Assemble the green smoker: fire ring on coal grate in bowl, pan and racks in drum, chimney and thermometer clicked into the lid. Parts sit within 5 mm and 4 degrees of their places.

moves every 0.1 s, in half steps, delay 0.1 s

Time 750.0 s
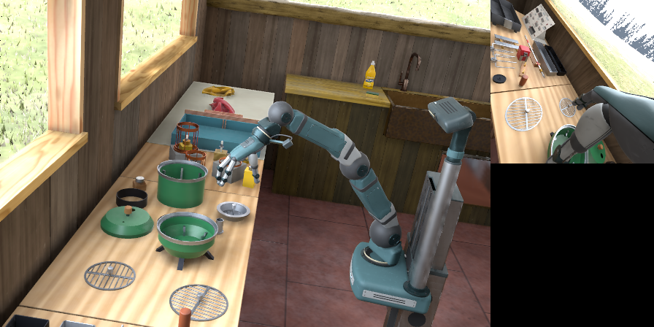C522 R515669634500600500408500461096t515488623i521606624m504606625e611662677

hold
R500496500
R500488500e500490500
R500478500e502474500
R502466500e504462501
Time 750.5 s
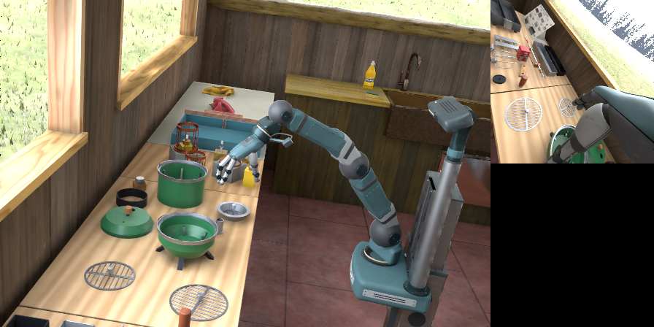C522 R515666634500600500408500461096t515488623i521606624m504606625e611660677

R500458500e498462500
R500450500e491464496
R500446500e487468495
R500452500e492464498
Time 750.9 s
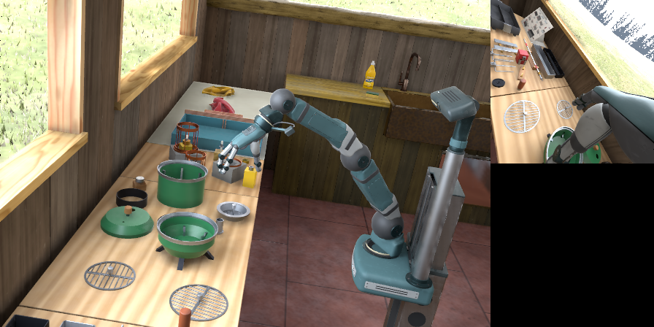C522 R515657634500600500408500461096t515488623i521606624m504606625e610654677

R500458500e498460500
R500462500e504456501
R500458500e502458500
R500460500e502456500
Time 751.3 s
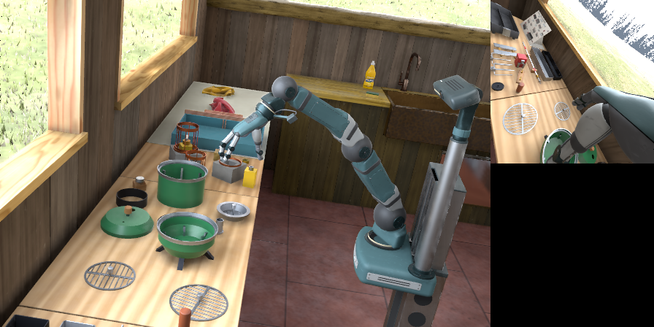C522 R515647634500600500408500461096t515488623i521606624m504606625e609643677

R500458502e500458500
R500456502e498460500
R500458500e500458500
R500460500e502456500
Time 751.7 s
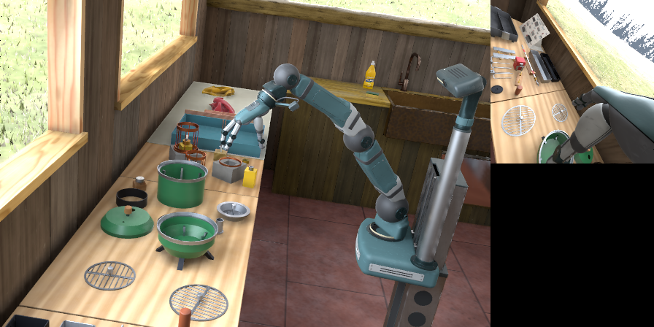C522 R515638634500600500408500461096t515488623i521606624m504606625e609635677

R500458500e500458500
R500458500e500458500
R500458500e500458500
R500460500e504456501
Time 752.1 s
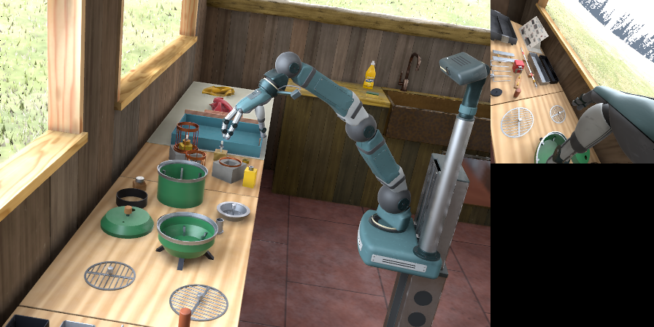C522 R515631634500600500408500461096t515488623i521606624m504606625e609628677

R500458500e502456500
R500456500e500456500
R500460500e504454501
R500468500e511448505
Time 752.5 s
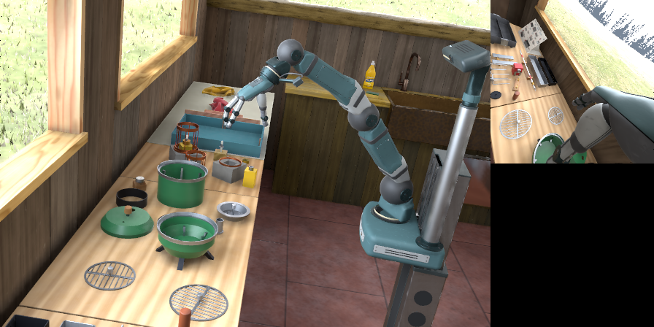C522 R515621634500600500408500461096t515488623i521606624m504606625e609619677

R500478502e511458505
R500488502e505478503
hold
hold
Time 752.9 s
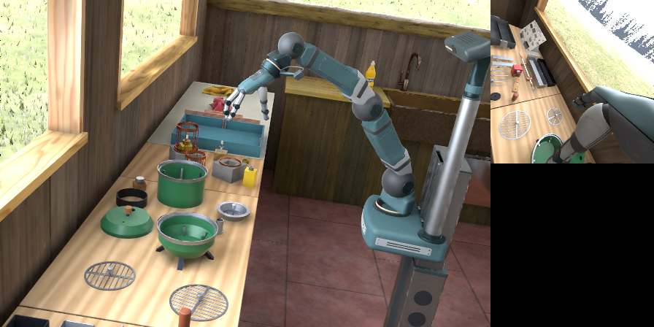C522 R515618634500600500408500461096t515488623i521606624m504606625e611610677

R502498500
R502498500
hold
R500496500
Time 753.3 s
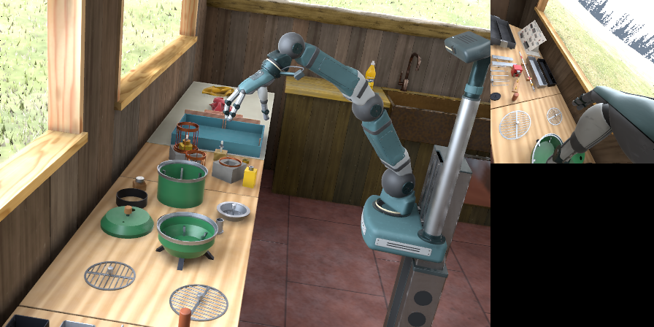C522 R515618634500600500408500461096t515488623i521606624m504606625e611611678

R500486500e500488500
R500474500e500472500
R500462500e502460500
R500456500e498460500
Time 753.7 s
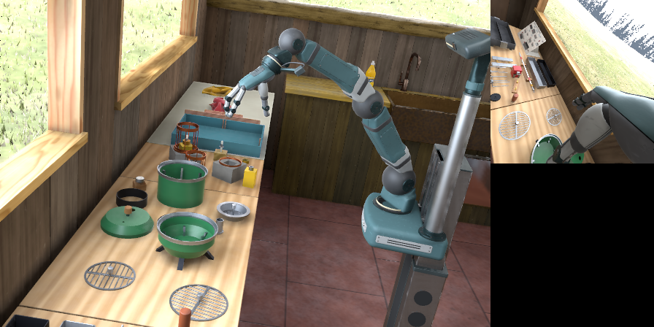C522 R515613634500600500408500461096t515488623i521606624m504606625e611606677

R500446500e491464496
R500444500e489466495
R500452502e494460499
R500458502e500456500
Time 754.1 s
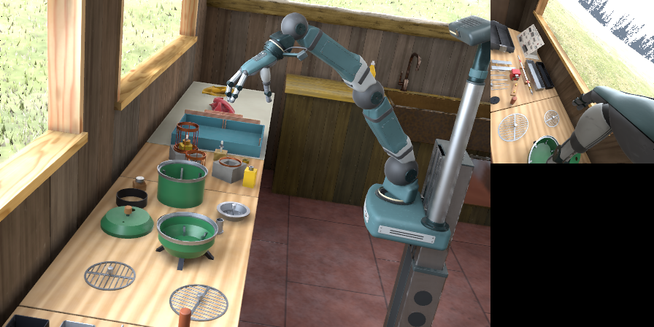C522 R515602634500600500408500461096t515488623i521606624m504606625e609598677

R500456500e502456500
R500456500e500456500
R500456500e500458500
R500454500e498458500
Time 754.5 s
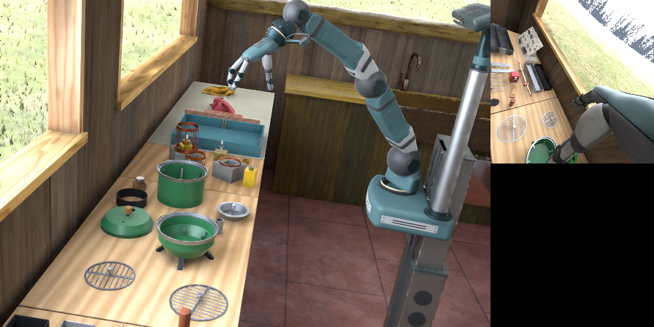C522 R515593634500600500408500461096t515488623i521606624m504606625e609589677

R500454500e500456500
R500456500e502454500
R502456500e504454501
R502458500e502456500
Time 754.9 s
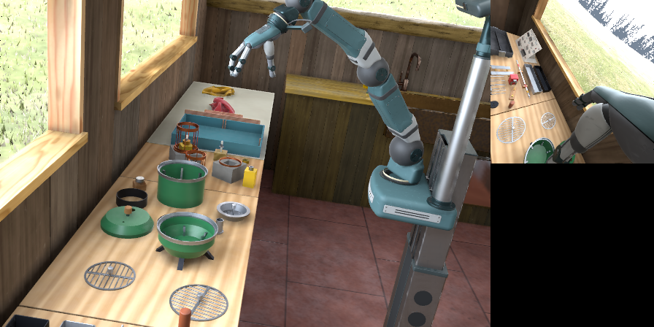C522 R515583634500600500408500461096t515488623i521606624m504606625e609579677

R500460500e502458500
R500460502e500458500
R500458502e498460500
R500458500e500460500
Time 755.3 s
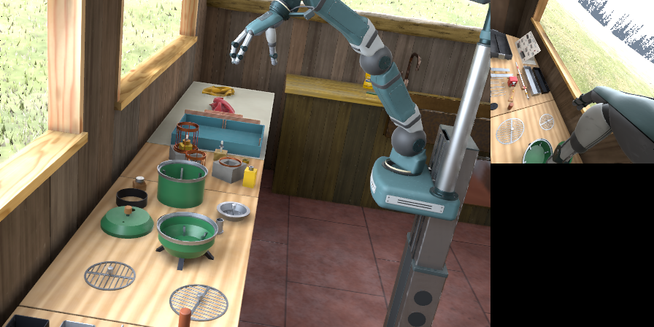C522 R515574634500600500408500461096t515488623i521606624m504606625e609571677

R500460500e502456500
R500464500e509450504
R500474500e513452505
R500486500e509470504
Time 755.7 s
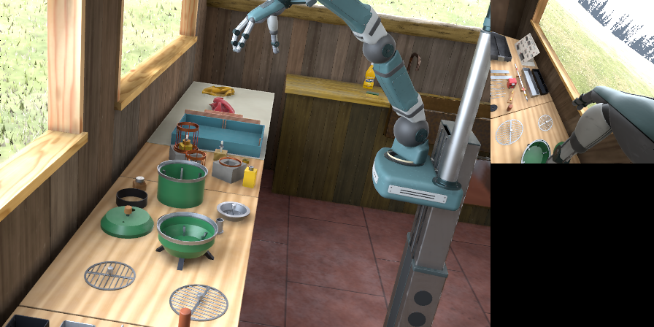C522 R515568634500600500408500461096t515488623i521606624m504606625e610563677

Re502492500
hold
hold
R501498502
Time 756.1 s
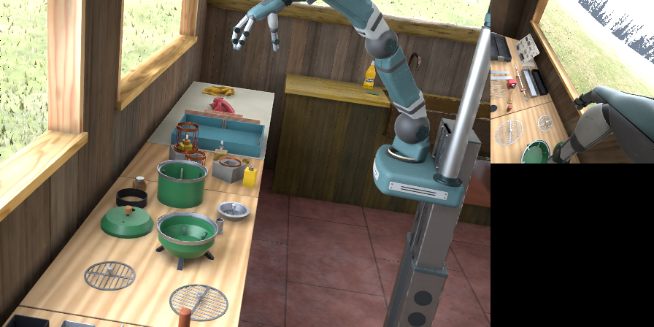C522 R515567633500600500408500461096t515488623i521606624m504606625e611560677

hold
B503500501
B510500505
B521500511
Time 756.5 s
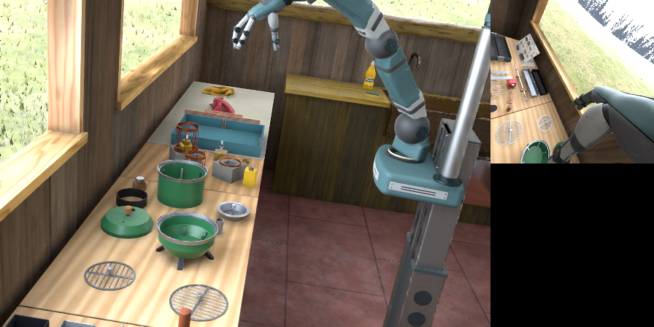C522 R514566633500600500408500461096t515488623i521606624m504606625e610560678

R494502500 B533501518
B544501523
R494502499 B553501526
B559501529
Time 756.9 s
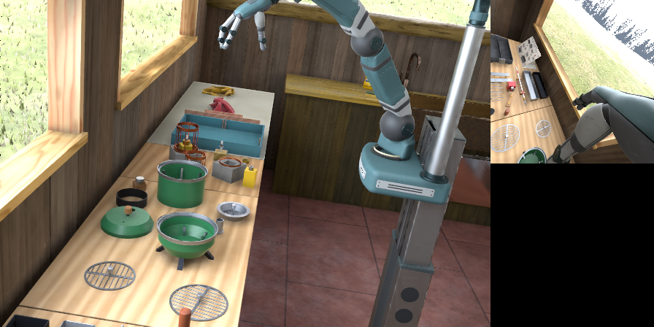C522 R501567627500600500410500456096t515488623i521606624m504606625e594560677

B564502533
B567502535
R500500498 B568502535
B567502534
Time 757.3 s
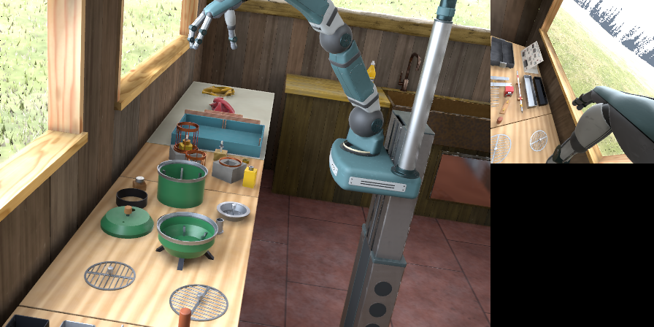C522 R481567614500600500415500447096t515488623i521606624m504606625e568560673

B563502532
B558502529
B551502526
B542501521
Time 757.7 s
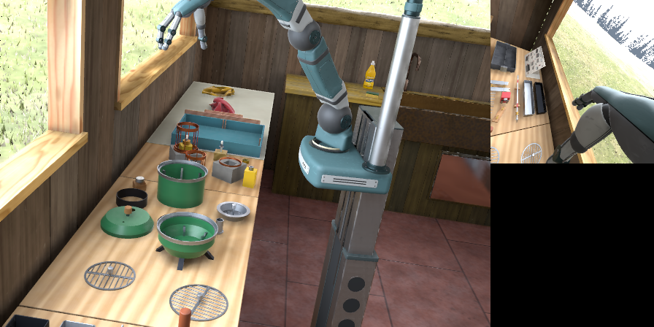C522 R464567601500600500421500439096t515488623i521606624m504606625e546560668

B532501514
R505496503 B521500509
B509500504
hold
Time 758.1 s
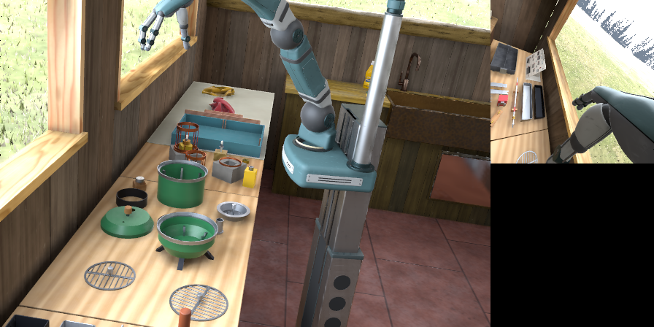C522 R457567596500600500422500437096t515488623i521606624m504606625e537560665

R506498501
hold
hold
hold
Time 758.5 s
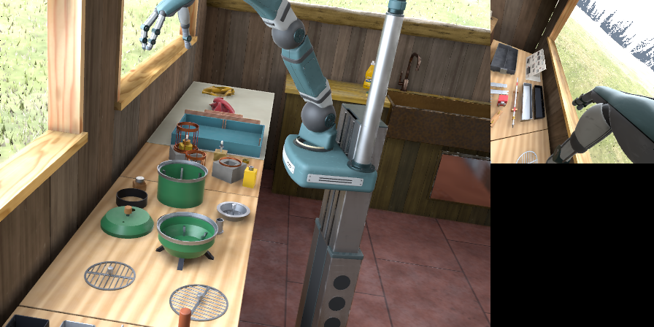C522 R458567596500600500422500437096t515488623i521606624m504606625e537560666

hold
hold
hold
Ri501500500
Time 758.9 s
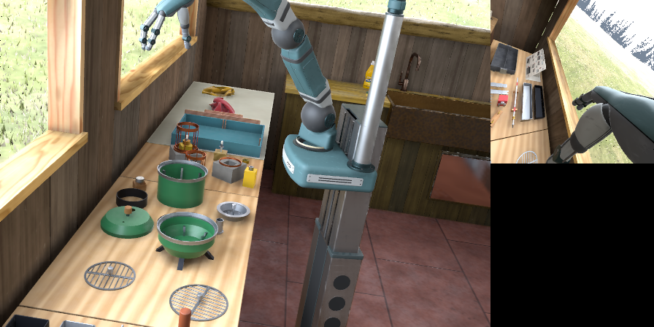C522 R458567596500600500422500437096t515488623i521606624m504606625e537560666

Ri502500500m501500500
Rm502500500
Rm502500500
hold
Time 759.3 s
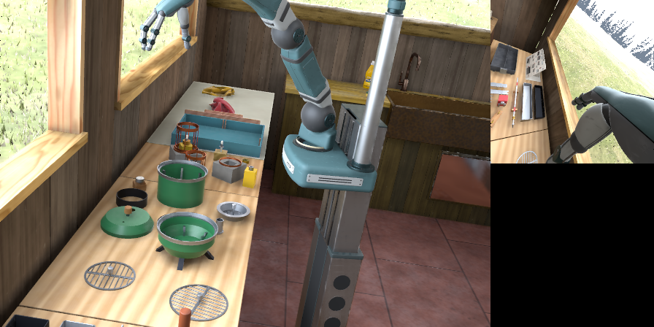C522 R458567596500600500422500437096t515488623i523606624m506606625e537560666

Ri501500500
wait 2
R501506504t500510501i500486501m500489500
R499512510500502500500t500511501i500485501m500488500
R501526521t500514501i500487500m500488500
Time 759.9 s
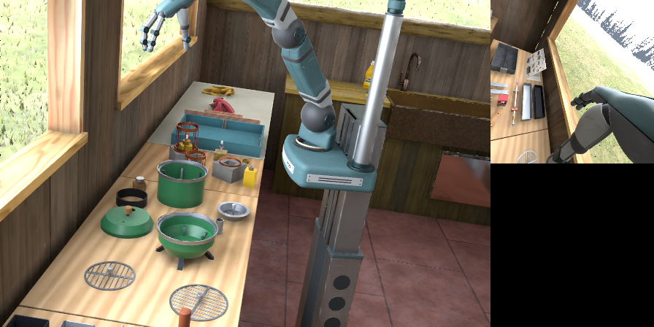C522 R458568597500600500422500437086t515496624i524594626m506598625e539558667

R502544533500504500500t500512500i500489500m500488500
R504566550500508500500t500512500i500488500m500488500
R504582563500510500500t500512500i500488500m500488500
R503590567500510500500t500511500i500489500m500488500
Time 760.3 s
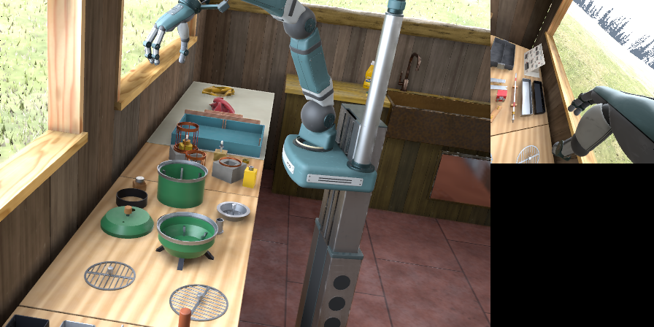C522 R458579605500600500420500440061t515508624i524582626m506586625e546552674

R503592569500510500500t500511500i500488500m500488500
R503594569500510500500t500510500i500495500m500488500
R503592569500510498500t500509500i500495500m500495500
R503592569500512498500t500503500m500495500
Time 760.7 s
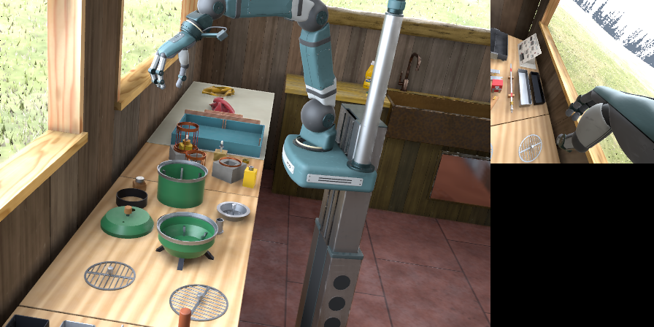C522 R459600620500600500415500447034t515522625i524571626m506570625e557546685

R501592568500512498500t500503500i500497500
R503592569500512500500t500506499i500496499m500495499
R503592567502512500500t500502500i500499500m500499500
R503592569502512500500
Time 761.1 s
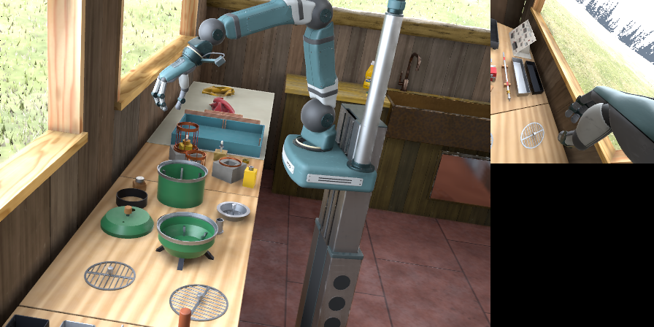C522 R460620634500600500411500455025t515527624i524567625m506567625e560545689

R503592569502512500500
R503592569500512500500
R503592567500514500500
R503592569500514498500
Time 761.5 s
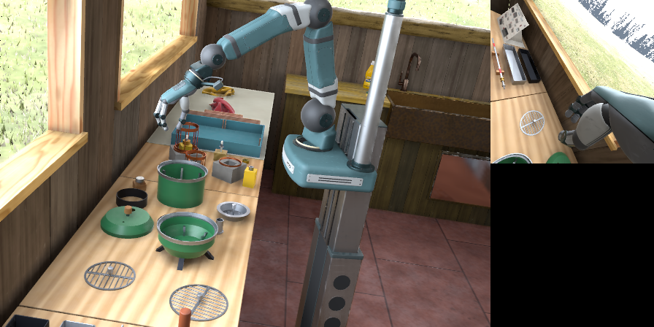C522 R460637646500600500407500463027t515526624i524568626m506568625e559545690

R503592569500514498500
R503592569500514500500
R505592569500514500500
R505592569502514500500
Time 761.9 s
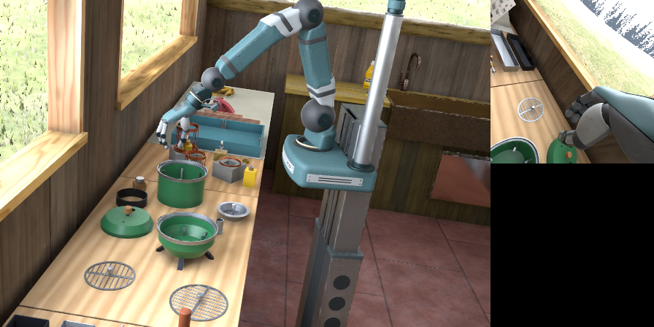C522 R461657660501600500404501473027t515526624i524568626m506568625e553547690

R505592569502514500500
R505592569500516500500
R505592569500516500500
R505592569500516502500
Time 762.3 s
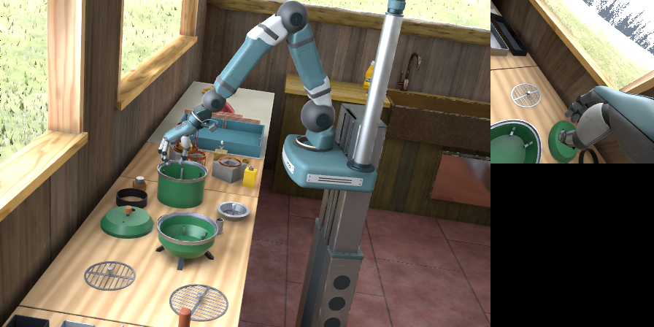C522 R462679675501600500401501485027t515526624i524568626m506568625e538553691

R505592569501516502500
R505592567500516500500
R505592567500516500500
R507592570502516500500
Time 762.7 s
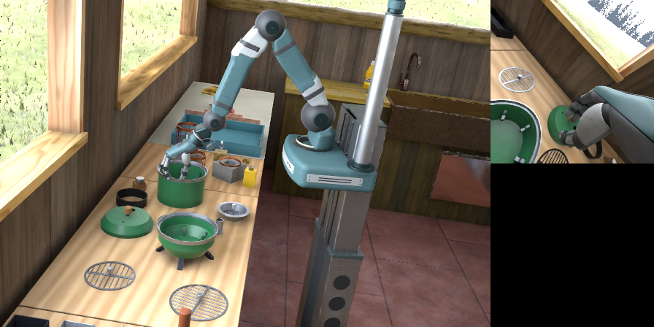C522 R463699689501600500400501497027t515526624i524568626m506568625e522563695

R507592570502516500500
R507592568500516500500
R507592568500516502500
R507592568501516502500
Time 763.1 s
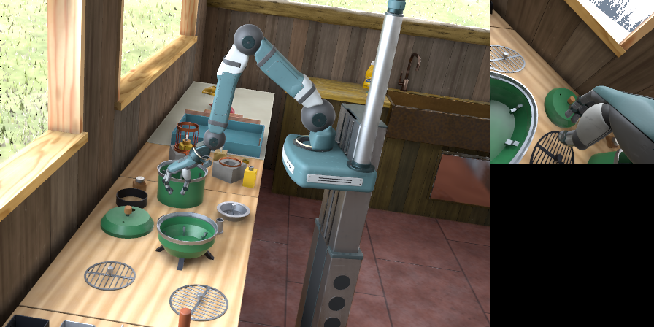C522 R464716701501600500400501507027t515526624i524568626m506568625e511574701

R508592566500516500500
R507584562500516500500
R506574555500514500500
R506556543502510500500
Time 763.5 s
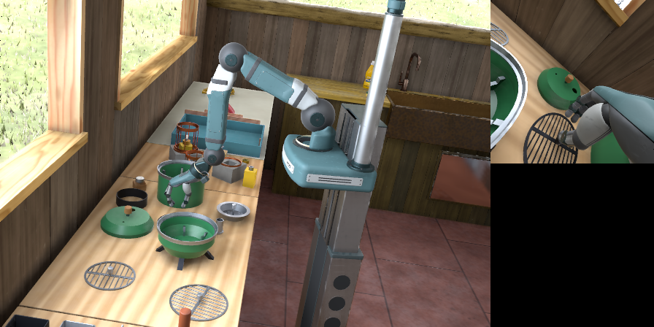C522 R466736715501600500402501520027t515526624i524568626m506568625e499595712

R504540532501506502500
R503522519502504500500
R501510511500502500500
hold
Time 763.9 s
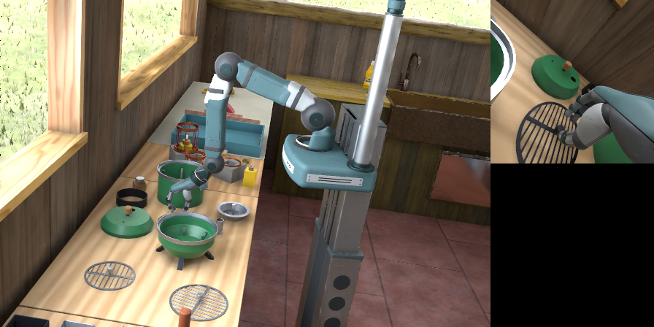C522 R466742719500600500403500523027t515526624i524568626m506568625e498601716

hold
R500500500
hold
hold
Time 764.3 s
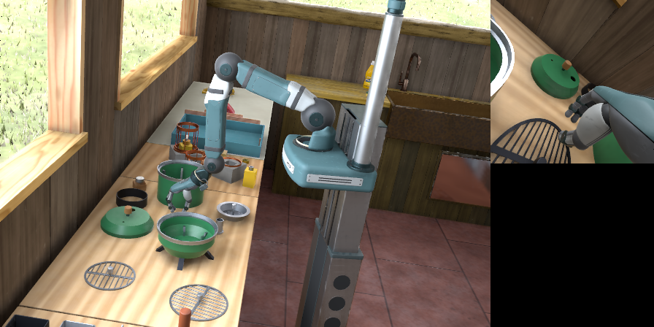C522 R466742720500600500403500523027t515526624i524568626m506568625e498601716

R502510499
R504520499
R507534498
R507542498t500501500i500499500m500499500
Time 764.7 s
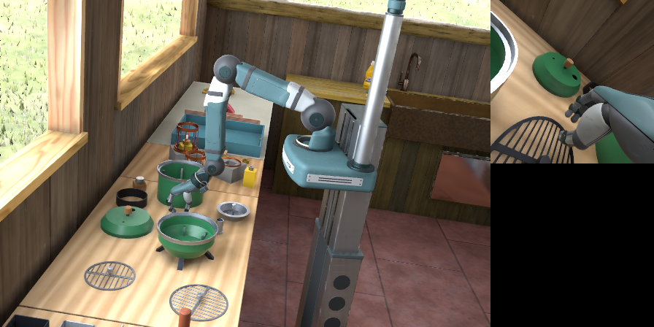C522 R467746719500600500403500523027t515526624i524568626m506568625e497605716

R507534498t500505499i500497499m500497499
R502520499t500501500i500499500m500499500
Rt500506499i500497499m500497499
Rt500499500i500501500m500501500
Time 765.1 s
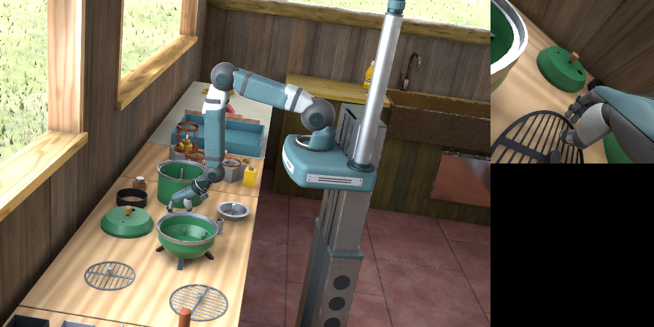C522 R468751719500600500403500523023t515529624i524566625m506566625e495610716

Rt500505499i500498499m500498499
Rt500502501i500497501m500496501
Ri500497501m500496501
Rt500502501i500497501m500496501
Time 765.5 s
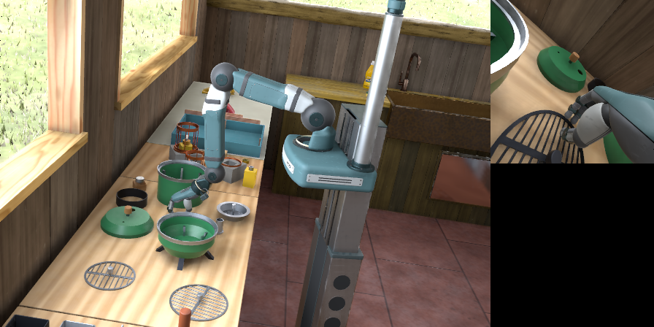C522 R468751719500600500403500523016t515532624i524563626m506562626e495610716

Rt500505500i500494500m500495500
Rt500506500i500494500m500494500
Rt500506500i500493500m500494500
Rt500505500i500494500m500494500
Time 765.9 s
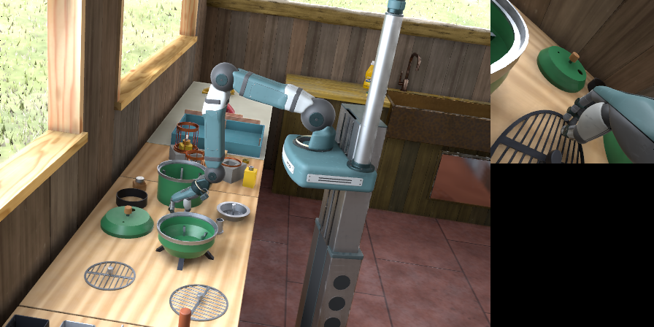C522 R468751719500600500403500523005t515537625i524557626m506556626e495610716

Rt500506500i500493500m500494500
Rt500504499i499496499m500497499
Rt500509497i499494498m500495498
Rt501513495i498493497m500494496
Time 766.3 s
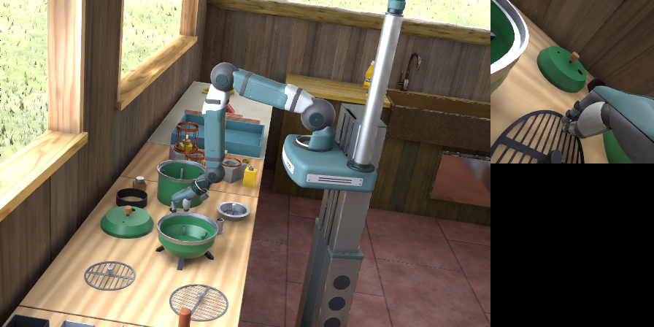C522 R468751719500600500403500523000t515543624i524551625m506551625e495610716

Rt500507498i499496499m500497499
Rt500503499i499498499m500499499
R500496500t500501500i500499500m500501500
R502486500t500494500i501508501m500507500
R506470500t500486500i501513500m500513500
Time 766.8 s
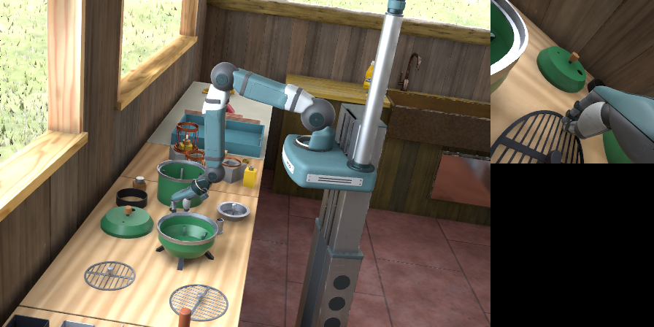C522 R468750719500600500403500523000t515542624i524552626m506553625e496609716

R515454498t500484500i501515500m500516500
R529454493i499512499m500511500
R547468487
R551486486i499502500
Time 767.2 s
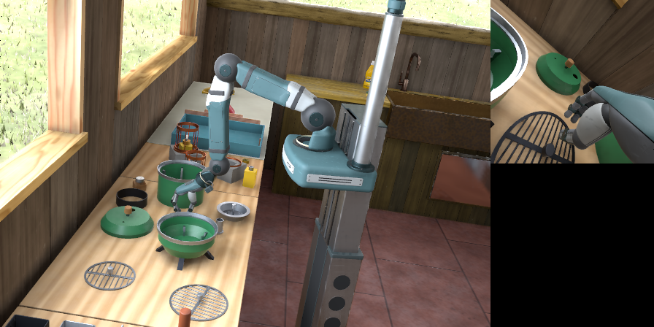C522 R474742718500600500403500523026t515527624i524567625m506567625e498601716

R544502489
R529508491
R516506494
hold
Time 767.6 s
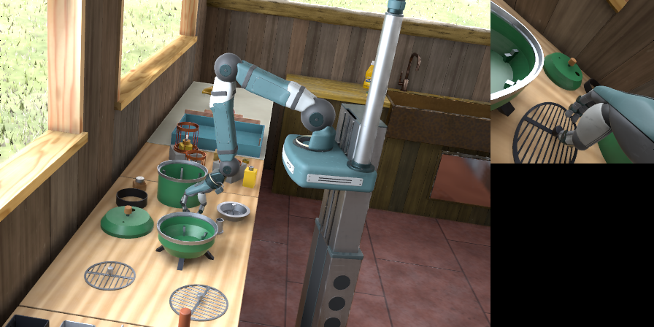C522 R481742716500600500403500523027t515526624i524568626m506568625e498602716

R502502499
hold
hold
hold
R500510500
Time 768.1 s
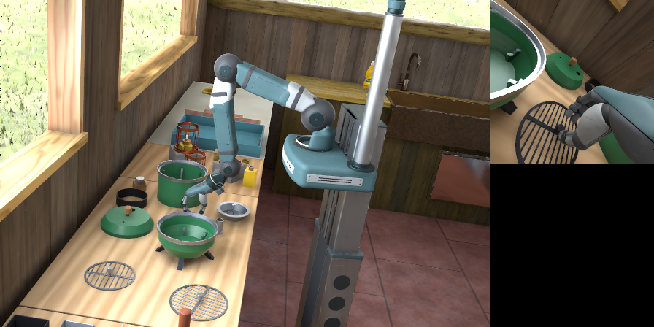C522 R481742716500600500403500523027t515526624i524568626m506568625e497602716

R500520500
R500534500
R500540500i500499500
R500532500t500505499i500497499m500499500
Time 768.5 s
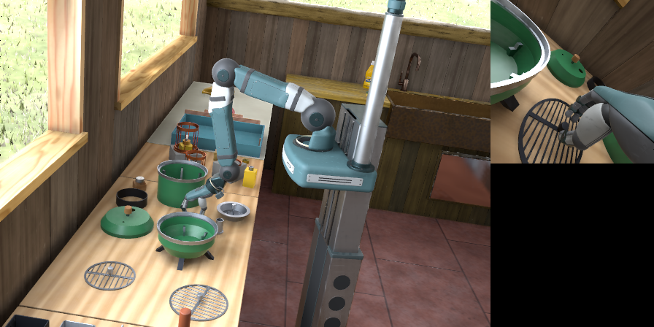C522 R481749715500600500403500523027t515526624i524567626m506568625e496609716

R500518500t500502500i500498500m500498500
R500508500t500505499i500497499
R500502500t501509498i499496499m500496499
Rt500501500i500499500m500499500
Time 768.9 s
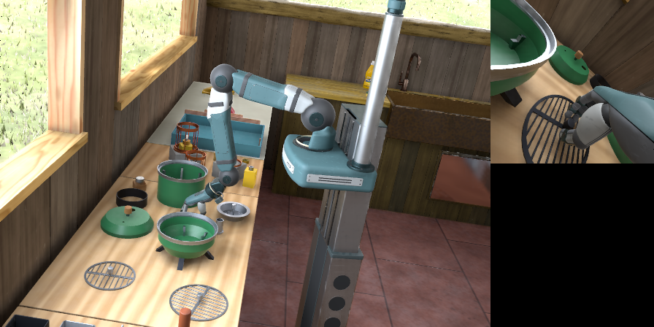C522 R481751716500600500403500523021t515530624i524565625m506566625e495612716

Rt500504500i500498500m500498500
Rt500506498i500497499m500497499
Rt501510497i499494498m500494498
Rt501510497i499494499
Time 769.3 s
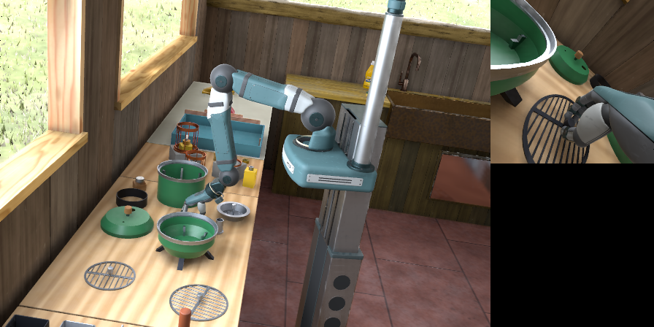C522 R481751715500600500403500523011t516536622i523561624m507562624e495612716

Rt500506498i500496499m500497499
hold
R500500500t501507498i500496499
Ri499496499
hold
R500498500m499497499
R500492500
R500482502
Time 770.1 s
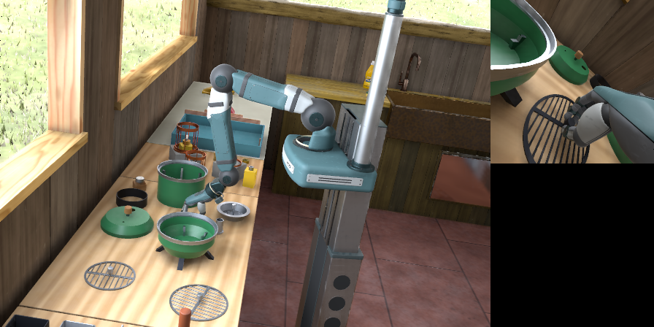C522 R481751715500600500403500523011t516536623i523561625m506561624e495612716

R494468509i499495499
R490452514500502500500
R487430517500504500500t501508497i499494498m500496499
R488414515
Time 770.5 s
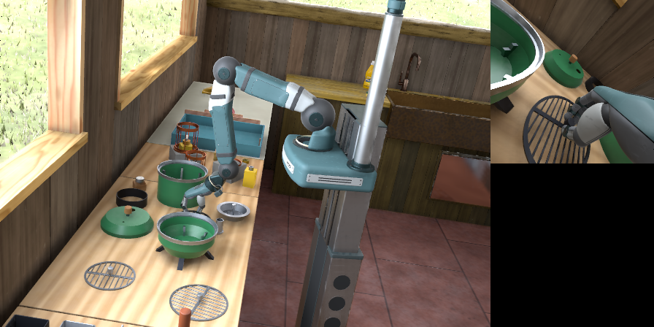C522 R479741718500600500403500524010t516536623i523561625m506561624e498601717

R491404504500500500500t500509497
R495402486500496500500
R496412466500492500500
R499432448500486500500
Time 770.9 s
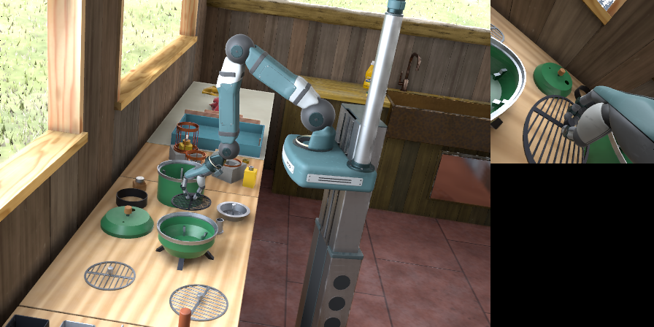C522 R478723717500600500403500523010t515536623i523560625m506561624e505585715

R500456428500480500500
R499474409500474500500
R500490397500472500500
R501498391500470500500
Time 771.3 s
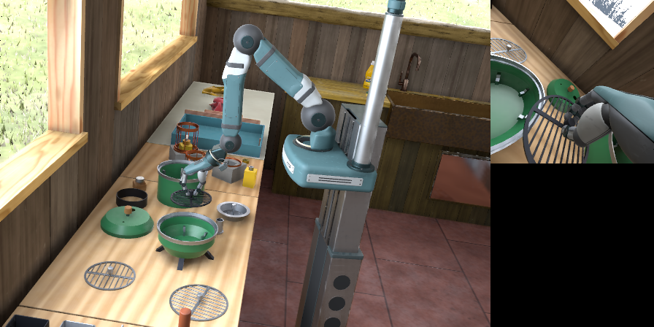C522 R478715701500600500400500507010t515536623i523560625m506561624e511575704

R502502389500470500500
R501506391498470500500
R503510400498472500500
R504512414500476500500
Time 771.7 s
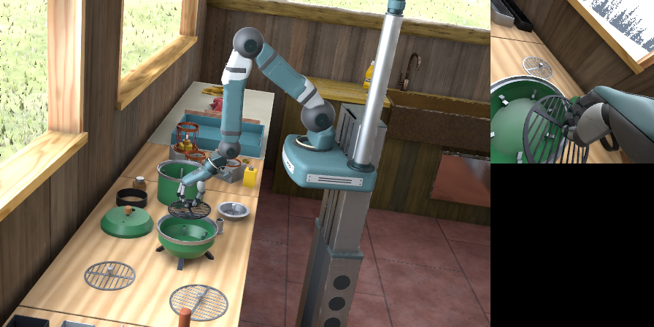C522 R479716679500600500401500485010t515536623i523560625m506561624e511575689

R502514435500482500500
R502512453498488500500
R501508473
R501504488
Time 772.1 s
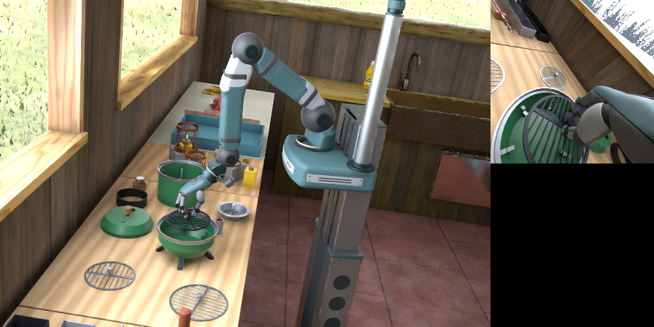C522 R479719667500600500404500474010t515536623i523560625m506561624e510578679

R501500494
hold
hold
hold
R500508500
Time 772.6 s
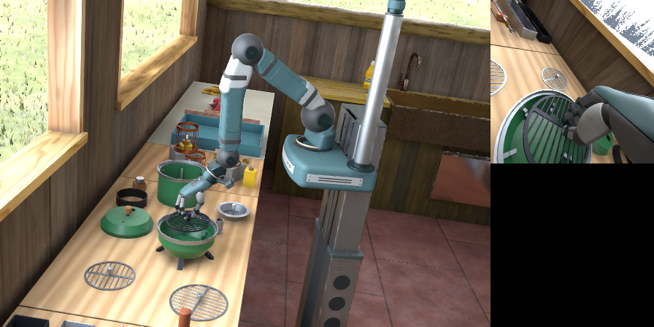C522 R479719666500600500404500474010t515536623i523560625m506561624e510578679

R500518500500498500500
R500534500
R498548500
R498558500
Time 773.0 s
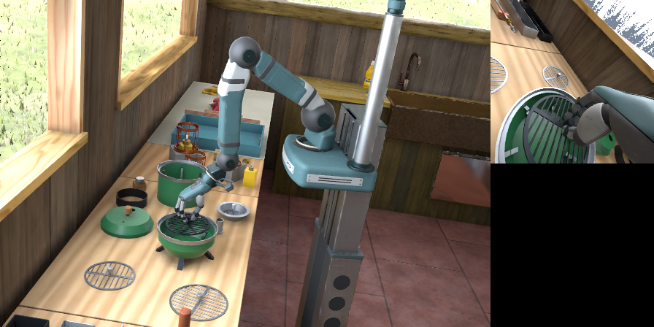C522 R479724666500600500404500473010t515536623i523560625m506561624e506585677

R500560500
R502552500
R502540500
R500524500
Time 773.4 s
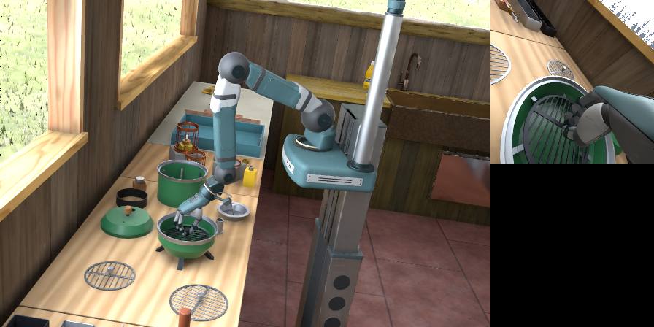C522 R479736666500600500404500473010t515536623i523560625m506561624e500596676

R500510500
hold
R501502502500500500500
hold
hold
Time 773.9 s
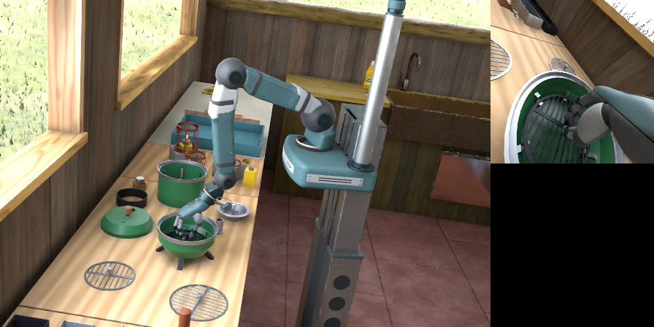C522 R479738666500600500404500473010t515536623i523560624m506560624e500598676

Rt501507498m500497499
R500500500t500502500i500498500m500499500
R500498500t500499500i500501500m500501500
R500496500t500497500i500503500m500503500
R500488500t500496500i500504500m500504500
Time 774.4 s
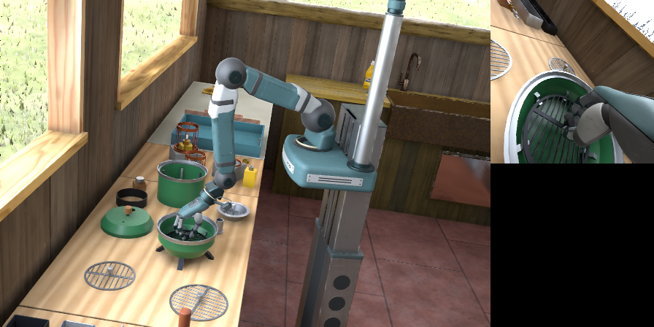C522 R479738666500600500404500473012t515534623i523561625m506561624e500598676

R500478502t500501500i500500499m500500499
R495460513500504500500t500498500i500501500m500501500
R485446527500508500500t500497501i500502501m500502501
R471438548500514500500t500496501
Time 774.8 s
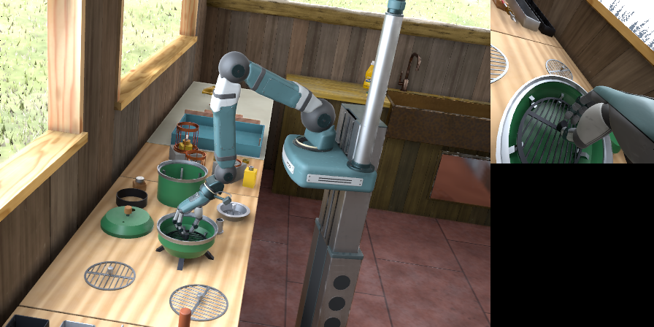C522 R478730669500600500403500476017t515531623i523563625m506564624e503590679

R461442571500520502500t500496501i500503501m501502501
R451456585500524502500
R447474592500526500500
R444494597500526498500m500501500
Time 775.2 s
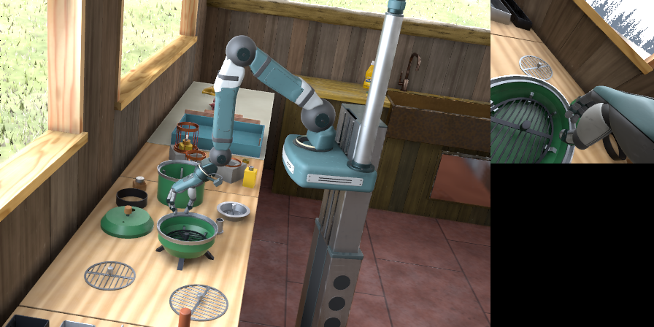C522 R468721684499600500400499492023t515528624i523566626m507566625e506581691

R444510599500524500500
R446524598502522500500
R446530598502520500500
R446532596500520500500
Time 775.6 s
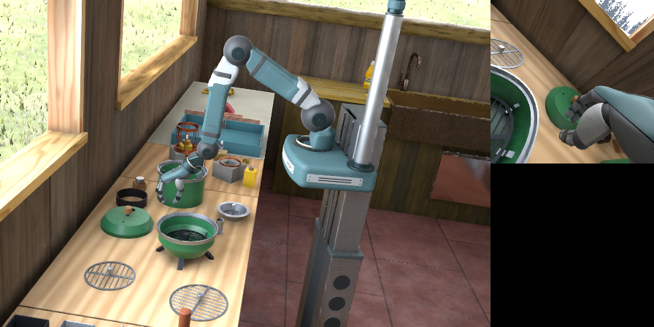C522 R456725704500600500400500509024t515528624i523566626m506566625e503586704

R446532596500520500500
R448532596500518500500
R448532596502516500500
R448532596501516502500
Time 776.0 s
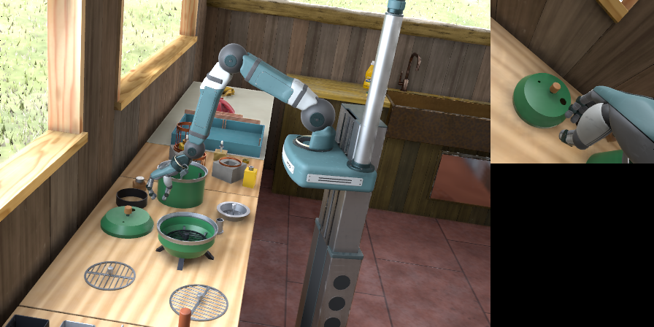C522 R446731721500600500402500521024t515528624i523566626m506566625e500593712

R449532592500516502500
R456530584500514500500
R463528573500510500500
R471522557502508500500
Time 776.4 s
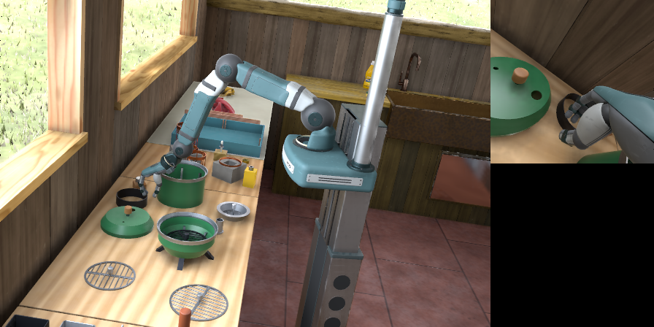C522 R434738740501600500405501532024t515528624i523566626m506566625e498606723

R479516542
R488508524
R495504511500502502500
hold
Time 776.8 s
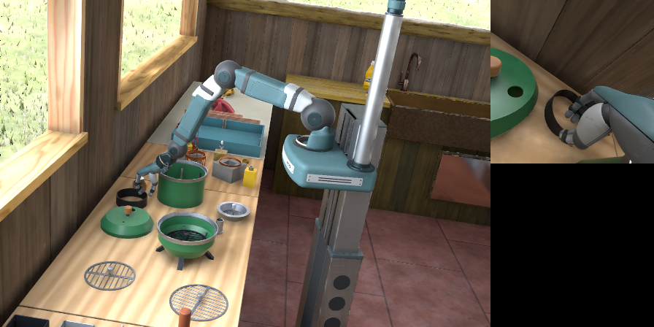C522 R431741746500600500406500534024t515528624i523566626m506566625e498610726

R501500502
hold
R500500500500500500500
hold
R500510500
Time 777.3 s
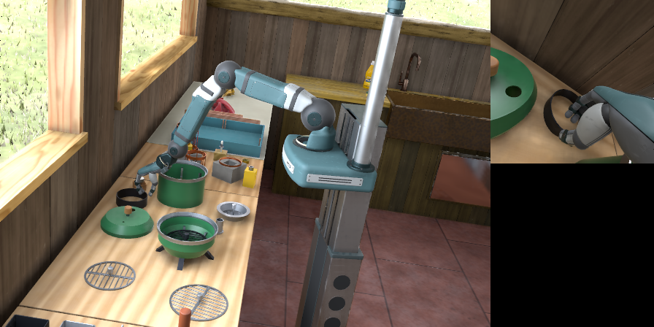C522 R431741747500600500406500535024t515528624i523566626m506566625e498610726

R500522500
R500536500
R500542500i500499500
R500534500t501505499i500497499m500498499
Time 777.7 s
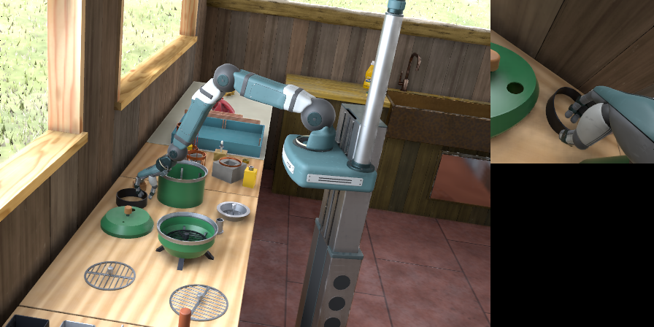C522 R431746746500600500406500535024t515528624i523566626m506566625e497616726

R500520500t500502500i500498500m500497500
R500508500t501506498i500497499m500498499
Rt501512497i500494499m500495499
Rt500502500i500499500m500499500
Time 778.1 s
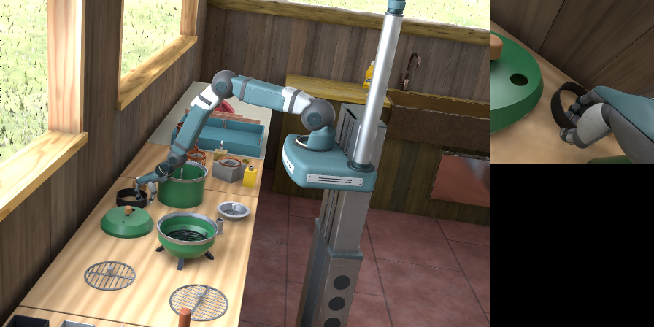C522 R431750746500600500406500535019t515531624i523564625m506564625e497619726

Rt500504499i500498499m500498499
Rt499497502i500498501m500498501
hold
Rt500499502
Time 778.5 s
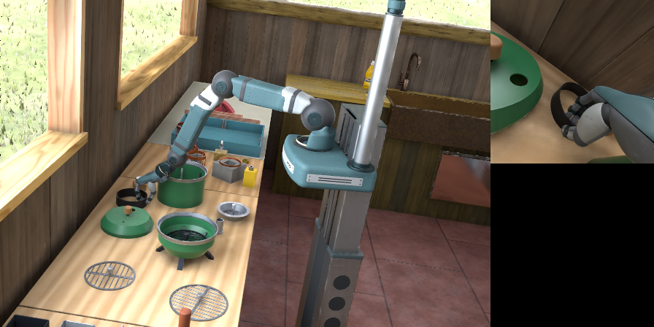C522 R431750747500600500406500535010t515536623i523560625m506561624e497619726

Rt500502501i500495500m500496501
Rt500504500i500495500
Rt500505500i500495500m500495500
Rt500505500i500499500m500494500
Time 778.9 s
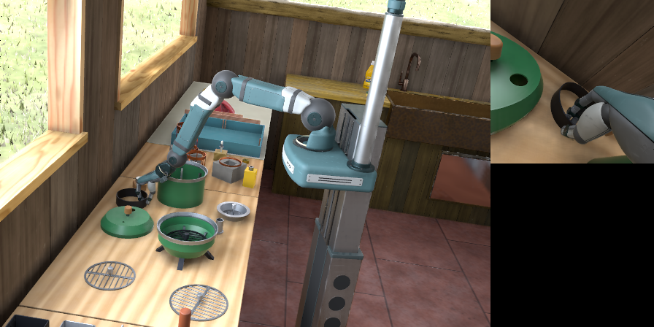C522 R431750747500600500406500535005t515537624i524556626m506557626e497619726

Rt500504500m500494500
Rt500501499i500497499m500499499
Rt501508497i499493498m499497497
R502502500t501515494i498490497m499493496
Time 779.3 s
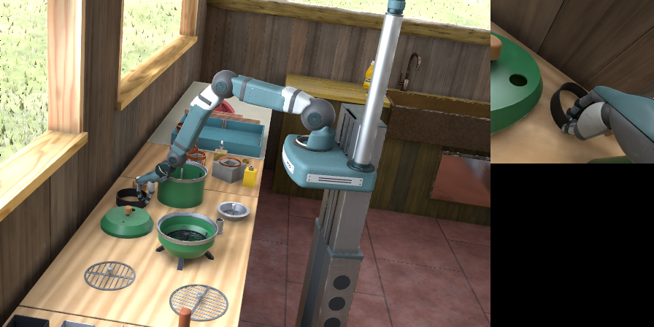C522 R431750747500600500406500535001t515539624i524555626m507554626e497619726

Rt502519492i498489496m499491495
hold
hold
R500498500i497490496
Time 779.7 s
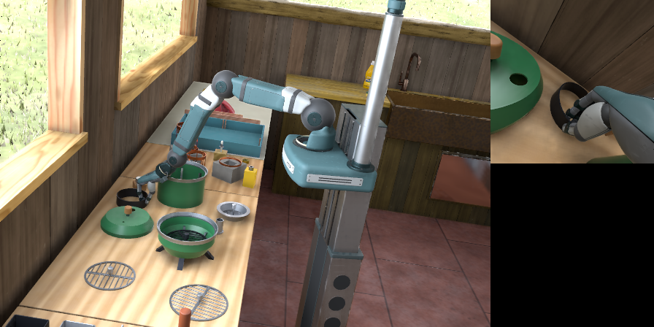C522 R431750747500600500406500535000t515540624i525553626m506553625e497619726

R500494500
R498484500
R500474500
R502460499
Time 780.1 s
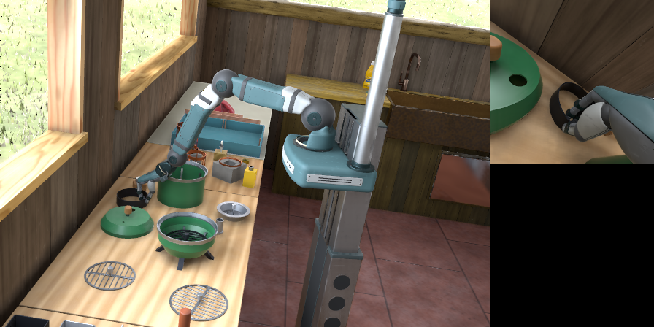C522 R431748747500600500406500535000t515541624i524553626m506553625e497616726

R504448499
R512436495
R521428489
R531428477500498500500
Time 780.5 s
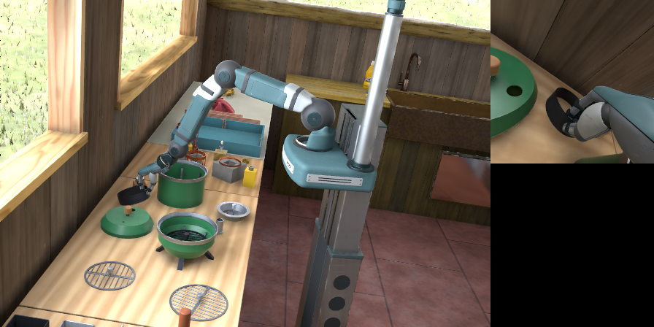C522 R433737746500600500406500535000t515541623i524553626m506555625e500604725

R538430464500496500500
R546438448500492500500
R550442432500490500500
R553450421500488500500
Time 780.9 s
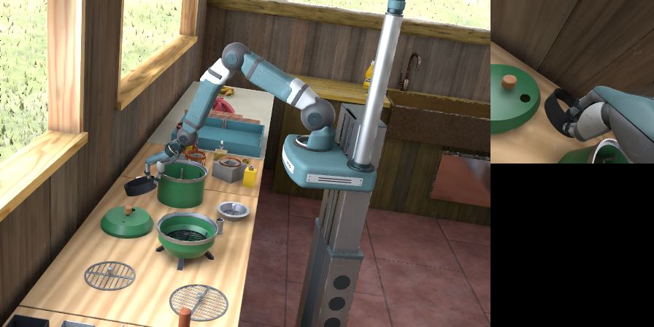C522 R442723737500600500405500531000t515542623i524553626m506555625e505588720

R553452413500486500500
R553456408500484500500
R553456406498482500500
R554460404498482500500
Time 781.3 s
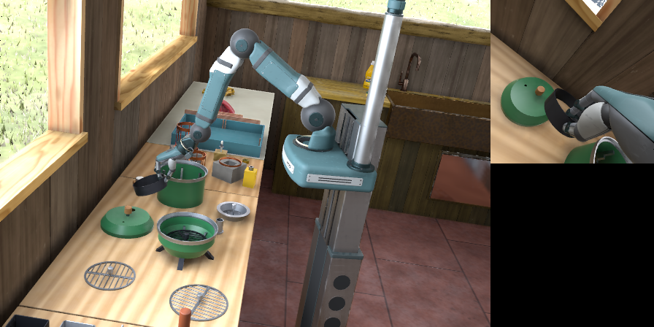C522 R453713720499600501402499521000t515542623i524553626m506555625e511576710

R555462405498480500500
R556468403500478500500
R558472401500476500500
R558478401499476498500
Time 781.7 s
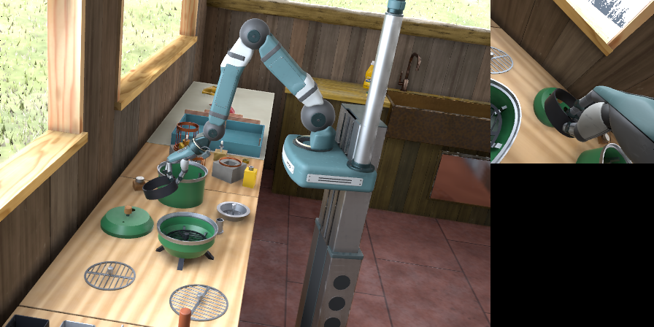C522 R464706703499600501400499508000t515542623i524553626m506555625e516569702

R558486401499474498500i497489495m499489494
R556496403498474500500
R554508409498474500500
R550522420498476500500
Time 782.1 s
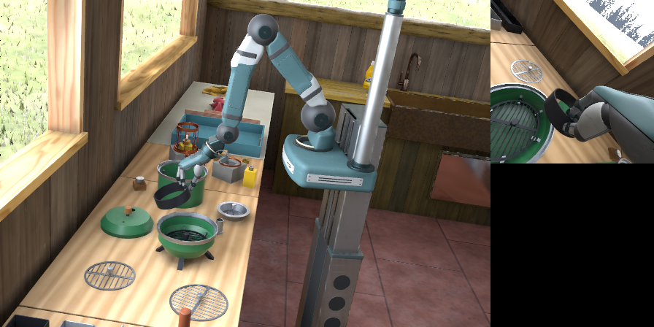C522 R478703682500600501401500488000t515542623i524553626m506555625e521564689

R544534435498480500500t503516494
R533542451498486500500
R521544466498490500500
R512542478500494500500
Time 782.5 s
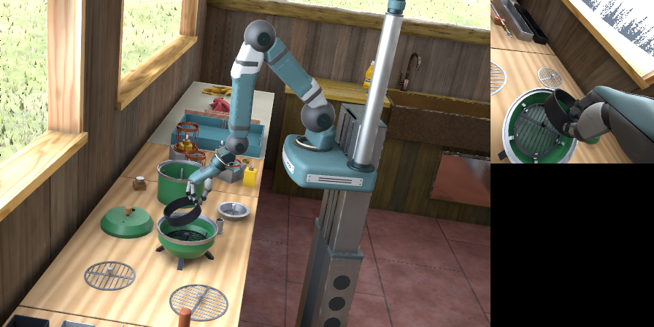C522 R486709671500600500403500476000t515541623i524553625m506555625e517569683

R507536489500496502500
R503528495
R501518496
R500512498
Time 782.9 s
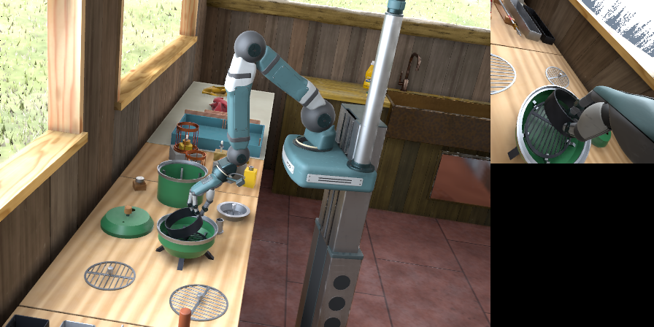C522 R487717668500600500404500473000t515541623i524553625m506555625e511577679

R500508500
hold
hold
hold
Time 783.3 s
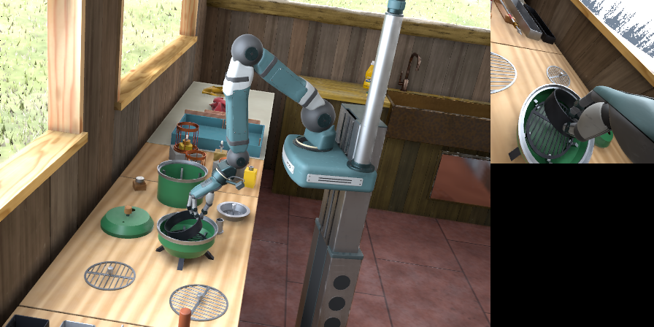C522 R487719668500600500404500473000t515541623i524553625m506555625e510579678

R502506500
R501516502
R505530505
R509542506
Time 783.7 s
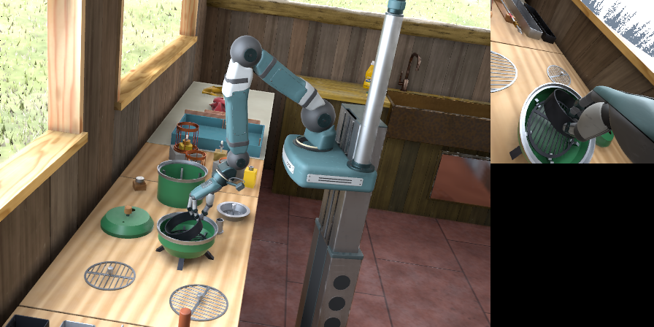C522 R488721668500600500404500473000t515541623i524553625m506555625e509580678

R517548506
R521552507500502500500
R517546506
R512536503
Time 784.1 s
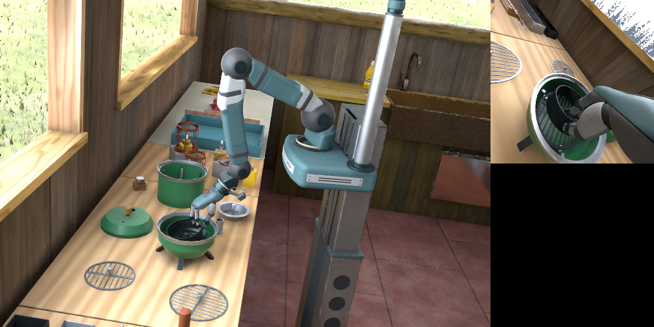C522 R491732670500600500404500473000t515541624i524553625m506554625e501594676

R508522502
R504512501
R502504500500500500500
hold
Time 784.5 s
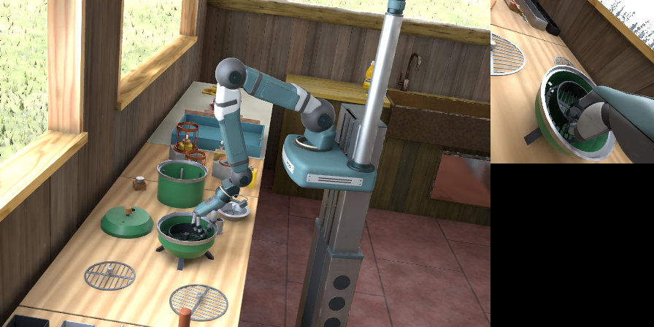C522 R492737670500600500404500473000t515540624i524552625m506554624e500598676

hold
R500500502
R499500506500502500500
R500500506
R501500504
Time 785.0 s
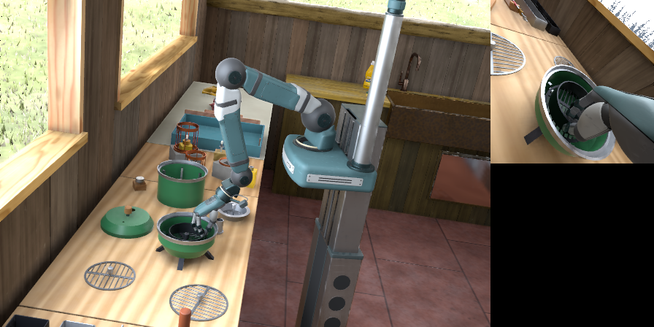C522 R492736671500600500403500474000t515540624i524552625m506554624e500598677

hold
R500500502
hold
hold
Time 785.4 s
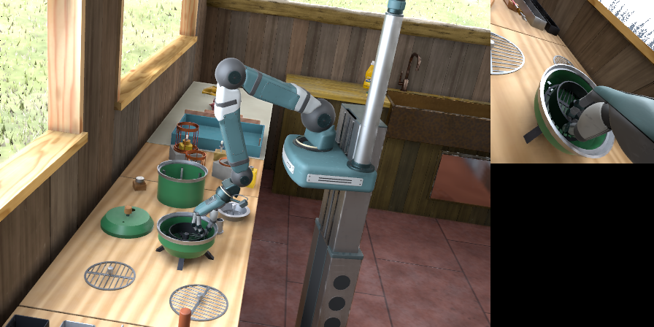C522 R492736671500600500403500474000t515540624i524552625m506554624e499598677

R500498502t502514495i498493497m500493497
Rt501505498i499498499m500498499
R500498500t500499500i500501500m500501500
R500496500t500497500i500503500m500503500
R500486500t500495500i500505500m500505500
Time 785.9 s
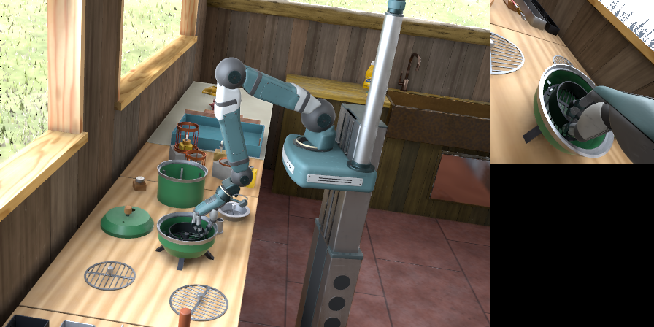C522 R492736671500600500403500474000t515539624i524553625m506554625e500598677

R500476502500502500500t500499500i500503500m500502500
R493462513500506498500t500493500i500509500m500508500
R482450528499512498500t500490500i500511500m500510500
R472446553499520496500i500510500
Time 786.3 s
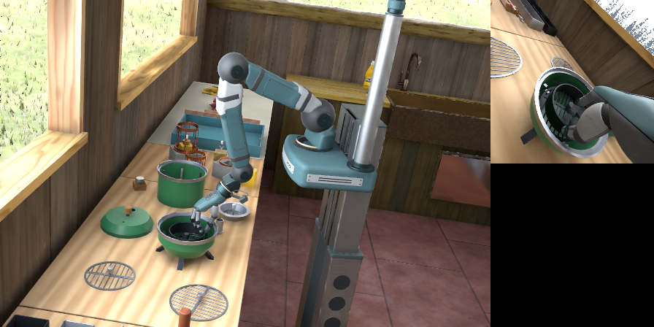C522 R492731672500600500403500476009t515535624i524558625m506559625e502592678

R462452577500528492500
R458460592498534491500
R460470601498536491500
R462478606498536491500
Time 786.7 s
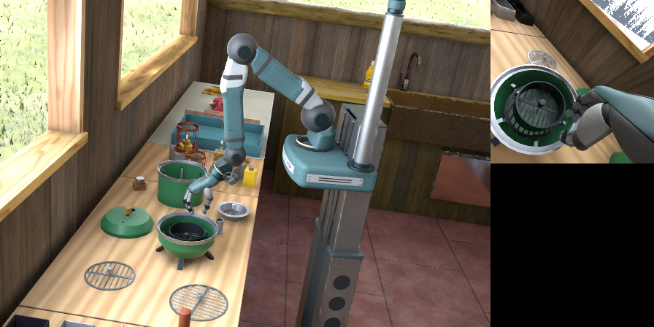C522 R483720688505600498400505498027t515526624i524568625m506568625e508577696

R463484610498536491500
R463488612496534491500
R463490612496532491500
R465490611496530493500
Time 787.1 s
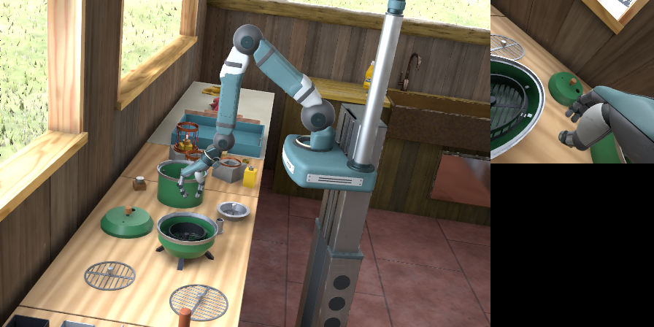C522 R475717710511599493404513523028t515526624i524568625m506568625e512574710

R465492611496530493500
R467492611496528493500
R467492613496526493500
R467492611495524495500
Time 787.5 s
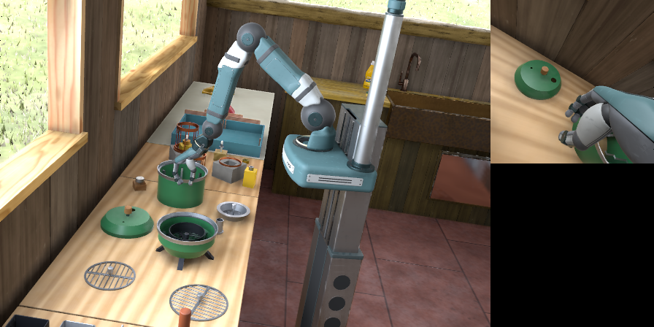C522 R469716729515598488411519541028t515526624i524568625m506568625e514575719

R467492611495524495500
R470492610495524495500
R469492612495522495500
R470494610495520495500
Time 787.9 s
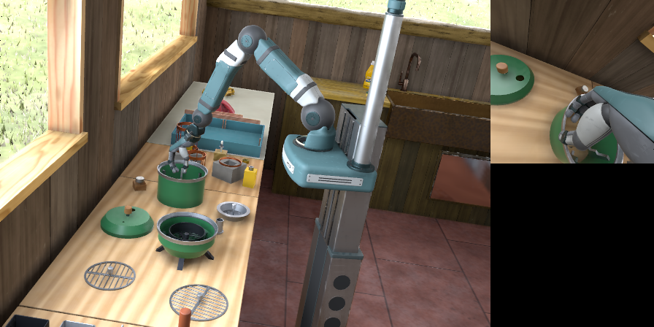C522 R461714752517597481420525555028t515526624i524568625m506568625e515579729

R470494610495520495500
R470496610495520495500
R471498606495518495500
R475504597495516495500
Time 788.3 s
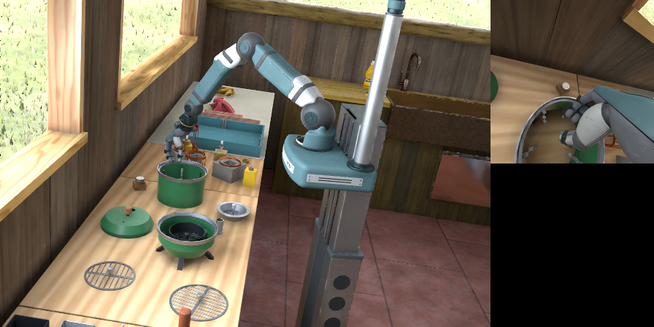C522 R454713774518595474431531565028t515526624i524568625m506568625e515587739

R479512583495514497500
R484518562497510497500
R491518543499506498500
R496512524498504500500
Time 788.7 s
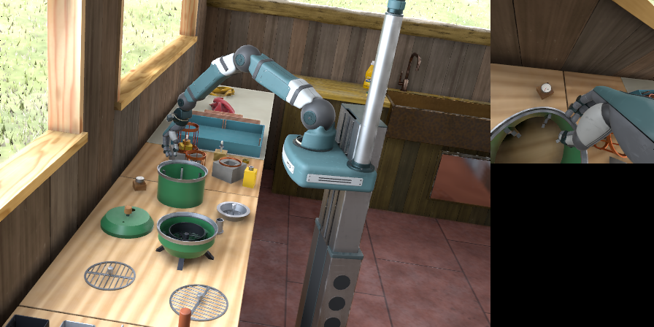C522 R449715792519593468439536571028t515526624i524568625m506568625e513602748

R499506510
hold
R500500500
R500500500500500500500
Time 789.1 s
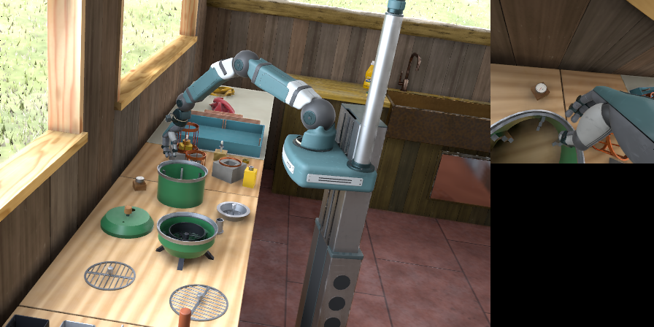C522 R449717794519593467441537571028t515526624i524568625m506568625e513603749

hold
R500502500
R500508500
R500518500
R500536500
R500554500
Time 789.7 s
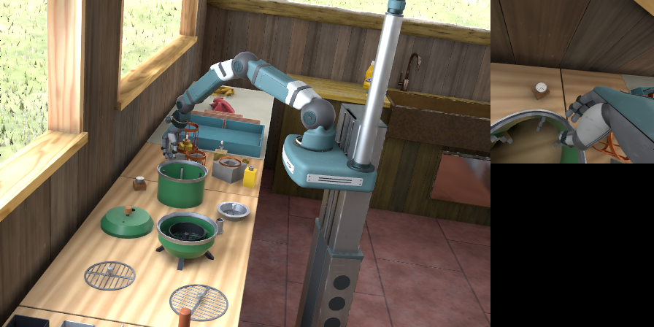C522 R449721794519593467441537571028t515526624i524568625m506568625e513607749

R498566500
R498572500
R500564500
R500550500m500501500
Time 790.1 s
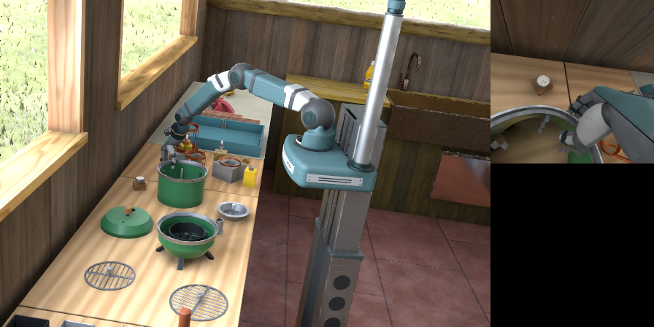C522 R449735794519593467441538571028t515526624i524568625m506568625e511618751

R500530500t501505499i500498500m500498500
R500516500t500502500
R500506500t501507499i500498500
Rt501513497i499494499m500494498
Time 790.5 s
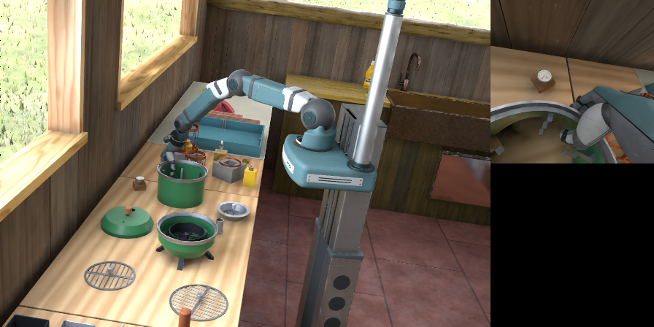C522 R449739794519593467441537571023t515529624i524566625m506567625e511622751

Rt500502500i500499500m500499500
Rt500504499i500497499m500497499
Rt499497502i501498501m500498501
hold
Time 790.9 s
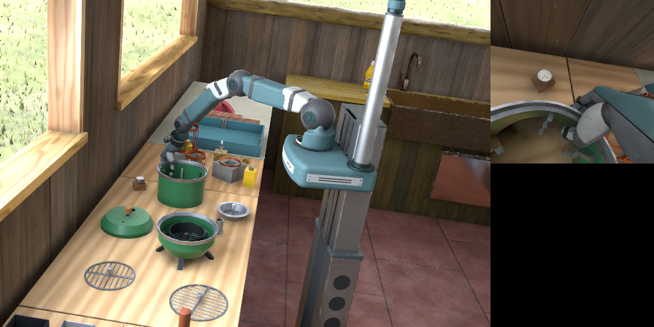C522 R449739794519593467441537571013t515535623i524563625m506563624e511622751

Rt500499501i500497500m500497501
Rt500503501i500495500m500496501
Ri500495500m500496500
Rt500504500i500496500m500495500
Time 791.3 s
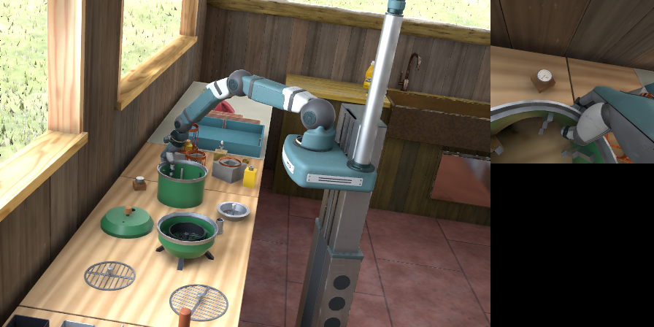C522 R449739794519593467441537571010t515535624i524559625m506559625e511622751

Rt500505500i500495500m501495500
Rt500501500i500494500m501500500
Rt501507498i499497499m500497498
Rt501514494i498494497m499494496
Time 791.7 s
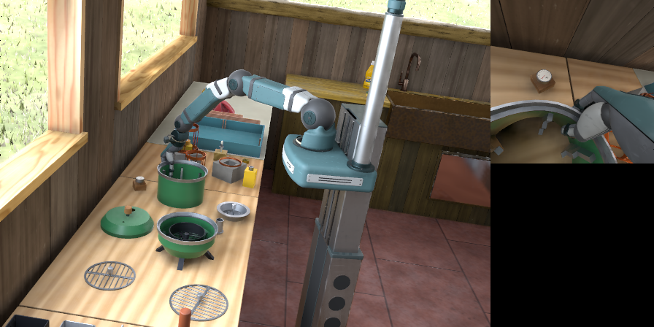C522 R449739794518593468441537572004t515538625i525555626m507557626e511622751

Rt502520492i497491495m499490495
Rt502517493
Ri498490496
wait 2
R500494500
R500488500
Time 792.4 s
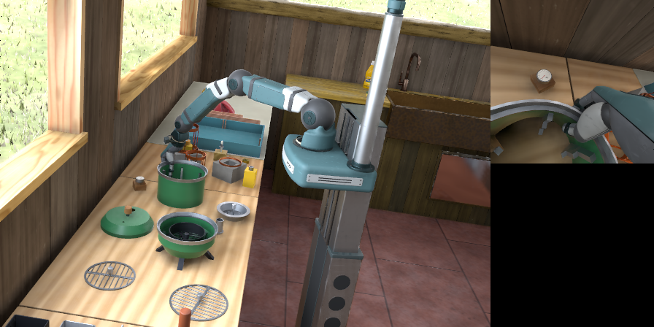C522 R449739794518593468440536572000t516541623i524555625m507556625e511622751

R498478500
R499464498
R499450498
R499442498m499488494
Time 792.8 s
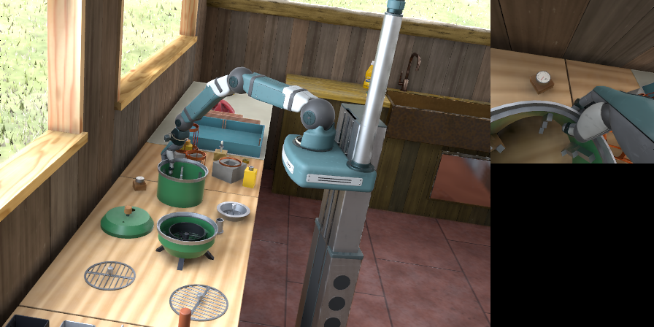C522 R449737795518593468440536572002t516541623i524556626m507558625e511619751

R499438498495500495500
R499448498t501514495m498486494
R499464498
R499480498
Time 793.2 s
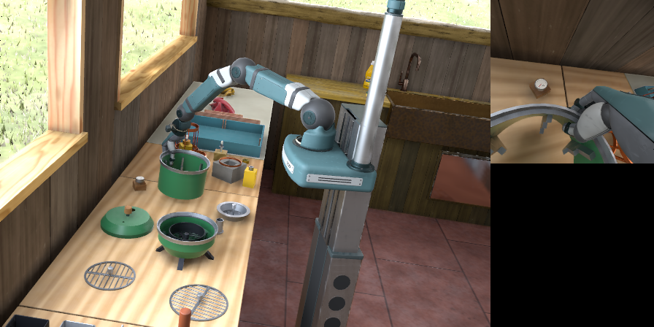C522 R449725795517593469440535572002t515541623i525556626m506559626e512609750

hold
hold
R499492496
hold
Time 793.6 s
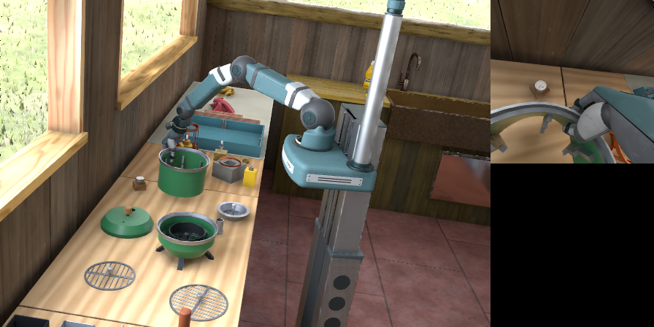C522 R449725795517593469440535572002t515541623i524556626m505559626e512609750

hold
hold
R500492494
R500492492
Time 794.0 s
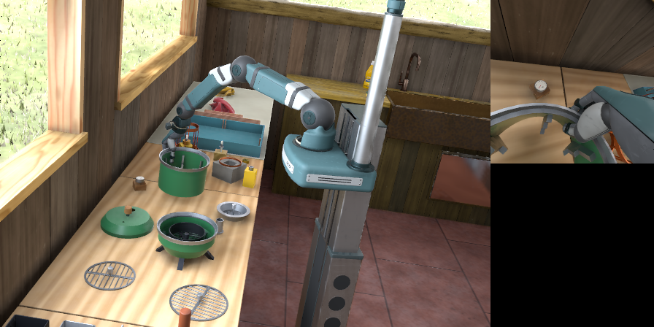C522 R449725795517593469440535572002t515541623i524556626m505559626e512609750

hold
hold
hold
R500492494
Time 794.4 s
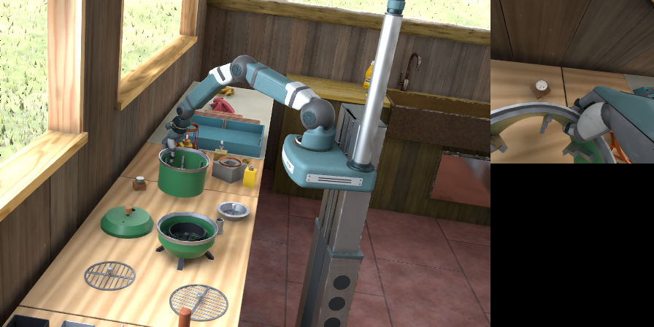C522 R449724794517593469440535572002t515541623i524556626m505559626e512608750

R501490490
R501488482495498495500
R499484471495496495500t503514495i497488495m500486493
R499480456495494495500
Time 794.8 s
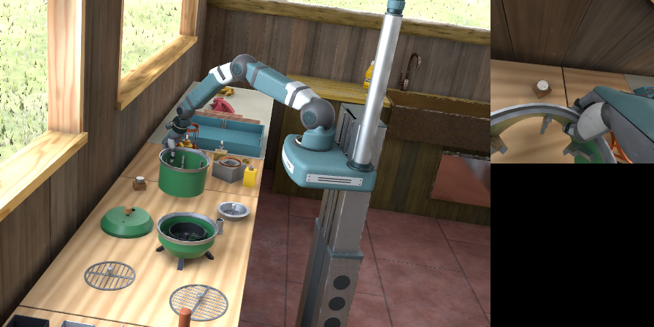C522 R449724793517593469440535572002t515541623i524556626m505559626e512607749

R498474442493492494500
R499470423493490494500
R498464411493488494500
R502462397493486494500
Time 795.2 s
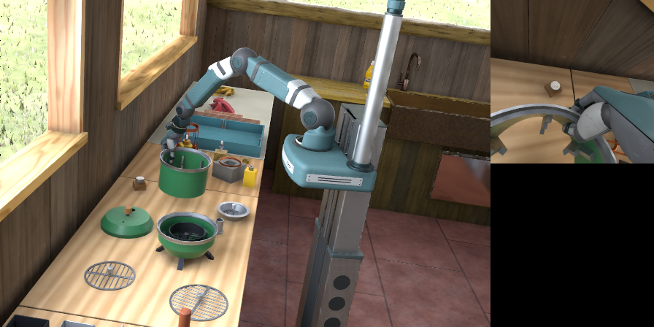C522 R449720782520593470436536568002t515541623i524556625m506559626e511599744

R501460391493484494500
R500458386493482494500
R500456386494480492500
R501458385494480492500
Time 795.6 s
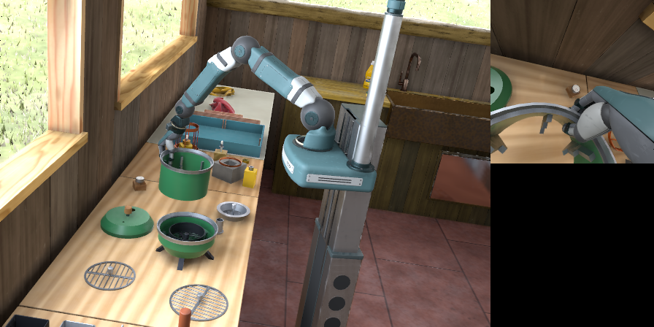C522 R450712758524593472428536559002t515541623i524556625m506559626e511584730

R499460382494480492500
R499464382494478492500
R500470380494476492500
R502476381495476495500
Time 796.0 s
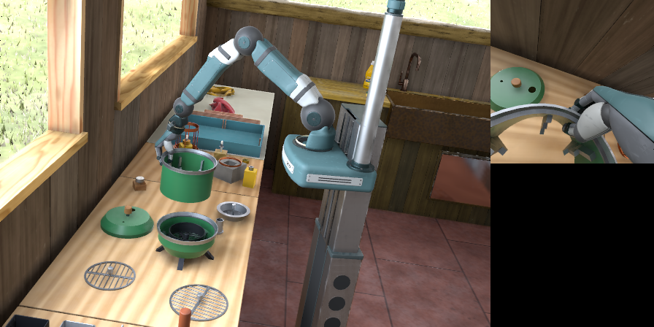C522 R451706735529593476420538546002t515541623i524556625m506559626e513576718

R502480379495476495500
R503486377495476495500
R503490377496476493500
R503492377496474493500
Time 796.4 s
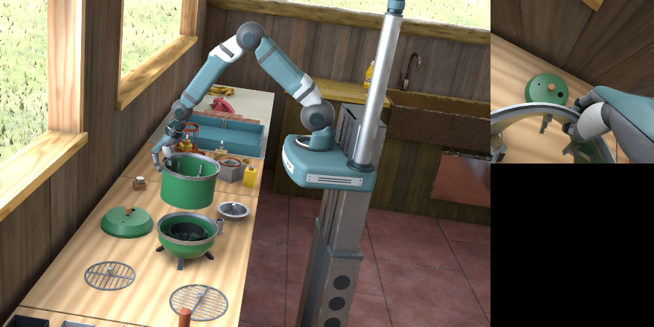C522 R452703711533593481413537532002t515541623i524556625m506559626e513572706

R503494375496474493500
R505496377496474493500t502513495m499485492
R506496382496474493500
R505498392496476493500
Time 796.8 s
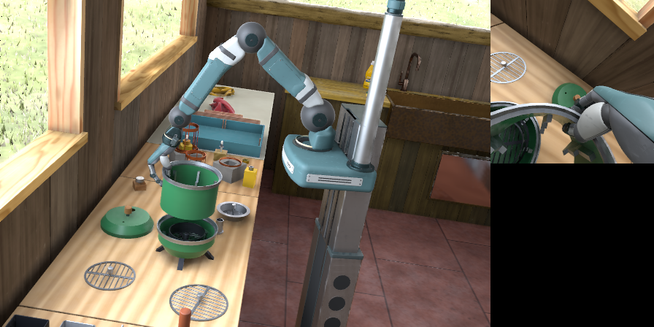C522 R454703688536592488409538515002t515541623i524556625m506559625e513572694

R505500402496480493500
R504500419496484493500
R506502436496486493500
R504502453496490493500
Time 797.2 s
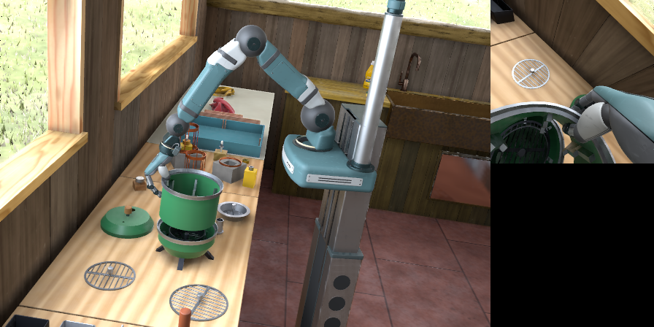C522 R455704672538592493407538503002t515540623i524556625m505558625e513573687

R502502468496494493500
R501502482
R503502488
R502500492498498491500
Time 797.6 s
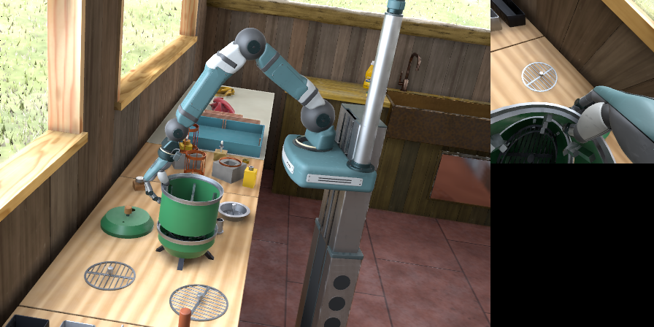C522 R455706665538592494407538499002t515540623i524556625m505558625e512575683

R503498495499498489500
R501496496
hold
R500494498500500492500
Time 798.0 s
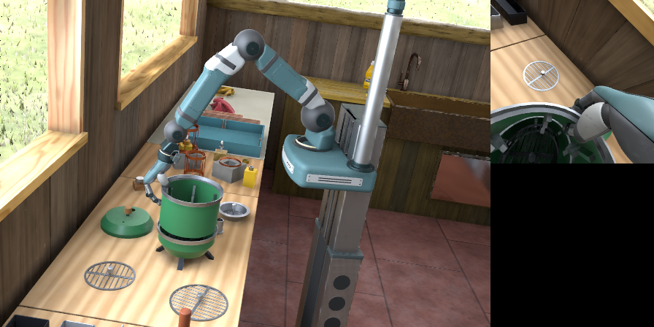C522 R455707665539592495408539498002t515540623i524556625m505558625e511576683

hold
hold
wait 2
R503492497
R504492499
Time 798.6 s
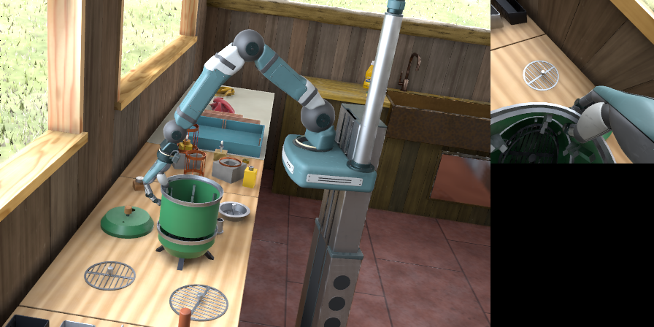C522 R455707665540592495408540498002t515540623i524556625m505558625e511576683

hold
hold
R501494496t502513496i497487495m500485492
hold
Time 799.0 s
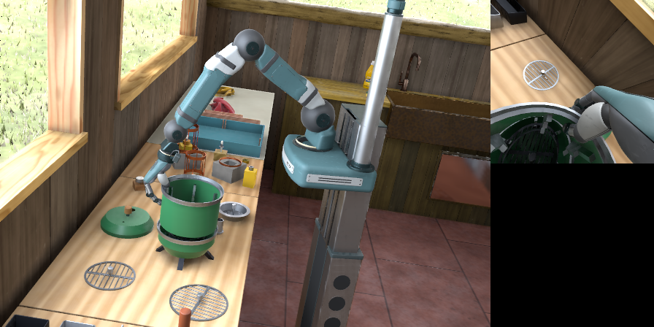C522 R456707665540592495408540498002t515540623i524556625m505558625e511575683

hold
R502496500500502492500
R501498502500506492500
R500498506498510493500
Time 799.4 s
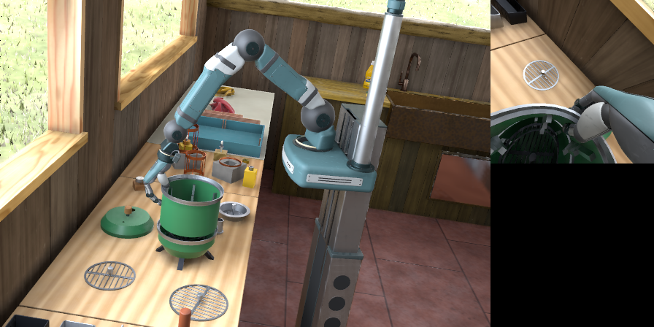C522 R456707666540591494408540499002t515540623i524556625m507558625e511576683

R502498509498512493500
R501498511498512493500
R503498511498512491500
R501498511498512491500
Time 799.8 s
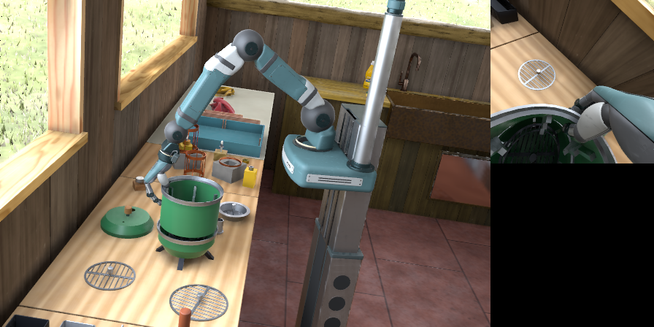C522 R455708667539591490408540505002t515540623i524556625m507558625e511576684

R502500509498512491500
R502502509498510493500
R502508507498508493500
R502518500
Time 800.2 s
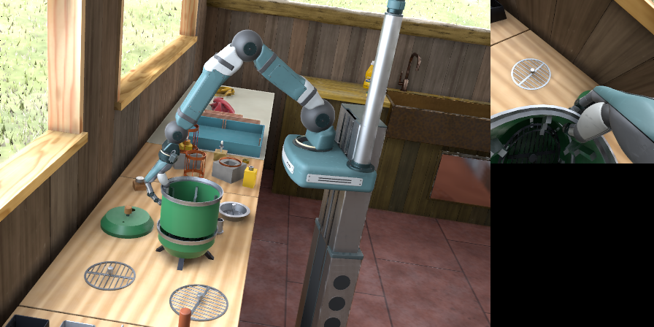C522 R456710670539591485410541513002t515540623i524555625m507559625e509577686

R501520496
R501514496
hold
hold
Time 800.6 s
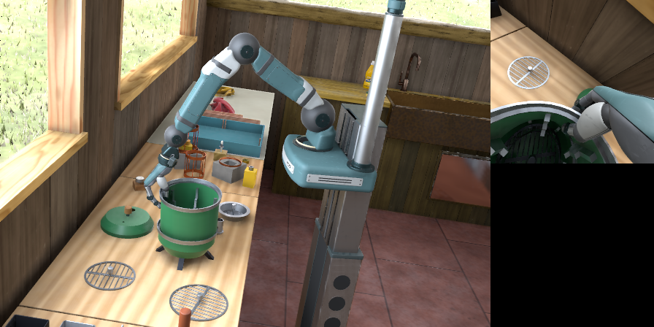C522 R455713671539591485410541514001t517540624i523555625m506557624e508579686

hold
hold
R503492488t499514495i498489495m499488494
R503488488
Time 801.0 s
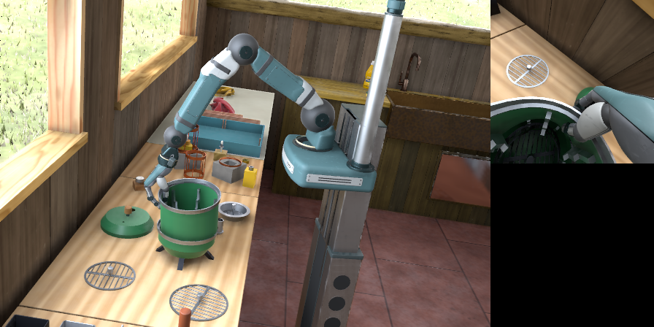C522 R455714671540590485410542514001t517540624i523555625m506556624e507580686

R502482486
R500478484
R498480485
R497484487497498495500
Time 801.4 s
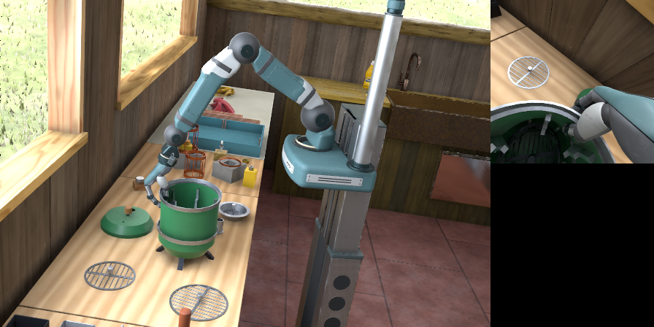C522 R455712670539591485410541514002t515540624i524555625m507557625e509578686

R497488489
R501490490
hold
hold
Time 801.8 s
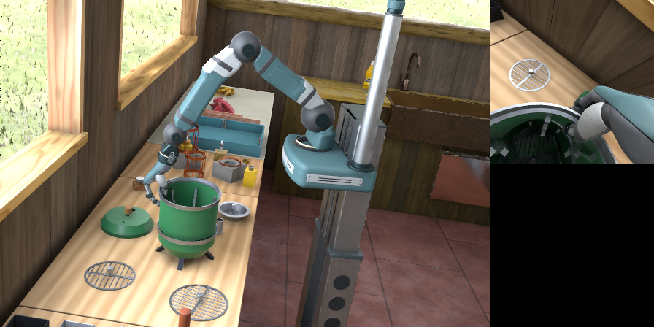C522 R454711669539591485410541513002t515540624i524555625m507557625e509578685

hold
hold
hold
R502494492
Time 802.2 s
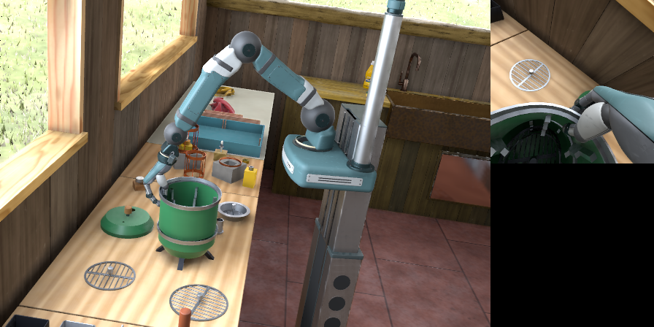C522 R454711669539591485409540513002t515540624i524555625m507557625e509578685

hold
hold
Rt502514495
hold
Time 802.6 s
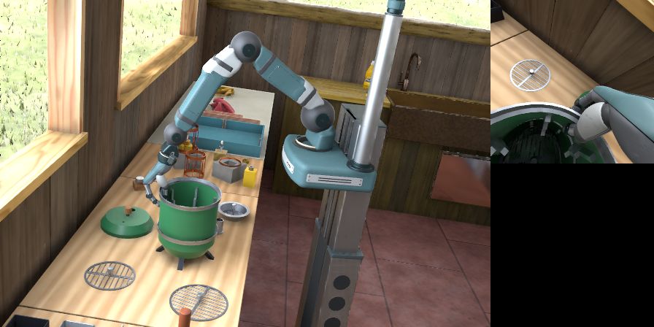C522 R454711669539591485409540513002t515540624i524555625m507557625e509578685

hold
R502494492
R502496490498498491500
R502498490
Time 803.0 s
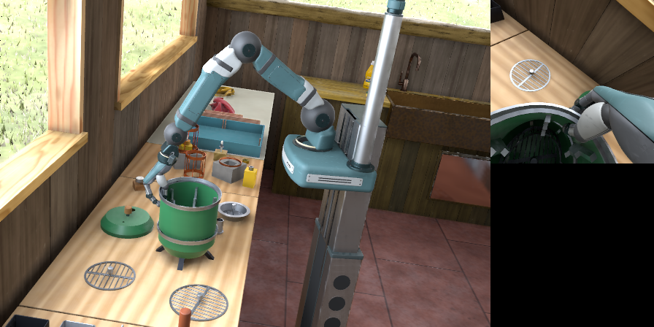C522 R455711668539591485410541513002t515540624i524555625m507557625e509578685

R504500493
R503502495
R503504495
R501504496
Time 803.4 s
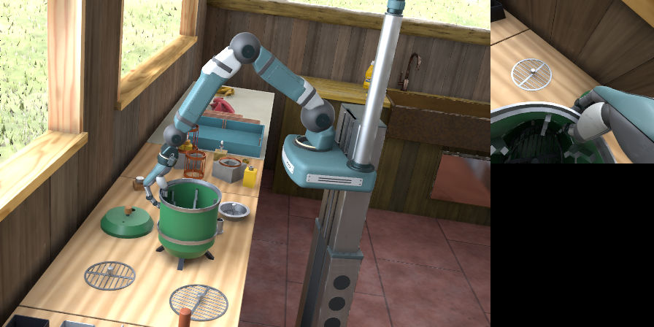C522 R455712668539591485410541512002t515540624i524555625m507557625e508579684

R502504499
hold
R504500501500500494500
hold
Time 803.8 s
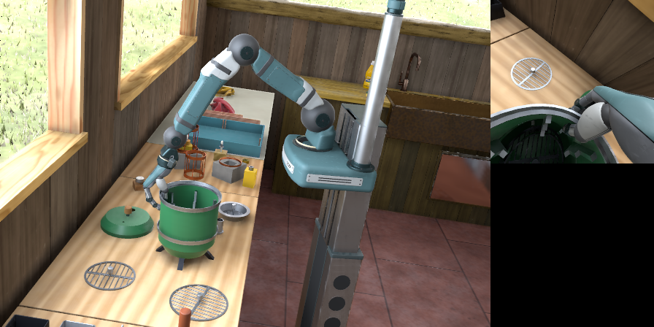C522 R455713668539591485410541513001t514540623i524554625m507557625e508580684

R501500502t504514495m498485492
hold
hold
R501502502500500500500t503511497i498493497m498489495
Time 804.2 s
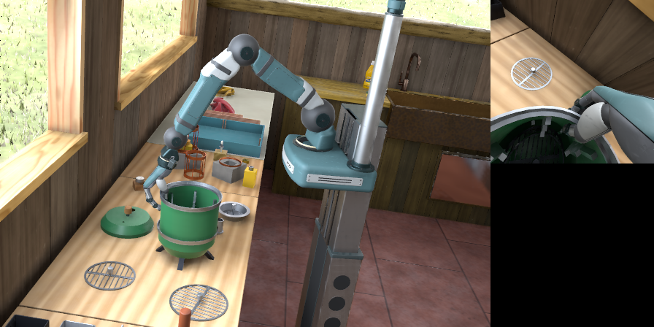C522 R455714668539591485410541513001t514540623i524554625m508557625e508580684

Rt501504499i499498499m499496498
R501498502t500499500i500501500m500501500
R501496502t500497500i500503500m500504500
R500488502t500495500i500505500m501505500
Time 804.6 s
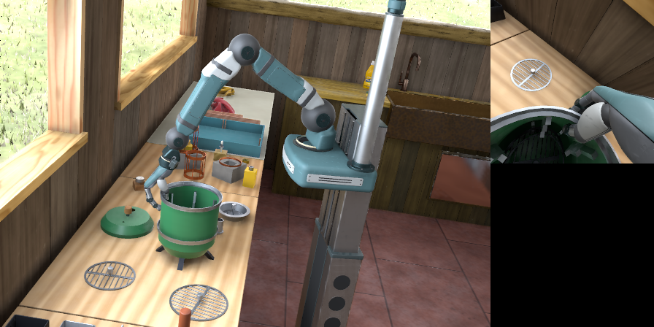C522 R455714668537592485409539512003t514539624i523555625m507558624e508580684

R500476502t501487500i501513500m500512500
R500454502t501488500i500512500m499509500
R501438502m499505501
R499434504i500503501
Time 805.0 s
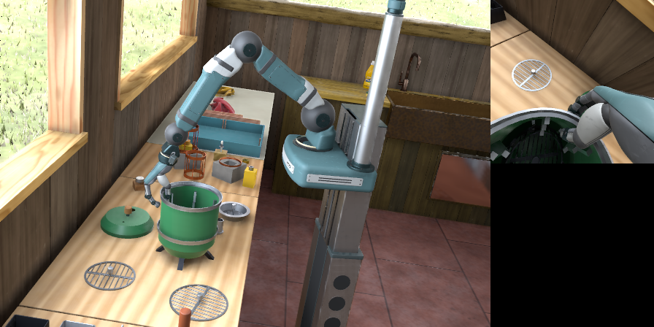C522 R455709668539591485410541513024t515528624i524566625m508568625e510576685

R499438512500502502500t500499501
R499448537501506504500m499500500
R504458563500508506500t500501501i500499500m499499500
R519472586502510509500t500501500
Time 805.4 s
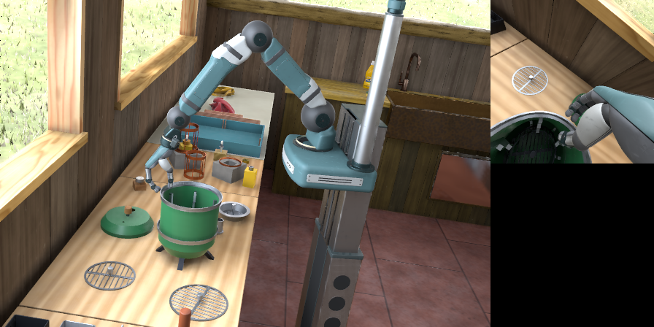C522 R455696671537592484409539514030t515525624i524569626m507569625e517568688

R535486596502512509500
R554502596504512509500
R565516591504512509500
R571530584504512509500
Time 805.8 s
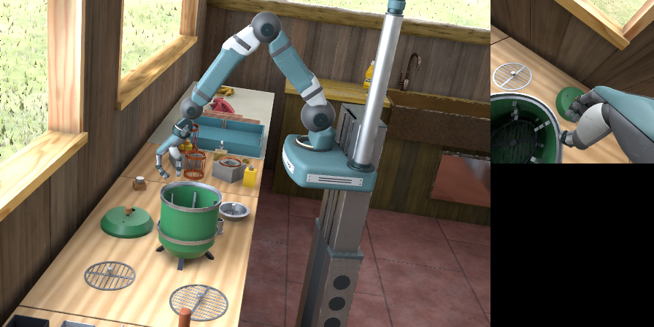C522 R461693690529594483408533522028t515526625i524568626m506568625e524562696

R570542580506512510500
R569550578506512510500
R569554576506512510500
R572556572508514510500
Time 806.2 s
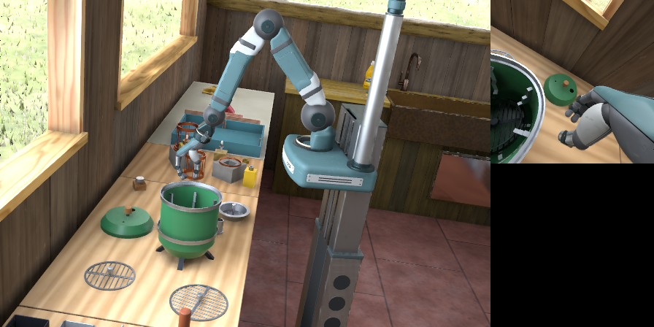C522 R477702708520597484409524533028t515526625i524568626m506568625e523562707

R573556570508516510500
R573558570508516508500
R573558568508518508500
R573558568508520508500
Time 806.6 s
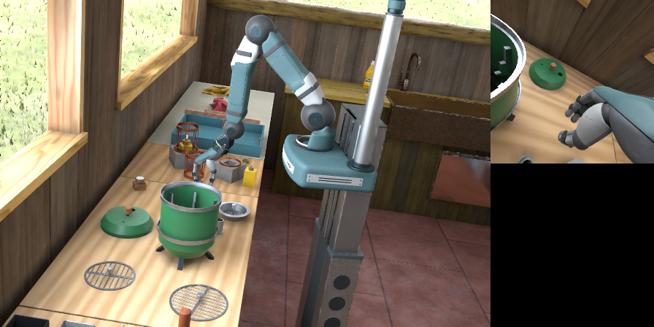C522 R492714722511599487412516544028t515526625i524568626m506568625e517572720

R573558568511520507500
R574558566511520507500
R574558565511522507500
R569552559511522505500
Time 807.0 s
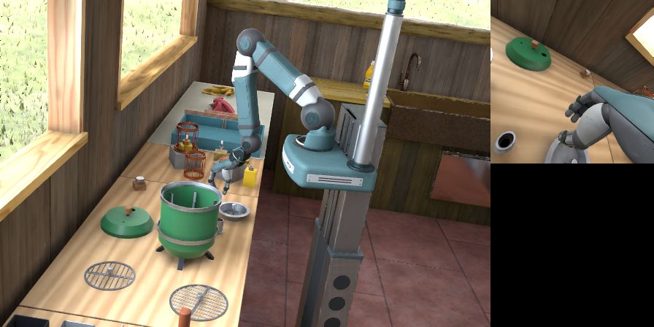C522 R506727736504600492419507558028t515526625i524568626m506568625e514588739

R563546551511520505500
R550536540510516502500
R534524527506510501500
R520514518504506501500
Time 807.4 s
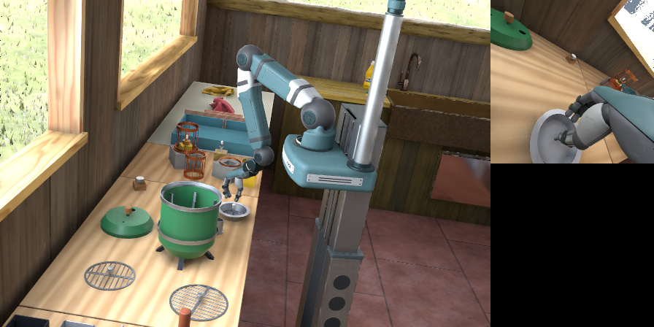C522 R517735745500600498426501568028t515526625i524568626m506568625e516600750

R510506509502504500500
hold
hold
hold
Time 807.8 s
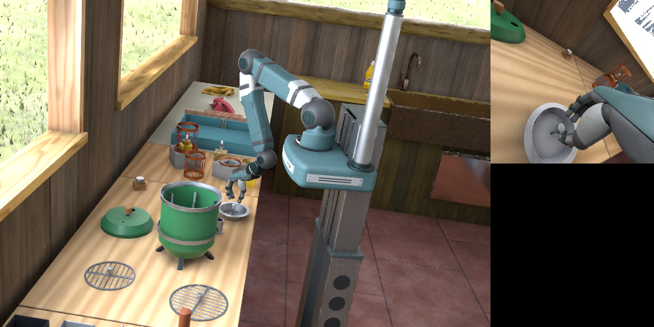C522 R519737747500600500429500570028t515526625i524568626m506568625e518603754

hold
hold
R499500504
R497500505
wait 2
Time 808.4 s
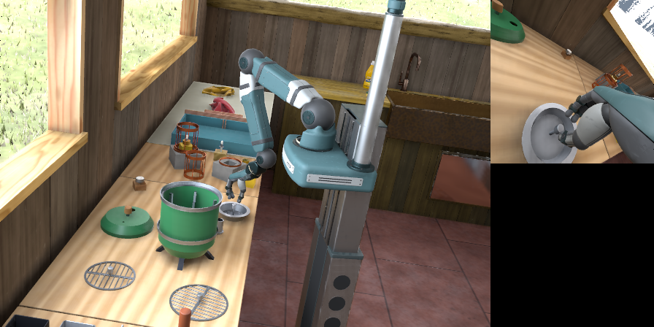C522 R519737748500600500429500570028t515526625i524568626m506568625e518602754

R500502500
R500510500
R500520500
R500534500
R500542500t500501500i500499500
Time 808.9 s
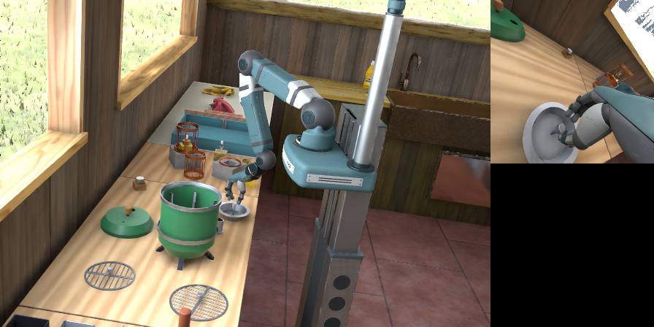C522 R519740748500600500429500570028t515526625i524568626m506568625e517607755

R500534500t500505499i500497499m500498499
R500518500t500501500i500499500m500499500
R500506500t500505499i500497499m500497499
Rt501509498i499495499m500495499
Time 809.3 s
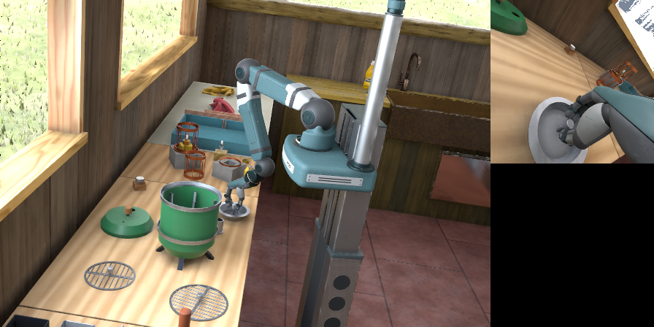C522 R519746748500600500429500570024t515528624i524566625m506567625e517612756

Rt500501500i500499500m500499500
Rt500504499i500498500m500499500
Rt500507498i500496499m500497499
Rt501511497i499494499m500495498
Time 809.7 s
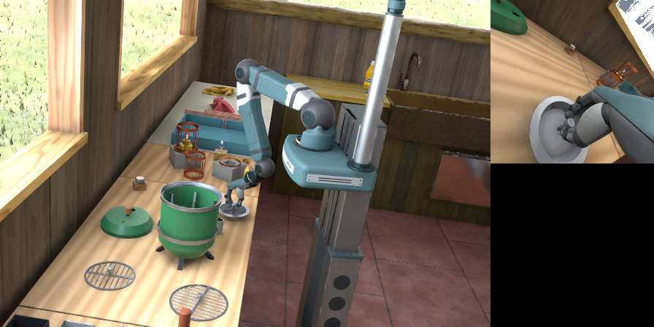C522 R519746748500600500429500570016t515533623i524564625m506564625e516612756

Rt500495502i500497501m500497501
Rt500496501i500502500m500502501
Rt500502499i500500499m500499500
Rt501510497i499497498m500497498
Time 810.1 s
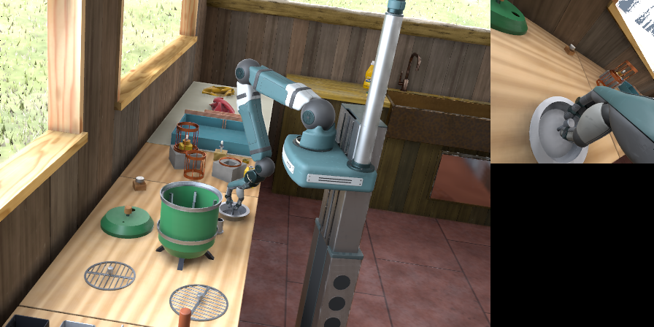C522 R519746748500600500429500570015t515532624i524562625m506562625e516612756

Rt501513497i499494499m500494498
Rm500494498
hold
Ri499494498m500494498
Rt501510497
Ri499493498
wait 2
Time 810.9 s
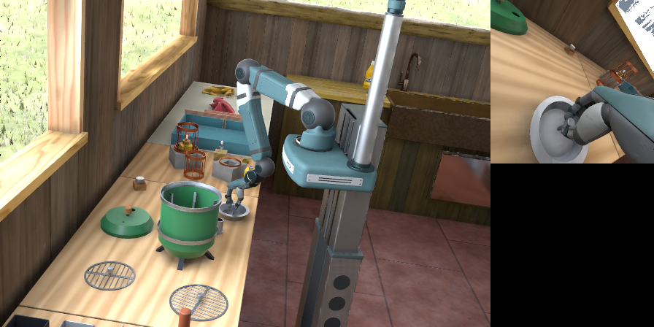C522 R519746748500600500429500570010t516536624i523560625m506561625e516612756

R500494500
R498484500
R493468496500496500500
R482454491500492500500
R463442482500486500500
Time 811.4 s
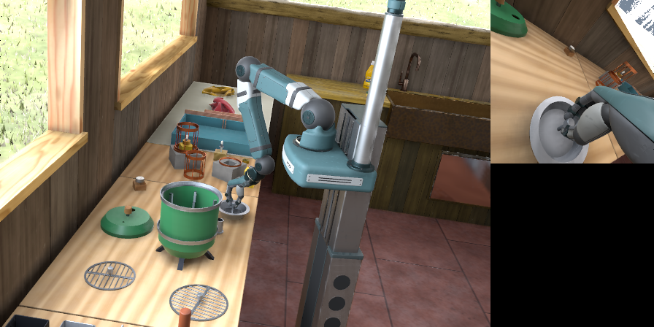C522 R518742748500600500428500569010t516536624i523560625m506560625e517609754

R447434474500480500500
R436430467500476500500
R428430465500476500500
R427428463500476500500
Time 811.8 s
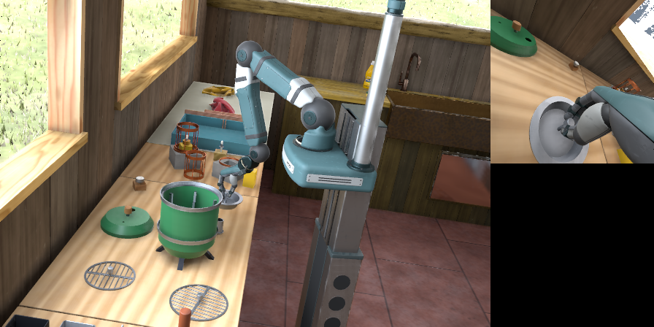C522 R509729743500600500419500559010t516536624i523560625m506560625e515592743

R428426461498478500500
R432424458498478500500
R437422455500480500500t501512496i499495498
R445420451500480500500
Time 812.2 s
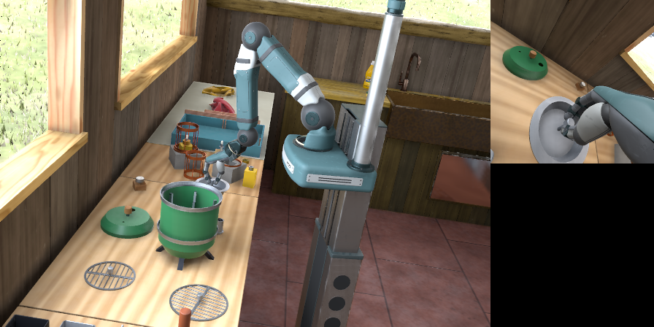C522 R492712734501600500410501543010t516536624i523560625m506560625e521569723

R447418447500480500500
R454416445500480500500
R462416441500480502500
R468420432500480502500
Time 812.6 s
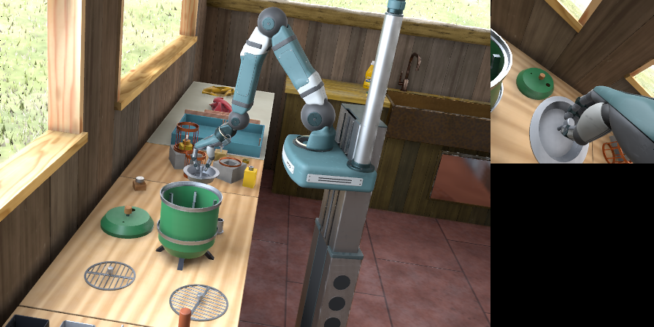C522 R482695723501600500404501529010t516536624i523560625m506560625e534555710

R475428421500478502500
R480446410498474500500
R485464399498472500500
R491482392498470500500
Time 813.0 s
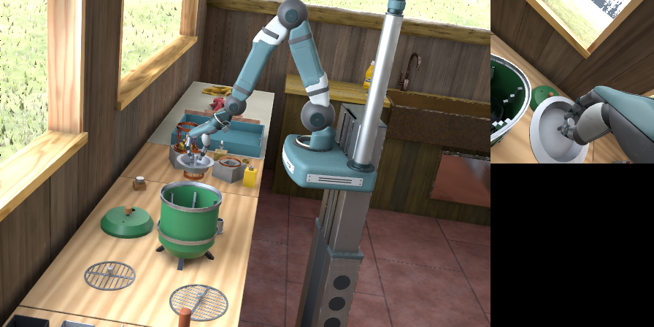C522 R478681707501600500401501513010t516536624i523560625m506560625e545549700

R498496388498470500500
R504504387500470502500
R508508388500470502500
R509512399498472500500
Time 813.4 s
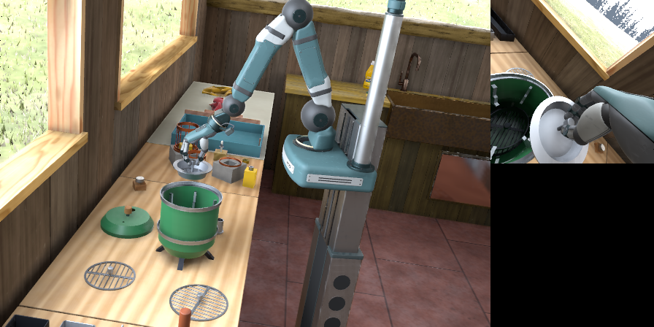C522 R478680685500600501400500491010t516536624i523560625m506560625e545549694

R510514412498476500500
R509512432498482501500
R506510452498488501500
R503508472498494500500
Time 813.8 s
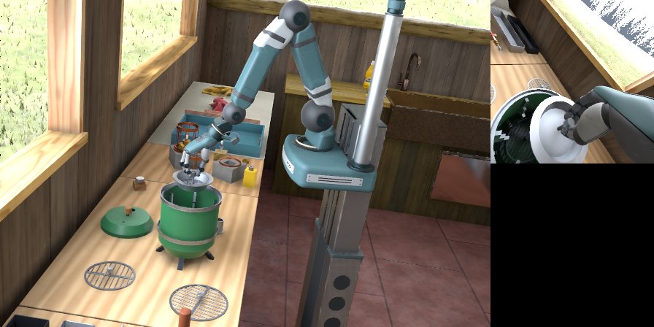C522 R480683669500600500403500475010t516536624i523560625m506560625e543551688

R502504486500496500500
R501502494500498500500
hold
hold
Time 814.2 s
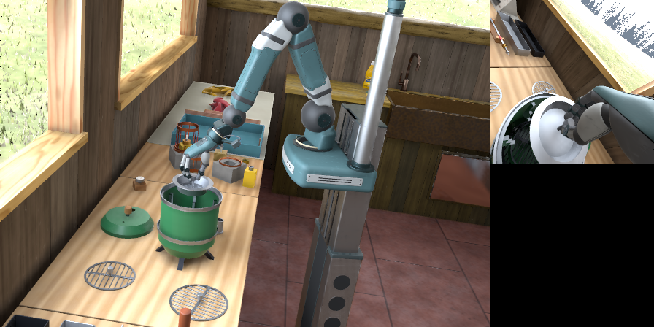C522 R480684666500600500404500473010t516536624i523560625m506560625e542551688

hold
R500506500
R500518500
R500536500
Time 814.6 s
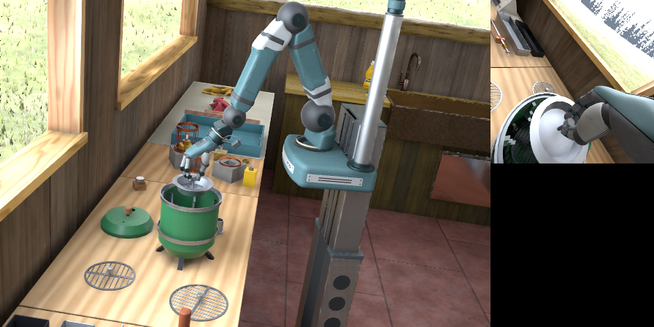C522 R480684666500600500404500473010t516536624i523560625m506560625e541551687

R498552500
R498562500
R500564500
R502566500
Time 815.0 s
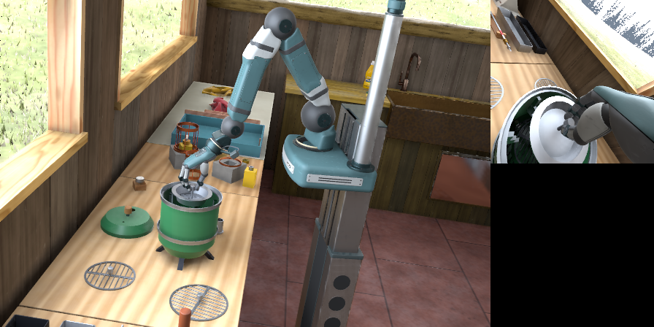C522 R480696666500600500404500473010t516536624i523560625m506561625e528560683

R502566500
R500566500
R500564500
R500556500
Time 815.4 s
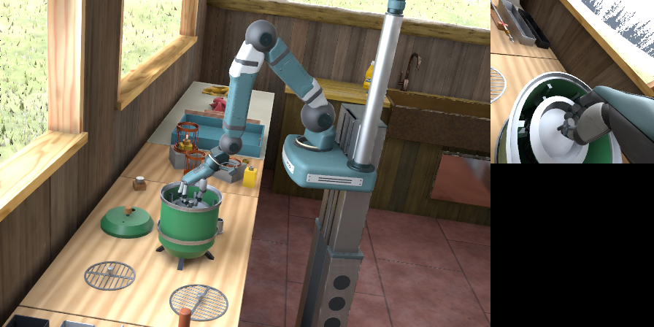C522 R480709666500600500404500473010t516536624i523560625m506561625e518569681

R500544500
R502526500
R500512502
hold
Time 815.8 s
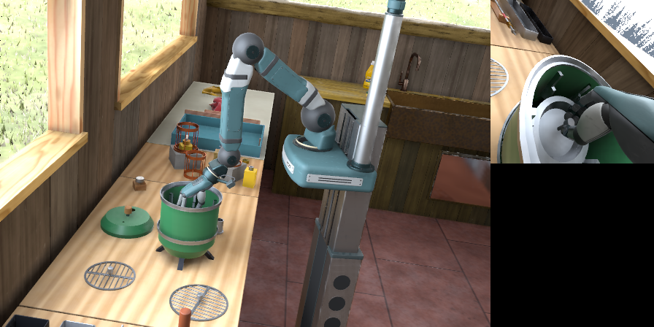C522 R480719666500600500404500473010t516536624i523560625m506560625e510578679

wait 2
Rt500506498i500497499m500498499
R502500500t500501500i500500501m500499500
Rt500498500i500502500m500502500
R500496500t500496500i500504500m500504500
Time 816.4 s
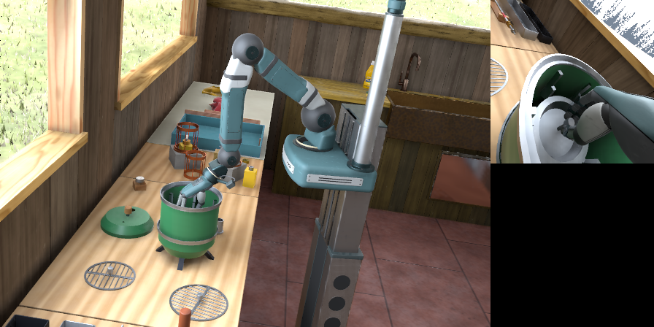C522 R480719666500600500404500473012t516535624i524562625m506562625e510578679

R500488500t500492500i500507500m500506500
R500478500t500491500i500507500m500506500
R497458497t500494500i500503500m500503500
R490438491
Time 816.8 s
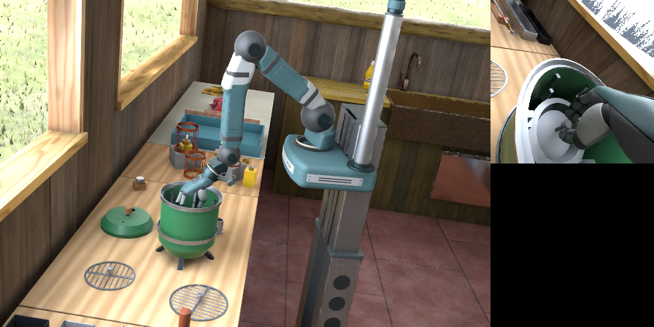C522 R480715666500600500404500473026t516527624i524568625m506568625e512576679

R478420482500498498500
R464412472501496496500
R450414462501494494500t500499501
R440426453501492494500
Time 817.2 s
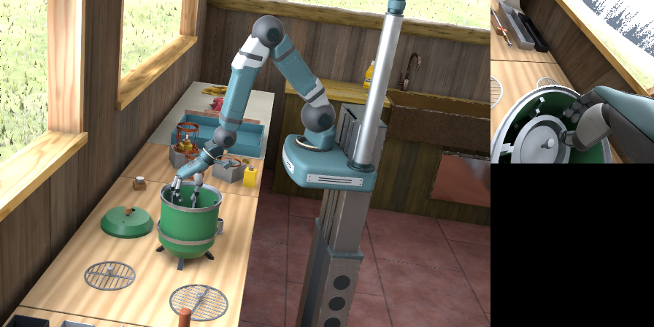C522 R473697660502600500405502470027t515526624i524568625m506568625e527561682

R428450444501492494500
R417476437501492494500
R416506435501492494500
R419530438501494496500
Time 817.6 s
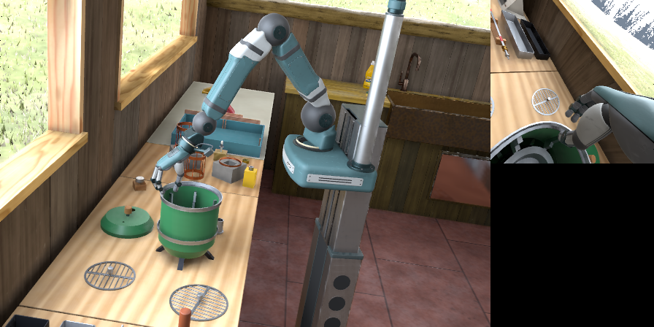C522 R457690648507600503407507465028t515525625i524568625m506568625e525563678

R428556444501494496500
R436572451
R445584457500496498500
R450592460500496498500
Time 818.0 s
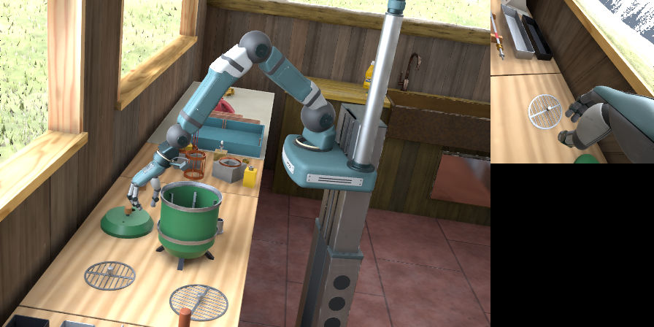C522 R443704637510599504408511462028t515525625i524568625m506568625e512579670

R452594463
R453594465500498498500
R453594465500498498500
R453592465500498498500
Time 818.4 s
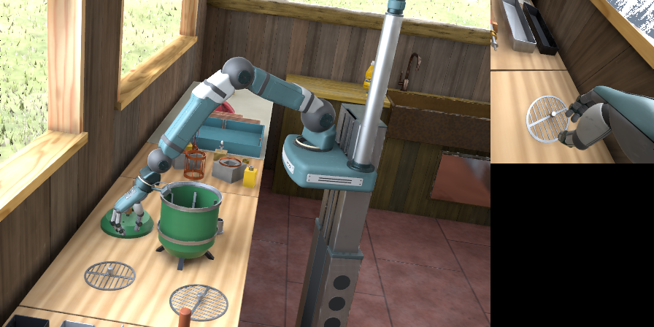C522 R433724629512599505409514460028t515525625i524568625m506568625e503600665

R459584469500498500500
R464574472500498500500
R472556480500498500500
R481540487
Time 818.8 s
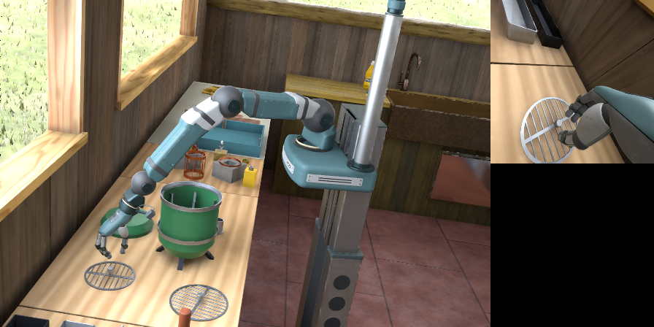C522 R425739623514599506410515459028t515525625i524568625m506568625e499620662

R489524493
R495512497
hold
hold
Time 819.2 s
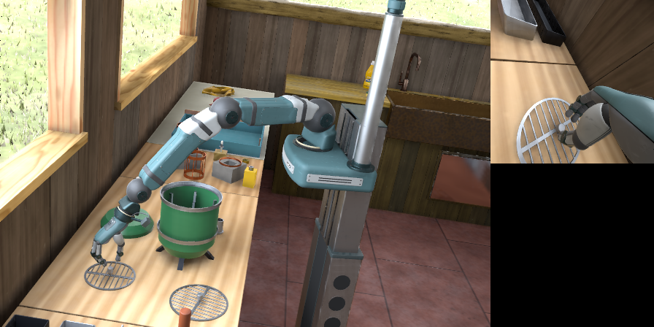C522 R423742622514599506410515459028t515525625i524568625m506568625e499625661

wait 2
R500510500
R500520500
R501534502
R500540502t500503500i500498501m500498501
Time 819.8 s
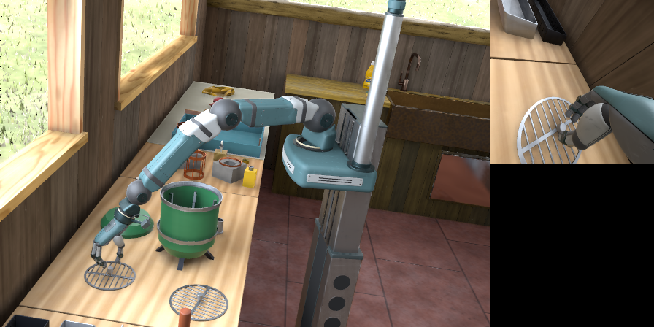C522 R423745622514599506410515459028t515525625i524568625m506568625e499629661

R501536502t500505499i500499500m500499500
R500520502t500502500i500498500m500498500
hold
R502502500
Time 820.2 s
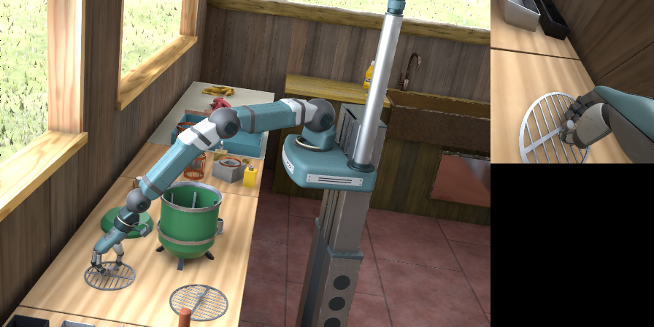C522 R423751623513599506410515459023t515529624i524566625m506566625e499634662

Rt500505500i500496500m500495500
R500500500i500496500
Rt500505500i500495500m500495500
Rt500505500i500495500m500495500
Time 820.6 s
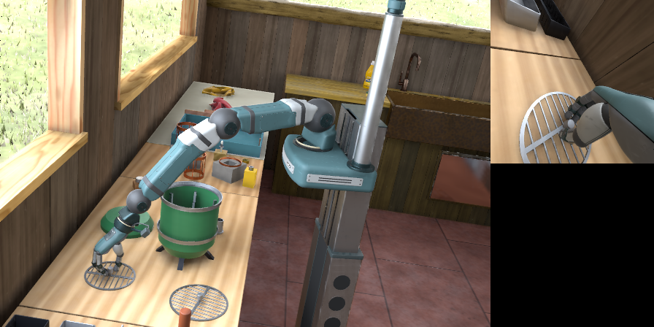C522 R424751623513599506410515459017t515531625i524563625m506562625e499634662

Rt499500500i500495500m500495500
Ri500495500m500500499
Rt500504499i500499500m500498499
Rt501511497i499498499m500497498
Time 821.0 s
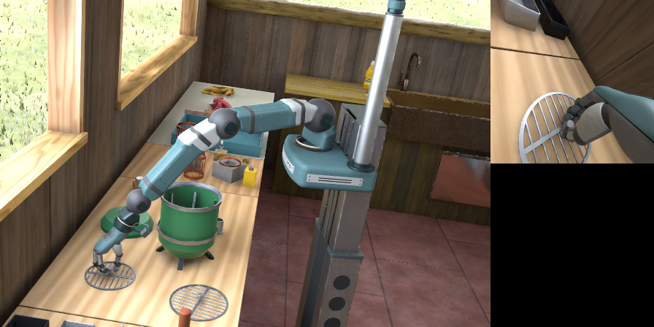C522 R423751623513599506410515459013t515531625i524558626m507560625e499634662

Rt501514496i499497498m500495498
hold
hold
R500500500t501511497i499496499
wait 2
R500492500
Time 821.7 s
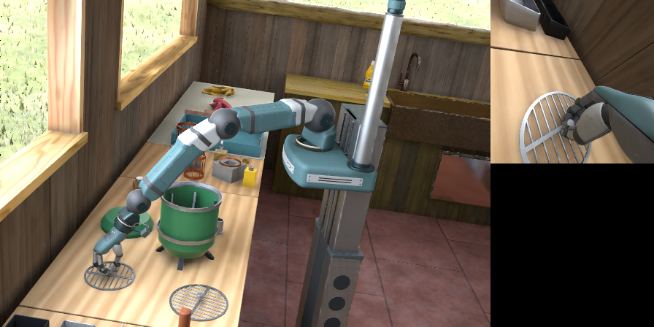C522 R424751623513599506410515459010t516534624i524559625m507559625e499634662

R502480500
R501460502i499495498m499494498
R505440505i499494498
R512420509t501512496m499493497
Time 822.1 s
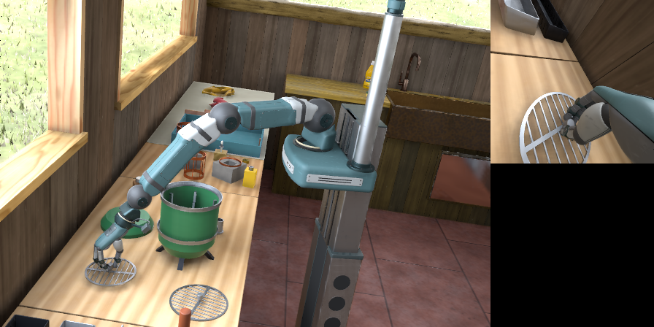C522 R424746623513599506410515459010t516535624i524559625m506560625e499630662

R519404515500500502500t501513496i499493498m500493497
R522394520500502502500t501514496m500492497
R526390521
R527390522500502500500
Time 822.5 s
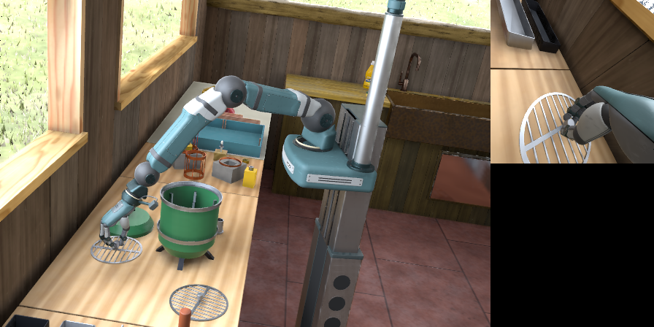C522 R428723627512599505410513459009t516535624i524559625m506560626e502603664

R527390523500502502500
R527390523
R531390524500502500500
R538398530500504502500
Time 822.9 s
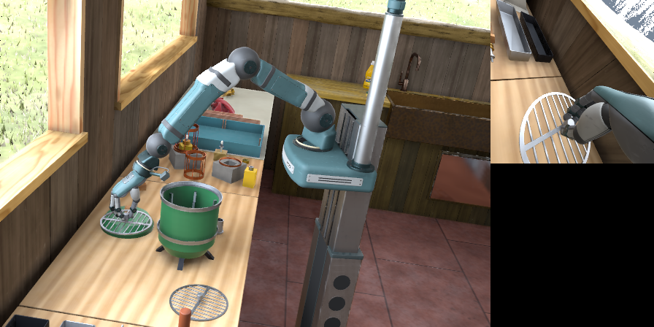C522 R434700631510599505409511460009t516535625i524559625m506560626e511582669

R548410539
R565432552500504500500
R579452562500506500500
R586474568500506500500
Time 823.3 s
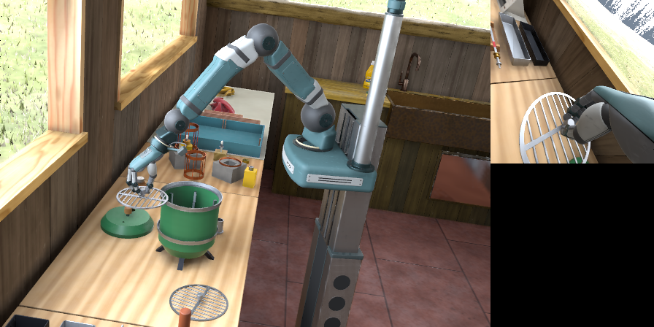C522 R447685642508600503407509463009t516535625i524559625m506560626e523565676

R588490568500506500500
R590500569500508498500
R590504569500508498500
R584510565500508500500
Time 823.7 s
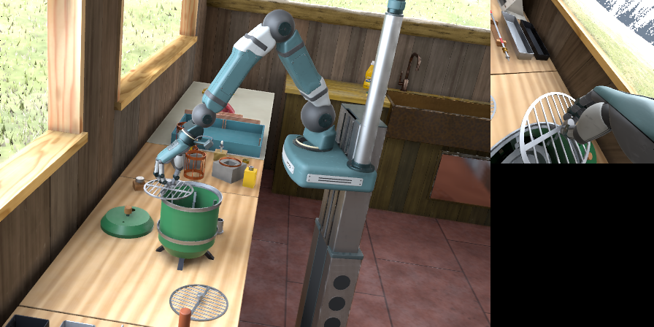C522 R464684654508600503406509468009t516535625i524559625m506560626e531558681

R572516556500508500500
R553518543500506500500
R536516530500504500500
R520512518
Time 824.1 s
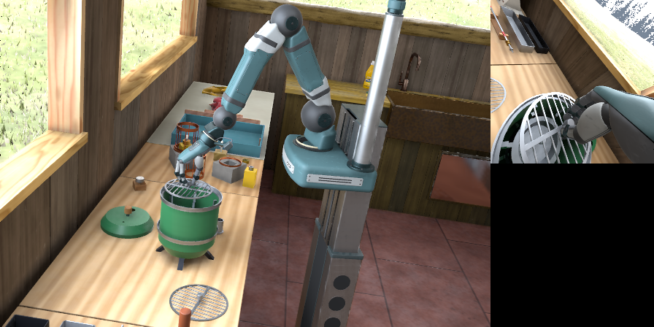C522 R478688665507600502404508473009t516535625i524559625m506560626e537554686

R508506508
R503502503500500498500
hold
hold
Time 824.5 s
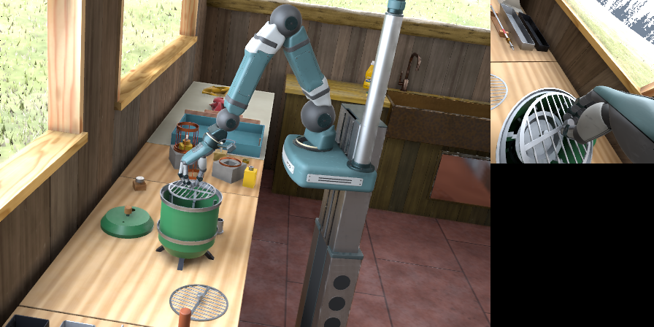C522 R479689666508600502404508473009t516535625i524559625m506560626e537554686

hold
R500508502
R499520504t500513495i498493497
R498536501
R498550500
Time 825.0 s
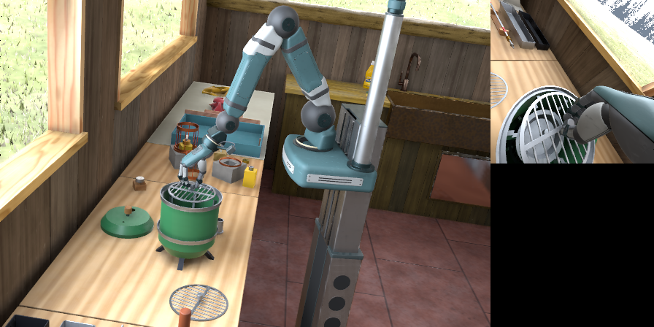C522 R479692666508600502404508473009t516535624i524558625m506559626e535555686

R500562500
R500564500
R500554502
R502544500
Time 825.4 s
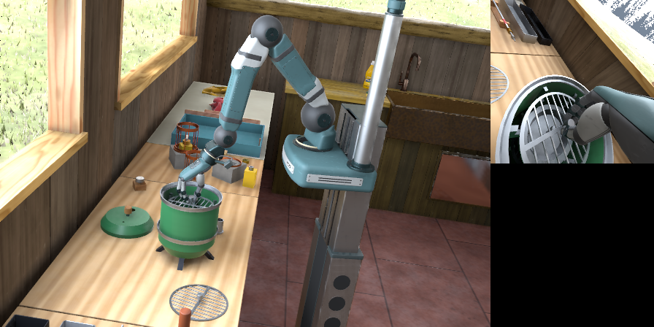C522 R479706666508600503404509473009t516535624i524558625m506559626e521565682

R502526500
R502512500
hold
hold
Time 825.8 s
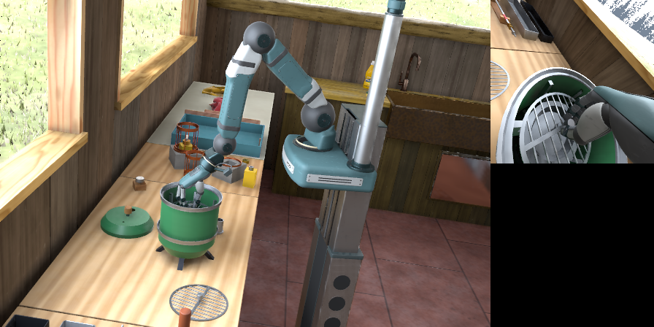C522 R479710666508600502404508473009t516535624i523558625m506559625e518569681

R500500500t500510497i499495498m500494497
Rt500503499i500498499m500498499
R500498500t500499500i500501500m500501500
R500496500t500497500i500503500m500503500
R500488500t500495500i500505500m500505500
R500476498t500492500i500509500m500509500
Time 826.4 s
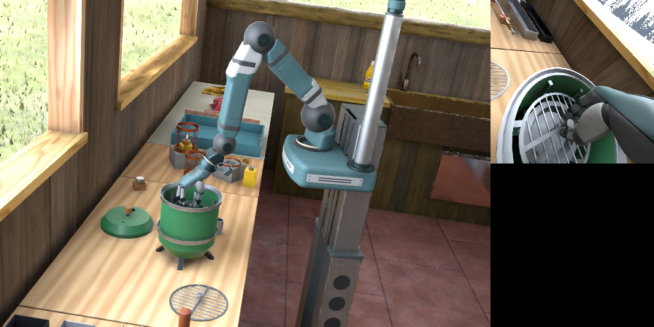C522 R479709666508600502404508473014t516532624i524561625m507561625e518568681

R503460486500496502500t500494500i500507500m500507500
R506446470500492502500m500503500
R511436449500486502500
R517436428500480502500
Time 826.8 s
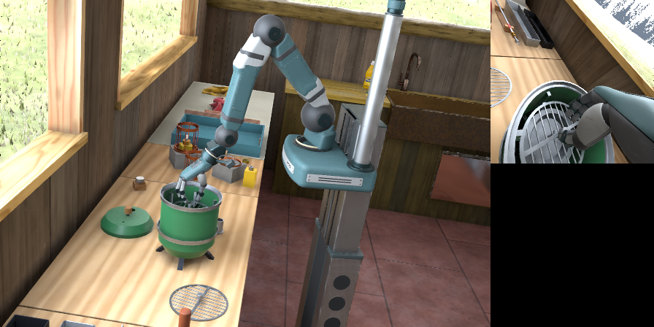C522 R480698661507600502406507468028t515526624i524568625m507568625e528560681

R523446411499476504500
R525464403497474503500
R526494399498474501500
R524524399498474501500
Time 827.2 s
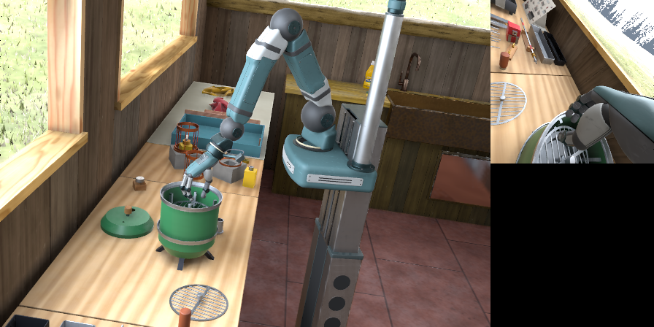C522 R485691642504600503413505451028t515526624i524568625m507568625e537556675

R522554408498478501500
R521574419498482501500
R519588426498484501500
R517592434498484501500
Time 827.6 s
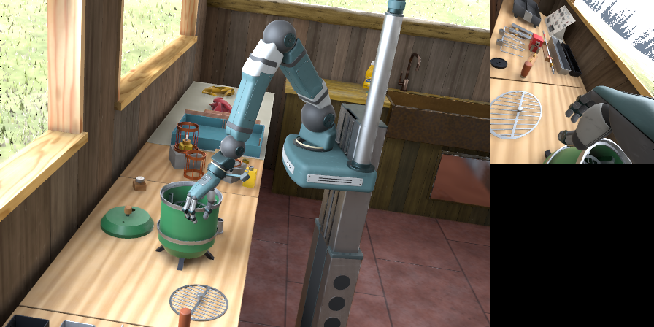C522 R489705625503600502421503439028t515526624i524568625m507568625e530567661

R516592438498486501500
R516592438498486501500
R516592438497488503500
R517592440497488503500
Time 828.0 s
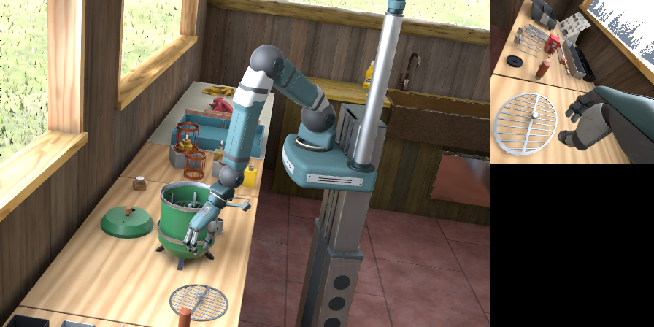C522 R492724612501600502428502431028t515526624i524568625m507568625e523585647

R516582446498490501500
R514570454498490501500
R509554465
R506538477498496501500
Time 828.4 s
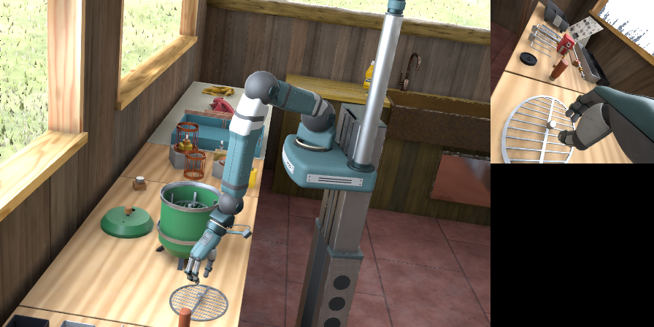C522 R495739602500600501433501426028t515526624i524568625m507568625e522600638

R503522486
R504510493500498500500
hold
hold
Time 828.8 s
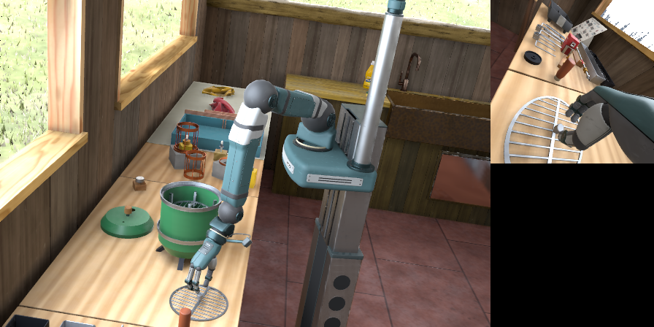C522 R495742600500600500434500425028t515526624i524568625m507568625e522603636

hold
R500508500
R500520500
R502534500
R502542500t500502500i500497501m500498500
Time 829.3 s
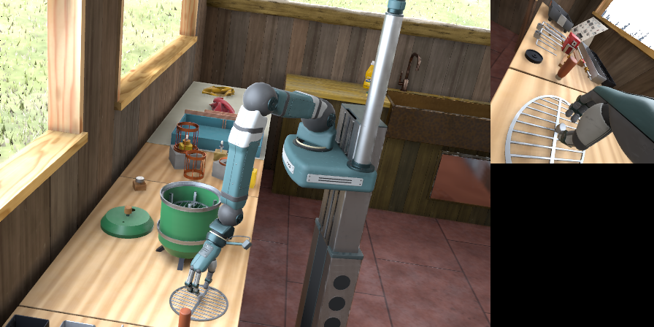C522 R495746600500600500434500425028t515526624i524568625m507568625e522607636

R500532500t500505499i500499500m500498499
R500518500t500502500i500497500m500498500
Rt500505499m500498499
R502502500t500498500i500501500m500501500
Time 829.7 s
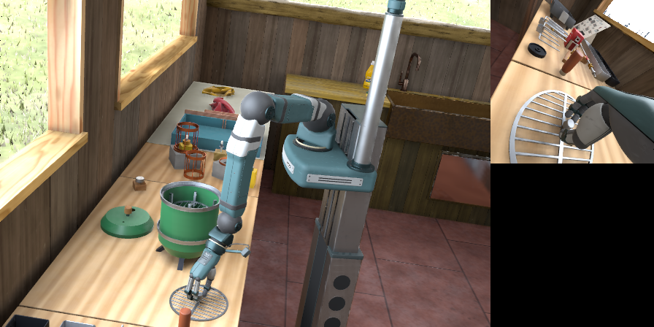C522 R495751600500600500434500425022t516529624i524566625m506566625e521611635

Rt500504499i500498499m500498499
Rt499502501i500496501m500496501
Ri500496501m500496501
Rt500502501i500496501m500496501
Rt500504500i500493500m500495500
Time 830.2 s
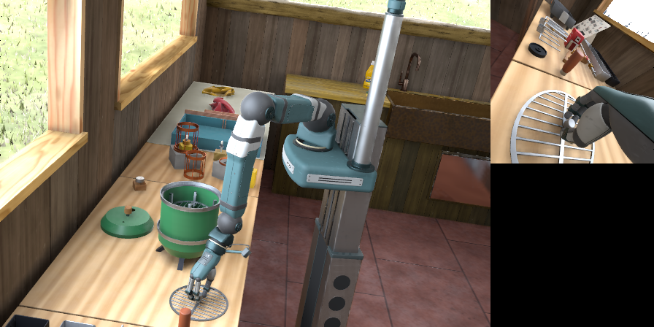C522 R496751600500600500434500425016t515532625i524562626m506562626e521611635

Rt500505500i500493500m500494500
Rt500503500i500493499m500499499
R500500502t500504499i499497499m500497499
Rt501510496i499496497m499495497
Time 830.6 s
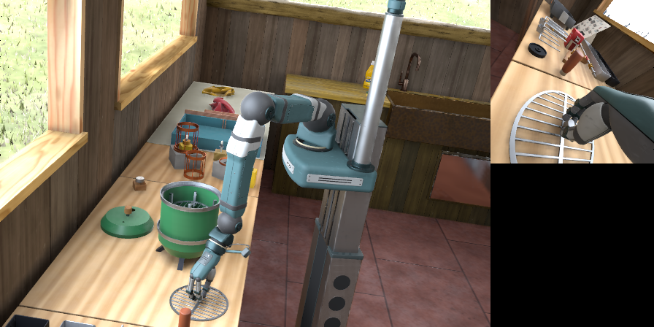C522 R496751600500600500434500425011t515533625i524557626m507560626e521611635

Rt501514495i498494497m499493497
Rt501511496i499495498m500494497
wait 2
R500492500t501511497i499494498
R500482500
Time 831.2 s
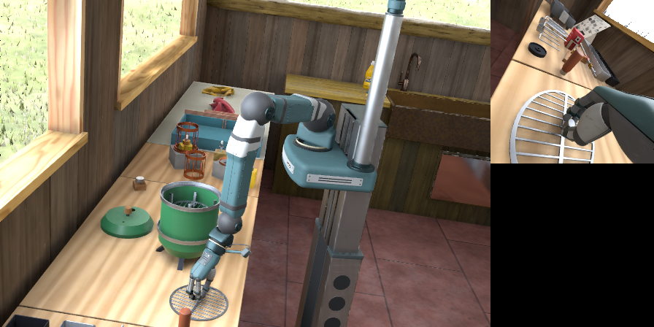C522 R496751600500600500434500425010t515534624i524557625m507559625e521611635

R500464502
R499448504t501512496
R498426508t501514496i498494498m499493497
R497412514500502500500t501515495i498493498
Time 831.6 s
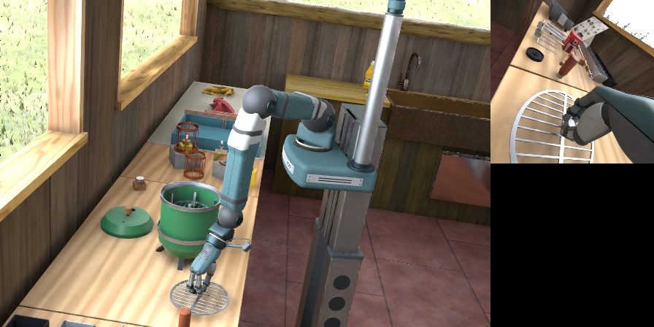C522 R495743601500600500433500425009t515534624i524557625m507559625e523601637

R493402519500504500500
R492398523500506500500
R492394523500506500500m500492497
R492394525500506500500
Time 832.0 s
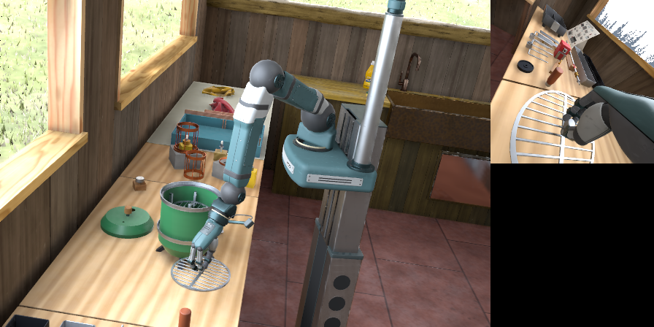C522 R494725604500600500432500427009t515535624i524557626m506559625e526587643

R492394525
R492396525500504500500
R488400530500506500500
R486408538500510498500
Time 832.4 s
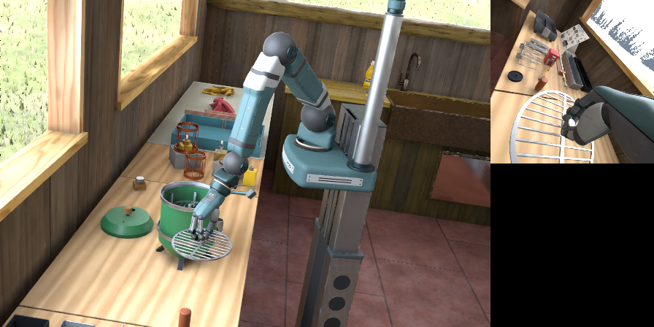C522 R492700610499600500429499430009t515535624i524557626m507559626e536564658

R485426552500512498500
R483448568500514500500
R480470586500518500500
R477484599500522500500
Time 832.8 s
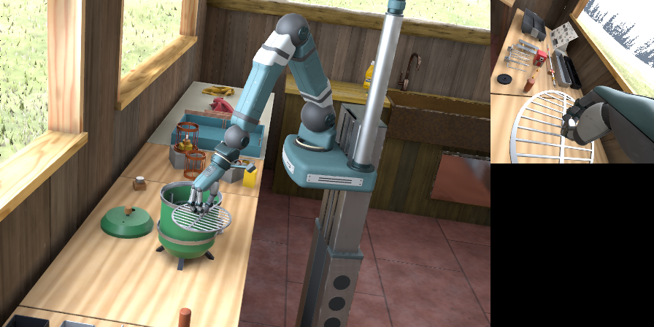C522 R489686621499600499422499437009t515535624i524557626m507559626e542555670

R475494605500526500500
R474500609500526500500
R476504609502526500500
R476506608502528499500
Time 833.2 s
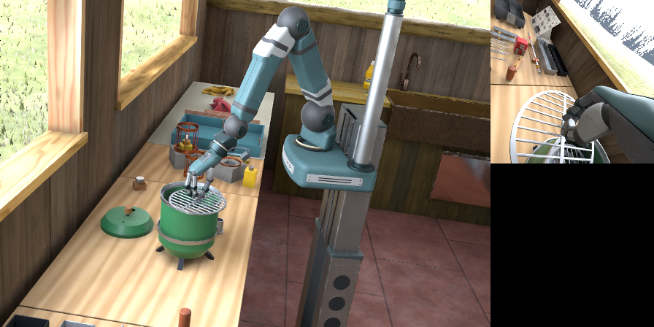C522 R484685643500600499412499453009t515535624i524557626m507559626e541553679

R477508597500526498500
R480510586502522500500
R485512566502516500500
R488512546502512500500
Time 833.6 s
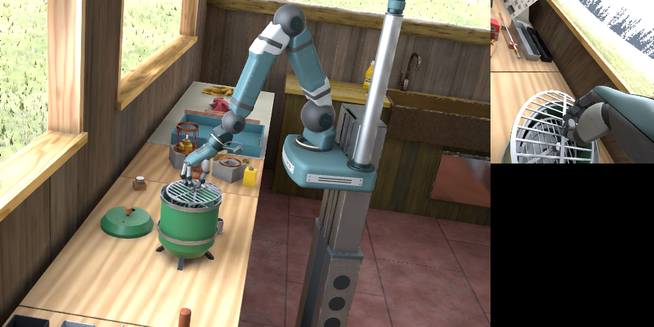C522 R480687661500600500405500469009t515535624i524557626m507559626e538553685

R493508529
R496504515500504500500
R499500506500502500500
hold
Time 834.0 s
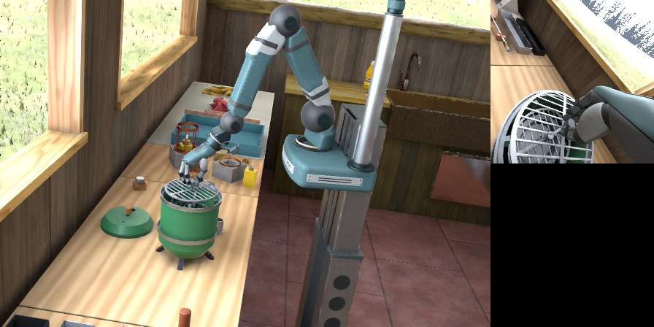C522 R479689666500600500404500473009t515535624i524557626m507559626e536554686

hold
R500506502
R501516504500500502500
R501530502
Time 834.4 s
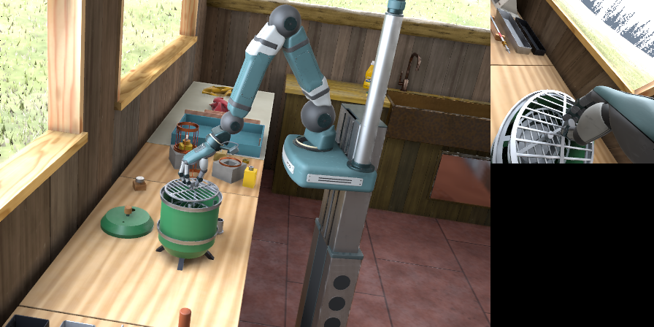C522 R479690666500600500404500473009t515535624i524557626m507559626e536554686

R500542500
R500544500
R500536500
R502522500
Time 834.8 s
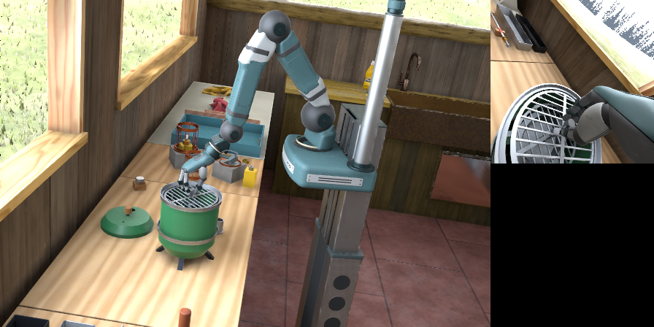C522 R479699666499600500404499473009t515535624i524557626m507559626e526561683

R502510500
Rt502514495m499492496
hold
hold
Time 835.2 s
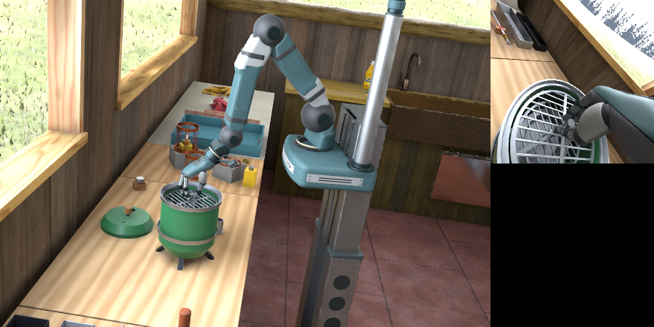C522 R479701666499600500404499473009t515535624i524557626m506559625e525562683

hold
R501500502t502511497i499495498m500494498
Rt501504499i500498499m500498499
R500498500t500499500i500501500m500501500
R500494500t500497500i500503500m500503500
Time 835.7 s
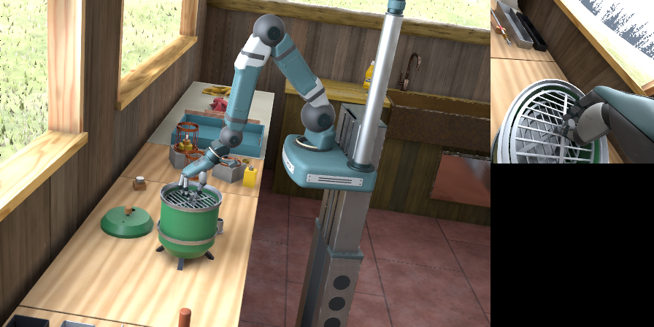C522 R479701666499600500404499473010t515534624i524557626m506560626e525562683

R500488500t500495500i500505500m500505500
R499478504t500491500i500512500m500509500
R487466517500506500500t500494500i499509500m500506500
R473458532500510498500
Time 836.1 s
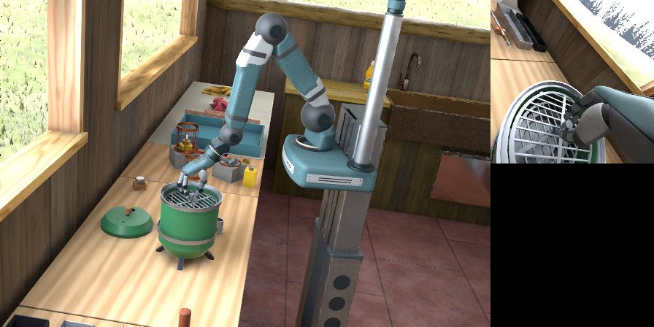C522 R479697667499600500404499473024t515527624i524565626m506567626e529559685

R450462549500516498500t500494500i500507500m500506500
R431472561500518498500
R415484567500520498500
R408496567500518498500
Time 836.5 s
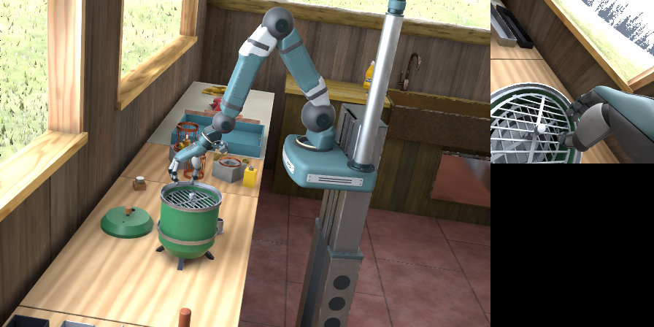C522 R467690677501600500401501485037t515521624i524573626m506573626e530557691

R409514565500516500500
R414532561500514500500
R422554554500512500500
R430570548501510502500
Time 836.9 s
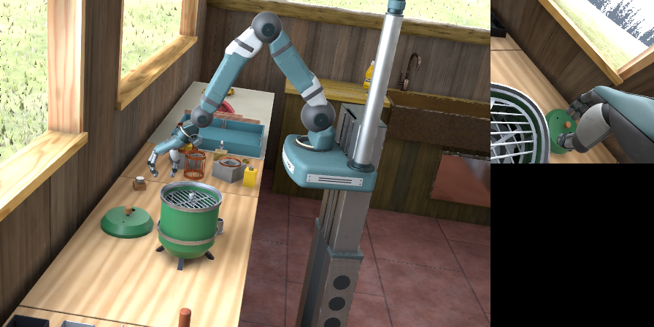C522 R449694689502600500400502497039t515520624i524574626m506574626e518566696

R435580543501508502500
R440586540501508502500
R441588538501508502500
R441586536501506504500
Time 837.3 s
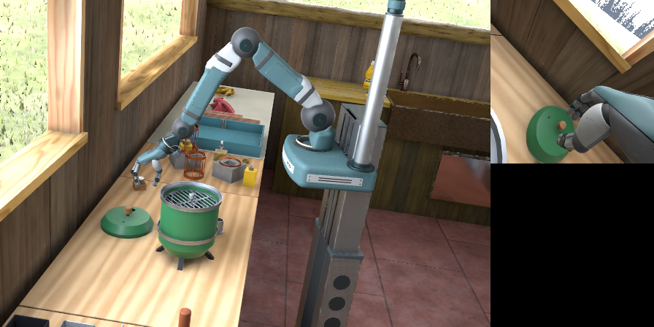C522 R435711698502600500400502503039t515520624i524574626m506574626e504583700

R448578534501506504500
R456568528
R465552522500504502500
R477536517
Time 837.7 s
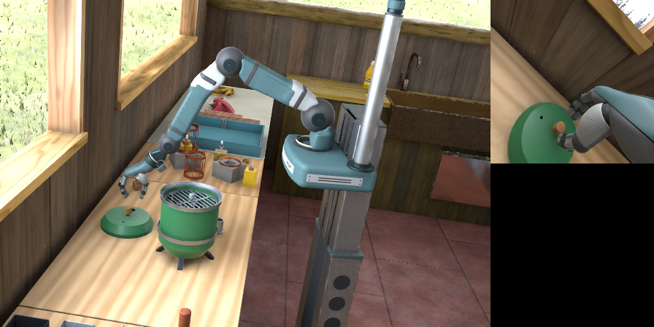C522 R424727704501600500400501507039t515520624i524574626m506574626e497599703

R487520509
R495510503
R498504501
hold
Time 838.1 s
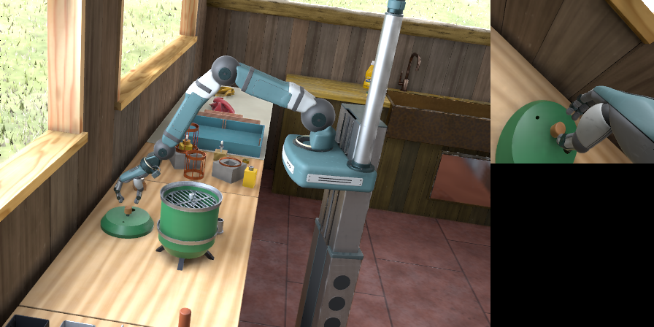C522 R422731706500600500400500508039t515520624i524574626m506574626e496602704

hold
hold
R500508500
R500520500
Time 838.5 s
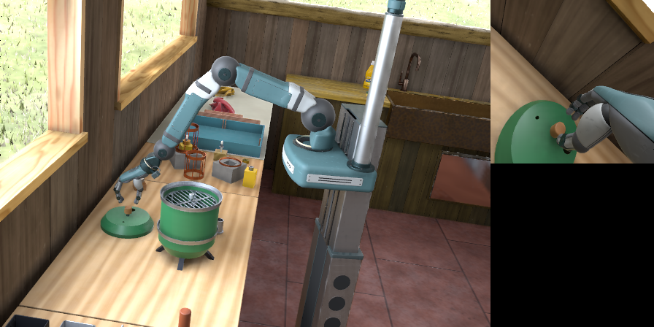C522 R421731706500600500400500508039t515520624i524574626m506574626e495603704

R502534499
R502542499t500502500i500498500m500499500
R500534500t500506499i499496499m500497499
R500520500t500502500i500498500m500499500
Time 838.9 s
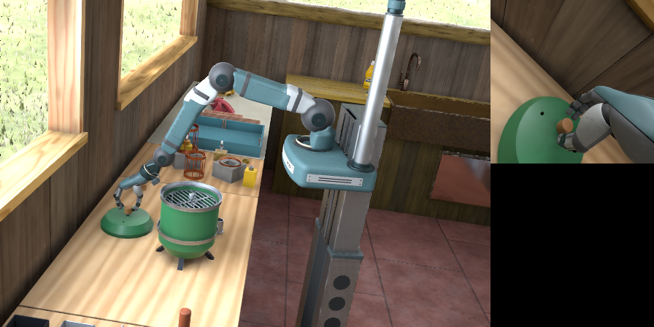C522 R422739706500600500400500508036t515522624i524572626m506573626e494609704

Ri500499500m500499500
hold
R500500500
Rt500504500i500494500m500495500
hold
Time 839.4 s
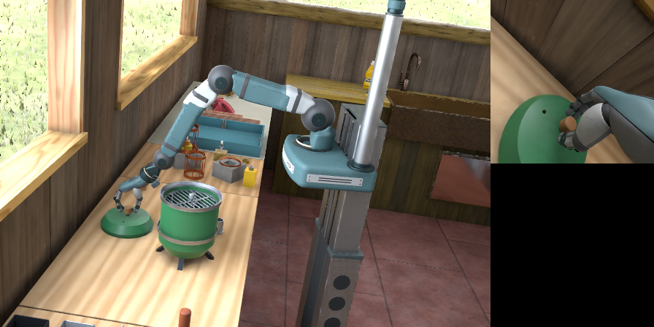C522 R422740706500600500400500508033t515523624i524571626m506571626e493610704

Rt500505500i500494500m500494500
Rt500504500i500494500m500494500
Rt500504500i500494500m500494500
Rt500504500i500498500m500499500
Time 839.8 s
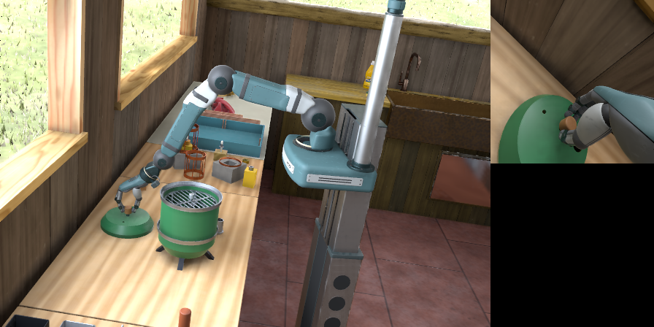C522 R421740706500600500400500508022t515528625i524564626m506565626e493610704

R502500500500500500500t500504499i499497499m500498499
Rt501510497i499495498m500495497
Rt501516495i498491497m500491496
Ri498490497
Rt501516495m499491497
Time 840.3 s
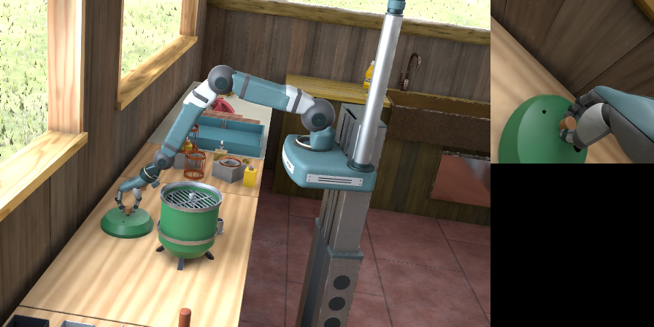C522 R422740706500600500400500508019t515529624i524563626m506564625e493610704

Ri499490497
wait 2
R500492500
R500482500
R500462500
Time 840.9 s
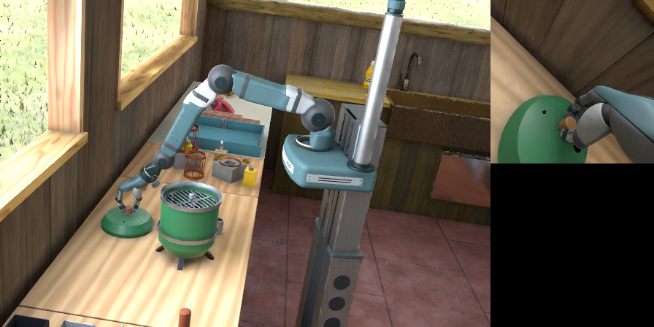C522 R422738706500600500400500508019t515529624i525562625m506563625e494609704

R504444499
R511422497
R520408495
R527398492
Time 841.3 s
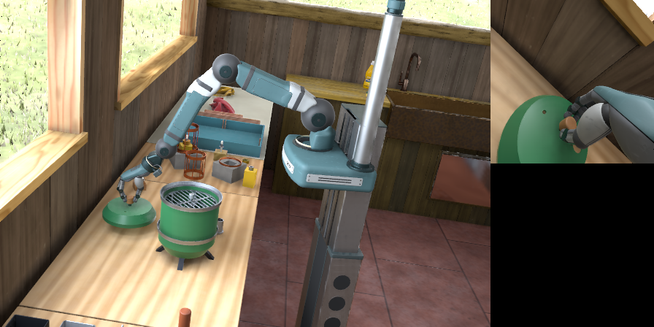C522 R424724705500600500400500508019t515529624i525562625m506563625e498596703

R531396491
R532394490500498498500
R530394489
R525390490500498500500
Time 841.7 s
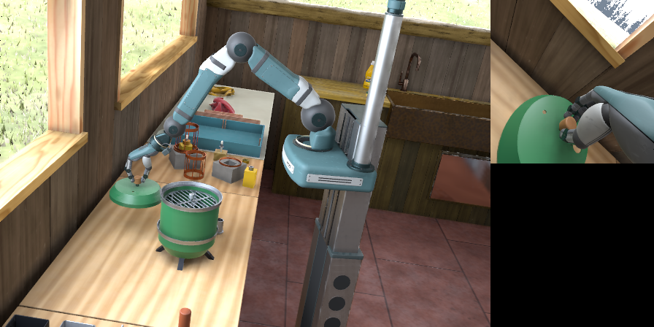C522 R430705703500600500400500507019t515529624i525562625m506563625e506581702

R523392491
R524396488500498500500
R528406480500496500500
R537426468500494500500
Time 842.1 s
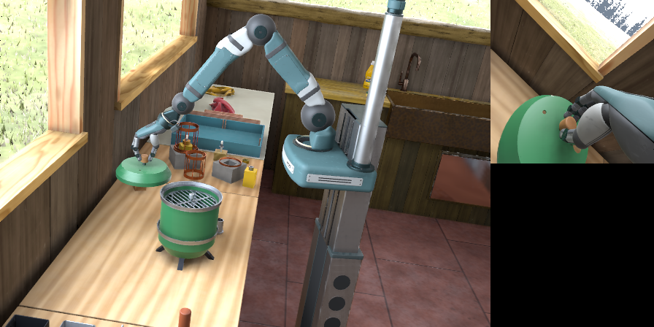C522 R435683701499600500400499505019t515529624i525562625m506563625e519565700

R550448457500492498500
R566470443500488498500
R579486436500486498500
R584496431500484498500
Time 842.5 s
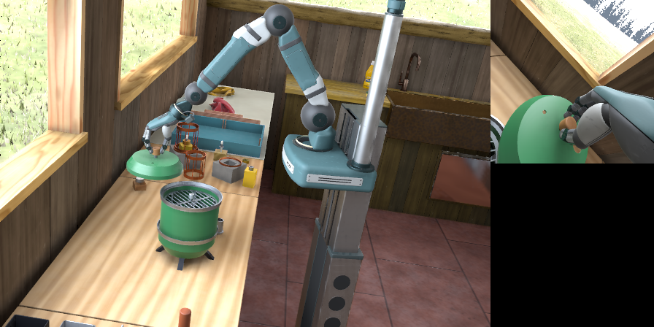C522 R449674690499600500400499497019t515529624i525562625m506563625e535554696

R584498431500484500500
R584502429498482500500
R584506431499482498500
R576508437499482498500
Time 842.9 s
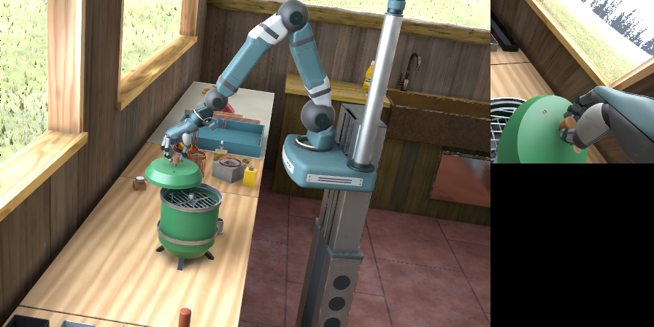C522 R465674678499600500401499486019t515529624i525562625m506563625e542550693

R566510445500484500500
R550512457500486500500
R535510468500490500500
R520506480
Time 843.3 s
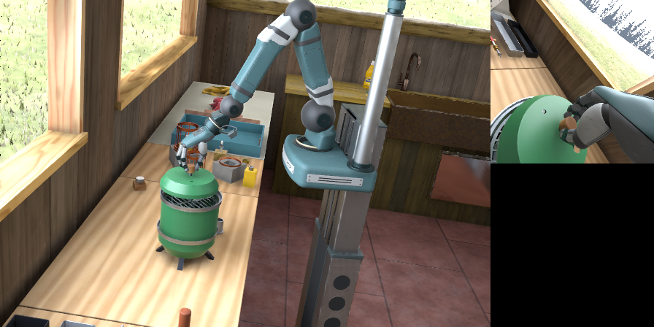C522 R477677668499600501403499475019t515529624i525562625m506563626e548548690

R511502490499498498500
R505500495
hold
hold
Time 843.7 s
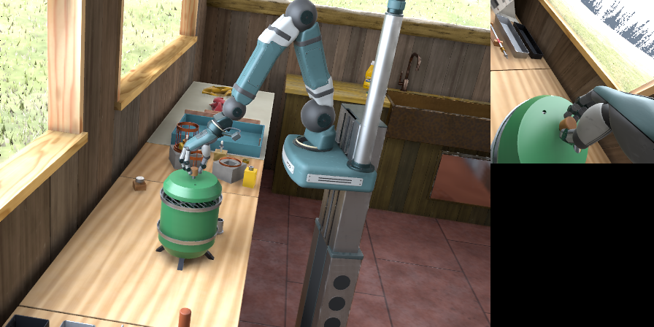C522 R479678666500600500404500473019t515529624i525562625m506563626e548548689

hold
R498506500
R498516500
R498526500
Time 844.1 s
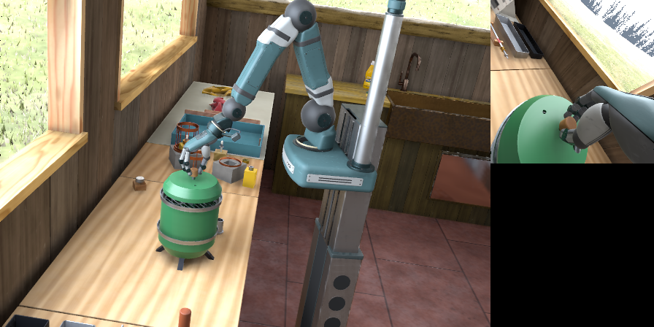C522 R479679666500600500404500473019t515529624i525562625m506563626e546549689

R500532500
R500524498
R502510499
R502502500
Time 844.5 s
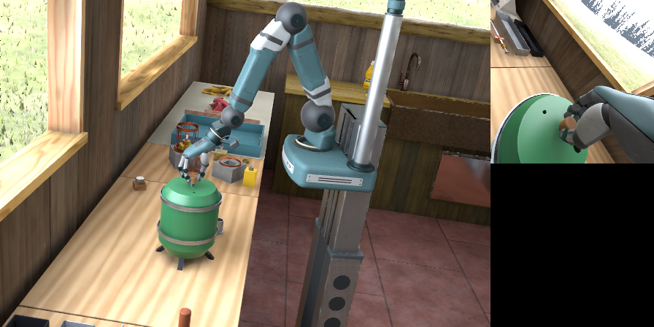C522 R479684666500600500404500473019t515529624i525562625m506563625e541552687

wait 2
Rt502512497i498493498m500494498
Rt500504499i499498499m500498499
R502498500t500499500i500501500m500501500
R502496500t500497500i500503500m500503500
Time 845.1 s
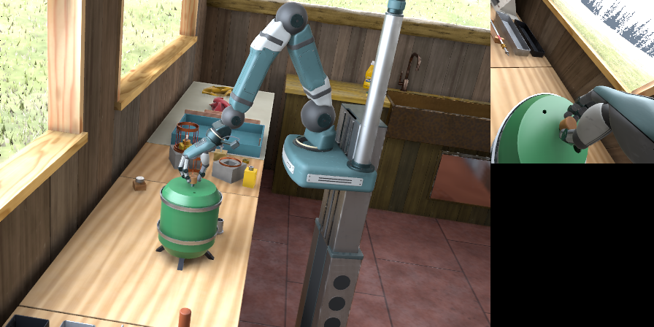C522 R479684666500600500404500473021t515528624i524563626m506564626e541552687

R500488500t500495500i500505500m500505500
R499480506t500490500i500512500m500510500
R492482525500506500500t500493500i500509500
R484488547500514500500t500496500m501505500
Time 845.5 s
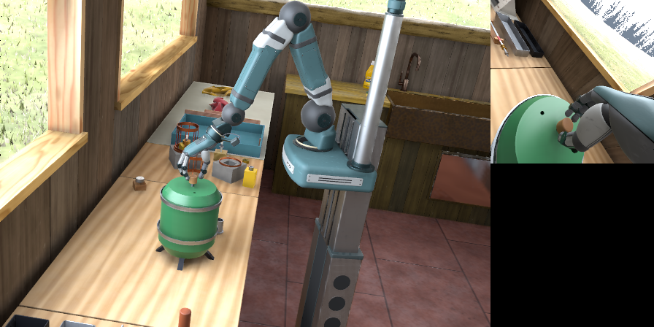C522 R479682667500600500403500474035t515522624i524571626m506571626e543550688

R482498576500522500500
R488506596500528500500i499500500
R498524605500530500500
R508542605500530498500
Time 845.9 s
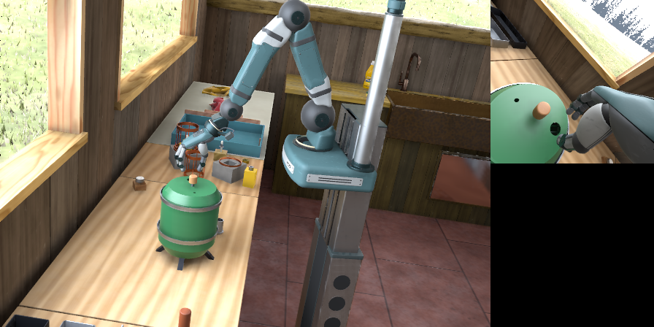C522 R476683685500600499400500493040t515519624i524574626m507574626e542551694

R516566591500526498500
R522584576501520496500
R528596559501516496500
R536600544500512498500
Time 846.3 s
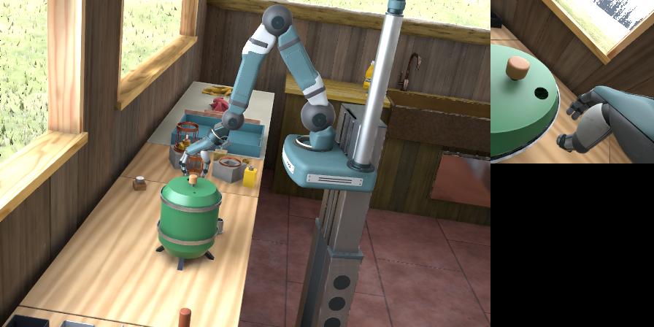C522 R480699700503600499400503509040t515519624i523574626m507574626e526560701

R543598534502510499500
R551598528502508500500
R556596523502508500500
R561590520501510502500
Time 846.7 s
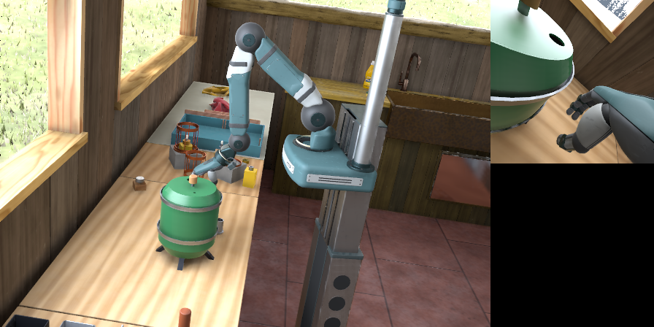C522 R489717706503600499401503514040t515519624i523574626m507574626e512573706

R563578518501510502500
R562564514501508502500
R553546510501506502500
R540530506501504502500
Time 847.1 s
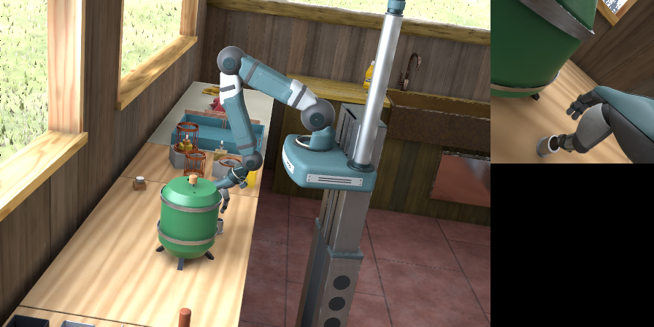C522 R503734709501600500402501521040t515519624i523574626m507574626e498599714

R524516504501504502500
R512506503
hold
hold
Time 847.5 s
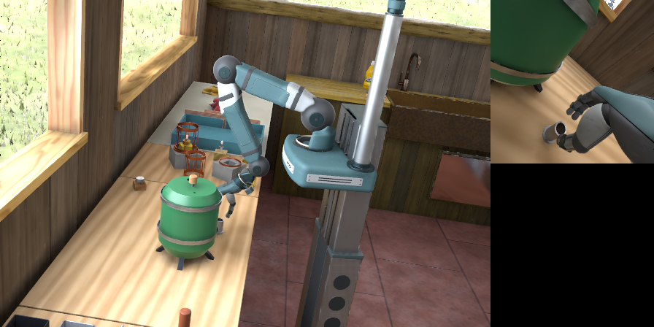C522 R506736710500600500403500523040t515519624i523574626m507574626e497604716

hold
R500508498
R500520498
R500538498
R500550500500500500500
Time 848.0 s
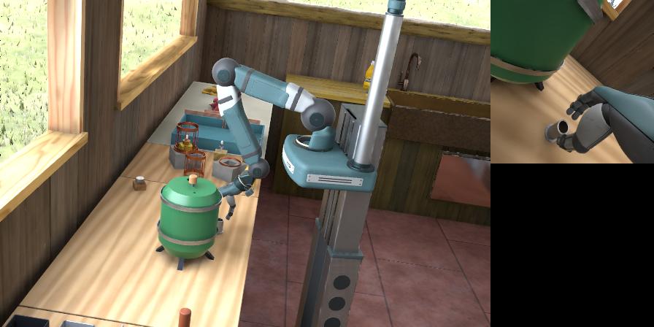C522 R506740710500600500403500523040t515519624i523574626m507574626e496609716

R500552500
R500546500t500501500i500499500m500499500
R500532500t501506499i500497499m500496499
R500516500t500501500i500499500m500499500
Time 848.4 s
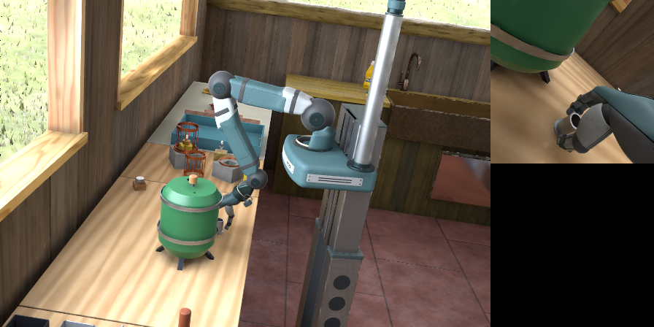C522 R506750709500600500403500523038t515521624i523573625m507573626e494619716

R500506500t501507499i500496499m500496499
Rt500498500i500501500m499500500
Rt500499500i501500500m499500500
Rt500502501i500497501m500496501
Rt500503500m501496500
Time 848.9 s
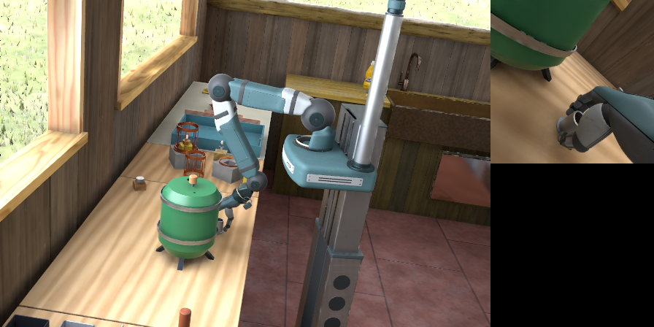C522 R506751709500600500403500523034t515523624i524572625m506571625e494620716

Rt500504500i500495500m501495500
Rt500504500i500494500m500494500
Ri500494500
Rt500498501i500494500m500499500
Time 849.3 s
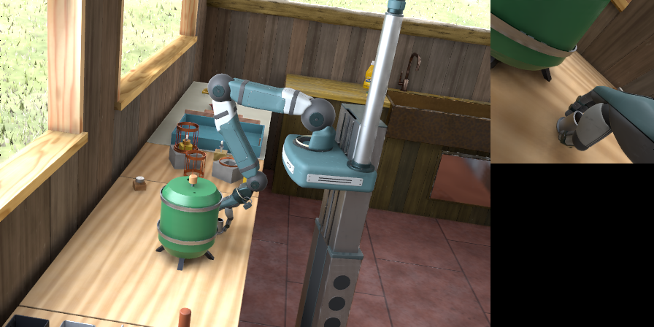C522 R506751709500600500403500523025t515526624i524566626m507566626e494620716

Rt500501500i500498500m500498499
Rt500509498i500497499m500495498
Rt501516496i499495498m499492497
Rt501514497m499494498
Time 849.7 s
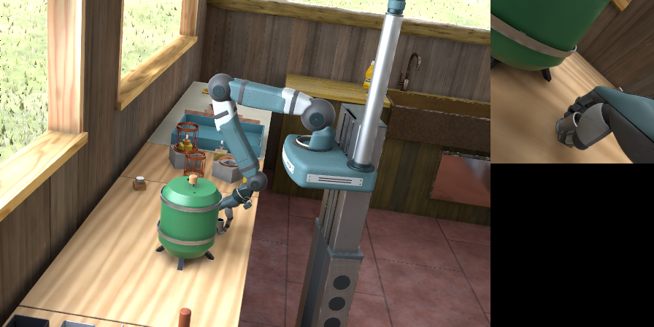C522 R506750709500600500403500523023t515526625i524563626m507564626e494620716

Rt501514496i499494498m500493497
Rm500493497
Rt501514496
hold
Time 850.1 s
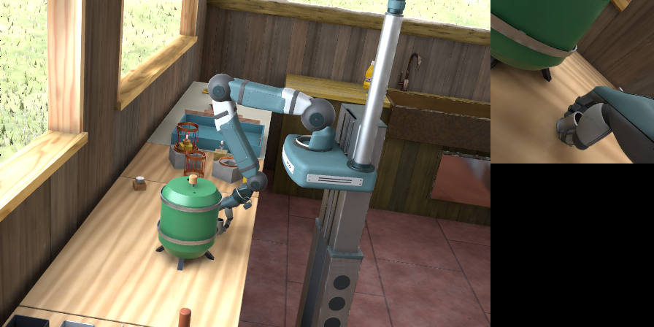C522 R506751709500600500403500523022t515527624i524563625m506564625e494620716

Rt501515496m500492497
R500498500i499493498
R500492500
R498482500t502516496
R492466500
R484450498500498500500t502517495m499491497
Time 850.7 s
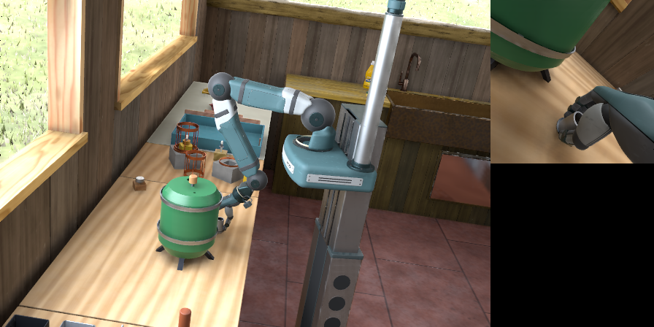C522 R506749709500600500403500523021t515527624i524563625m507564625e494618716

R470434496500496500500i498492498
R456424495500494500500
R444416494500494498500t501519494i498491497m500490496
R440410493500492498500
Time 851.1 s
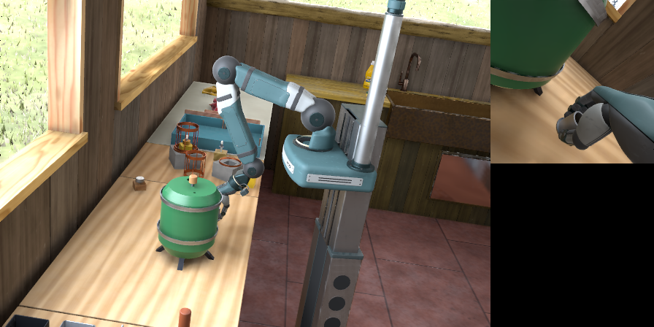C522 R498734709500600500402500519021t516528624i524563626m506564626e500594712

R440406491500492500500
R443406489500494500500
R448404487498494500500
R454402486500494500500
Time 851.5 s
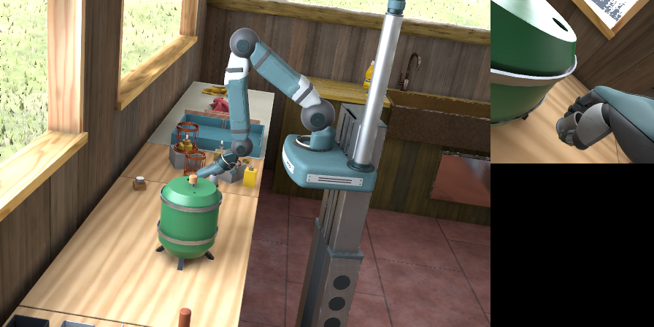C522 R487717707500600500401500515021t515528624i524563625m507564626e510576707

R461400482500492500500
R469400476500492500500
R476400465500490500500
R483408454500488500500
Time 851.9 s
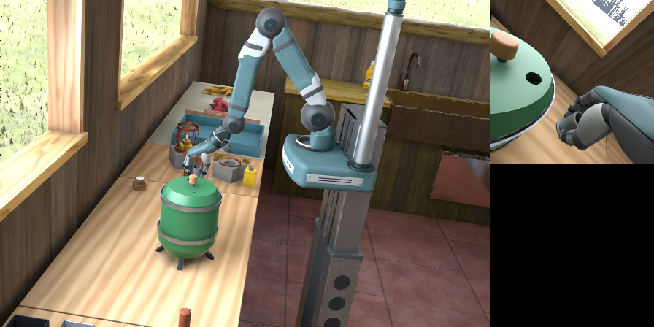C522 R478693702501600500400501509021t515528624i524563625m507564626e535554700

R490430444500484502500
R494456434500482502500
R496486427500480500500
R497506425500480500500
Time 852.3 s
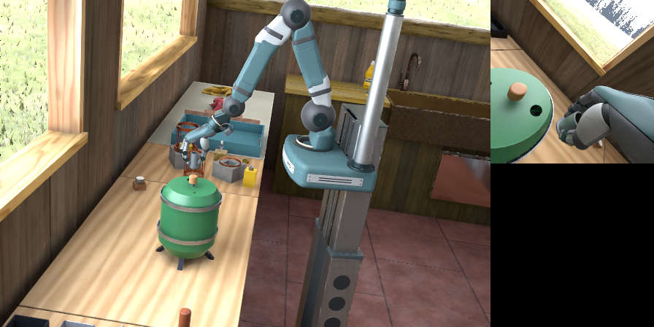C522 R477680691500600500400500497021t515528624i524563625m507564626e546549696

R498516437500484500500
R497514454498488500500
R499508471
R502504484500496500500
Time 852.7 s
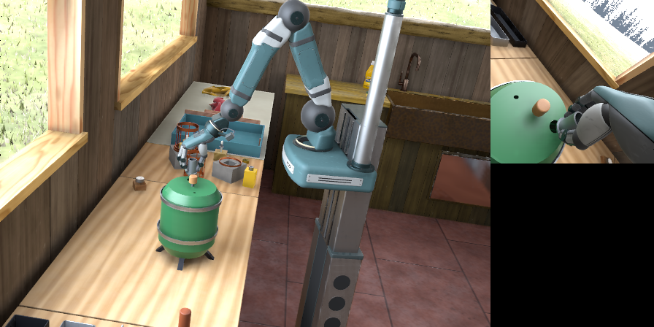C522 R476683679500600500401500486021t515528624i524563625m507564626e542551692

hold
hold
hold
R498504500
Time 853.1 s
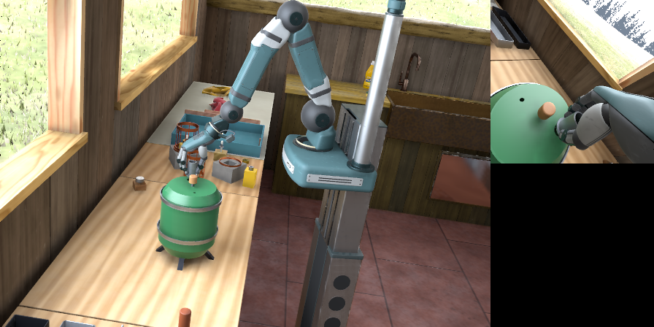C522 R476683678500600500401500485021t515528624i524563625m507564626e542551692

R498510500
R498518500
R500522500
R500518500
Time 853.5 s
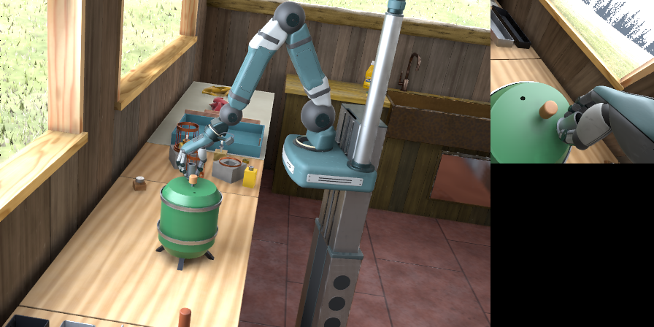C522 R476686678500600500401500485021t515528624i524563625m507564626e538552691

R500510500
R500504500
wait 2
R500506500t503520494m499490496
R500512500
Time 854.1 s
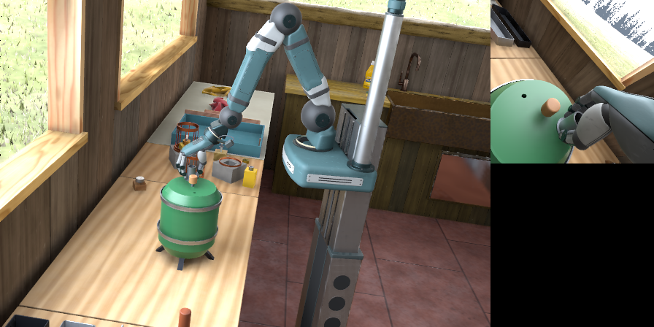C522 R476687678500600500401500485021t515527624i524562625m507564625e537553691

R500518500
R500522500
R502524500
R502528500
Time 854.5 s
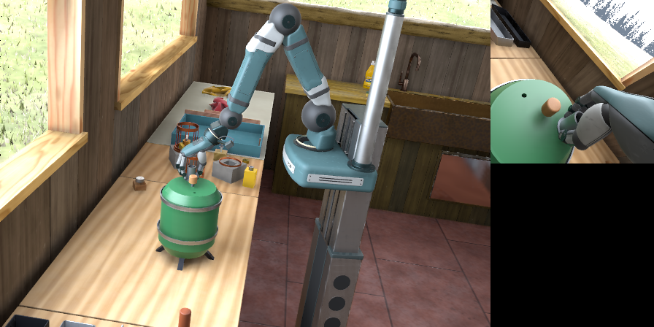C522 R476688678499600500401499485021t516527624i524562625m506563624e536554691

R502528500
hold
R502520500
R502512500
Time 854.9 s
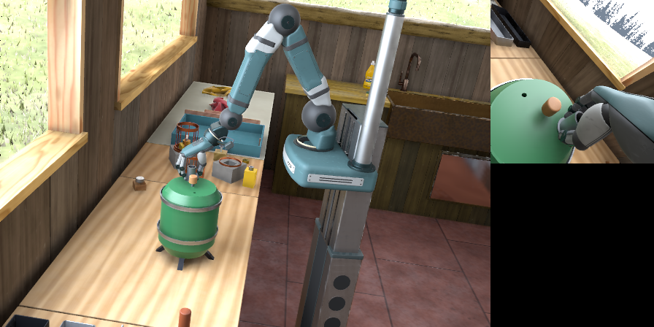C522 R476688678499600500401499485021t516526624i523561625m506562624e535554691

R502502500
R502494500
R502492500
R502490500
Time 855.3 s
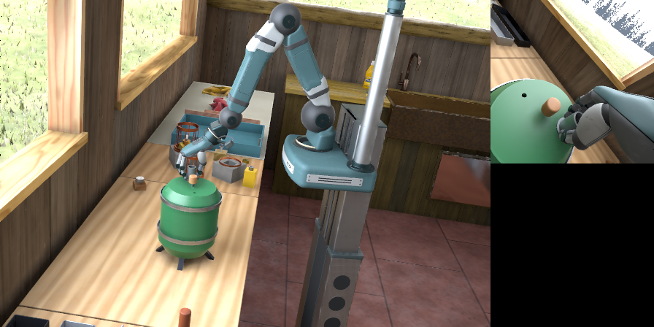C522 R476688678500600500401500485021t516527624i524562625m506563625e537553691

R500490500
R500492500t501520494i499491497m500490496
R500494500
hold
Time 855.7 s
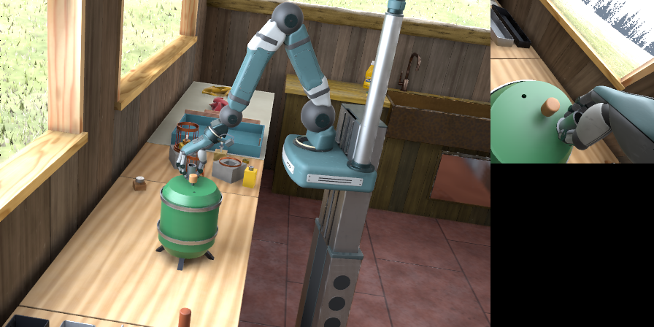C522 R476686678500600500401500485021t516527624i524562625m506563625e538553691

hold
hold
R500506500
R500514500
R500512500
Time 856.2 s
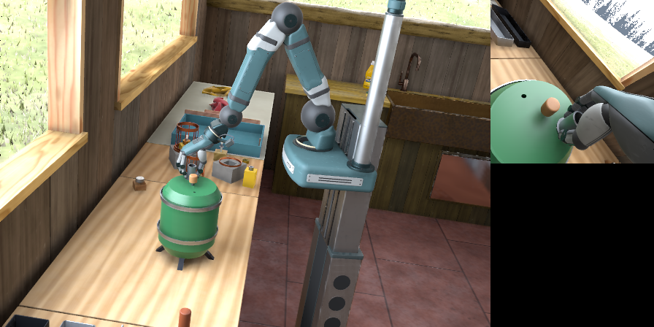C522 R476687678500600500401500485021t516527624i524562625m507563625e538553691

Rt500515496i499493498m499492497
Rt500505499i500498500m500498500
Rt500499500i500501500m500501500
R500500500t500497500i500503500m500503500
R500498500t500496500i500505500m500505500
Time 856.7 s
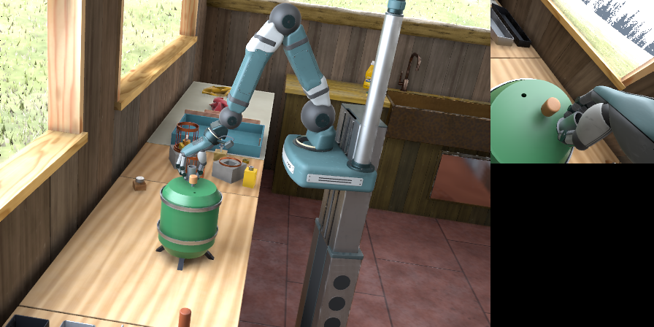C522 R476688678500600500401500485025t516525624i524563625m507565625e537553691

R500490500t500492500i500512500m500511500
R500478500t499494500
R502462500t499497500i499507500m500506500
R501456502500502500500
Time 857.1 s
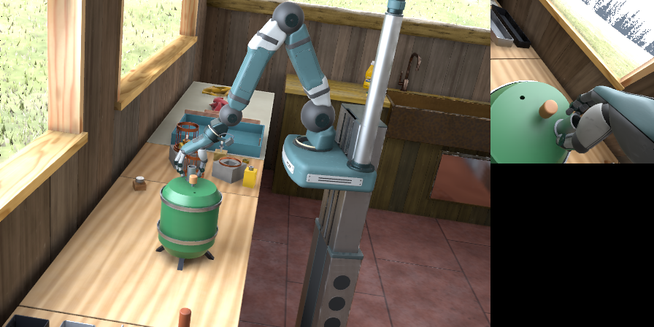C522 R476685678500600500401500485041t516518624i524574625m507574625e539552691

R497474518500506500500
R494500538500512500500
R484522562500518498500
R477536581500522498500
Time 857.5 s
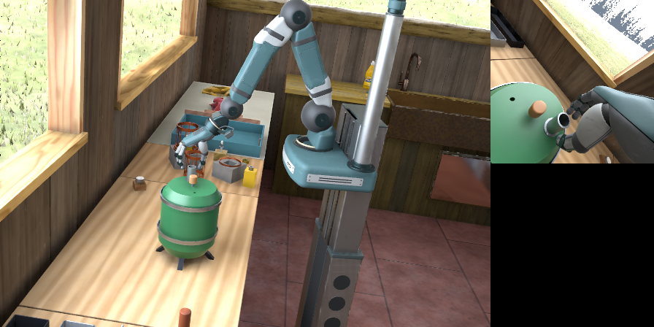C522 R475682685500600500400500492042t515519624i524575625m507575625e542550694

R466544590500524498500
R457546594500524500500
R447546594502522500500
R443546593502520500500
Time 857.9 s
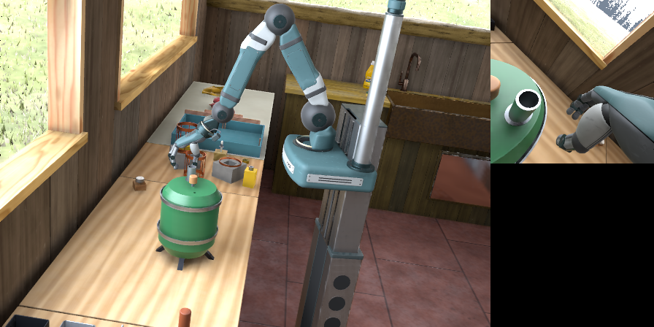C522 R466691703501600500400501509042t515519624i524575625m507575625e529557701

R443546593502520500500
R447546594500518500500
R448548596500518500500
R450548597502516500500
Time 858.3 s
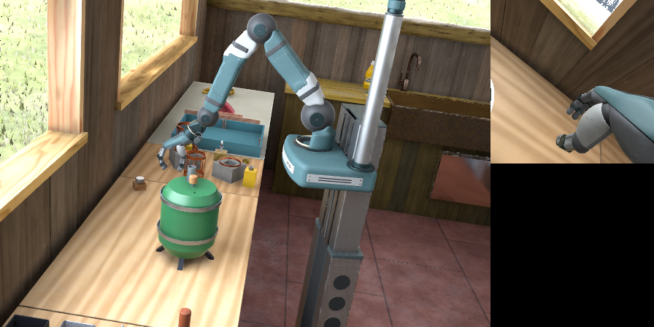C522 R454701722502600499403502523042t515519624i524575625m507575625e518568711

R451548595502516500500
R451546595500516500500
R449548594501514502500
R449548592501514502500
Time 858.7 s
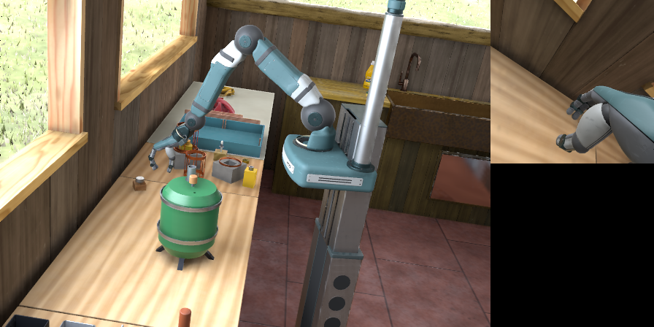C522 R445710738502600499406503533042t515519624i524575625m507575625e512577718

R451548593501512502500
R453548593501512502500
R454550591501512502500
R454550591501512502500
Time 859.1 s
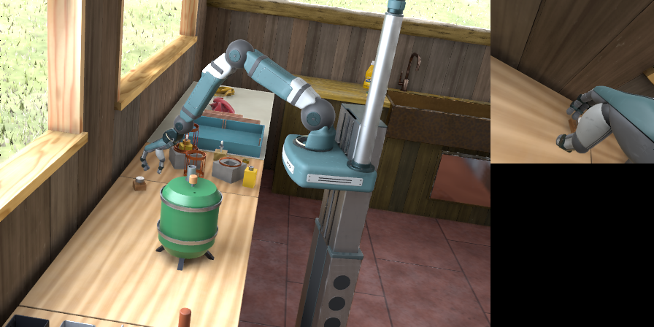C522 R433722760501600499409502542042t515519624i524575625m507575625e505596730

R454550591501510502500
R454550591501510502500
R460546585501508502500
R465540572501506502500
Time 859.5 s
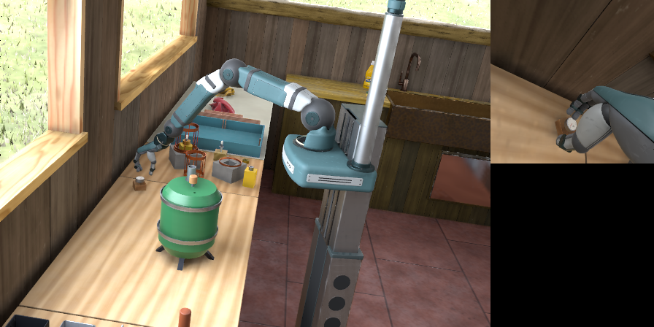C522 R423732778501600499413501549042t515519624i524575625m507575625e503615738

R473530555501506502500
R480522538
R488512524
R495506513
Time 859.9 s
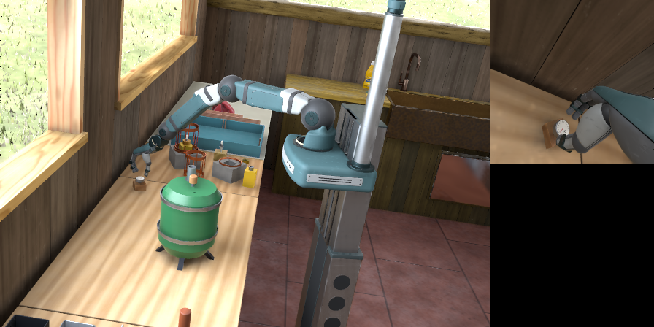C522 R419737787500600500414501551042t515519624i524575625m507575625e503627741

hold
hold
hold
R500510500t500497500i500503500m500503500
R500520500
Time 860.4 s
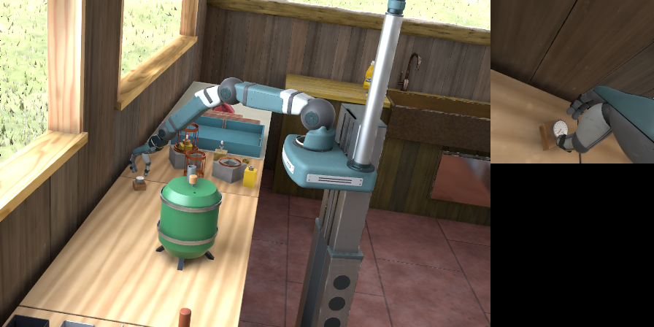C522 R419737787500600500414500551042t515519624i524575625m507575625e503629741

R502532500500500500500
R500536502t500502500i501500500m500500501
R502530500t500507499i500497500m500497500
R500516500t500502500i500498500m500498500
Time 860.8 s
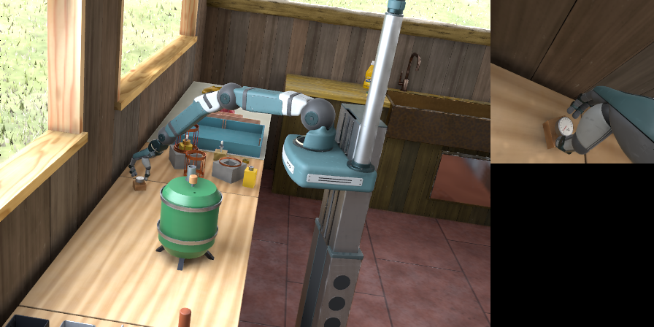C522 R419743788500600500414500551047t515516624i524577625m507578625e504634741

R500506502
hold
R500500500
Rt500504500i500495500m500495500
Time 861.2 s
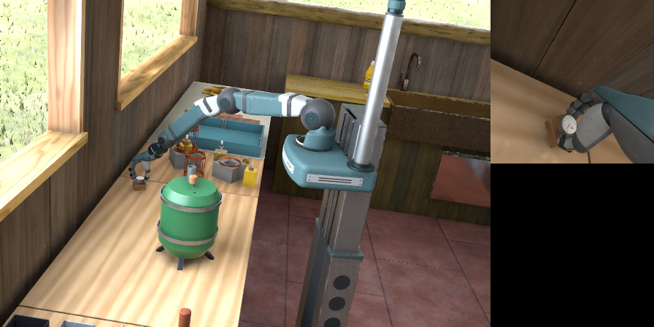C522 R419746788500600500414500551042t515519624i524575625m507576625e504637741

hold
Rt500504500m500495500
Rt500504500i500495500m500495500
Rt500504500m500495500
Rt500499500i500495500m500501500
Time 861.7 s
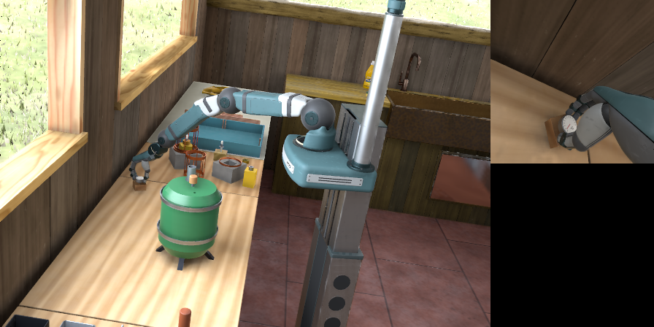C522 R419745788500600500414500551032t515523625i524569625m507570625e504637741

Rt500505499i500499500m500498499
Rt501514497i499496499m500494498
Rt502522495i499493498m499491497
Rt502516496i499493498m499493498
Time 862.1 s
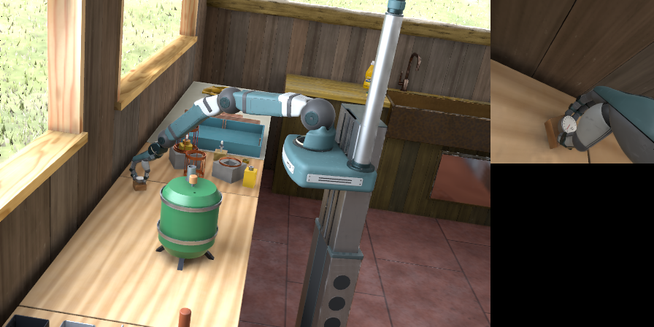C522 R419745788500600500414500551031t515523624i524569626m507569625e504637741

Rt501516496i499491498m499491498
Rt501516496m500491497
hold
Rt501517496m500491497
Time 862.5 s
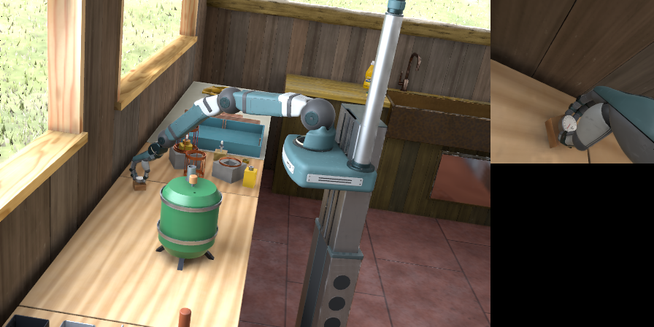C522 R419745788500600500414500551029t515525624i524568625m506569625e504637741

Rt501518495
Ri499491498
R500492500t501519495m500490497
R500482500
R500466498t501520494i498490497
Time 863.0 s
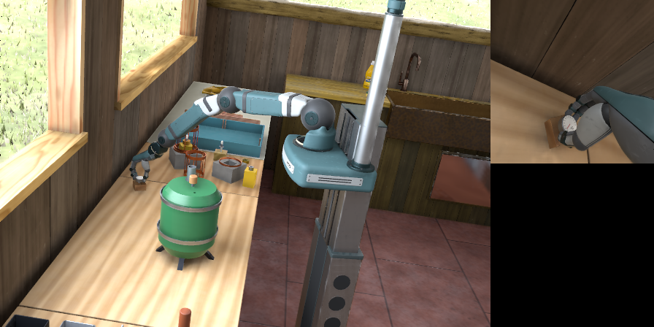C522 R419744788500600500414500551029t515525624i524568626m506569625e504635741

R501452494
R505446479500498500500t502521494i498489497m500489496
R513446458500496500500t502522494
R519448435500492500500
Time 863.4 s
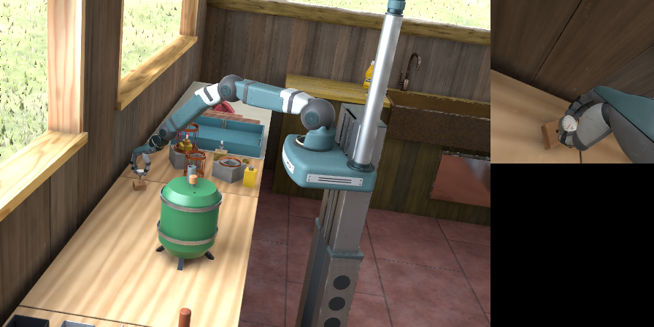C522 R419735785500600500414499550029t515525624i524568625m507569625e503626741

R525448418500490500500
R528448408499490498500
R530448407499488498500
R528450406500488500500
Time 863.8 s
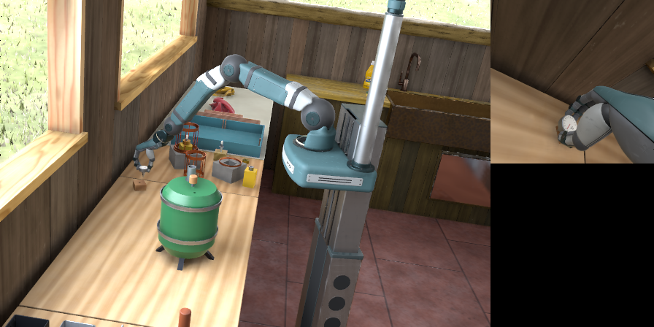C522 R425724768499600500410499544029t515525624i524568625m507569625e503606734

R526448406500488500500
R526446406499486498500
R527446404499486498500
R527448404499486498500
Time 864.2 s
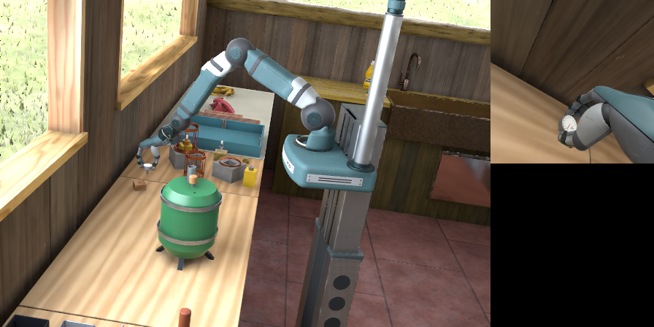C522 R432712746499600500406499534029t515525624i524568625m507569625e507586723

R527448404498484500500
R527448404500484500500
R529448404500484500500
R529446404499482498500
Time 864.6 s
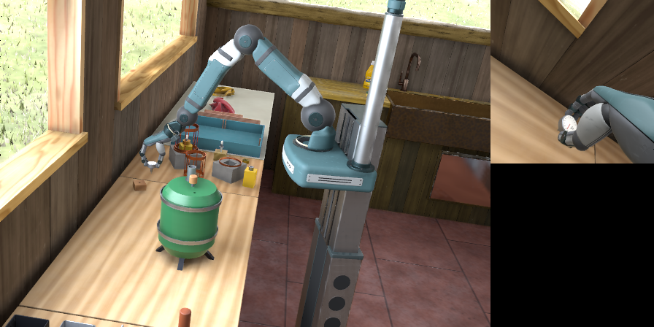C522 R438702729499600500403499525029t515525624i524568625m507569625e511576715

R527446404499482498500
R527446404498482500500
R526446406500482500500
R529446404500480500500
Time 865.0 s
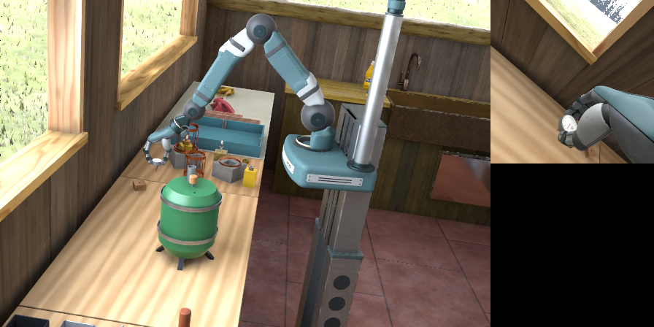C522 R445689708499600500401499510029t515525624i524568625m507569625e522563703

R529448404499480498500
R530452400499480498500
R532458399498478500500
R537464398500478500500
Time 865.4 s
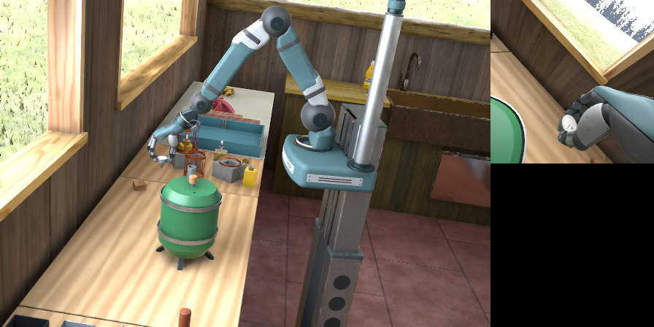C522 R451680690500600500400500497029t515525624i524568625m507569625e530557697

R543472397500476500500
R547480398500476500500
R549488399498476500500
R556498401498476500500
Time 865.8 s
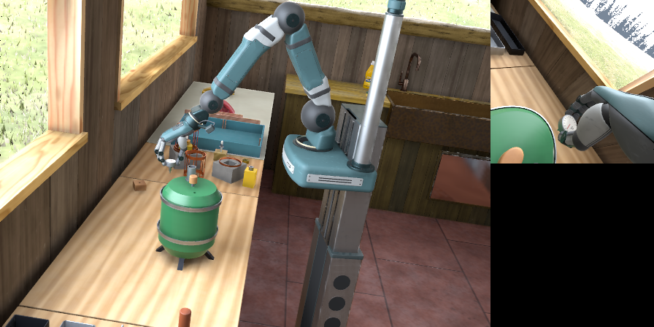C522 R462675668499600500402499478029t515525624i524568625m507569625e541551689

R565508407498476500500
R570514429500478500500
R568516451500484500500
R558516476499490498500
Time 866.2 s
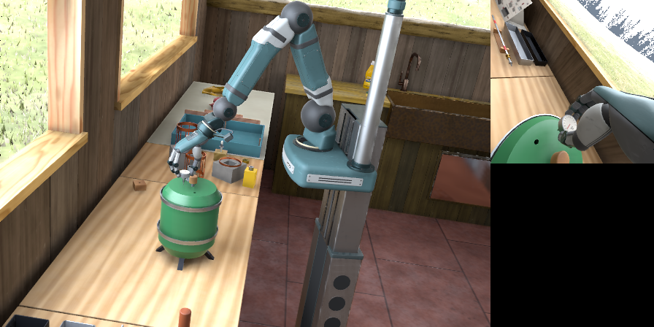C522 R476677654499600500407499463029t515525624i524568625m507569625e545550685

R543514493
R525508500
R510504501
R504500501
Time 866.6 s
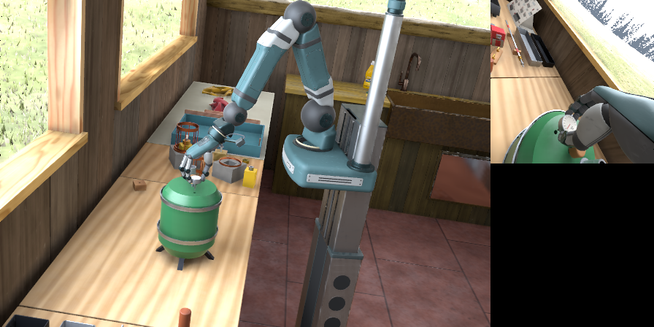C522 R482679653500600500408500462029t515525624i524568625m507569625e547550685

hold
hold
hold
R498504500
R498508500
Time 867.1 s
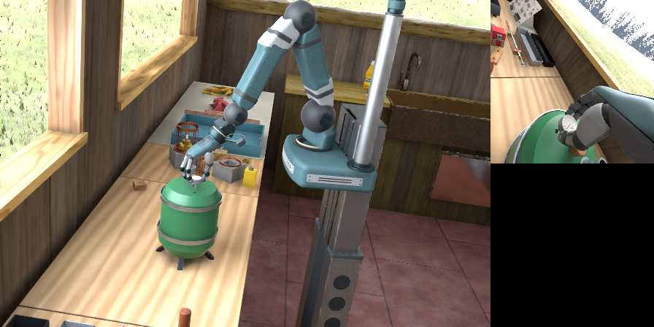C522 R482679653500600500408500462029t515525624i524568625m507569625e547550685

R498514501
R500520502
R500522502
R500520500
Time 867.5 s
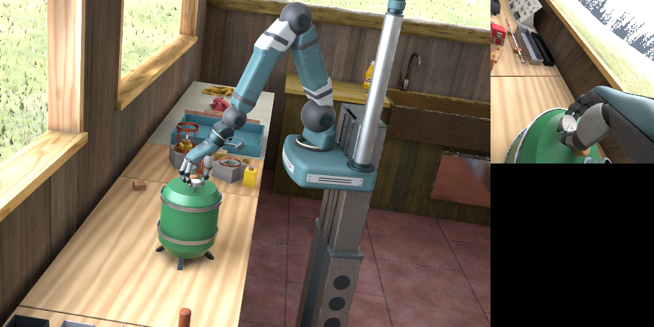C522 R482683654500600500408500462029t515525624i524568625m507569625e543551683

R500514500
R502512500
hold
hold
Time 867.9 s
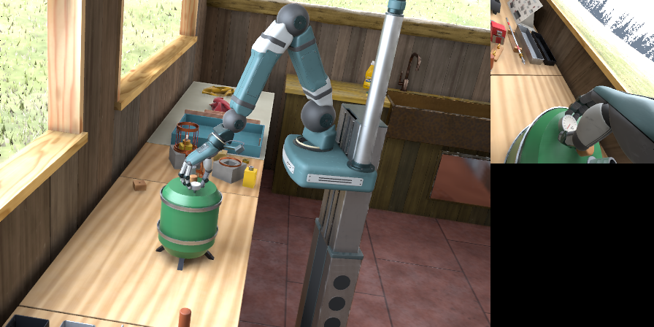C522 R482685654500600500408500462029t515525624i524568625m507568625e541552683

hold
R500508500t503526492i498487496m499487495
R500514500t504531489i498484495m499484494
R500520500
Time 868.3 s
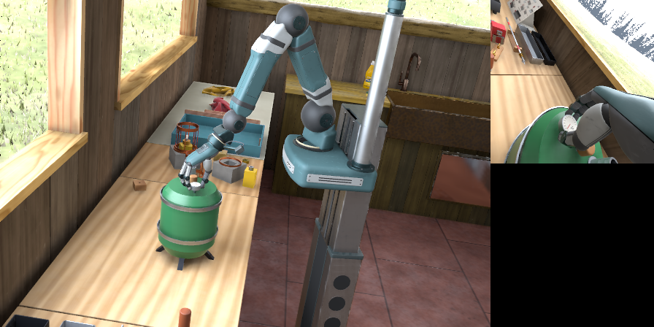C522 R482685654500600500408500462028t515525624i524567625m506568625e541552682

R500524500t504532488
R500526500t503532488
R500528500
R500530500
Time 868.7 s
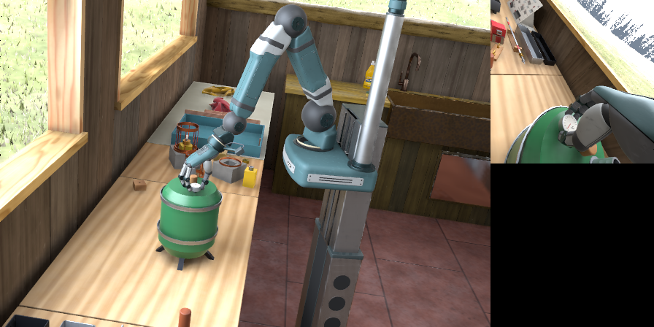C522 R482687654499600500408499462028t515525624i524567625m506568624e538554681

hold
R500514500
R500508500
R500504500
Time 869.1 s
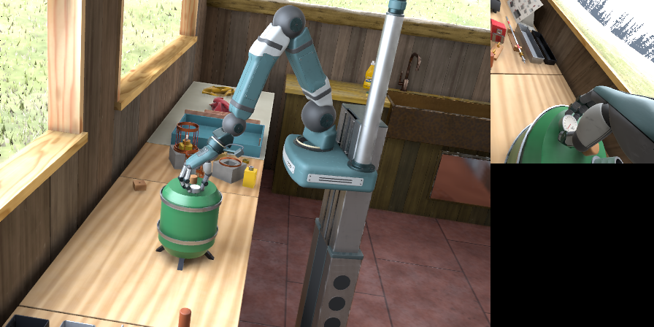C522 R482687654500600500408499462028t515525624i524567625m506567624e539554681

R500498500
R500496500
R500494500
hold
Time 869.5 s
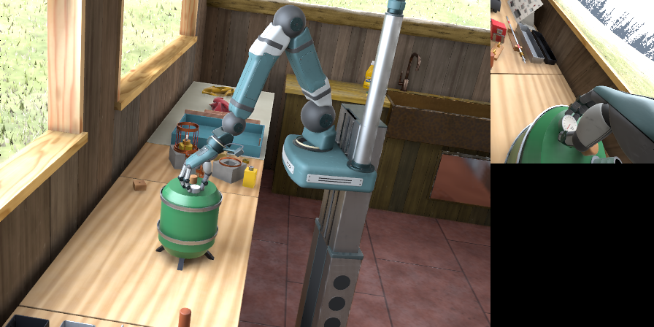C522 R482687654500600500408500462028t515525624i524567625m506568625e539554682

R500494500
R500494500
R500496500
hold
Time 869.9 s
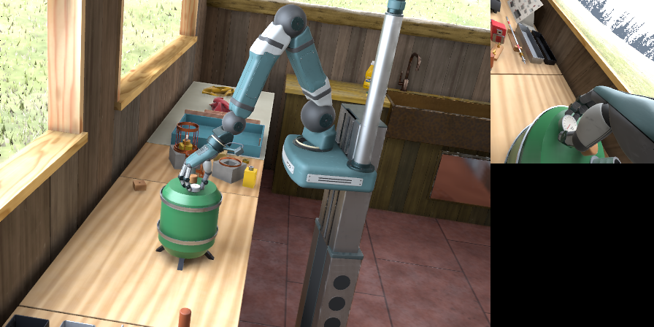C522 R482686654500600500408500462028t515525624i524567625m506568625e540553682

hold
R500502500
R500506500
R500506500
R500504502t502525493i498489497m500488496
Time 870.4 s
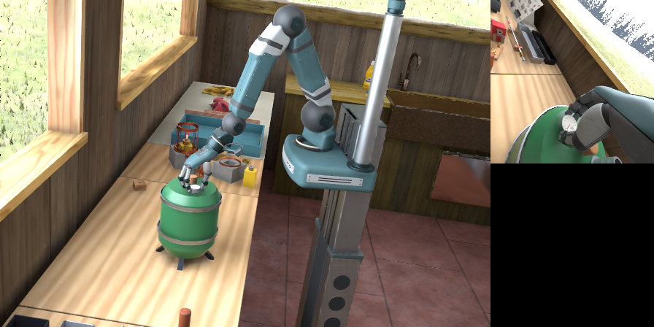C522 R482687653500600500408500462028t515525624i524567625m506568625e539554681

Rt501509498i499496499m500496499
R502502500t500499500i500501500m500501500
R502500500t500497500i500503500m500503500
R502498500t500495500i500505500m500505500
R502490500t500491500i500511500m500510500
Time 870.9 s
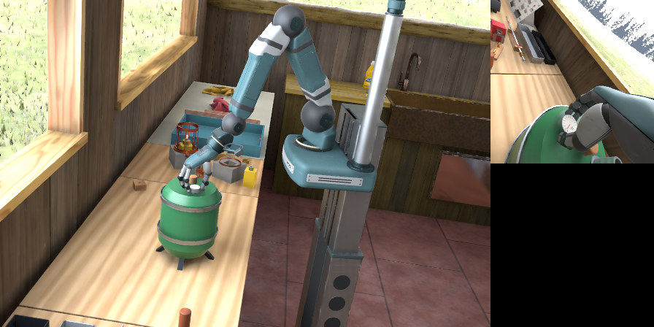C522 R482687654500600500408500462035t515521624i525570625m506571625e539553682

R500478500t500494500i500507500m500507500
R500456500t500490500i499511500m500511500
R500438500m500507500
R502424500
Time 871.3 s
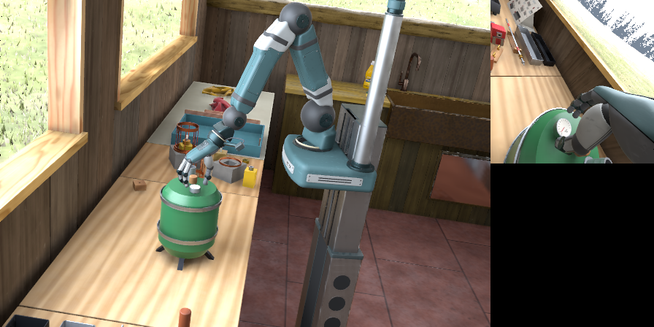C522 R482679653500600500408500462057t515511624i524582625m506583625e547549685

R500422500t500498500
R500436502
R500456502
R498476500
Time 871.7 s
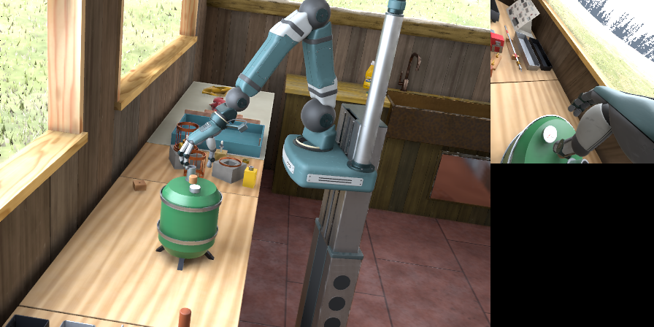C522 R482665654500600500408500462060t515509624i524584625m506584625e560545690

R498488500
hold
R500498500
hold
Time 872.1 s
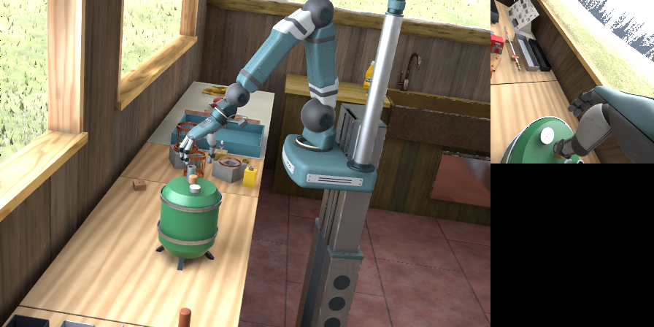C522 R482664654500600500408500462060t515509624i524584625m506584625e561545691

hold
hold
hold
hold
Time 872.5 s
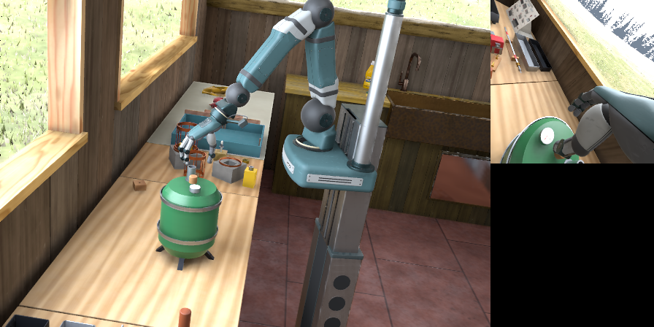C522 R482663654500600500408500462060t515509624i524584625m506584625e561545691

hold
hold
hold
hold
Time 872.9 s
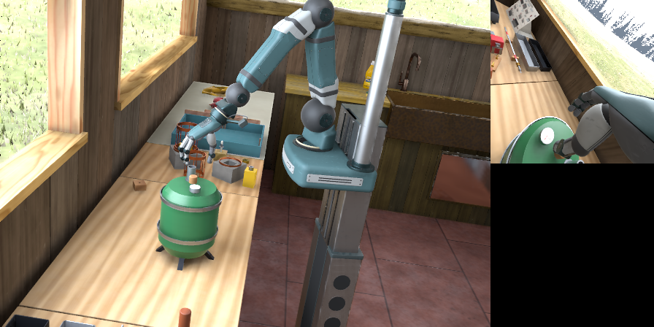C522 R482663654500600500408500462060t515509624i524584625m506584625e561545691

done
